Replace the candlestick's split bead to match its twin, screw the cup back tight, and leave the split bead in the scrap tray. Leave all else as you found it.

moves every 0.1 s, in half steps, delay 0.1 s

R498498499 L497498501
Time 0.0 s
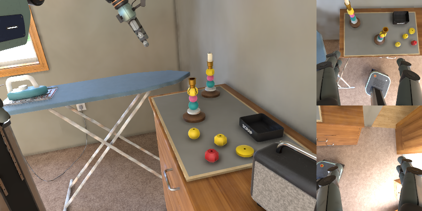C524 R442523307537590477514470406126t500425646i512574647m488574647e354444286 L482532487543590506511501401126t500575645i512426647m488426647e416446544

B500499503
R496498501 B502497511
B504494523
B505492536
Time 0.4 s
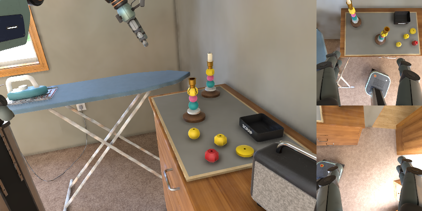C524 R444522309537590477516470406126t500425646i512574647m488574647e355443285 L481532489543590507513501401126t500575645i512426647m488426647e414446544

B507489547
B509487556
B510485564
B510484569
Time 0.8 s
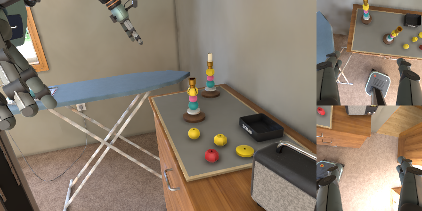C524 R462523317540590483529470409126t500425646i512574647m488574647e375444282 L472532501541590513527501404126t500575645i512426647m488426647e400446545

B512482576
B513482579
B513482580
B513482580
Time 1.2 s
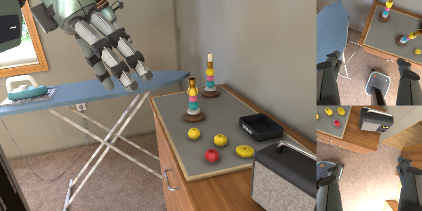C524 R486523335543590492549470418126t500425646i512574647m488574647e408444281 L455532516538590522548501412126t500575645i512426647m488426647e375446544

B512482577
B511483574
B510484568
B509486561
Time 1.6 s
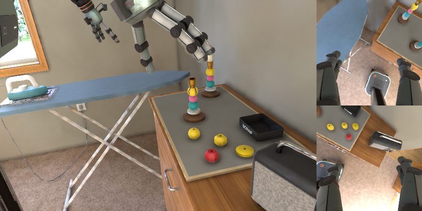C524 R506523358543590502566470431126t500425646i512574647m488574647e442444288 L435532528532590529566501425126t500575645i512426647m488426647e351446537

B508488550
R498498499 B506491540
B505493531
B503496518
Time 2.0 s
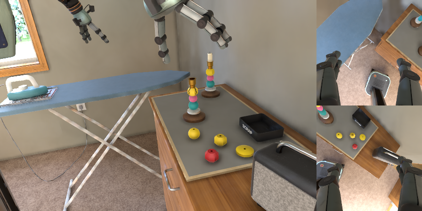C524 R515523374543590508575470441126t500425646i512574647m488574647e464443297 L421532532527590534576501435126t500575645i512426647m488426647e335446529

B501498508
hold
hold
hold
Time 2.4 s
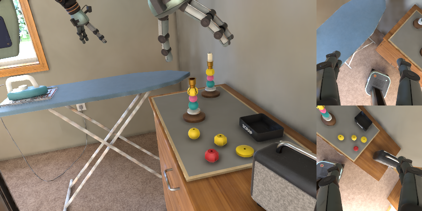C524 R516523377542590509576470443126t500425646i512574647m488574647e469443300 L419532533527590534578501437126t500575645i512426647m488426647e331446527

hold
hold
R511502506508504501500t500505500i500495500m500495500 L506500500493496495500t500496500i500504500m500504500
R524506515520508503500t500512500i500488500m500488500 L515502501484490490500t500491503i500507502m500507502
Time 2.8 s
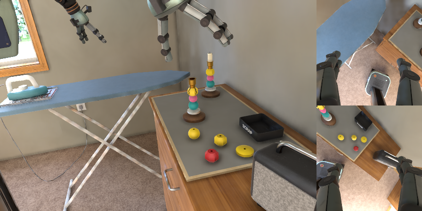C524 R517523377542590509576470442126t500425646i512573647m488573647e469443300 L419532533527590534578501437126t500575645i512426647m488426647e332446527

R543514528538512507500t500511500i500489500m500489500 L526506503470482483500t500497500i500503500m500503500
R557520537553516513500t500509499i500490499m500490499 L535510504459474479500t500492502i500506502m500506502
R563522538558518515500t500507499i500490499m500490499 L535514502451470478500t500483503i500513503m500513503
R560522534558516515500t500506500i500489500m500489500e500642481 L532516501448470479500t500499500i500502500m500502500
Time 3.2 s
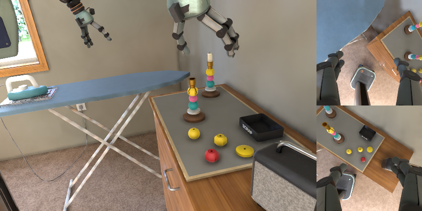C524 R526526384538587532571495430103t500439646i512559647m488559647e471458295 L425534534534592517585477452116t500566647i512433648m488433648e332447527

R554522534558516515500t500506500i500488500m500488500e499596491 L530516500448468479500t500509497i500494498m500494498
R546518531558516515500t500507500i500487500m500487500e498570495 L525514501450468480500
R544516526557516514500t500508500i500488500m500488500 L522514499450468480500t500506498
R543518528561518513500t500508500i500488500m500488500 L522516499446462478500i500498499m500498499
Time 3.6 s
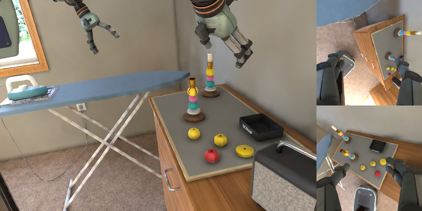C524 R538530392534571561561533428080t500447645i512544646m488544646e471479292 L432537533547588492587452486122t500570646i512431647m488431647e333451529

R542524530567522516500t500509500i500489500m500489500 L524516498440456476500
R542530532568526518500t500509500i500495500m500495500 L524516498440450476500
R539532533568530523500t500509500i500495500m500495500 L522518497440446478500
R533534539570534525500t500511500 L519518494437442480500
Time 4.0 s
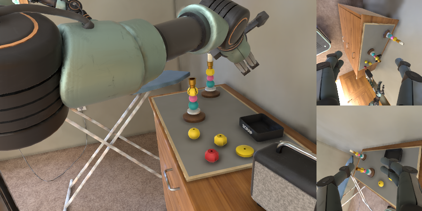C524 R548535399539541582543571444059t500457646i512534647m488534647e465509297 L438541533566571477574443536124t500571646i512430647m488430647e331460531

R527540542573538528500t500504499i500495499m500495499 L514518490434436483500
R524540547571538532500t500516497i500486497m500486497 L509516482433434486500
R522540551572540537500t500502500i500499500m500499500 L507514475429434489500
R523536555571540538500t500513498i500494499m500494499 L505512470427434491500
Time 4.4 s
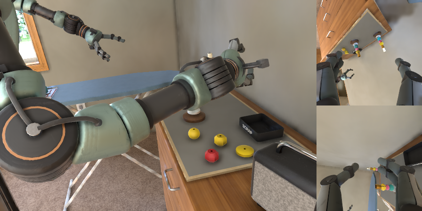C524 R555543409557508582513598482037t500470644i512525645m488525645e456536314 L442545531583552482539467586124t500571646i512430647m488430647e326472531

R524532558568540541500t500497501i500507501m500507501 L503508469427436491500
R523528553562538541500 L502504471431442490500
R522520546555534537500i500506501m500506501 L500498477439450493500
R522516540547532534500 L499496480443456492500
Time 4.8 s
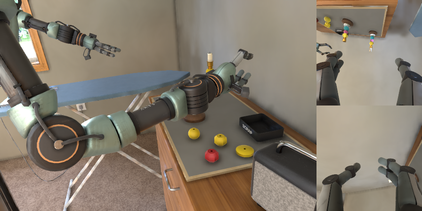C524 R560549420578492562485594530042t500470645i512529646m488529646e447551341 L443546526591541498495516599124t500571646i512430647m488430647e319487526

R527516542550534539500 L500496481437452492500e471584456
R532518546553538547500 L502502484427446491500
R530516547553538549500 L505510487424448494500
R524516545546536549500 L509518488424454494500
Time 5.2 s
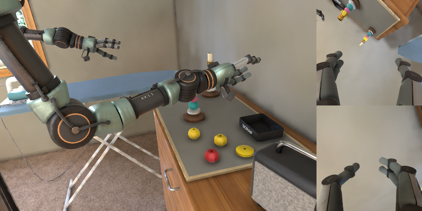C524 R567553429593500538473569567045t500468645i512531646m488531646e445553363 L444547523591538513465561571124t500571646i512430647m488430647e313505517

R520512544543534547500 L519524483423460496500
R512510543538532548500 L533530478423470496500
R507508541534530548500 L547532470424480494500
R500504542531528549500 L565534462424488494500
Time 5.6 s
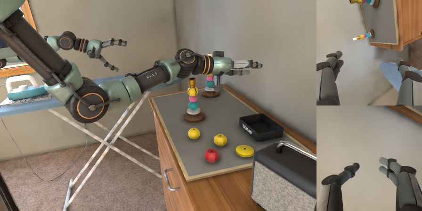C524 R571557439595525518474535590045t500468645i512531646m488531646e448548382 L449553520589544513455588516124t500571646i512430647m488430647e317531499

R489498547530528551500 L585534454423496496500
R475492551528530557500 L600536447423500496500
R463486550526530563500 L607540445423504500500
R448478551521528565500 L610544444427506508500
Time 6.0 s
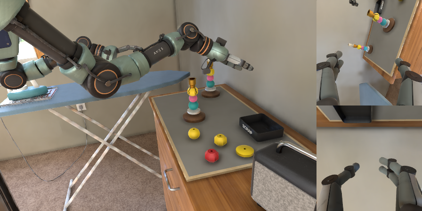C524 R567557449582557507487506599045t500468645i512531646m488531646e455538396 L468561510590542492458583464124t500571646i512430647m488430647e341551482

R434470548517526566500 L608546443431508514500
R417460547513524564500 L603550437436508519500
R404452542508524567500 L600550430438508524500
R394448540506522566500 L595544426443506528500
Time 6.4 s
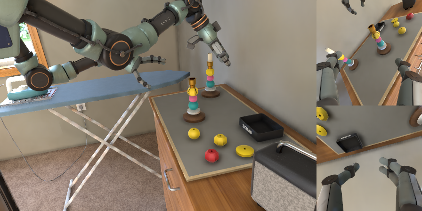C524 R552551460549587504506492600045t500468645i512531646m488531646e464523407 L491572497585541466448552432124t500571646i512430647m488430647e371554474

R391448537503522563500 L588536426447504528500
R399458532499520555500 L575526433458502523500
R419470524499518544500 L555516448470502517500
R449484511499512527500 L530508468484500509500
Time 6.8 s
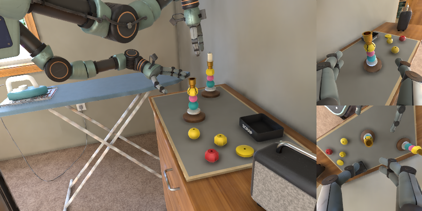C524 R530542468509600500523497597045t500468645i512531646m488531646e469508414 L509579482576539449439515422124t500571646i512430647m488430647e394547472

R473490503499506515500 L512502485492500504500
R488496498
hold
L498498499
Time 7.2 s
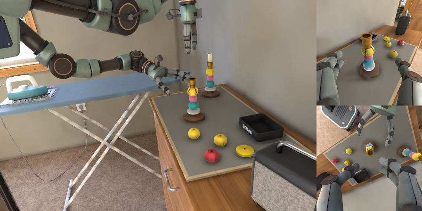C524 R525541470500600500528500596045t500468645i512531646m488531646e471503415 L512579479575539446439509422124t500571646i512430647m488430647e399545472

hold
hold
R499498497
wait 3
R497498497
R495498496 L495496496
R494496494
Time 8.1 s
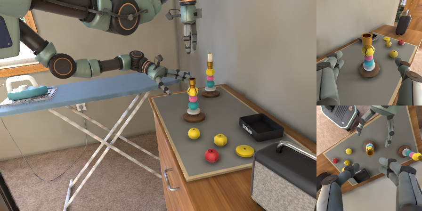C524 R525541470500600500528500596045t500468645i512531646m488531646e471503415 L512580479575539446439510421124t500571646i512430647m488430647e399545472

R495496496
hold
hold
hold
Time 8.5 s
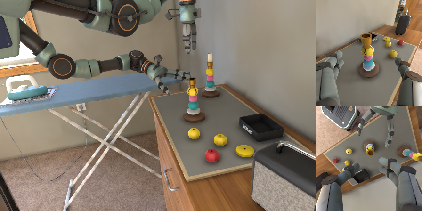C524 R524541470500600500528500596045t500468645i512531646m488531646e470504415 L511579479575539446439509421124t500571646i512430647m488430647e398545472

R497506497e503504499 L498506499e503504503
R497520497e503518499 L498520499e503520503
R497538497e504534499 L498536499e503536503
R499548497e503542499 L498548499e505542504
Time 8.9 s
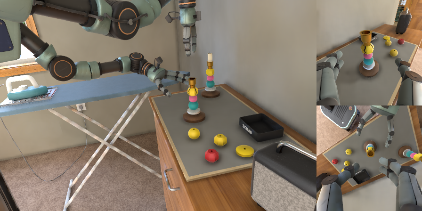C524 R524544469500600500528500596045t500468645i512531646m488531646e470506415 L511583479575539446439510421124t500571646i512430647m488430647e398547472

R499554497e503544499 L499554497e505540504
R499548497e503540499 L499548497e505540504
R497544497e503540499 L499542497e504540501
R497540497e504538499 L498538499e503540503
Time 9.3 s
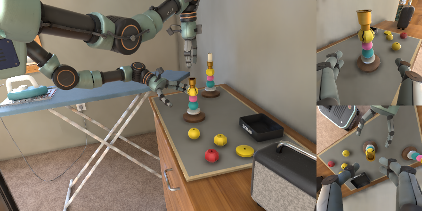C524 R525555470500600500528500596045t500468645i512531646m488531646e470516415 L511594479575539446439509421124t500571646i512430647m488430647e398556472

R497538497e504536499 L498536499e504540501
R497526497e506532502 L498528499e502542501
R497510497
hold
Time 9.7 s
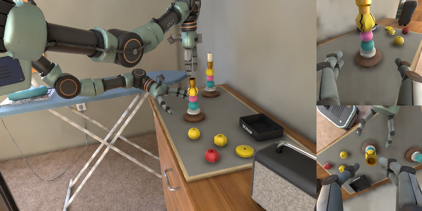C524 R524562469500600500528500596045t500468645i512531646m488531646e470525415 L511601479575539446439510421124t500571646i512430647m488430647e398566472

hold
R497500497
hold
R499500497500502500500 Lt500495500i500504500m500504500
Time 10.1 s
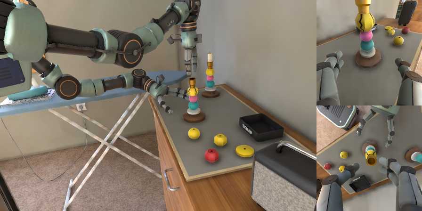C524 R524562469500600500528500596045t500468645i512531646m488531646e470525415 L511601479575539446439510421124t500571646i512430647m488430647e398566472

R499500497500512500500t500504500i500497500m500497500 L499500497t500494500i500505500m500505500
R499500497500528500500t500502500i500498500m500498500 L499500496i500505500m500505500
R498500499500552500500t500506499i500495499m500495499 L502502494t500497500i500505500m500505500
R498500499501574498500t500499500i500500501m500500501 L505502493i500504500m500504500
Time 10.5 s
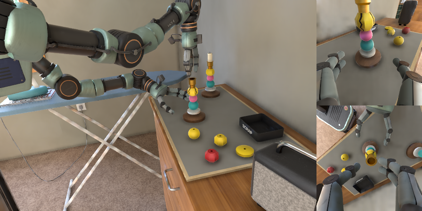C524 R525562469500600500541500591041t500471645i512529646m488529646e470525415 L512601479575539446439509421112t500565646i512436647m488436647e398566472

R498500499501590498500i500501501m500501501 L506504494t500498500
R498502499500600500500 L509506493t500500501
R498502499500604500500 L512508491500498500500t500491502i500508501m500508501
R499502497500606500500 L512510490t500498500i500502500m500502500
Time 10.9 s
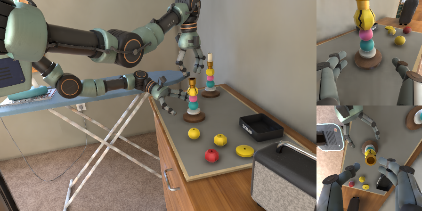C524 R525563470500600500589500546042t500470645i512529647m488529647e470525415 L514603478575539446439509421107t500564646i512439647m488439647e400565472

R499502497500606500500 L513510488t500491501i500507501m500507501
R499502497500606500500 L513510488t500503498i500496499m500496499
R498502499501606498500 L513510488
R498502499501606498500 L512508490
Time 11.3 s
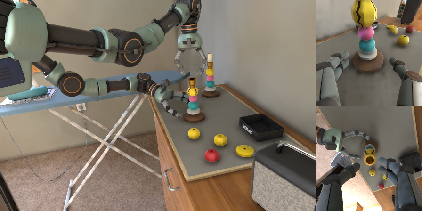C524 R525564470500600500595500470042t500470645i512529647m488529647e471525415 L517605476575539447439509421099t500559646i512442647m488442647e403564472

R498502499500604500500 L512508490501500503500i500498500m500498500
R498502499500606500500 L512508490t500501500
R500502500500608500500 L510508489500500500500
R498502499500608500500 L510506491
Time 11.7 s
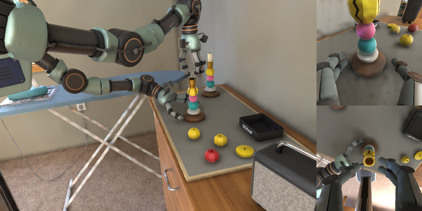C524 R525565470500600500548500412042t500470645i512529647m488529647e471525415 L520608474575540447439509421106t500562645i512439647m488439647e406561472

R499500497500606500500 L508504490
R499502497500604500500 L508504490
R499506497500594500500 L507502492
R498510499500578500500 L505502493
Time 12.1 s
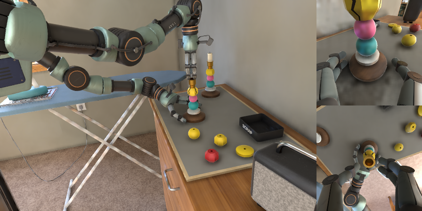C524 R526566471500600500474500403042t500470645i512529647m488529647e471524415 L522609472575539447439509421106t500562645i512439647m488439647e409559473

R496516499500552500500 L502502494
R496522499500532500500 L504500495
R497524497501514498500 L501500496
R499522497 L499500496
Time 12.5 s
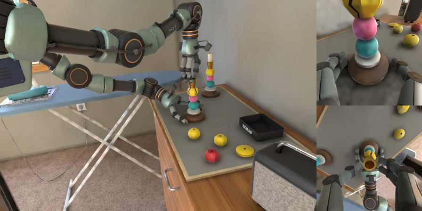C524 R526570471499600500443499418042t500470645i512529647m488529647e471525415 L524610471575539447439509421106t500562645i512439647m488439647e411557473

R497516497 L499498496
R497510497
hold
hold
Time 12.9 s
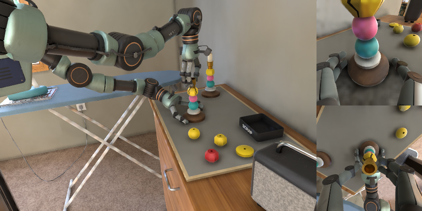C524 R526574471500600500443500418042t500470645i512529647m488529647e470527414 L524611471575539447439509421106t500562645i512439647m488439647e412556474

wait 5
Rt500507501i500491500m500491500 Lt500491500i500508500m500508500
Rt500511501i500487500m500487500 Lt500487500i500512500m500512500
Rt500512500i500487499m500487499 Li500512500m500512500
Rt500503499i500497499m500497499 Lt500494500i500505500m500499500
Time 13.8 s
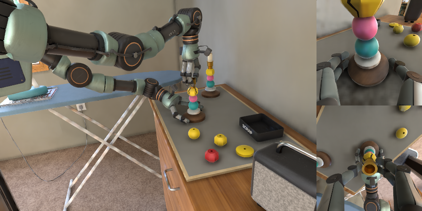C524 R526573471500600500443500418025t500478646i512520647m488520647e470527414 L524611471575539447439509421089t500553645i512448647m488446647e412556474

Rt500508497i500493498m500493498 Lt500505500i500499500m500501500
Rt500515494i500488496m500488496 L494496498t500500501i500504500m500507500
Rt500519492i500485494m500484494 Lt500491501i500511500m500514500
Lt500482500i500516499m500518500
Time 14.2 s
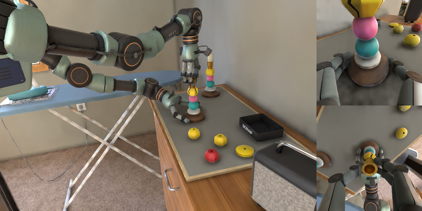C524 R526574471500600500443500418020t500480645i512517647m488518647e470527414 L524610471575539447439509421087t500553646i512452647m488446646e412556474

Rt500519492i500485494
R496496499500500500500i500486495 Lt500480498i500512498m500524499
R496496499500490500500 Lt500481498m500525499
R496494499500474500500 Lt500485499i500505500m500521500
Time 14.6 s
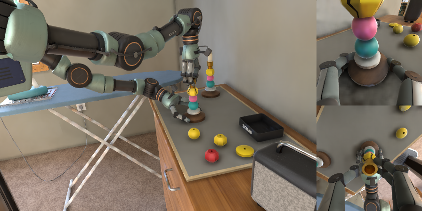C524 R526574471500600500443500418019t500481645i512517646m488517646e470527414 L524611471575539447439509421076t500549646i512465646m488447646e412556474

R496494499500448500500 Lt500490499i500501500m500518500
R496494499500416500500 Lt500493500i500498501m500515500
R496494499500394500500 Lt500495500i500497500m500514500
R497494497500388500500 Lt500496500i500496500m500512500
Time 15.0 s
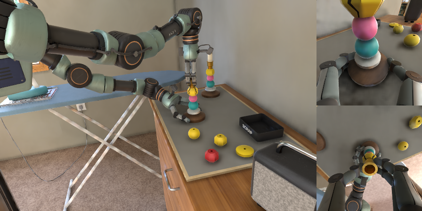C524 R526574471500600499486499401019t500481645i512517646m488517646e470526414 L524610471575539447439509421077t500550646i512464646m488447646e412556474

R495494496502386501500 Lt500497500m500511500
R495496496502386501500 Lt500498500i500497500
R497494497501388498500 Lm500510500
R497494497501386498500 Lt500498500i500498500m500509500
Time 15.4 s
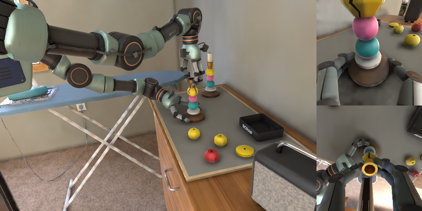C524 R525574471500600500563500423019t500481645i512517646m488517646e470527414 L524610471575539447439509421081t500552645i512461646m488447646e412556474

R497496497500386500500
R497496497500384500500 Lt500497500
R497496497500386500500 Lt500496500
R497496497502388501500 Lt500495500i500501500m500510500
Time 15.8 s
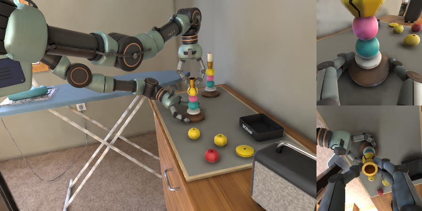C524 R525573471500600500600500495019t500481645i512517646m488517646e470527414 L524610471575539447439509421081t500552645i512459646m488448646e412556474

R498496495500388500500 Lt500494500
R498496495500386500500 Li500502500m500511500
R497496497500386500500
R499496497500384500500 Li500501500
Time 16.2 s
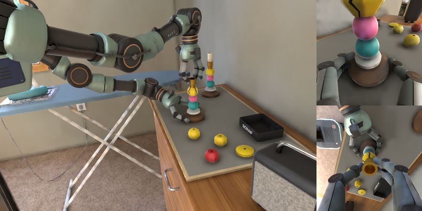C524 R525573470500600500572500569019t500481645i512517646m488517646e470528414 L524610471575539447439509421080t500551645i512460646m488447646e412556474

R499496497500386500500 Lt500496500
R499496497500388500500 Li500499500m500510500
R499496497500386500500 Lt500497501m500509501
R499496497500384500500 Li500498501
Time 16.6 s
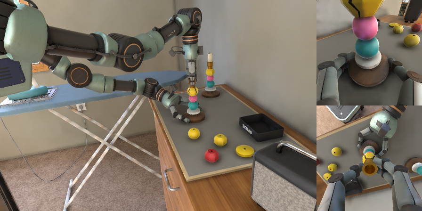C524 R525573470500600500498500600019t500481645i512517646m488517646e470528414 L524610471575539447439509421080t500552645i512461646m488447646e412556474

R499496497500388500500 Lt500497500i500498500
R499496497500386500500 Lt500495500i500501500m500510500
R498496499500388500500 Lt500492500i500503500m500512500
R498494499500388500500 Lt500491500i500504500m500513500
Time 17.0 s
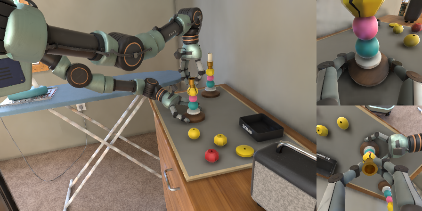C524 R526573470500600500425500566019t500481645i512517646m488517646e470527414 L524610471575539447439509421081t500552645i512460646m488447646e412556474

R498494499503386499500 Lt500492500i500502500
R498496499503386499500 Lt500494500m500512500
R496496499500388500500 Lt500495500i500499500m500511500
R496496499500388500500 Lt500497500i500498500m500510500
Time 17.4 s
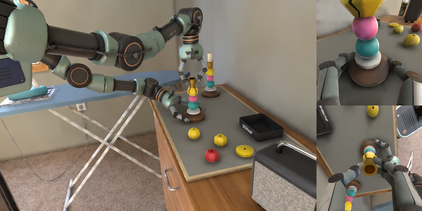C524 R526573471500600500401500490019t500481645i512517646m488517646e470527414 L524610471575539447439509421079t500551645i512462647m488447646e412556474

R498496499500412500500 Li500497500m500509500
R498496499501452498500 Lt500498500
Li500498500
R497496497 Lt500497500
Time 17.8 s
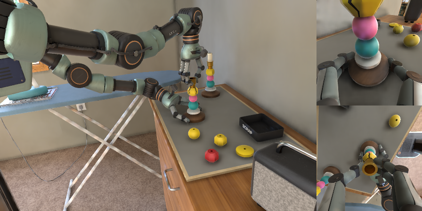C524 R526573471500600500418500443019t500481645i512517646m488517646e471526414 L524610471575539447439509421081t500552645i512460647m488447646e412556474

R497496497 Lt500496501i500501500m500510501
Lt500495501
R497496497500502500500t500509497i500492498m500492498 Lt500494500i500502500m500511500
R497496497500504500500t500499500i500499500m500499500 Lt500493500i500502500m500512500
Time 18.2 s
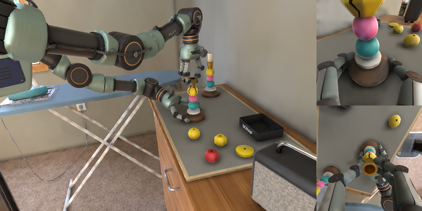C524 R526573471500600500418500443019t500481645i512517646m488517646e470527414 L524610471575539447439509421081t500552646i512460647m488447646e412556474

R499496497500512500500t500499500i500501500m500501500 Lt500492500i500502500m500513500
R499496497500524500500t500498500i500503500m500502500 Lt500493500m500512500
R499496497500548500500t500497499i500504499m500503499 Lt500495500
R497498497500582500500t500496500m500503499 Lt500496500i500499500m500511500
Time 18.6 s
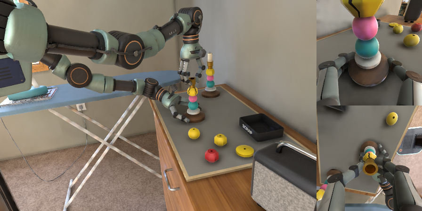C524 R526573471500600500411500455025t500479645i512520647m488521647e471526414 L524611471575539447439509421079t500551646i512462647m488447646e412556474

R497498497500604500500t500498500i500503499 Lt500497500i500498500m500510500
R495500496500612500500 Lt500497500
R495498496500612500500i500501500 Lt500497500i500498500m500509500
R495498496500612500500m500501500 Lt500497500i500498500m500508500
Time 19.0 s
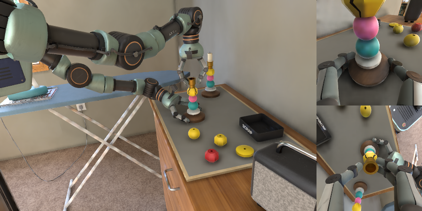C524 R526573471500600500404500527030t500476645i512524646m488523646e471526414 L524611471575539447439509421081t500552645i512460647m488448646e412556474

R497496497500614500500t500499500 Lt500497500
R497498497500612500500
R497498497500612500500 Lt500496501m500508501
R495498496500614500500 Lt500495501i500501500
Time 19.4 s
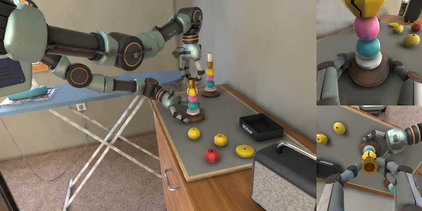C524 R526573471500600500454500589031t500475645i512524646m488524646e470527414 L524611471575539447439509421082t500553645i512459647m488448646e412556474

R495498496500616500500 Lt500494501
R495498496500614500500 Lt500492500i500503500m500510500
R497498497500614500500 Lt500490500i500503500m500511500
R496498499500616500500 Li500503500
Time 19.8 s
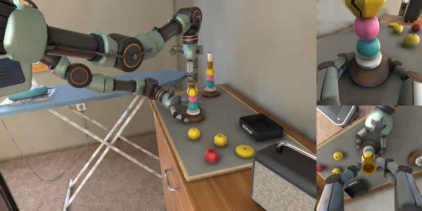C524 R525573470500600500534500594032t500475645i512524646m488524646e470528414 L524610471575539447439509421081t500552646i512460647m488448646e412556474

R496498499500612500500 Lt500493500i500501500
R496498499500614500500 Lt500494500i500499500m500510500
R496498499500614500500 Lt500495500i500498500m500509500
R498498499500612500500 Lt500496500m500508500
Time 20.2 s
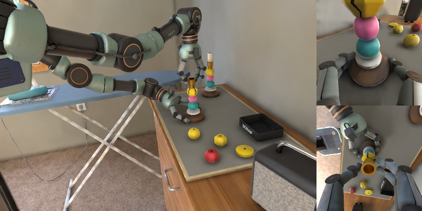C524 R525573471500600500592500538032t500475645i512524646m488524646e470528414 L524610471575539447439509421080t500552646i512462647m488448646e412556474

R498498499500614500500 Lt500496500i500498500
R499498497500612500500 Lt500497500i500498500m500507500
R499496497500614500500
R498496499500612500500
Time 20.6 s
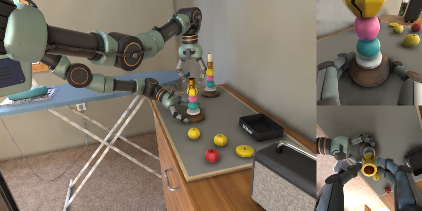C524 R525573471500600500591500458032t500475645i512524646m488524646e470527414 L524610471575539447439509421082t500553645i512460647m488449646e412556474

R498498499500612500500 Lt500496500
R497498497500612500500 Lt500495500
R497498497500614500500 Li500501500m500507501
R499498497500614500500 Lt500493501m500508501
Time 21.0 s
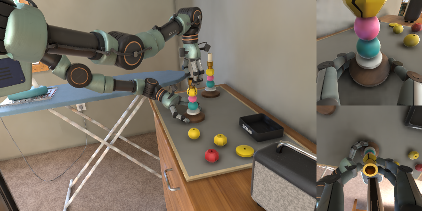C524 R525573471500600500531500405032t500475645i512524646m488524646e470526414 L524610471575539447439509421082t500553645i512459647m488449646e412556474

R499498497498614499500
R499498497498614499500 Lt500492501i500502500m500509500
R496498499500588500500 Lt500491500m500510500
R497498497500544500500 Li500502500
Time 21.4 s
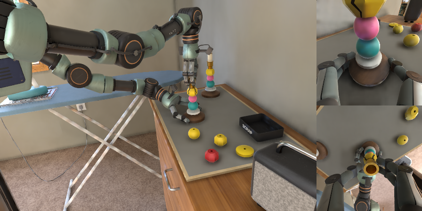C524 R526573471500600499453499412032t500475645i512524646m488524646e471526414 L524610471575539447439509421081t500552646i512460647m488448646e412556474

R497498497 Lt500492500
Lt500494500
Lt500495500i500499500m500509500
R495498496501498498500t500507500i500493500m500492500 Lt500496500i500498500m500508500
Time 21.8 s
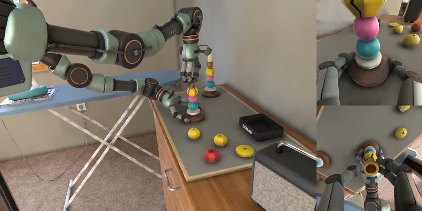C524 R526573471499600499443499418032t500475645i512524646m488524646e471526414 L524610471575539447439509421080t500552645i512462647m488448646e412556474

R494498494503496499500t500501500i500499500m500499500 Lt500497500
R494498494503488499500t500507498i500495499m500494499 Li500498500m500507500
R496498494501476498500t500512495i500491497m500491497
R495498496500450500500t500519493i500486495m500485495
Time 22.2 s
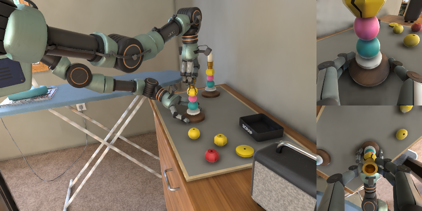C524 R525573470500600501448501415023t500480644i512520646m488520646e470528414 L524610471575539447439509421082t500553645i512460647m488448646e412556474

R496498499500418500500t500517494 Lt500495500m500507500
R497496497500396500500i500489497
R495496496500386500500i500488497
R497496497500388500500
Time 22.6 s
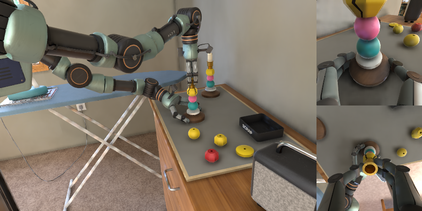C524 R525573471500600501507501400020t500481644i512518645m488518646e469528414 L524610471575539447439509421082t500553645i512459647m488449646e412556474

R497498497500386500500 Li500501500
R497498497500386500500
R498498495500386500500
R498498495502386501500
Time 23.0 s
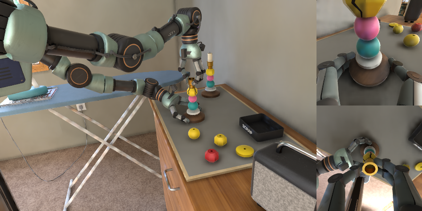C524 R525573470499600500578500437019t500481644i512518646m488518646e470528414 L524610471575539447439509421082t500553645i512460647m488449646e412556473

R498498495502386501500
R498498495500388500500
R498498495501384498500 Li500499500
R499498497500386500500
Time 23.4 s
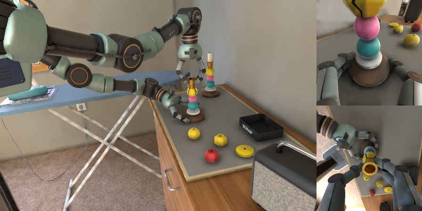C524 R525573470499600500599501514019t500481644i512518646m488518646e470528414 L524610471575539447439509421082t500553645i512460647m488449646e412556474

R499498497500386500500
R499498496500386500500
R499498496500388500500
R499498497500388500500
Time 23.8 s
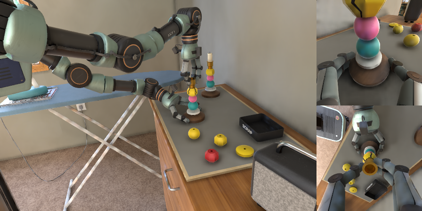C524 R525573470499600499556501583019t500481644i512518646m488518646e470528414 L524610471575539447439509421082t500553645i512459647m488448646e412556474

R499498497500384500500
R499498497500384500500
R499498497500386500500
R499498497500386500500
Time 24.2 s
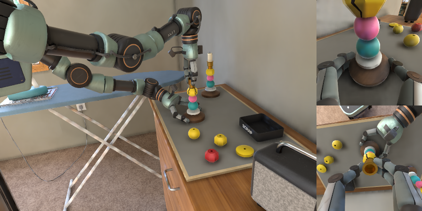C524 R525573470500600499477501597019t500481644i512518646m488518646e470528414 L524610471575539447439509421082t500553645i512459647m488448646e412556474

R498498499500386500500
R498498499500386500500
R498498499500386500500
R496498499502386501500
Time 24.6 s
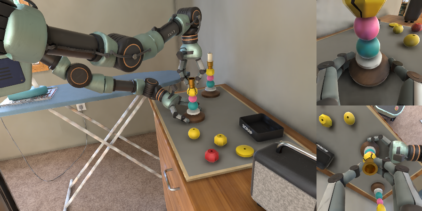C524 R525573470500600499413501550019t500481644i512518646m488518646e470528414 L524610471575539447439509421082t500553645i512459647m488448646e412556474

R496498499502384501500
R496498499500384500500
R496498499501386498500
R496498499500414500500
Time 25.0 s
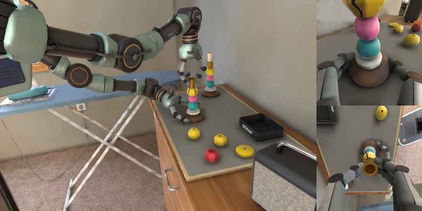C524 R525573470500600500405500469019t500481644i512518646m488518646e470528414 L524611471575539447439509421082t500553645i512459647m488448646e412556474

R496498499500456500500
hold
R497498497500498500500
hold
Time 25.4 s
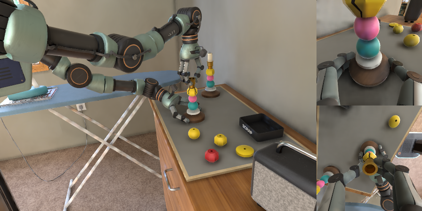C524 R525573470500600500418500443019t500481644i512518646m488518646e470528414 L524610471575539447439509421082t500553645i512459647m488448646e412556473

hold
R497498497501502498500t500508497i500494498m500494498
R497498497501506498500t500499500i500499500m500499500
R497498497500518500500t500499500i500501500m500501500
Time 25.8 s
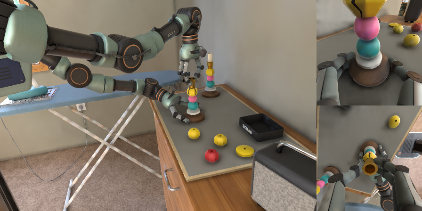C524 R525573470501600500418501443020t500481644i512518646m488519646e469528414 L524611471575539447439509421082t500553645i512459647m488449646e412556473

R497498497500534500500t500498500i500503500m500503500
R499498497500566500500t500498500i500504500m500503500
R499498497500596500500
R497496497500610500500
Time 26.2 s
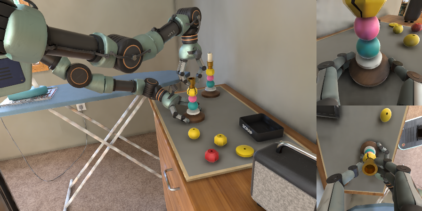C524 R525573470501600500403501476027t500478645i512521646m488522646e469528414 L524610471575539447439509421082t500553645i512459647m488449646e412556474

R497498497500612500500t500498500i500502500m500502500
R497498497500614500500i500502500
R497498497500614500500
R497498497500614500500
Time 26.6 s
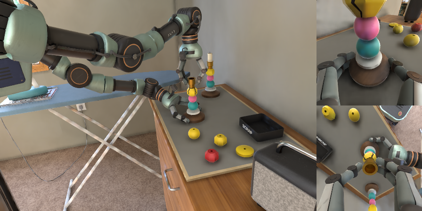C524 R525573470500600499416501554030t500476645i512523646m488523646e470528414 L524610471575539447439509421082t500553645i512459647m488448646e412556474

R497498497500614500500t500499501
R497496497500614500500
R495496496500614500500m500501500
R495498496501614498500
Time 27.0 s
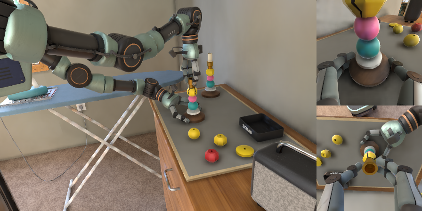C524 R525573470500600499483501599032t500475646i512524646m488524646e470528414 L524610471575539447439509421082t500553645i512459647m488448646e412556474

R496500499500614500500
R496498499500614500500
R496496499500616500500
R496498499500616500500
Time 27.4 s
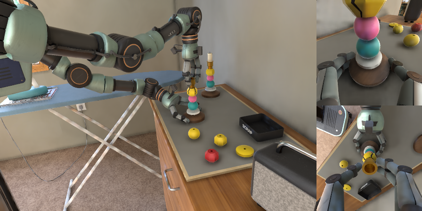C524 R525573470499600500561501580032t500475646i512524646m488525646e470528414 L524611471575539447439509421082t500553645i512459647m488448646e412556474

R496498499500616500500
R499498497500614500500
R496498499500612500500
R498498499500614500500
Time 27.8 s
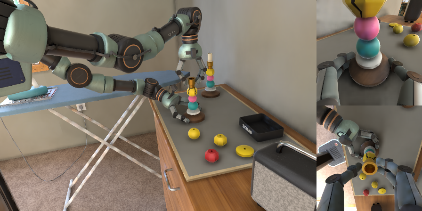C524 R525573470499600500600501508032t500475646i512524646m488525646e470528414 L524610471575539447439509421082t500553645i512459647m488448646e412556474

R496498499500614500500
R499498497500616500500
R499498497500614500500
R499496497500614500500
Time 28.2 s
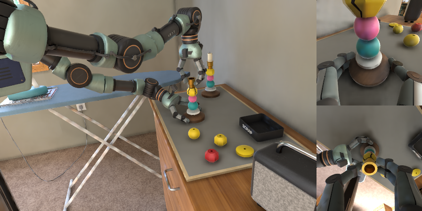C524 R525573470499600501573501432032t500475646i512524646m488525646e470528414 L524610471575539447439509421082t500553645i512459647m488448646e412556474

R498496499500612500500
R498498499498614499500
R499498497498612499500
R497498497500616500500
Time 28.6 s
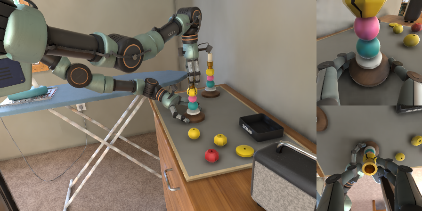C524 R525573470500600500501500400032t500475646i512524646m488525646e470528414 L524610471575539447439509421082t500553645i512459647m488448646e412556474

R497498497500606500500
R497498497500568500500
hold
R497498497500504500500
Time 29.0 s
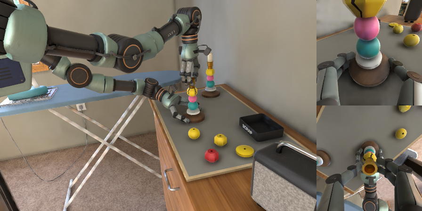C524 R525573470500600500443500418032t500475646i512524646m488525646e470528414 L524610471575539447439509421082t500553645i512459647m488448646e412556474

hold
Rt500505500i500497501m500497501
R498498499500498500500t500506500i500490501m500489501
R498498499500494500500t500506500i500494500m500490500
R498498499500482500500t500501500i500494500m500494500
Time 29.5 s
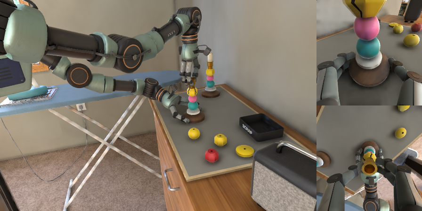C524 R525573470500600500443500418026t500478646i512521647m488521647e470528414 L524610471575539447439509421082t500553645i512459647m488448646e412556474

R499498497500466500500t500505498i500496498m500497498
R497498497500434500500t500513495i500491496m500492496
R496496499500404500500t500520492i500486494m500487494
R496494499501390498500t500520492i500486495m500486495
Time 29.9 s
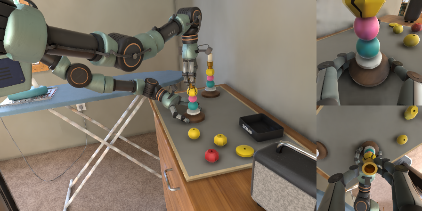C524 R525573470500600500468500405021t500480645i512518647m488518647e470528414 L524611471575539447439509421082t500553645i512459647m488448646e412556474

R497494497501388498500i500485495m500486495
R495494496500388500500
R495494496500388500500
R497494497502386501500
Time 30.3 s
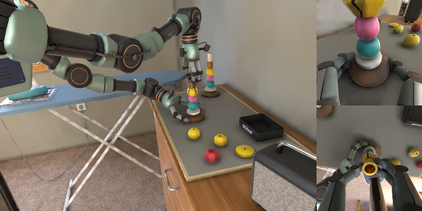C524 R525573470500600500545500411019t500481645i512517647m488518646e469528414 L524610471575539447439509421082t500553645i512459647m488448646e412556473

R497494497502384501500
R497494497500384500500
R497494497500386500500
R497494497500388500500
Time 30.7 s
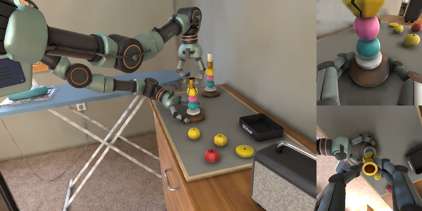C524 R525573470500600500597500474019t500481645i512517647m488518646e469528414 L524610471575539447439509421082t500553645i512459647m488448646e412556473

R498494495500386500500
R498494495500386500500
R497494497500386500500
R497494497500384500500
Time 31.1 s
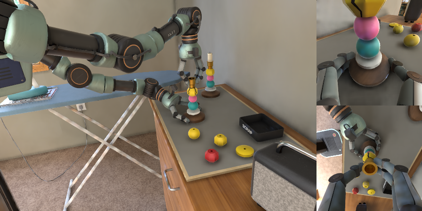C524 R525573470500600500586501551019t500481645i512517647m488518646e469528414 L524611471575539447439509421082t500553645i512459647m488448646e412556473

R497494497502386501500
R499494497502386501500
R499494497500388500500
R499494497501386498500
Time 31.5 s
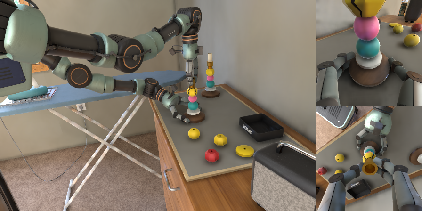C524 R525573470499600500519500598019t500481645i512517647m488518646e470528414 L524611471575539447439509421082t500553645i512459647m488448646e412556473

R497494497501386498500
R497494497500386500500
R498494499500388500500
R498494499500384500500
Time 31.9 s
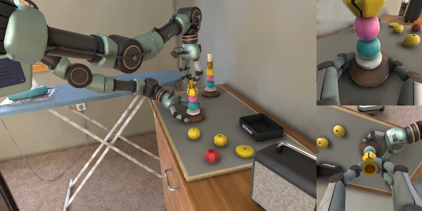C524 R525573470500600500442500581019t500481645i512517647m488518646e469528414 L524611471575539447439509421082t500553645i512459647m488448646e412556473

R496494499500386500500
R496494499500384500500
R496494499501388498500
R496494499501386498500
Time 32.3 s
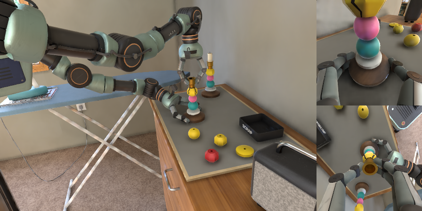C524 R525573470500600500401500512019t500481645i512518647m488518646e470528414 L524611471575539447439509421082t500553645i512459647m488448646e412556473

R496494499500392500500
R497494497500430500500
hold
R497494497
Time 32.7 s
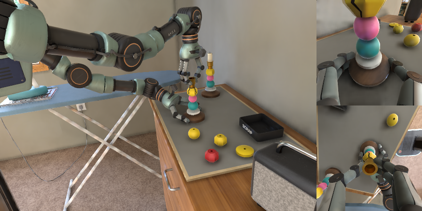C524 R525573470500600500416500445019t500481645i512518647m488518646e470528414 L524611471575539447439509421082t500553645i512459647m488448646e412556473

hold
Rt500514494i500489495m500489496
R497496497500502500500t500505498i500496499m500496499
R497498497500506500500t500499500i500501500m500501500
R497498497500518500500t500498500i500502500m500502500
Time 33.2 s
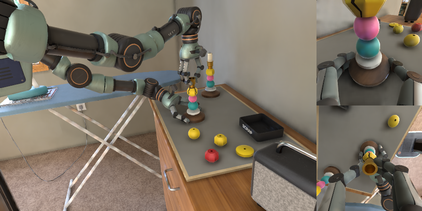C524 R525573470500600500417500444020t500480645i512518647m488518647e470528414 L524611471575539447439509421082t500553645i512459647m488448646e412556473

R497498497500534500500t500497500i500503500m500503500
R497498497500564500500t500496500i500504500m500504500
R497498497500594500500t500496500i500506500m500504500
R498498495500610500500i500504500
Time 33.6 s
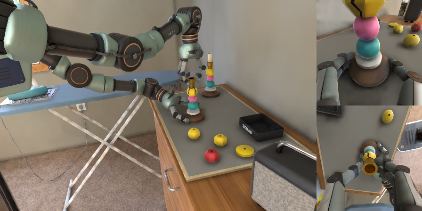C524 R525573470500600500405500468027t500477645i512521647m488522647e470528414 L524611471575539447439509421082t500553645i512459647m488448646e412556474

R498498495500612500500t500499500i500502500
R497500497500614500500
R497498497500616500500
R495498496500612500500
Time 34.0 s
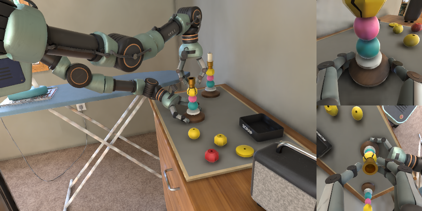C524 R525573470500600500412500547033t500474646i512525647m488525647e470528414 L524610471575539447439509421082t500553645i512459647m488448646e412556474

R495498496500612500500
R496498499500614500500
R496498499500614500500
R496498499500614500500
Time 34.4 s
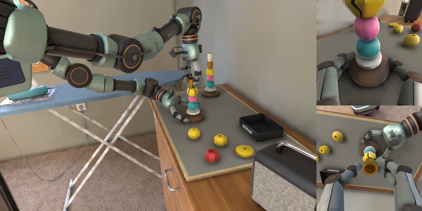C524 R525573470500600500474500597033t500474646i512525647m488525647e470528414 L524610471575539447439509421082t500553645i512459647m488448646e412556474

R497498497500614500500
R497496497500616500500
R497498497500614500500
R496498499500612500500
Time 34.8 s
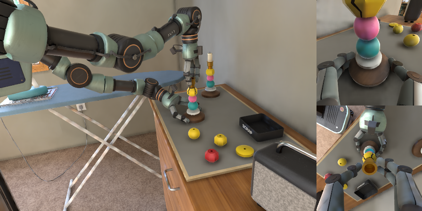C524 R525573470500600500554500584033t500474646i512525647m488525647e470528414 L524610471575539447439509421082t500553645i512459647m488448646e412556474

R496498499500614500500
R496498499500614500500
R496498499500614500500
R498498499500614500500
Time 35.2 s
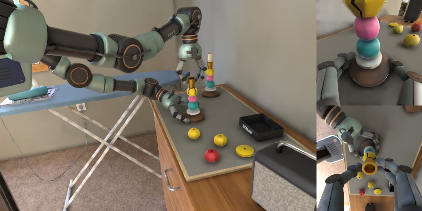C524 R525573470499600500598501519033t500474646i512525647m488525647e470528414 L524610471575539447439509421082t500553645i512459647m488448646e412556474

R498498499500616500500
R498496499500614500500
R498496499500612500500
R499498497498614499500
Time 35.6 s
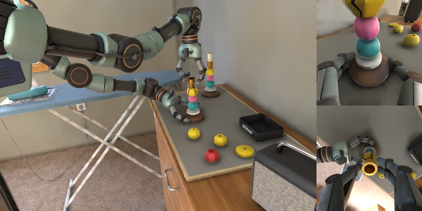C524 R525573470499600500580501440033t500474646i512525647m488525647e470528414 L524610471575539447439509421082t500553645i512459647m488448646e412556474

R499498497498614499500
R499498497500614500500
R497498497501614498500
R497498497500614500500
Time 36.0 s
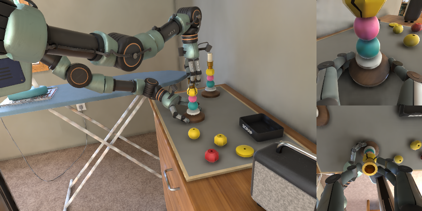C524 R525573471500600500511500401033t500474646i512525647m488525647e470527414 L524610471575539447439509421082t500553645i512459647m488448646e412556474

R499498497500604500500
R499498497500566500500
R497498497500528500500
hold
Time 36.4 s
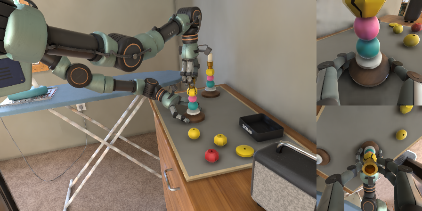C524 R525573470500600500445500417033t500474646i512525647m488525647e470528414 L524611471575539447439509421082t500553645i512459647m488448646e412556474

hold
R496498499500496500500t500504500i500495500m500495500
R496498499500492500500t500510500i500489500m500494500
R496496499500482500500t500505500i500494500m500494500
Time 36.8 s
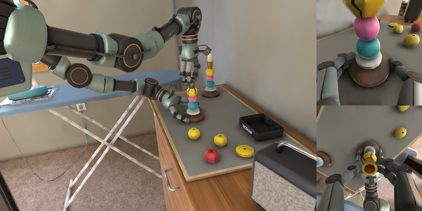C524 R525573470500600500443500418031t500475646i512524647m488524647e470528414 L524610471575539447439509421082t500553645i512459647m488448646e412556474

R497496497500466500500i500494500m500494500
R497496497501434498500t500503499i500497499m500498499
R497496497501406498500t500510497i500492497m500495498
R496496499500390500500t500518493i500487495m500490496
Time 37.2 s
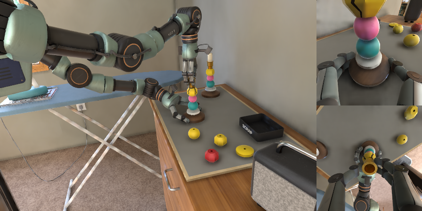C524 R525572470500600500468500405022t500479646i512519648m488518647e470528414 L524610471575539447439509421082t500553645i512459647m488448646e412556474

R496496499500388500500t500522491i500484494m500486495
R497496497500388500500t500520491i500484494
R495496496500386500500i500483493m500485494
R495496496500388500500
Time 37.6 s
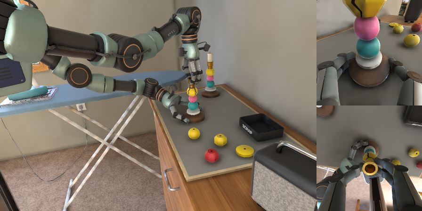C524 R525573471500600500546500411019t500481645i512518647m488518647e469528414 L524610471575539447439509421082t500553645i512459647m488448646e412556473

R497496497502386501500m500486495
R497494497502388501500
R497494497500386500500
R497496497501384498500
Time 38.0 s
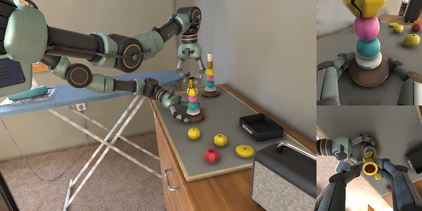C524 R525573470499600500596501473019t500481645i512518647m488518646e469528414 L524610471575539447439509421082t500553645i512459647m488448646e412556473

R497496497501388498500
R497494497500386500500
R499494497500386500500
R499496497500388500500
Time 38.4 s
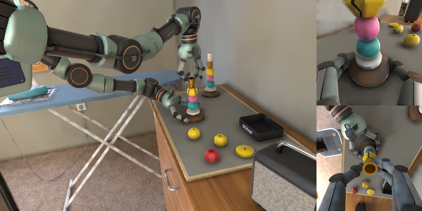C524 R524572470500600500585500553019t500481645i512518647m488518646e469529414 L524610471575539447439509421082t500553645i512459647m488448646e412556474

R497496497500388500500
R497494497500388500500
R499496497500388500500
R499496497500386500500
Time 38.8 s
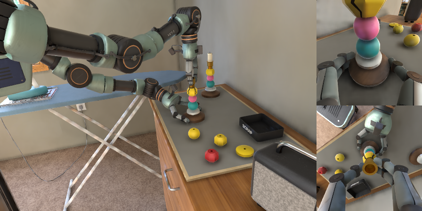C524 R525572470500600500519500598019t500481645i512518647m488518646e469529414 L524610471575539447439509421082t500553645i512459647m488448646e412556474

R499494497500388500500
R499494497500386500500
R498496499500386500500
R496496499500384500500
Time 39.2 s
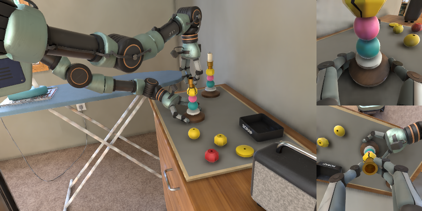C524 R525572470500600500441500581019t500481645i512518647m488518646e470528414 L524611471575539447439509421082t500553645i512459647m488448646e412556474

R496494499500386500500
R496494499500386500500
R496494499500388500500
R496494499500386500500
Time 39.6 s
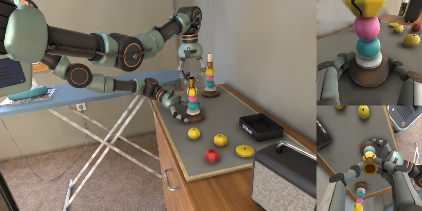C524 R525572470500600500401500511019t500481645i512518647m488518646e470527414 L524611471575539447439509421082t500553645i512459647m488448646e412556473

R496494499500394500500
R497494497501432498500
hold
R495494496500496500500
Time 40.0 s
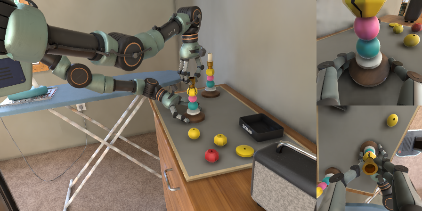C524 R525572471500600500417500444019t500481645i512518647m488518646e470527414 L524611471575539447439509421082t500553645i512459647m488448646e412556473

hold
Rt500515494i500487495m500489496
R497496497500502500500t500505498i500496499m500496499
R497498497500506500500t500499500i500501500m500501500
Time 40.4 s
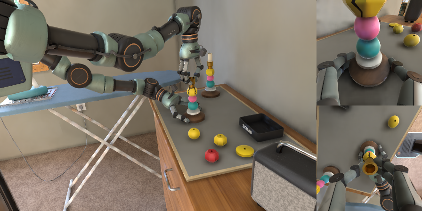C524 R525572470500600500418500443019t500481645i512518647m488518646e470528414 L524610471575539447439509421082t500553645i512459647m488448646e412556473

R497498497500518500500t500498500i500502500m500502500
R497498497500534500500t500498500i500503500m500503500
R497498497500566500500t500497500i500504500m500504500
R497500497500594500500t500496500i500505500m500505500
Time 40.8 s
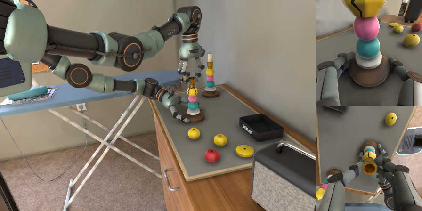C524 R525572470500600500411500455025t500478646i512520647m488520647e470527414 L524610471575539447439509421082t500553645i512459647m488448646e412556474

R498500495500608500500m500503500
R498498495500610500500
R497498497500612500500
R497498497500612500500
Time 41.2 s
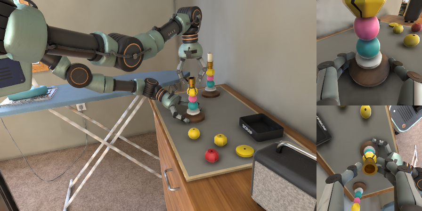C524 R525572470500600500403500526033t500474646i512525647m488524647e470528414 L524611471575539447439509421082t500553645i512459647m488448646e412556474

R497498497500612500500
R497498497500610500500
R495498496500612500500
R495498496500610500500
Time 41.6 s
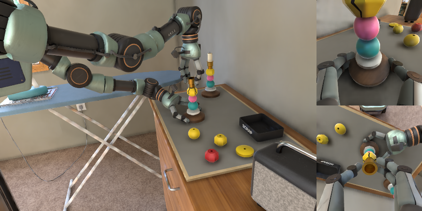C524 R525572470500600500453500588033t500474646i512525647m488524647e470528414 L524610471575539447439509421082t500553645i512459647m488448646e412556474

R496498499500610500500
R496496499500614500500
R496496499500612500500
R496498499500612500500
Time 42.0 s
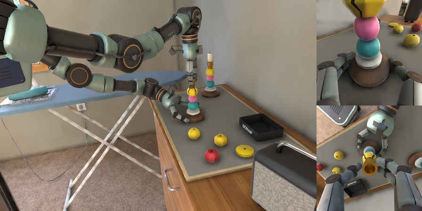C524 R525572470500600500531500595033t500474646i512525647m488524647e470528414 L524611471575539447439509421082t500553645i512459647m488448646e412556474

R496498499500612500500
R496498499500604500500
R497498497500568500500
R497498497500526500500
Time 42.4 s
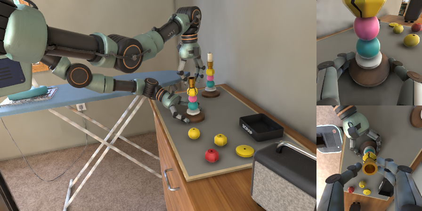C524 R525572470500600500590500544033t500474646i512525647m488524647e469528414 L524610471575539447439509421082t500553645i512459647m488448646e412556474

hold
hold
R497498497500496500500t500505500i500494500m500495500
R499498497499492497500t500506500
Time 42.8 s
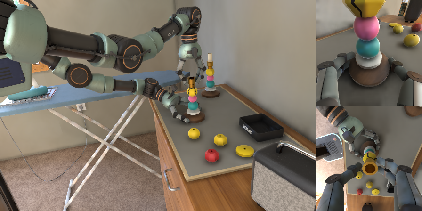C524 R525572470500600500594500534033t500474646i512525647m488524647e469529414 L524610471575539447439509421082t500553645i512459647m488448646e412556474

R499498497499482497500t500506500i500493500m500495500
R496496499500466500500t500506500i500493500m500495500
R497496497500436500500t500501499i500498499m500494500
R499496496500406500500t500508497i500493497m500494498
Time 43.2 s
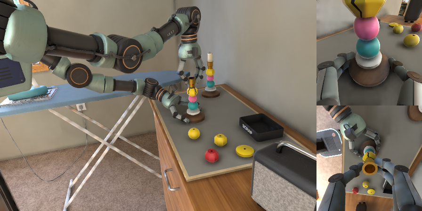C524 R525572470500600500589500546023t500479646i512519648m488519647e469529414 L524610471575539447439509421082t500553645i512459647m488448646e412556474

R497496497500392500500t500515494i500488495m500490496
R497496497502388501500t500521491i500483494m500487494
R497494497502388501500i500484494
R499494497500386500500i500483494m500486495
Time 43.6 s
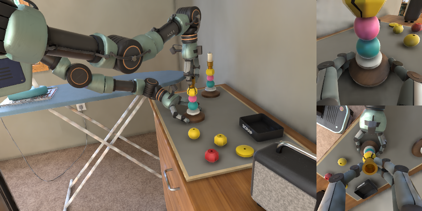C524 R525572470500600500536500593019t500481645i512518647m488517647e469529414 L524610471575539447439509421082t500553645i512459647m488448646e412556473

R499494497500386500500
R498494499500390500500
R498494499501388498500
R496494499501386498500
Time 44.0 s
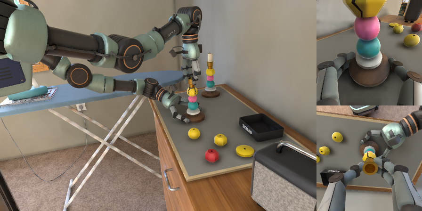C524 R525572470499600500457500590019t500481645i512518647m488517646e470528414 L524611471575539447439509421082t500553645i512459647m488448646e412556473

R497494497500386500500
R497494497500388500500
R498494499500388500500
R496494499500386500500
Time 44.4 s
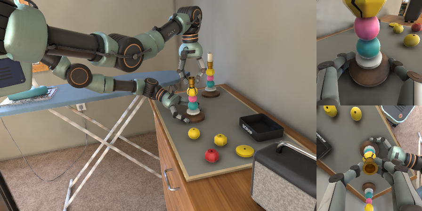C524 R525572470500600500405500530019t500481645i512518647m488517647e470528414 L524611471575539447439509421082t500553645i512459647m488448646e412556473

R496492499500388500500
R496492499500398500500
R496494499500434500500
R497496497500472500500
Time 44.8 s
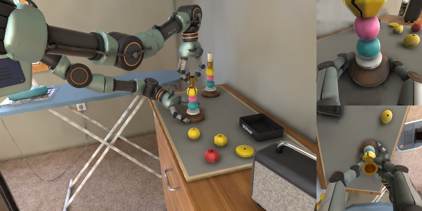C524 R525571470499600500411499454019t500481645i512518647m488517647e470527414 L524611471575539447439509421082t500553645i512459647m488448646e412556474

R497498497
hold
hold
R499492497
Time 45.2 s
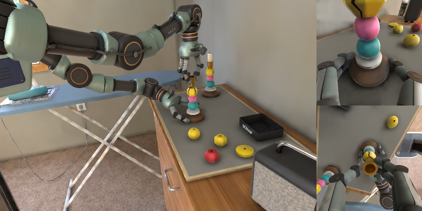C524 R525571470499600500418499443019t500481645i512518647m488517647e470527414 L524610471575539447439509421082t500553645i512459647m488448646e412556474

R499488497501504498500
R499482496501516498500
R498480495500532500500
R501480492500558500500
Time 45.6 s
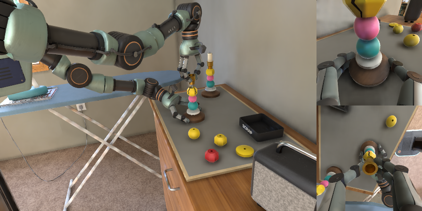C524 R525569470500600500414500449019t500481645i512518647m488517647e470526414 L524610471575539447439509421082t500553645i512459647m488448646e412556474

R502484490500580500500
R502488488500594500500
R503490486500604500500
R504492482500604500500
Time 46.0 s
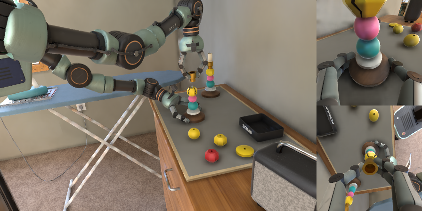C524 R526566469500600500400500507019t500481645i512518647m488517647e471526414 L524610471575539447439509421082t500553645i512459647m488448646e412556474

R507492481499606502500
R509494480499608502500
R511498476498606499500
R512504472498606499500t500519492m500485494
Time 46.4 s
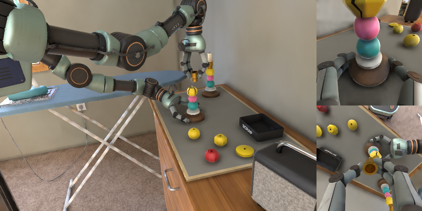C524 R529565465499600500434499575019t500481645i512518647m488517647e472527412 L524610471575539447439509421082t500553645i512459647m488448646e412556474

R512510472500608500500
R513518471500606500500
R516528467498608499500
R516538467498606499500
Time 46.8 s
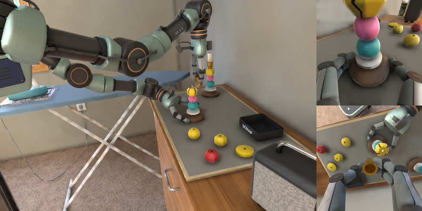C524 R532569459499600500506500600019t500481645i512518647m488517646e474530409 L524610471575539447439509421082t500553645i512459647m488448646e412556474

R517550466500606500500
R517564464500606500500
R518578462498606499500
R520590463498602499500
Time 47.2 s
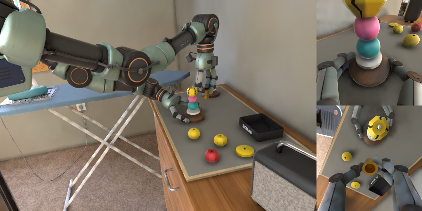C524 R536581452499600500574501568019t500481645i512518647m488517646e475536404 L524610471575539447439509421082t500553645i512459647m488448646e412556474

R520598463501596498500
R513590471501574498500
R508580477500556500500
R502552488500530500500
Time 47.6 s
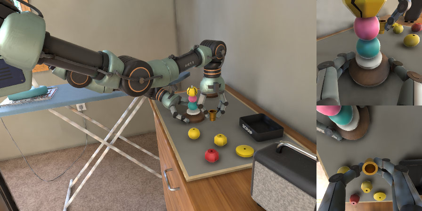C524 R540601445499600500599501512019t500481645i512518647m488517646e476541399 L524610471575539447439509421082t500553645i512459647m488448646e412556474

R500530494501512498500
R499512497
R496504499
R496500499500500500500
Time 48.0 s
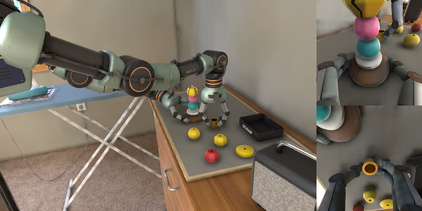C524 R541608444499600500600501502019t500481645i512518647m488517646e476540398 L524610471575539447439509421082t500553645i512459647m488448646e412556474

hold
hold
R496498499500502500500t500514495i500487496m500489496
Rt500505499i500496499m500496499
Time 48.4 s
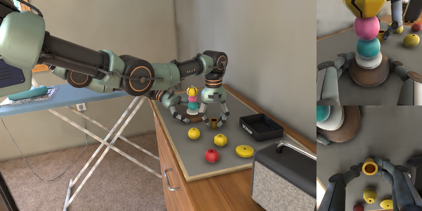C524 R541608445499600500600501502019t500481645i512518647m488517646e477540398 L524610471575539447439509421082t500553645i512459647m488448646e412556474

Rt500499500i500501500m500501500
Rt500498500i500502500m500502500
R497494497500498500500t500497499i500503500m500503500
R497488497t500497500i500504500m500504500
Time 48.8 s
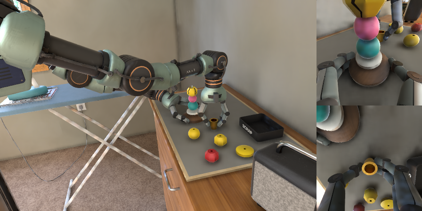C524 R541608445499600500600501501024t500478646i512520647m488519647e477540398 L524610471575539447439509421082t500553645i512459647m488448646e412556474

R496472499503500499500t500489500i500512500m500512500
R496460501506500500500t500486500i500515499m500515500
R493448502518496502500
R490444505531494503500
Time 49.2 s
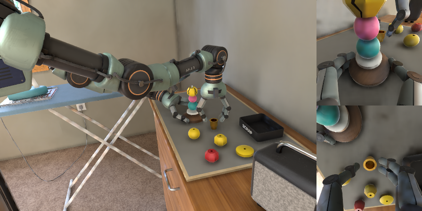C524 R540602445499600504600501502048t500467646i512532647m488531647e476542397 L524610471575539447439509421082t500553645i512459647m488448646e412556474

R481442510544490501500i500502500m500503500
R474440518553486500500
R466432528559484500500
R461428537560482498500
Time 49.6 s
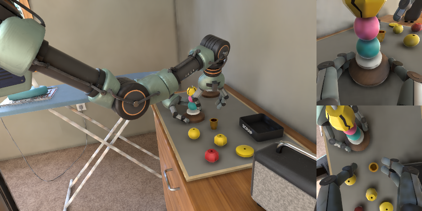C524 R537590449497593536599499511055t500463645i512536646m488536647e472552388 L524610471575539447439509421082t500553645i512459647m488448646e412556474

R457430544557480495500
R456440546551480495500
R465456538539484497500
R475472527527490497500
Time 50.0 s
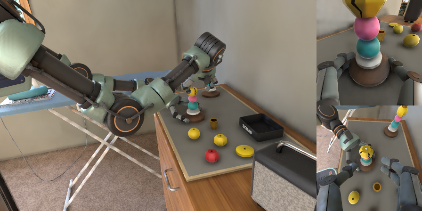C524 R528576458492573568597490522055t500463645i512536647m488536647e468559380 L524610471575539447439509421082t500553645i512459647m488448646e412556474

R486488514513494498500
hold
hold
R498500499
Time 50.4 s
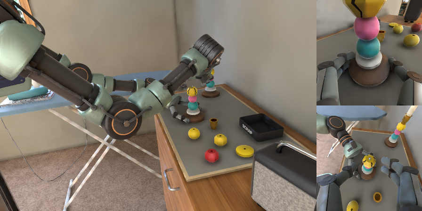C524 R526573461490567574596487525055t500463645i512536647m488536647e467561379 L524610471575539447439509421082t500553645i512459647m488448646e412556474

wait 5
R497498501
hold
hold
hold
R496504505
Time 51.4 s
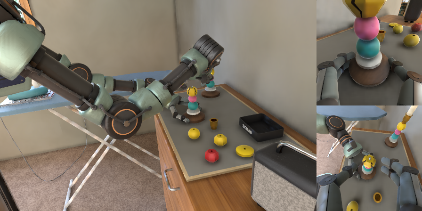C524 R526574462490567573596487525055t500463645i512536647m488536647e467561380 L524610471575539447439509421082t500553645i512459647m488448646e412556474

R496512511
R496522518501502498500
R494528521
R492532523
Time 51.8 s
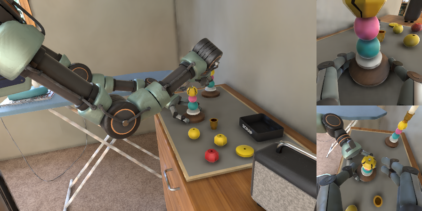C524 R525577464491567574596486524055t500463645i512536647m488536647e466561381 L524610471575539447439509421082t500553645i512459647m488448646e412556474

R494528521
R496520516
R497510509
R497502503
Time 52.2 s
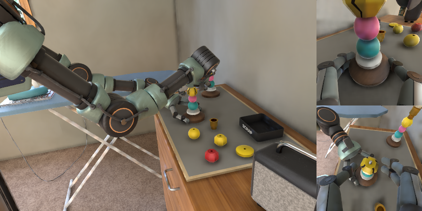C524 R525583469491567574596486524055t500463645i512536647m488536647e464561384 L524610471575539447439509421082t500553645i512459647m488448646e412556474

hold
hold
R498498499t500508500i500492500m500492500
Rt500512500i500488500m500488500
Rt500512500i500488500m500488500
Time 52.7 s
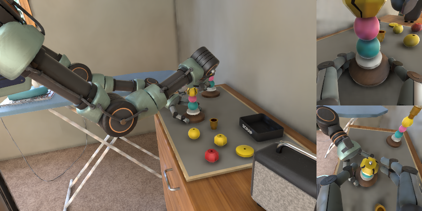C524 R525583469491567574596486524048t500467646i512532647m488532647e464561384 L524610471575539447439509421082t500553645i512459647m488448646e412556474

Rt500502500i500498500m500498500
Rt500505498i500498499m500496498
Rt500510496i500495498m500492497
Rt500513496i500492497m500490497
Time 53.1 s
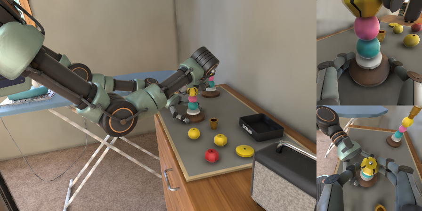C524 R525583469491567574596486524037t500473645i512526646m488527646e464561384 L524610471575539447439509421082t500553645i512459647m488448646e412556474

Rt500511497
R498494499t500508498i500495499m500492498
R498488499
R498478499m500492499
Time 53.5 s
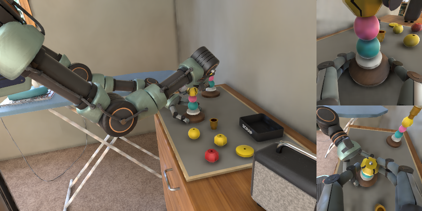C524 R525583469491567574596486524035t500473645i512525646m488527646e464561384 L524610471575539447439509421082t500553645i512459647m488448646e412556474

R498466499
R499456497
R499450497497504501500
R506450494494514504500
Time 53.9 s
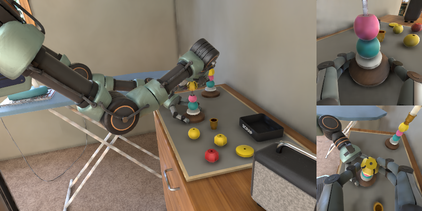C524 R525576469491567574596486524035t500473645i512525646m488527647e465560385 L524610471575539447439509421082t500553645i512459647m488448646e412556474

R514456490489528507500
R526464480483544511500
R542470473480558514500
R560478462478566513500t500509498m500492498
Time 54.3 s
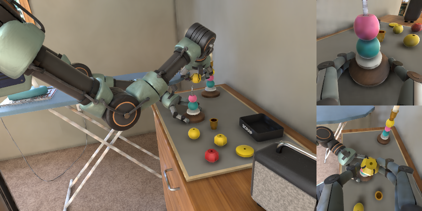C524 R530568466504574568600494501035t500473645i512525646m488527647e466558387 L524610471575539447439509421082t500553645i512459647m488448646e412556474

R576488453480568510500t500511497i500494499m500491497
R586502444483564507500t500509498i500495499m500492498
R594518440486560503500t500508498
R594536440487552500500
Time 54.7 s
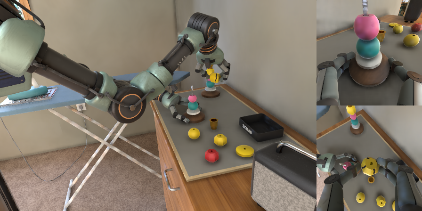C524 R547567455527583549589498455035t500473645i512525646m488527647e470554388 L524610471575539447439509421082t500553645i512459647m488448646e412556474

R588550445490544498500t500510498i500494499m500491498
R583564447492538497500t500511497i500493498m500490497
R580576450495534496500t500513496i500492498m500489497
R569580455496528494500
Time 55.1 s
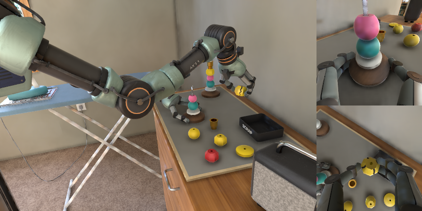C524 R567579443540585533571494430035t500474645i512525646m488527646e476550385 L524610471575539447439509421082t500553645i512459647m488448646e412556474

R558574462498522495500
R542562471497516497500
R526540482499510497500
R512520491499504497500
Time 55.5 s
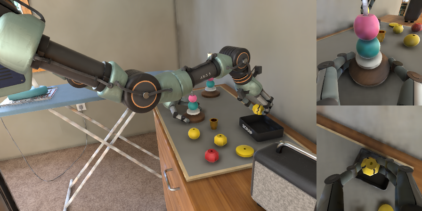C524 R579594436546585525560490421035t500474645i512525646m488527646e480546384 L524610471575539447439509421082t500553645i512459647m488448646e412556474

R503506497t500510498i500494499m500490498
Rt500508498i500496499m500492498
hold
R496498499
R497502497
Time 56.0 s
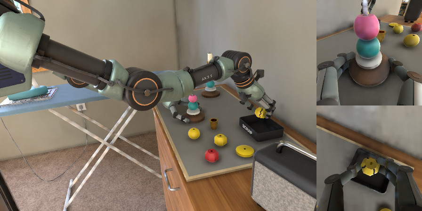C524 R580596435547585524559490420035t500473645i512525646m488527647e481545384 L524610471575539447439509421082t500553645i512459647m488448646e412556474

R501510492
R503522491
R504532489
R501538492
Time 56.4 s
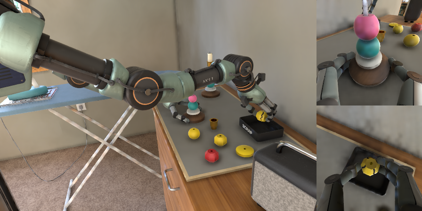C524 R581600434547585524559490420035t500473645i512525646m488527647e482544384 L524610471575539447439509421082t500553645i512459647m488448646e412556474

R499534496
R496524499
R496512501
hold
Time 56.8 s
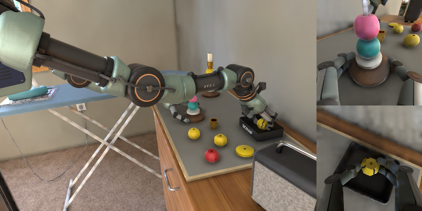C524 R581607433547585524559490420035t500473645i512525646m488527647e483543384 L524610471575539447439509421082t500553645i512459647m488448646e412556474

hold
hold
R494498498
R494498498500502500500t500506498i500497499m500494498
Rt500502500i500499500m500498500
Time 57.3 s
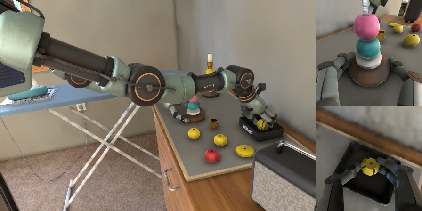C524 R581607433547585524559490420035t500473645i512525646m488527647e483542384 L524610471575539447439509421082t500553645i512459647m488448646e412556474

R496496499500502500500t500499500i500501500m500501500
Rt500498500i500502500m500502500
R496496499500498500500t500497500i500504500m500503500
R494492498t500496500i500504500m500504500
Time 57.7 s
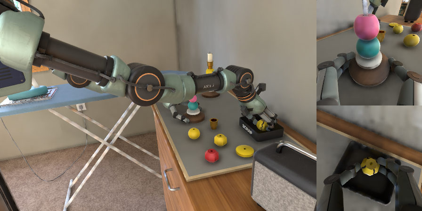C524 R581607433547585523558490419039t500471645i512527646m488529647e483542384 L524610471575539447439509421082t500553645i512459647m488448646e412556474

R491484495i500504500m500503500
R486470493
R479456488501500498500i500502500
R467450480501500496500t500499500
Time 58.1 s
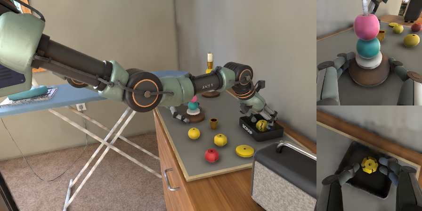C524 R580603432547585524559490420046t500468645i512531646m488532647e481545383 L524610471575539447439509421082t500553645i512459647m488448646e412556474

R459450472505498493500
R450456469505496491500
R437466462507496488500
R426476456507494486500
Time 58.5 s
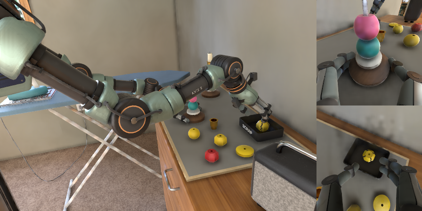C524 R571594426551582527560489421047t500467645i512532646m488532647e473557375 L524610471575539447439509421082t500553645i512459647m488448646e412556474

R412490455510490484500
R394506453510488484500
R383520460510486484500
R384528469509486486500
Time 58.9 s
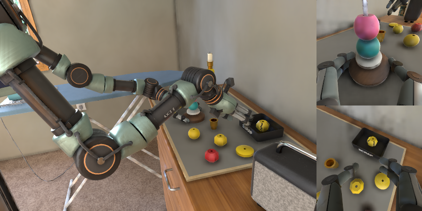C524 R551593417558573536564487424047t500467645i512532646m488532647e456571357 L524610471575539447439509421082t500553645i512459647m488448646e412556474

R406528479509488488500
R435524487506490494500
R460516494503494497500
R484506498
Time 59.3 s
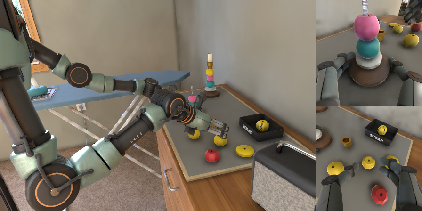C524 R533599413559567544569486429047t500467645i512532646m488532647e436576342 L524610471575539447439509421082t500553645i512459647m488448646e412556474

R496502501
hold
hold
hold
R501502503t500496500i500504500m500504500
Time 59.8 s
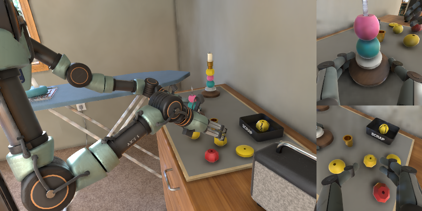C524 R533600413559567545569486429047t500467645i512532646m488532647e434576341 L524610471575539447439509421082t500553645i512459647m488448646e412556474

R505508504
R511516506
R516522510
R517526512t500499500
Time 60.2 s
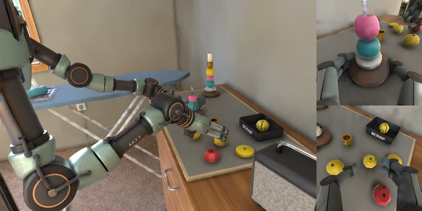C524 R534602414559567545569486429054t500464645i512535646m488535647e435576342 L524610471575539447439509421082t500553645i512459647m488448646e412556474

R517526512501498498500
R513522511
R510518508500500500500
R506512506
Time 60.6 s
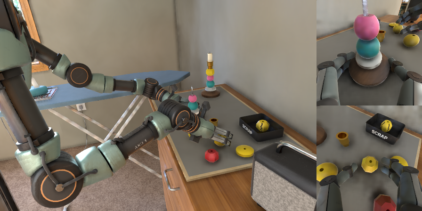C524 R538607416559567545570486430055t500463645i512535646m488535647e437576346 L524610471575539447439509421082t500553645i512459647m488448646e412556474

R505506504
R502502501
hold
hold
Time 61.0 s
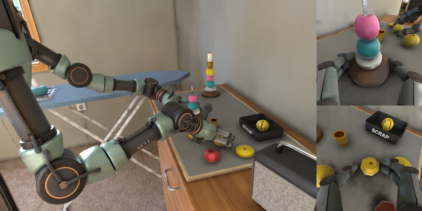C524 R539610417559567545569486429055t500463645i512535646m488535647e438576348 L524610471575539447439509421082t500553645i512459647m488448646e412556474

Rt500504500i500496500m500496500
Rt500512500i500488500m500488500
Rt500512500m500488500
Ri500493500m500492500
Rt500504499m500497499
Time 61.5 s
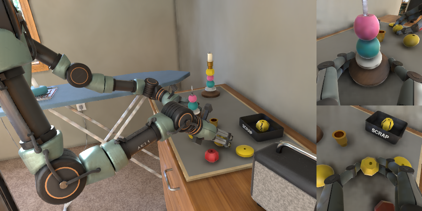C524 R539610417559567545569486429037t500472646i512526646m488526647e438576348 L524610471575539447439509421082t500553645i512459647m488448646e412556474

Rt500508497i500495498m500494498
Rt500513496i500491498m500491497
R497498501m500490497
R497496501t500513496i500490498m500489497
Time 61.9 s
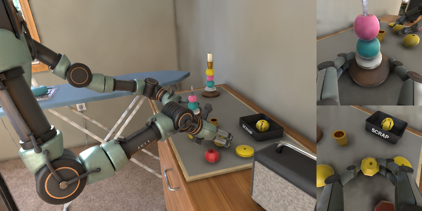C524 R539610417559567545569486429034t500474645i512525646m488526646e438576348 L524610471575539447439509421082t500553645i512459647m488448646e412556474

R497490501
R497480501500498500500
R498464506499488502500
R500448513498478506500
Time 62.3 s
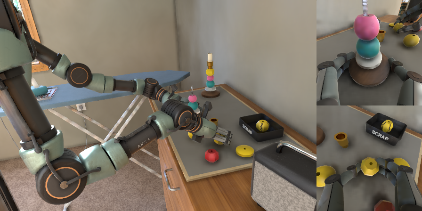C524 R539607417558567546571486430034t500474645i512525646m488526646e438576348 L524610471575539447439509421082t500553645i512459647m488448646e412556474

R499430525495466507500
R497416539495456509500
R492408557497448508500
R487408572501448504500
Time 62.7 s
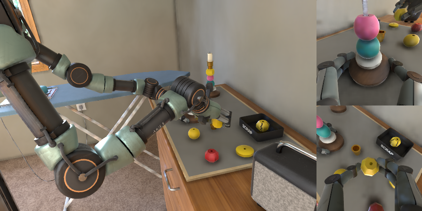C524 R539592424541571557587489452034t500474645i512525646m488526646e449573347 L524610471575539447439509421082t500553645i512459647m488448646e412556474

R478418584504448501500
R474430590504452499500
R469440599503456497500
R465454602503460497500
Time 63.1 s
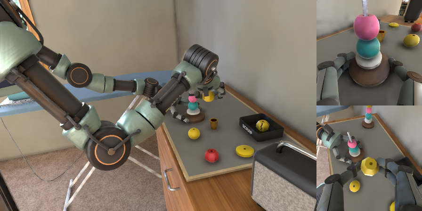C524 R534576442517570569598490486034t500474645i512525646m488526646e461568361 L524610471575539447439509421082t500553645i512459647m488448646e412556474

R462468605506462496500
R465480596506468496500
R469492574505476498500
R477498551503484497500
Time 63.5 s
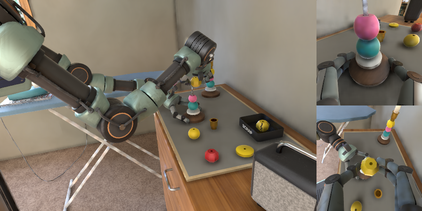C524 R527571464501568574599487511034t500474645i512525646m488526646e464563380 L524610471575539447439509421082t500553645i512459647m488448646e412556474

R488502528
R494502511501498498500
R497502501
hold
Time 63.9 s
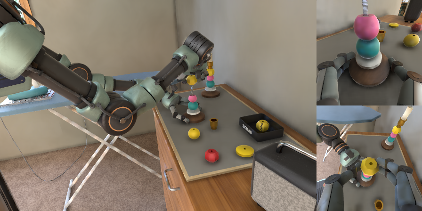C524 R525571469498567574598485516034t500474645i512525646m488526646e463561386 L524610471575539447439509421082t500553645i512459647m488448646e412556474

hold
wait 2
R498502499
R498504499
R496506499
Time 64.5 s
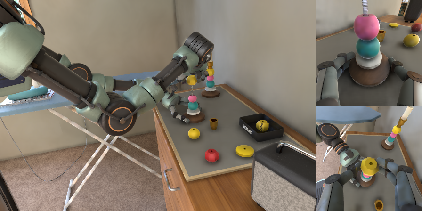C524 R525572469498567574598486516034t500474645i512525646m488526646e463561385 L524610471575539447439509421082t500553645i512459647m488448646e412556474

R496506499
R498508499
R498508499
R498508499
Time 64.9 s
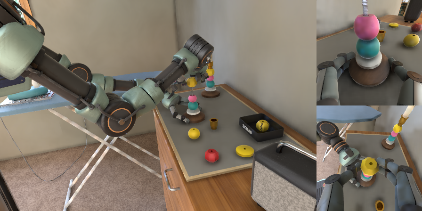C524 R524574469498567574598486516034t500474645i512525646m488526646e462561385 L524610471575539447439509421082t500553645i512459647m488448646e412556474

hold
R498500499
hold
hold
R496508499
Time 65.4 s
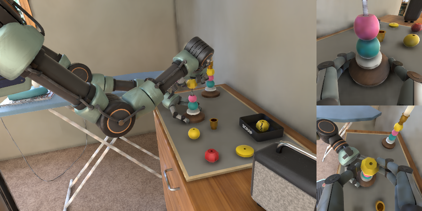C524 R525575469498567574598486516034t500474645i512525646m488526646e462562385 L524610471575539447439509421082t500553645i512459647m488448646e412556474

R496520499
R498532499
R498534499
R498526499
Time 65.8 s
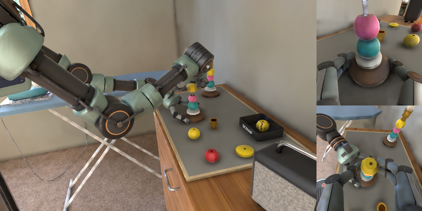C524 R525580469498567574598486516034t500474645i512525646m488526646e461562384 L524610471575539447439509421082t500553645i512459647m488448646e412556474

R498516499
hold
hold
hold
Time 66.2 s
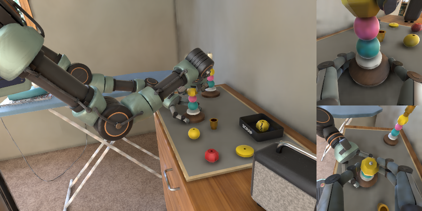C524 R525584469498567574598486516034t500474645i512525646m488526646e460563384 L524610471575539447439509421082t500553645i512459647m488448646e412556474

Rt500506499i500495499m500494499
R496498499500502500500t500499500i500499500m500499500
R496498499500500500500t500499500i500502500m500502500
Rt500498500i500503500m500503500
R499494496t500497500i500504500m500504500
R498490493i500503500
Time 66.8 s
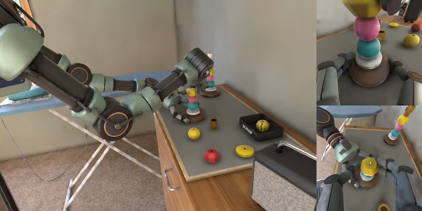C524 R524584469498567574598486516038t500472645i512527647m488528647e460563384 L524610471575539447439509421082t500553645i512459647m488448646e412556474

R499478485i500503500
R500468477500498500500t500498500
R503462469496494494500
R507466464488486485500
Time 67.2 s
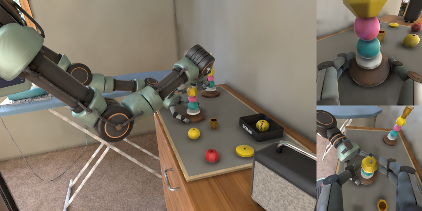C524 R525580466497567574598486516044t500469645i512530647m488531647e461563382 L524610471575539447439509421082t500553645i512459647m488448646e412556474

R511478464477476475500
R517494464469464468500
R524512464464454464500
R531524460460448462500
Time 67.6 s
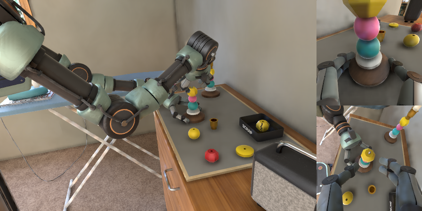C524 R527576458498577563590474535045t500468645i512531647m488531647e466560382 L524610471575539447439509421082t500553645i512459647m488448646e412556474

R534532459457444465500
R534540459456440469500
R532546465458438476500
R527548472458436481500
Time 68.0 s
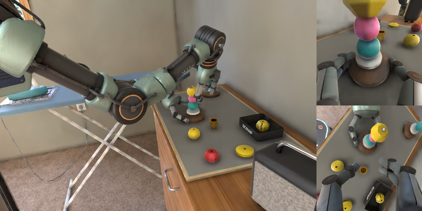C524 R535583449499593537560471575045t500468645i512531647m488531647e471554387 L524610471575539447439509421082t500553645i512459647m488448646e412556474

R522548480460438486500
R514546490465444490500
R507534498475458493500
R502524501482470496500
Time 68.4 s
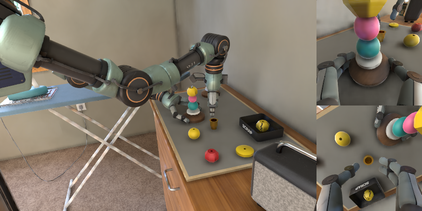C524 R540594444498600509519492598045t500468645i512531647m488531647e475545395 L524610471575539447439509421082t500553645i512459647m488448646e412556474

R499510502491484497500
R498502499
hold
hold
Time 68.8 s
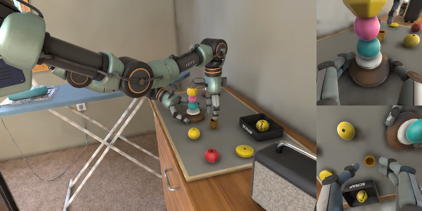C524 R541598444500600500504500600045t500468645i512531647m488531647e476541398 L524610471575539447439509421082t500553645i512459647m488448646e412556474

hold
R498504499
R498512499
R499522497
R499530497
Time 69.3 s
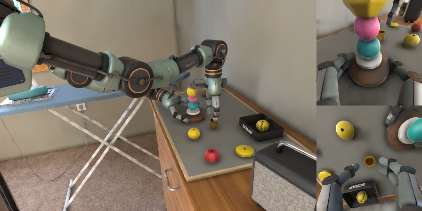C524 R541599444500600500504500600045t500468645i512531647m488531647e476541398 L524610471575539447439509421082t500553645i512459647m488448646e412556474

R497532497
R496530499
R496522499
R498510499
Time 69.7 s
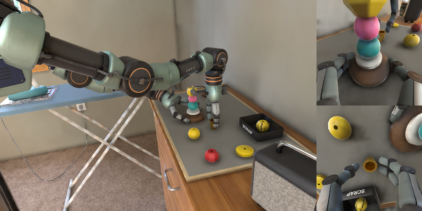C524 R541606444500600500505500600045t500468645i512531647m488531647e476541398 L524610471575539447439509421082t500553645i512459647m488448646e412556474

R496504499
hold
hold
hold
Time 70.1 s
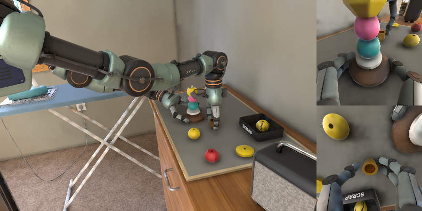C524 R541608444500600500505500600045t500468645i512531647m488531647e476541398 L524610471575539447439509421082t500553645i512459647m488448646e412556474

hold
hold
R497496497
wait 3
Rt500508500i500492500m500491500
Rt500512500i500488500m500488500
Rt500512500i500488500m500488500
Rt500505500i500495500m500496500
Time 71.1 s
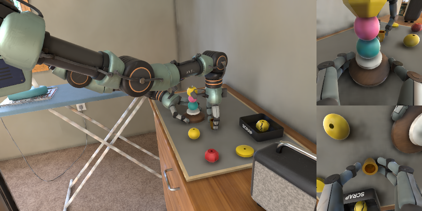C524 R541608444500600500505500600033t500475645i512525647m488524647e476541398 L524610471575539447439509421082t500553645i512459647m488448646e412556474

Rt500505499i500496499m500495499
Rt500512496i500491497m500491497
Rt500518492i500486495m500486495
Rt500518492i500486495
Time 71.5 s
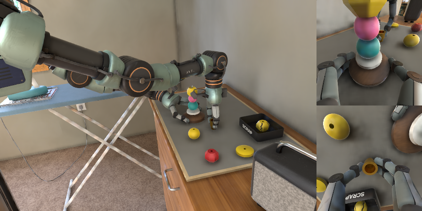C524 R541608444500600500505500600021t500481645i512519647m488519647e476541398 L524610471575539447439509421082t500553645i512459647m488448646e412556474

R496492499t500518492i500484494m500485494
R496484499
R494468500502488501500t500517493
R492448504502468501500m500485495
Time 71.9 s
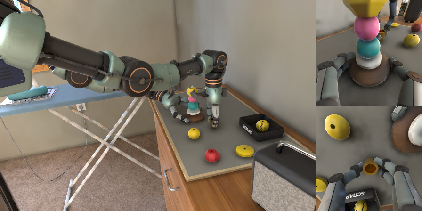C524 R541607444500600500505500600019t500482645i512519646m488518646e476541398 L524610471575539447439509421082t500553645i512459647m488448646e412556474

R491428507500444500500
R489410513500422500500
R486396521500406500500
R482388527500400500500
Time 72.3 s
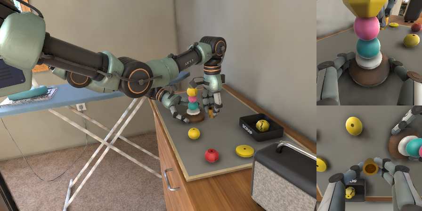C524 R540593446500600500467499595019t500482645i512519646m488518646e475541399 L524610471575539447439509421082t500553645i512459647m488448646e412556474

R475390534500398500500
R471398539500398500500
R469416544500394500500
R467444550500394500500
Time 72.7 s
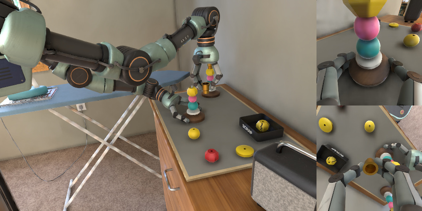C524 R535571453500600500412499548019t500482645i512519646m488518646e475534405 L524610471575539447439509421082t500553645i512459647m488448646e412556474

R464472553500394500500
R461502554500400500500
R466522547500416500500
R474530537501436498500
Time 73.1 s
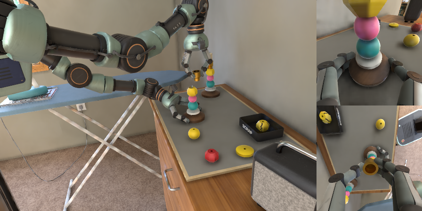C524 R529565464499600500403499474019t500482645i512519646m488518646e472528412 L524610471575539447439509421082t500553645i512459647m488448646e412556474

R483526524501458498500
R490516509500482500500
hold
hold
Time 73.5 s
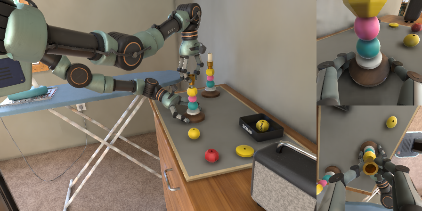C524 R525570470500600499417499444019t500482645i512519646m488518646e470527414 L524610471575539447439509421082t500553645i512459647m488448646e412556474

hold
R497498497
hold
R498498495
hold
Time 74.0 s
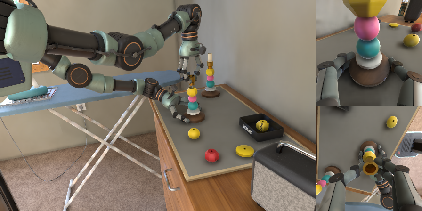C524 R525570470500600499417500444019t500482645i512519646m488518646e470527414 L524610471575539447439509421082t500553645i512459647m488448646e412556474

R497498497500498500500
hold
hold
R499498497
R498500499
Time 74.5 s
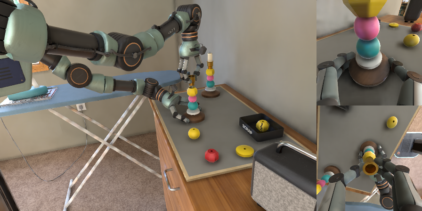C524 R525571470500600499418499443019t500482645i512519646m488518646e470527414 L524610471575539447439509421082t500553645i512459647m488448646e412556474

R499502502
R497504501
R498506499
R497508497
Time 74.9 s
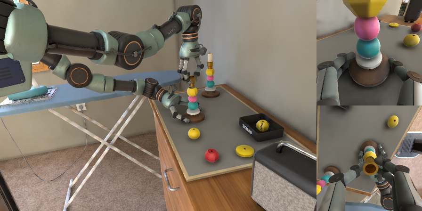C524 R525572471500600499417499444019t500482645i512519646m488518646e470526414 L524610471575539447439509421082t500553645i512459647m488448646e412556474

R497506497
hold
hold
R498500495501522498500
R498498495503548499500
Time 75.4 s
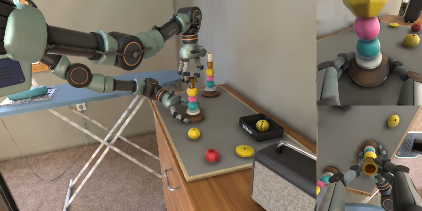C524 R525573471500600499417500444019t500482645i512519646m488518646e470527414 L524610471575539447439509421082t500553645i512459647m488448646e412556474

R498498495503578499500
R498498495500600500500
R498498495500610500500
R498498495500612500500
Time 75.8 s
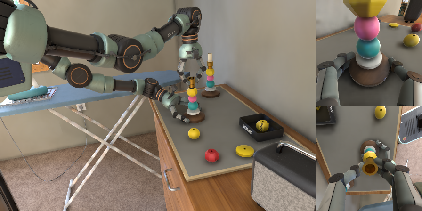C524 R525573470500600500400501492019t500482645i512518646m488518646e470528414 L524610471575539447439509421082t500553645i512459647m488448646e412556474

R498498495500614500500
R497498497500614500500
R497498497500612500500
R495498496500612500500
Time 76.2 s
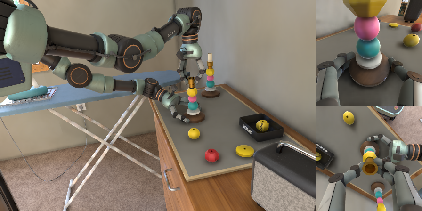C524 R525573470501600500426500567019t500482645i512518646m488518646e470528414 L524610471575539447439509421082t500553645i512459647m488448646e412556474

R495498496500614500500
R496498499500614500500
R496498499500612500500
R496498499500614500500
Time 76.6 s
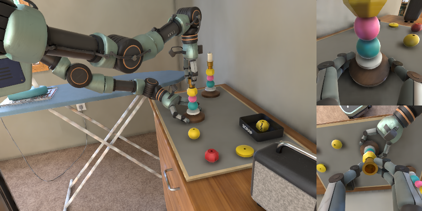C524 R525573470500600500497500600019t500482645i512518646m488518646e469528414 L524610471575539447439509421082t500553645i512459647m488448646e412556474

R496498499500612500500
R496498499500612500500
R496498499500612500500
R496498499500612500500
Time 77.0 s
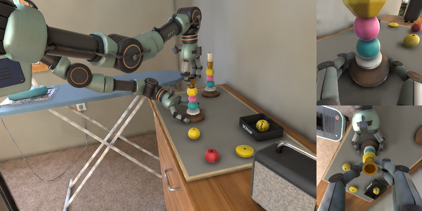C524 R525573470500600500572500570019t500481645i512518646m488518646e469528414 L524610471575539447439509421082t500553645i512459647m488448646e412556474

R498500499500612500500
R498500499500614500500
R498498499500612500500
R498500499500612500500
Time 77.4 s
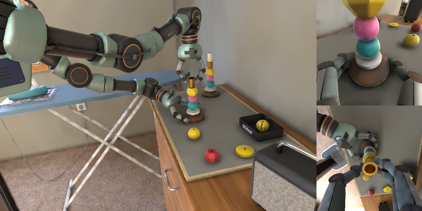C524 R525573470499600500600501496019t500481645i512518646m488517646e470528414 L524610471575539447439509421082t500553645i512459647m488448646e412556474

R500500500500612500500
R499498497500614500500
R499500497500612500500
R499500497500612500500
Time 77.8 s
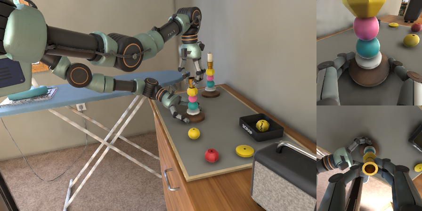C524 R525573470499600500565501424019t500481645i512518646m488518646e470528414 L524610471575539447439509421082t500552645i512459647m488448646e412556474

R501500498500614500500
R501500498500612500500
R499500496500612500500
R499500496500606500500 Lt500495501i500501500m500509501
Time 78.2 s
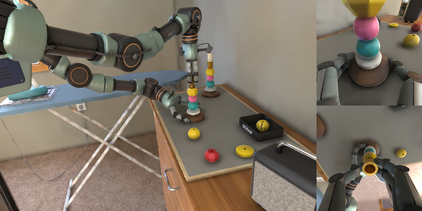C524 R525573471500600500490500400019t500482645i512518646m488518646e470528414 L524610471575539447439509421082t500552645i512459647m488448646e412556474

R499500496500566500500
R499498497500526500500
Lt500493500i500501500m500509500
Lt500492500i500502500m500510500
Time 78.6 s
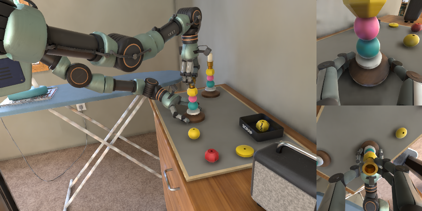C524 R525573471500600501443500418019t500481645i512518646m488518646e470528414 L524610471575539447439509421081t500553646i512460647m488448646e412556474

R497500497t500514495i500489497m500489496
R497500497500498500500t500505499i500496499m500496499
R497500497500494500500t500499500i500501500m500501500 Lt500494500
R499500497500482500500t500498500i500502500m500502500 Lt500495500i500499500m500509500
R497500497500466500500t500497500i500503500m500503500 Lt500496500i500498500m500508500
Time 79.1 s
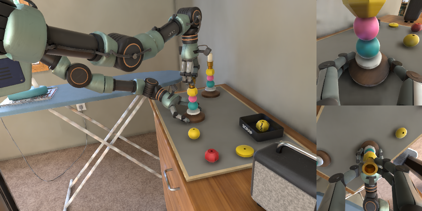C524 R525573471500600501445500417021t500480646i512519646m488518647e470528414 L524610471575539447439509421080t500552645i512461647m488448646e412556474

R497498497501434498500t500497500i500504500m500504500
R496498499501404498500i500503500 Lt500497500i500498500m500507500
R496498499500390500500i500501500
R496496499500386500500t500499500i500501500m500502500
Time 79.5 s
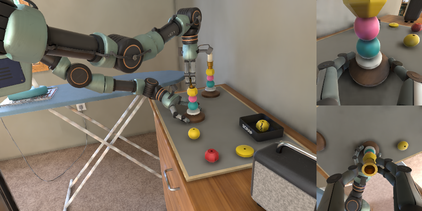C524 R525573470500600500486500401029t500477646i512523646m488522647e469528414 L524610471575539447439509421082t500553645i512460647m488448646e412556474

R497496497500386500500t500499500 Lt500495500
R495498496500386500500t500498500 Li500501500m500508501
R495498496500386500500
R497498497500388500500t500499500 Lt500494501
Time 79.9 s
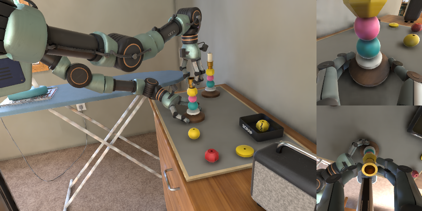C524 R525573470500600500564500423031t500475646i512524646m488524647e470528414 L524610471575539447439509421082t500553645i512459647m488449646e412556474

R497498497500388500500 Lt500493501i500501500m500509500
R497498497500388500500 Lt500492501i500502500
R497498497502388501500 Lm500510500
R498498495502388501500
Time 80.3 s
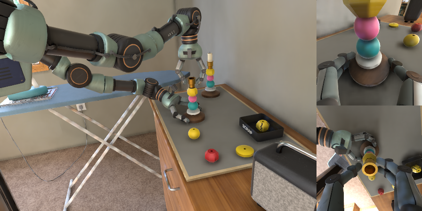C524 R525573470500600499600500494032t500474646i512524646m488524647e469528414 L524610471575539447439509421081t500552646i512460647m488448646e412556474

R499498496500386500500 Lt500494500
R499498497500386500500 Li500499500m500509500
R499496497500388500500 Lt500495500m500508500
R497498497500386500500 Lt500496500i500498500
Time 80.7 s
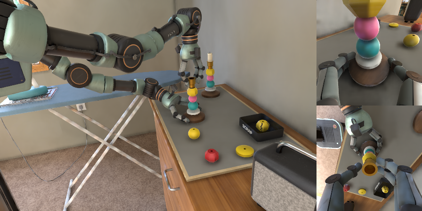C524 R525573470500600500572501569032t500474646i512524646m488524647e470528414 L524610471575539447439509421080t500552646i512461647m488448646e412556474

R499498497500386500500 Lm500507500
R499498497500384500500 Lt500496500
R499498497500386500500
R499498497500388500500 Lt500495500m500508500
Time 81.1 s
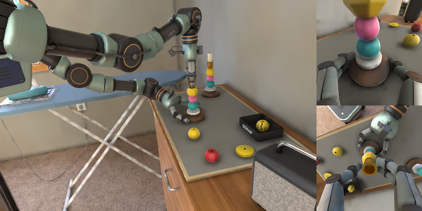C524 R525573470500600499498501600032t500474646i512524646m488524647e470528414 L524610471575539447439509421082t500553645i512460647m488448646e412556474

R499498497500384500500
R499498497500388500500
R496498499502388501500
R496498499502386501500
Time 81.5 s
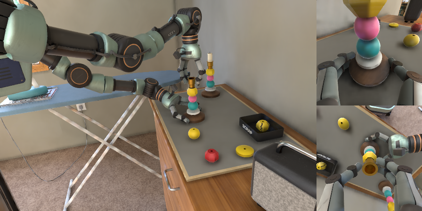C524 R525573470500600499425501566032t500474646i512524646m488524647e470528414 L524610471575539447439509421081t500553645i512460647m488449646e412556474

R498498499501384498500
R498498499501386498500
R496498499500386500500
R496498499500394500500
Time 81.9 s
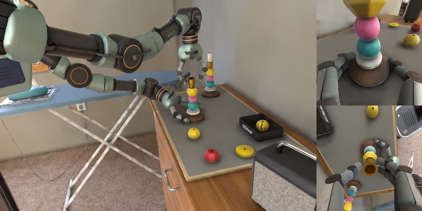C524 R525573470501600500400501490032t500474646i512524646m488524647e469528414 L524610471575539447439509421082t500553645i512460647m488449646e412556474

R499496497500434500500
R499496497500474500500
hold
hold
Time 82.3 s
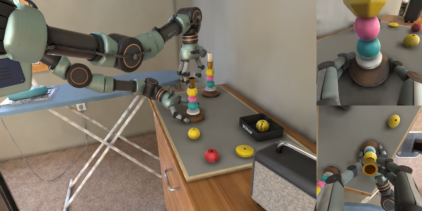C524 R525573470500600500418500443032t500474646i512524646m488524647e470528414 L524610471575539447439509421082t500553645i512460647m488449646e412556474

R497496497500504500500t500504500i500496500m500496500
R497494497500508500500t500512500i500488500m500488500
R497494497500518500500t500505500i500498500m500497500
R497496497500534500500t500505498i500496499m500496499
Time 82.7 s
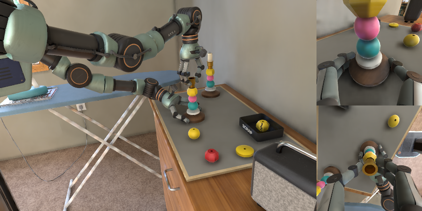C524 R525573470500600500417500445024t500479646i512520647m488520647e470528414 L524610471575539447439509421082t500553645i512460647m488449646e412556474

R499498497500566500500t500512494i500492496m500491496
R497498497500596500500t500518492i500486495m500485494
R497496497501612498500
R497496497500612500500t500518493i500486496m500485495
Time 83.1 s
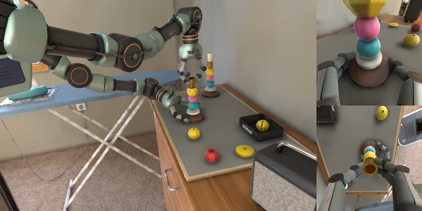C524 R525573470500600500401500487020t500481645i512518646m488519646e470528414 L524610471575539447439509421082t500553645i512460647m488449646e412556474

R497496497500612500500
R497496497500614500500i500487495m500486495
R497496497500614500500
R497496497500614500500
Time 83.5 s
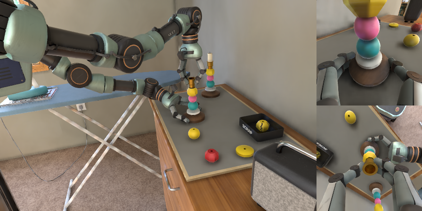C524 R525573470500600500423500563019t500481645i512518646m488518646e470528414 L524610471575539447439509421082t500553645i512460647m488449646e412556474

R497496497498614499500
R496496499498616499500
R496496499500614500500
R497496497501612498500
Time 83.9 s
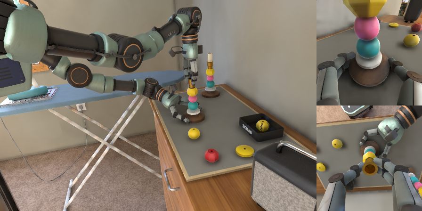C524 R525573470500600499495501600019t500481645i512518646m488518646e470528414 L524610471575539447439509421081t500553645i512460647m488449646e412556474

R497496497500614500500
R496496499500614500500
R496496499500612500500
R496496499500614500500
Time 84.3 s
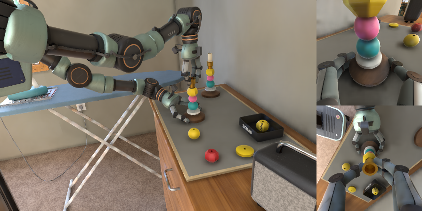C524 R525573470499600500570501572019t500481645i512518646m488518646e470528414 L524610471575539447439509421081t500553645i512460647m488448646e412556474

R497496497500614500500
R499496497500616500500
R499496497500614500500
R498496499500614500500
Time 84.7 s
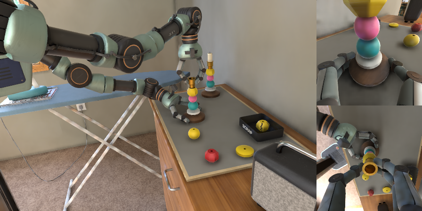C524 R525573470499600500600501497019t500481645i512518646m488518646e470528414 L524610471575539447439509421081t500553645i512460647m488448646e412556474

R498496499498612499500
R497496497498612499500
R499496497500616500500
R499496497500614500500
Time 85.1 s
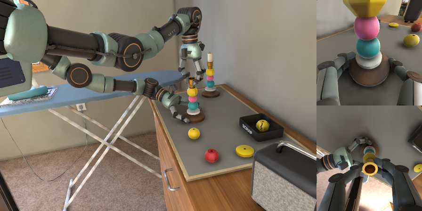C524 R525573470500600500566500425019t500481645i512517646m488518646e470528414 L524610471575539447439509421081t500553645i512460647m488448646e412556474

R499496497500614500500
R497496497501614498500
R497496497501612498500
R497496497500604500500
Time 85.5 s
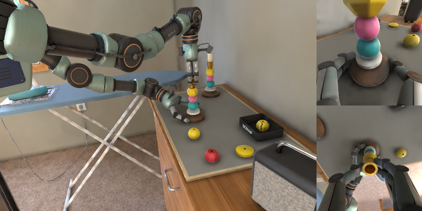C524 R525573470500600500489500401019t500481645i512517646m488518646e470528414 L524610471575539447439509421082t500553645i512460647m488449646e412556474

R497496497500568500500
R497496497500526500500
hold
hold
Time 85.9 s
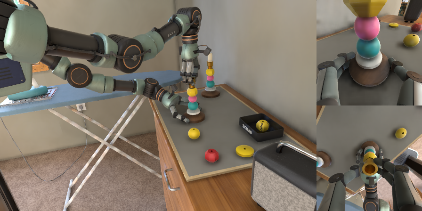C524 R525573470500600500443501418019t500481645i512517646m488518646e469528414 L524610471575539447439509421082t500553645i512460647m488449646e412556474

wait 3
R497494497
hold
hold
R496494499500498500500t500514495i500490497m500489497
R496494499500494500500t500505498i500497499m500496499
R497494497500482500500t500499500i500501500m500501500
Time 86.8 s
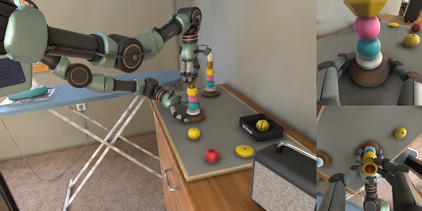C524 R525573470500600500443500418020t500481645i512518646m488518647e470528414 L524610471575539447439509421082t500553645i512460647m488449646e412556474

R497494497500466500500t500498500i500502500m500502500
R497496497500436500500t500497500i500503500m500503500
R496498499500406500500t500497500i500504500m500504500
R496500499500390500500
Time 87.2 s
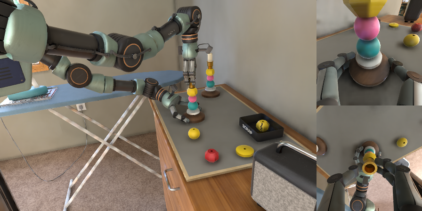C524 R525572470500600500475500403026t500477646i512521646m488521647e470528414 L524610471575539447439509421082t500553645i512460647m488449646e412556474

R496498499500386500500t500498500
R495498496502386501500
R495498496502388501500t500499500i500501500m500501500
R498500495500386500500
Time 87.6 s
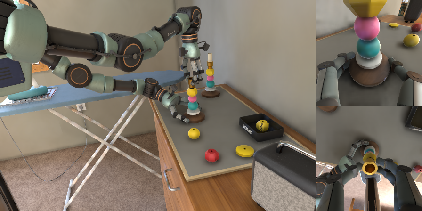C524 R525572470499600500554501416031t500475646i512523646m488524647e470528414 L524610471575539447439509421082t500553645i512460647m488449646e412556474

R497498497500386500500i500501500
R497498497500386500500
R497498497500386500500
R497498497500388500500
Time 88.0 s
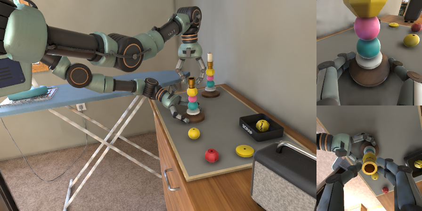C524 R525572470499600500599501483032t500475646i512524647m488524647e470528414 L524610471575539447439509421082t500553645i512460647m488449646e412556474

R499496497502386501500
R499496497502386501500
R499498496501386498500
R498498495501386498500
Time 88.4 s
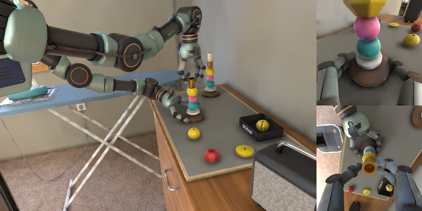C524 R525572470499600500579501561032t500475646i512524647m488524647e470528414 L524610471575539447439509421082t500553645i512460647m488449646e412556474

R497498497500386500500
R499498497500388500500
R499498497500388500500
R499498497500386500500
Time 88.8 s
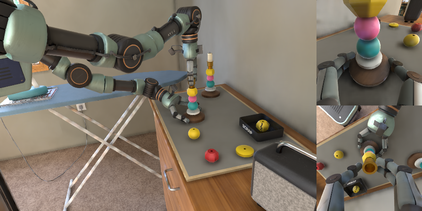C524 R525572470500600500509500600032t500475646i512524647m488524647e470528414 L524610471575539447439509421082t500553645i512460647m488449646e412556474

R499498497500386500500
R499498497500386500500
R498498499500386500500
R498498499500386500500
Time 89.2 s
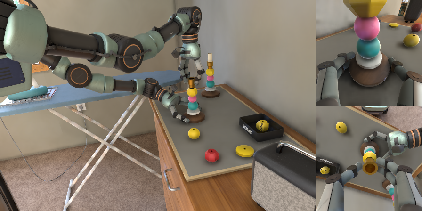C524 R525572470500600500433500574032t500475646i512524647m488524647e470528414 L524610471575539447439509421082t500553645i512460647m488449646e412556474

R498498499500388500500
R496498499500386500500
R496496499500386500500
R496498499500384500500
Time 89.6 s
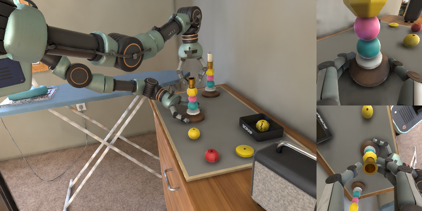C524 R525572470500600500400500501032t500475646i512524647m488524647e470528414 L524610471575539447439509421082t500553645i512460647m488449646e412556474

R498498499500396500500
R499498497502432501500
hold
R497498497
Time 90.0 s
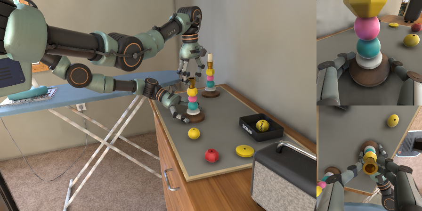C524 R525572470500600500417500444032t500475646i512524647m488524647e470527414 L524610471575539447439509421082t500553645i512460647m488449646e412556474

hold
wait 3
R499500497
hold
hold
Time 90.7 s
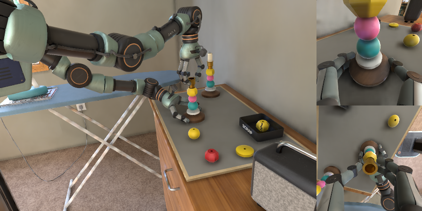C524 R525573470500600500417500444032t500475646i512524647m488524647e470528414 L524610471575539447439509421082t500553645i512460647m488449646e412556474

hold
R497500497499502497500t500509500i500492500m500491500
R495500496499506497500t500512500i500488500m500488500
R494500498500516500500t500502499i500498499m500498499
R496500499500534500500t500506497i500497498m500496497
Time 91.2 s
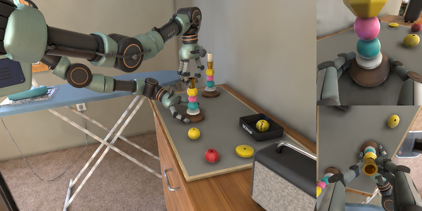C524 R525573470501600500416501446022t500480646i512519647m488520647e469528414 L524610471575539447439509421082t500553645i512460647m488449646e412556474

R499500497500566500500t500514493i500492496m500490495
R497498497500596500500t500513495i500492497m500491497
R498496495500610500500i500492498m500491498
R497496497500612500500
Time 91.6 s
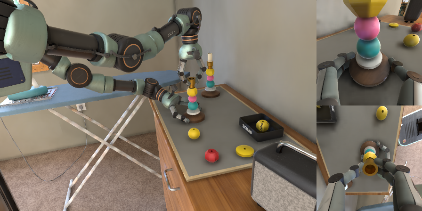C524 R525573470500600500401500488020t500481645i512519646m488519646e470528414 L524610471575539447439509421082t500553645i512460647m488449646e412556474

R497496497500614500500
R497496497500614500500m500491497
R497498497500614500500
R497498497500614500500
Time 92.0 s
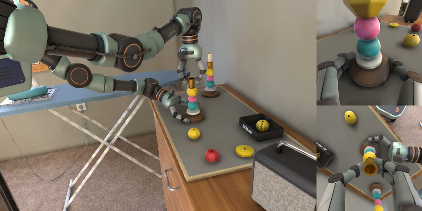C524 R525573470500600499423500563020t500481645i512518646m488519646e470528414 L524610471575539447439509421082t500553645i512460647m488449646e412556474

R497498497500612500500
R497496497498614499500
R496496499498612499500
R496498499501614498500
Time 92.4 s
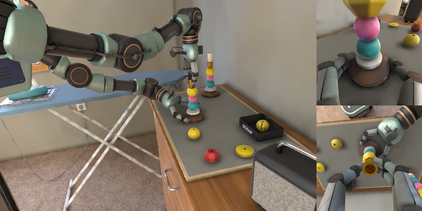C524 R525573470499600499494501600020t500481645i512518646m488518646e470528414 L524610471575539447439509421082t500553645i512460647m488449646e412556474

R496498499501616498500
R496496499500614500500
R496496499500614500500
R497498497500614500500
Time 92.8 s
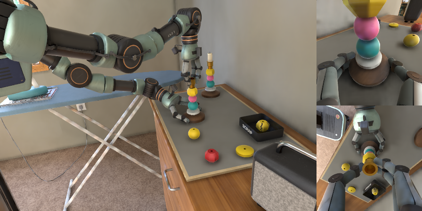C524 R525573470499600500569501572020t500481645i512518646m488518646e470528414 L524610471575539447439509421081t500553645i512460647m488448646e412556474

R496498499500614500500
R498496499500614500500
R499496497500612500500
R499498497500612500500
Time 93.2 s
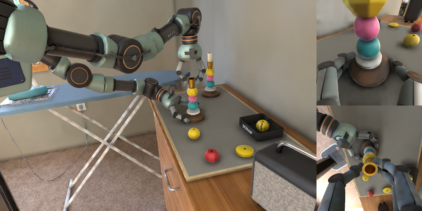C524 R525573470499600500600501497020t500481645i512518646m488518646e469529414 L524610471575539447439509421081t500553645i512460647m488448646e412556474

R499498497500614500500
R499496497500612500500
R499498497500616500500
R499498497500614500500
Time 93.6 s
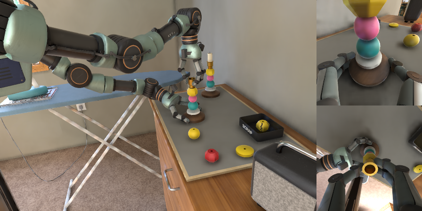C524 R525573470500600501567501426020t500481645i512518646m488518646e469529414 L524610471575539447439509421081t500553645i512460647m488448646e412556474

R499496497500614500500
R499498497500612500500t500513495i500491497m500491497
R499498497500614500500
R497496497500606500500
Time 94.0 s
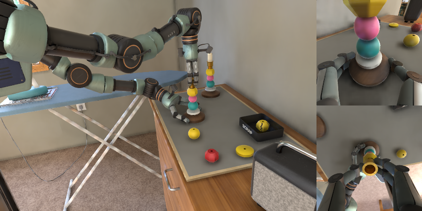C524 R525573471500600500490501400020t500481645i512518646m488518646e469528414 L524610471575539447439509421081t500553645i512460647m488448646e412556474

R497496497500566500500
R497498497500526500500
hold
hold
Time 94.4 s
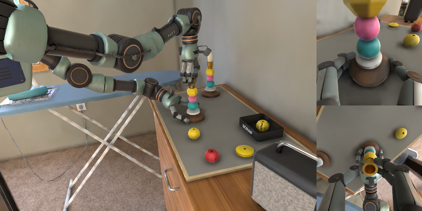C524 R525573470500600500443500418020t500481645i512518646m488518646e469528414 L524610471575539447439509421081t500553645i512460647m488448646e412556474

R497496497500498500500t500510497i500493498m500493498
R497496497500494500500t500503499i500498499m500498499
R497498497500482500500t500499500i500501500m500501500
R496498499501466498500t500498500i500502500m500502500
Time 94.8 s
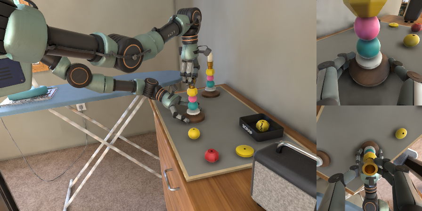C524 R525573470500600500445500417021t500480645i512518646m488518646e470528414 L524610471575539447439509421081t500553645i512460647m488449646e412556474

R496498499501434498500t500497500i500503500m500503500
R496498499500404500500i500503500m500503500
R497498497500390500500t500498500m500503500
R497498497500390500500i500502500
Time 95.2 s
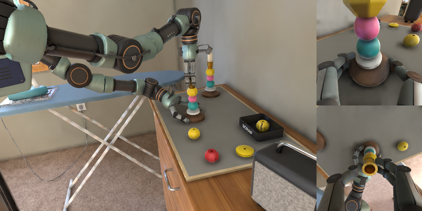C524 R525573470501600500487500401027t500477645i512522646m488521646e469529414 L524610471575539447439509421081t500553645i512460647m488448646e412556474

R495498496500388500500t500498500i500502500m500502500
R496496499500386500500
R497498497500388500500
R497498497500388500500
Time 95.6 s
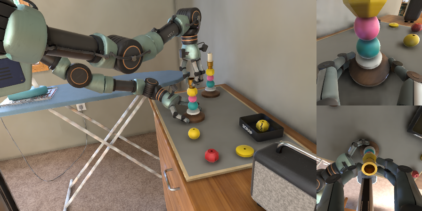C524 R525573470500600500564500423031t500475645i512524646m488524646e469529414 L524610471575539447439509421081t500553645i512460647m488448646e412556474

R497498497500386500500
R497498497500388500500
R497498497500386500500
R498498495500386500500
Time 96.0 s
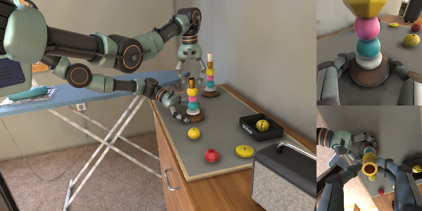C524 R525573470500600500600500494032t500475645i512524646m488524646e469528414 L524610471575539447439509421081t500553645i512460647m488448646e412556474

R498498495500386500500
R499498497500388500500
R499498497500386500500
R499496497500388500500
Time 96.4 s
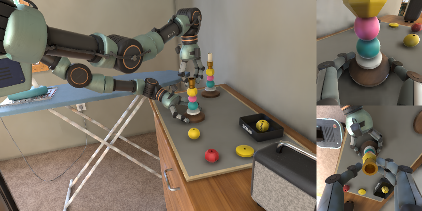C524 R525573470500600500572501570032t500475645i512524646m488524646e469528414 L524610471575539447439509421081t500553645i512460647m488448646e412556474

R497498497500388500500
R499498497500388500500
R499498497500386500500
R499496497500386500500
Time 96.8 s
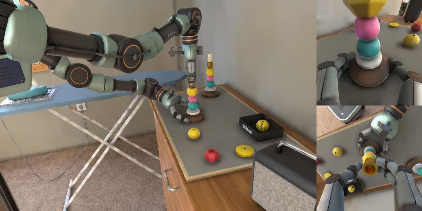C524 R525573470500600499498501600032t500475645i512524646m488524646e470528414 L524610471575539447439509421081t500553645i512460647m488448646e412556474

R499498497500388500500
R498498499500386500500
R498498499500386500500
R496498499500386500500
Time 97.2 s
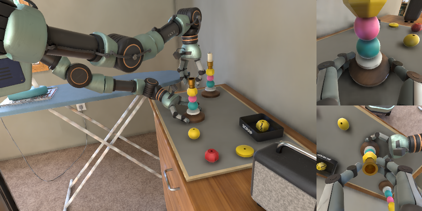C524 R525573470500600499426501567032t500475645i512524646m488524646e470528414 L524610471575539447439509421081t500553645i512460647m488448646e412556474

R496498499500386500500
R496498499500388500500
R498498499500388500500
R498498499500392500500
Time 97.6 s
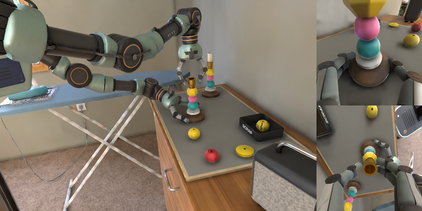C524 R525573470501600500400501491032t500475645i512524646m488524646e469528414 L524610471575539447439509421081t500553645i512460647m488448646e412556474

R497498497500432500500
R497498497
R497498497500496500500
hold
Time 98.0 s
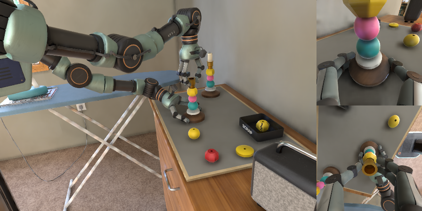C524 R525573470500600500417500444032t500475645i512524646m488524646e469528414 L524610471575539447439509421081t500553645i512460647m488448646e412556474

hold
R499496497502504501500t500504500i500497500m500496500
R498496499502508501500t500512500i500489500m500489500
R499496497500518500500i500489500m500489500
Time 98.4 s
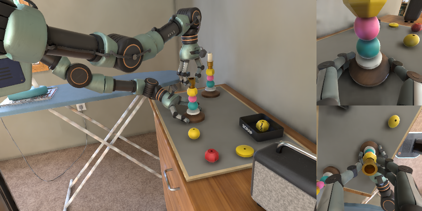C524 R525573470500600500417500444031t500476645i512524646m488524646e470528414 L524610471575539447439509421081t500553645i512460647m488448646e412556474

R497496497500534500500t500501500i500499500m500499500
R497498497500566500500t500507496i500496497m500495497
R497498497500594500500t500515492i500490495m500489495
R497498497500610500500t500518492i500488495m500487495
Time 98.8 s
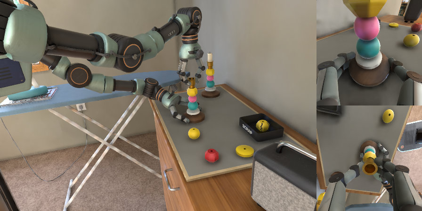C524 R525573470500600500405500468022t500480646i512519647m488519647e470528414 L524610471575539447439509421081t500553645i512460647m488448646e412556474

R497496497500612500500t500518492i500486495m500486495
R497496497500616500500
R497496497500614500500i500487496
R497496497500612500500
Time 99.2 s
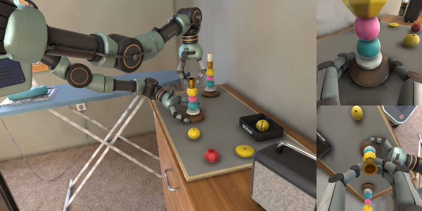C524 R525573470500600500412500547019t500481645i512518646m488518646e470528414 L524610471575539447439509421081t500553645i512460647m488449646e412556474

R497496497500614500500
R497496497500616500500
R496496499498614499500
R496496499498614499500
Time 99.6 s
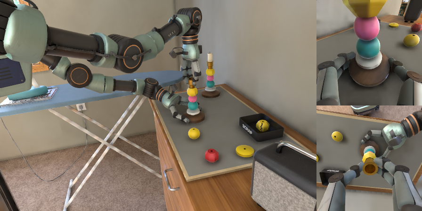C524 R525573470500600500474500597019t500482645i512518646m488518646e470528414 L524610471575539447439509421081t500553645i512460647m488449646e412556474

R496496499501612498500
R496496499501614498500
R496496499500616500500
R496496499500612500500
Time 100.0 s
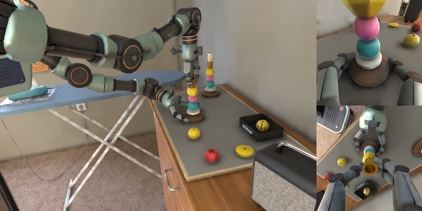C524 R525573470500600500554500584019t500481645i512518646m488518646e469529414 L524610471575539447439509421081t500553645i512460647m488448646e412556474

R497496497500612500500
R496496499500614500500
R498496499500614500500
R498496499500614500500
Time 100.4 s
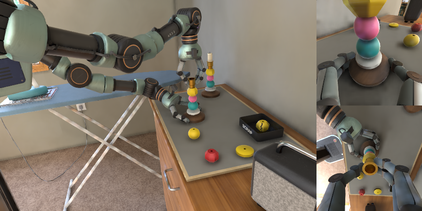C524 R525573470500600500598501519019t500481645i512518646m488518646e469528414 L524610471575539447439509421081t500553645i512460647m488448646e412556474

R499496497500616500500
R497496497500614500500
R499496497500612500500
R499496497500614500500
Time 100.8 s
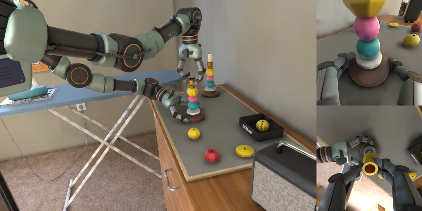C524 R525573470499600500580501440019t500481645i512518646m488518646e470528414 L524610471575539447439509421081t500553645i512460647m488448646e412556474

R499496497500612500500
R497496497500612500500
R499496497500616500500
R499496497500612500500
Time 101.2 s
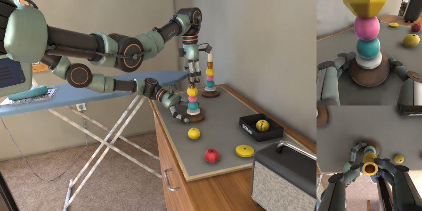C524 R525573471499600500510500400019t500481645i512518646m488518646e470528414 L524610471575539447439509421081t500553645i512460647m488448646e412556474

R499496497500604500500
R497496497500568500500
R497496497500528500500
hold
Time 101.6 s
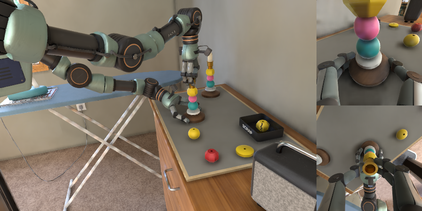C524 R525573471500600500444500417019t500481645i512518646m488518646e470528414 L524610471575539447439509421081t500553645i512460647m488448646e412556474

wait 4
R497494497
hold
hold
R497494497501498498500t500514495i500490497m500489497 L497496497500498500500t500493501i500501500
R497494497501492498500t500505499i500497499m500496499 Lt500487500i500506499m500513500
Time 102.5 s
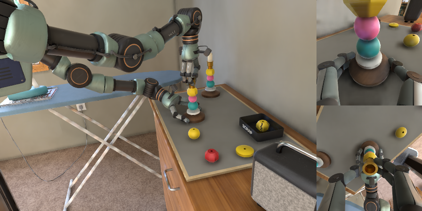C524 R525573470500600500442500418019t500481645i512518646m488518646e470528414 L524610471575539447439509421081t500553645i512460647m488448646e412556474

R497494497500482500500t500499500i500501500m500501500 Lt500479500i500511499m500519500
R497496497500466500500t500498500i500502500m500502500 L496498499500502500500t500477498i500512498m500521499
R496496499500436500500t500498499i500503500m500504500 Lt500481499i500506499m500520499
R494498498500408500500t500498499i500503500 Lt500485499i500501500m500518500
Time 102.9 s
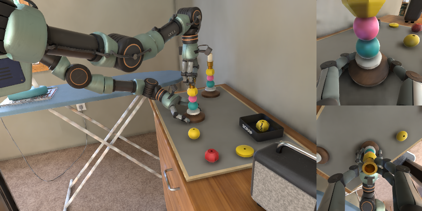C524 R525573470500600501454500411024t500479646i512520646m488520646e470528414 L524610471575539447439509421076t500550646i512467646m488448646e412556473

R496500499500396500500m500503500 Lt500489500i500497500m500516500
R497500497500394500500t500499500 Lt500492500i500496500m500514500
R497498497500392500500t500499500i500501500 Lt500493500i500496500m500512500
R497498497500390500500t500498501i500502500m500501500 Lt500494500
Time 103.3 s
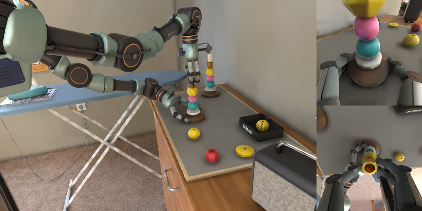C524 R525573470500600500523500403029t500477645i512522646m488523646e470528414 L524610471575539447439509421077t500551645i512465646m488448646e412556474

R496498499500392500500m500501500 Lt500492500m500513500
R496498499500390500500 Lt500490500i500501500m500514500
R497498497500388500500t500499500 Lt500488500i500502500
R497498497500388500500
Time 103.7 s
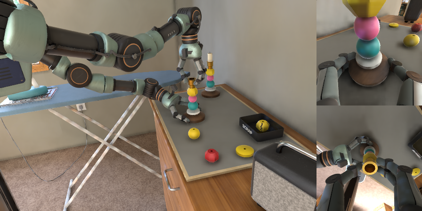C524 R525573470500600500585500448032t500475646i512524646m488524647e470528414 L524610471575539447439509421079t500552645i512463646m488448646e412556474

R497498497500390500500 Lt500489500
R497498497500394500500
R497498497500392500500 Lt500490500i500500501
R499498497502392501500 Lt500491500i500499500m500513500
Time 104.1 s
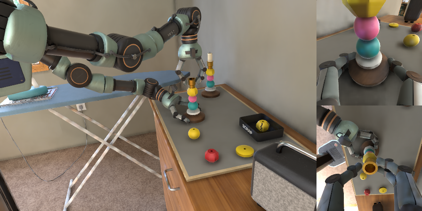C524 R525573470500600499597500526032t500474645i512524646m488524647e469528414 L524610471575539447439509421078t500551645i512465646m488448646e412556474

R499498497500390500500
R499498496500392500500 Lt500492500i500499500m500512500
R499498497500390500500
R499498497500390500500
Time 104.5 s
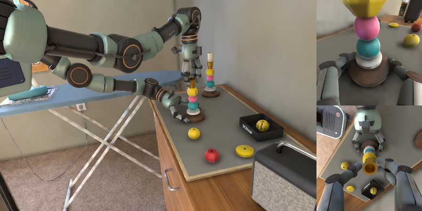C524 R525573470500600499550500586033t500474645i512524646m488524647e469528414 L524610471575539447439509421078t500551645i512464646m488448646e412556474

R499498497500392500500 Lt500491500
R499498497500390500500 Lt500490500m500513500
R499498497500390500500 Li500501500
R498498499500390500500
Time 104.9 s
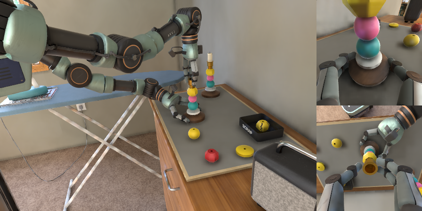C524 R525573470500600500474500596033t500474645i512524646m488524647e470528414 L524610471575539447439509421079t500551645i512463646m488448646e412556474

R498498499500390500500
R498498499500390500500
R498498499500390500500
R498498499500392500500
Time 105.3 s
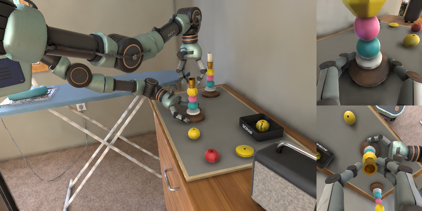C524 R525573470500600500412500548033t500474645i512524646m488524647e470528414 L524610471575539447439509421078t500551645i512464646m488448646e412556474

R498498499500390500500 Lt500491500i500499500m500512500
R496498499500398500500
R496498499500434500500
R496498499500474500500
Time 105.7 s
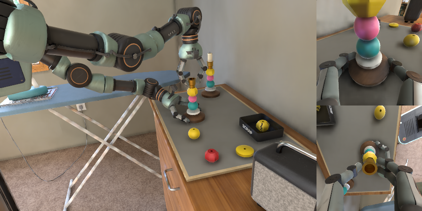C524 R525573470500600500404500474033t500474645i512524646m488524647e470528414 L524610471575539447439509421078t500551645i512464646m488448646e412556474

hold
hold
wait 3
R499500497
hold
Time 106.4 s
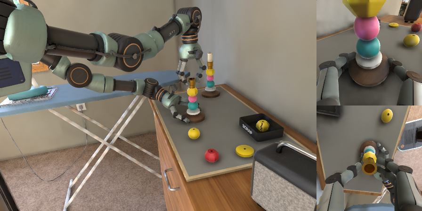C524 R525573470500600500407500463033t500474645i512524646m488524647e470528414 L524610471575539447439509421079t500551645i512463646m488448646e412556474

hold
hold
R498500499503502499500t500508500i500492500m500492500
R498500499503506499500t500512500i500489500m500488500
R499500497500518500500t500509500i500492500m500492500
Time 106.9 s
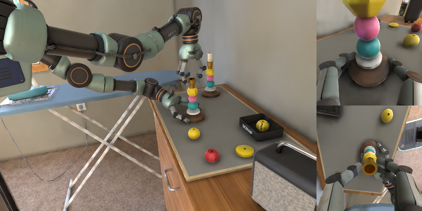C524 R525573470500600500407500463029t500476645i512523646m488523647e470528414 L524610471575539447439509421079t500551645i512463646m488448646e412556474

R499498497500534500500t500506497i500496498m500496498
R499500497500564500500t500516492i500489495m500488494
R499500497500594500500t500525486i500481491m500480490
R497498497500608500500
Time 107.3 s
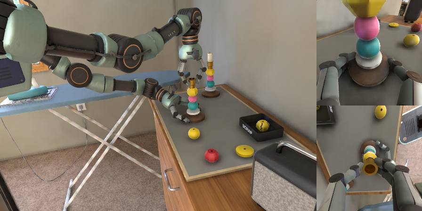C524 R525574470500600501401500489020t500481645i512518646m488519647e470528414 L524611471575539447439509421079t500551645i512463646m488448646e412556474

R497496497500612500500t500525488i500480492m500479492
R497496497500614500500
R497496497500614500500
R497496497500614500500
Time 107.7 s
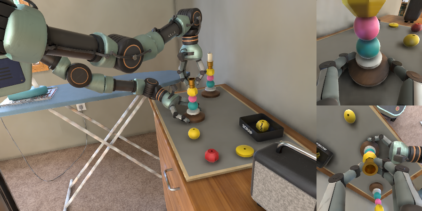C524 R526574470500600500423500564019t500482644i512518646m488518646e470528414 L524611471575539447439509421079t500551645i512463646m488448646e412556474

R496496499500612500500
R496496499500614500500
R496496499498612499500
R496496499498604499500
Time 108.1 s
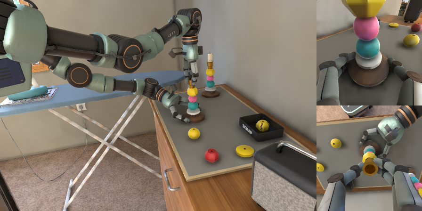C524 R525574470500600500495500600019t500482645i512518646m488518646e470528414 L524610471575539447439509421078t500551645i512463646m488448646e412556474

R496496499500596500500
R497496497500584500500
R497496497500574500500
R497496497500566500500
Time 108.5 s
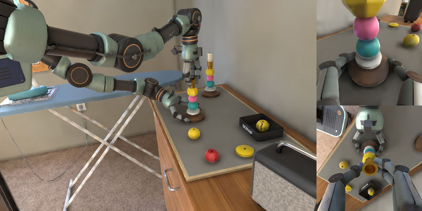C524 R525574470500600499560501580019t500482645i512518646m488518646e470528414 L524610471575539446439509421078t500551645i512463646m488448646e412556474

R496496499500562500500
R499496497500556500500
R499496497500550500500
R499496497500548500500
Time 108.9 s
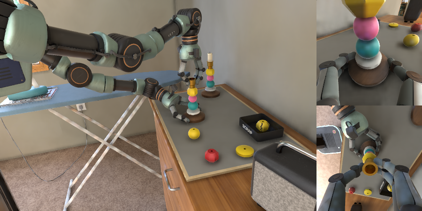C524 R525574470499600499589501546019t500482645i512518646m488518646e470528414 L524610471575539446439509421078t500551645i512463646m488447646e412556474

R497496497500544500500
R497496497500544500500
R497496497500542500500
R499496497500532500500
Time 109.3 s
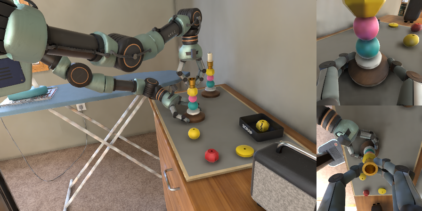C524 R525574470499600500599501514019t500482645i512518646m488518646e470528414 L524610471575539446439509421078t500551645i512463646m488447646e412556474

R499496497500522500500
R497496497500516500500
R497496497500514500500
R497496497500514500500
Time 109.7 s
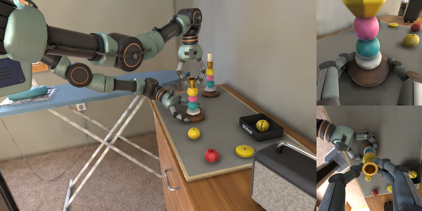C524 R525574470499600500600501496019t500482645i512518646m488518646e470528414 L524610471575539446439509421078t500551645i512463646m488447646e412556474

R499496497500516500500
R499496497500516500500
R499496497500516500500
R497496497500514500500
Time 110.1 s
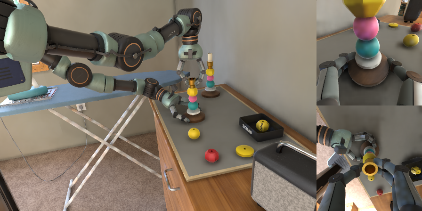C524 R525574470499600500599501485019t500482645i512518646m488518646e470527414 L524610471575539446439509421078t500551645i512463646m488447646e412556474

R497496497500514500500
R497496497500516500500
R499496497500516500500
R499496497500516500500
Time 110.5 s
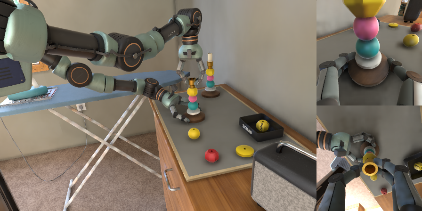C524 R525574470499600499597501475019t500482645i512518646m488518646e470527414 L524610471575539446439509421078t500551645i512463646m488447646e412556474

R497496497501516498500
R497498497500500500500 L496496499500500500500
hold
hold
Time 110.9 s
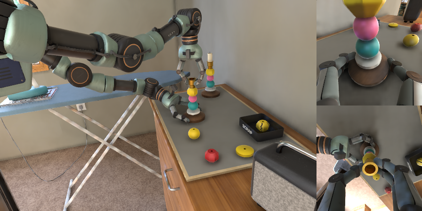C524 R525574470499600500595501469019t500482645i512518646m488518646e470528414 L524610471574539446438509422078t500551645i512463646m488447646e412556474

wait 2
Rt500523489i500482493m500481492 L496496499500500500500t500493500m500512500
R497498497500502500500t500511496i500492497m500491497 Lt500497500m500505500
Rt500499500i500501500m500501500 Lt500501500m500499500
R497496497500500500500t500499500i500502500m500502500 Lt500502500i500498500m500498500
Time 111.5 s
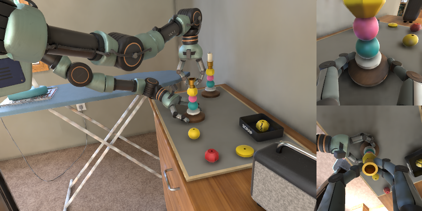C524 R525574470499600499595501470020t500481645i512518646m488518646e470527414 L524610471574539446438509422079t500551645i512463646m488446646e412555474

R497494497t500498500i500503500m500503500 Lt500503500i500496500m500497500
R499490497t500497500i500504500m500503500 L496494501t500504500i500495500m500497500
R499478497502500501500t500491500i500510500m500509500 L490490505t500508500i500485500m500492500
R500468494504500501500t500480499i500517500m500517500 L481484510t500515500i500475500m500485500
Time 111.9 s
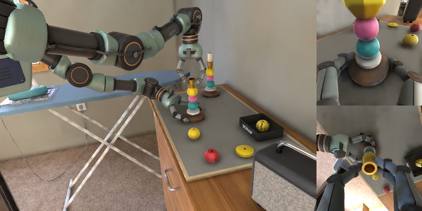C524 R525573470499600499595501470028t500477645i512522646m488522646e470527414 L523610471574539446438509422087t500555645i512459646m488443646e412556474

R504460482511500506500t500480500i500519500m500520500 L471478515t500516500i500474500m500485501
R513460471519500511500t500487500 L465474519t500509501i500482500
R523470453531500520500 L463468521t500506500m500499501
R534478440539500527500 L460462524t500502500i500497500m500503500
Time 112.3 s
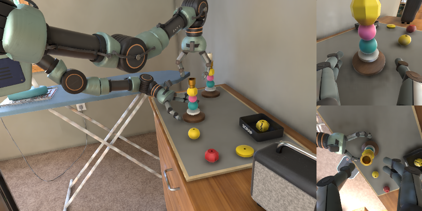C524 R527565467493599510595509471067t500457645i512541646m488541647e473528411 L518606475574539446438509422125t500571646i512431647m488426646e406561473

R540484429547500530500 L456456529t500501500
R541486428549500530500 L452452532t500499500
R536488436545500529500 L456452529
R530488447540500525500 L459456526
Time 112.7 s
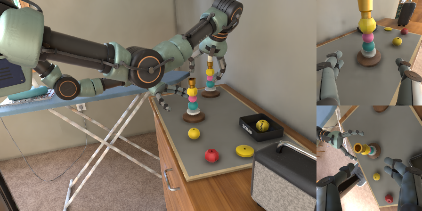C524 R536562453473588540590537478069t500456645i512542646m488543646e484534394 L509597482574540446439509422125t500572646i512429647m488430646e397567473

R521492461529500519500 L467466520
R511494476517500511500 L481478512
R503496491509500505500 L491488507
R499498497504500501500
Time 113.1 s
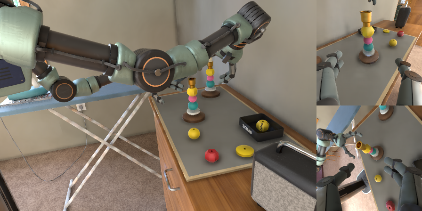C524 R540560447464575556585551487069t500456645i512542646m488543646e490533382 L503591485574540446438509422125t500571646i512429647m488430646e392569475

hold
hold
L497498497
hold
R496498501
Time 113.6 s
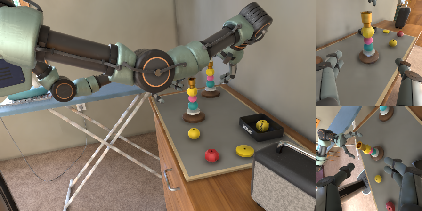C524 R540560447464574556585551487069t500456645i512542646m488543646e490533381 L503591485574539446438509422125t500571646i512429647m488430646e391569475

hold
hold
hold
hold
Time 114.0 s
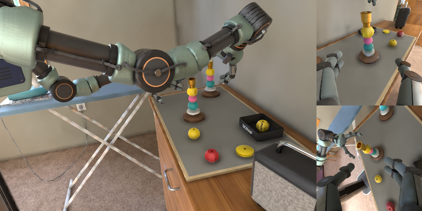C524 R540560447464574556585551487069t500456645i512542646m488543646e490533382 L503591485574539446438509422125t500571646i512429647m488430646e391569475

hold
hold
hold
hold
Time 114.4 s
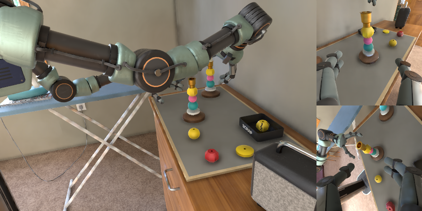C524 R540560447464574556585551487069t500456645i512542646m488543646e490533382 L503591485574539446438509422125t500571646i512429647m488430646e391569475

hold
hold
hold
hold
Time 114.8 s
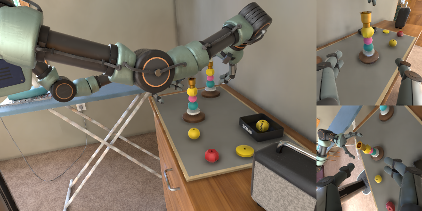C524 R540560447464574556585551487069t500456645i512542646m488543646e490533382 L503591485574539446438509422125t500571646i512429647m488430646e391569475

done
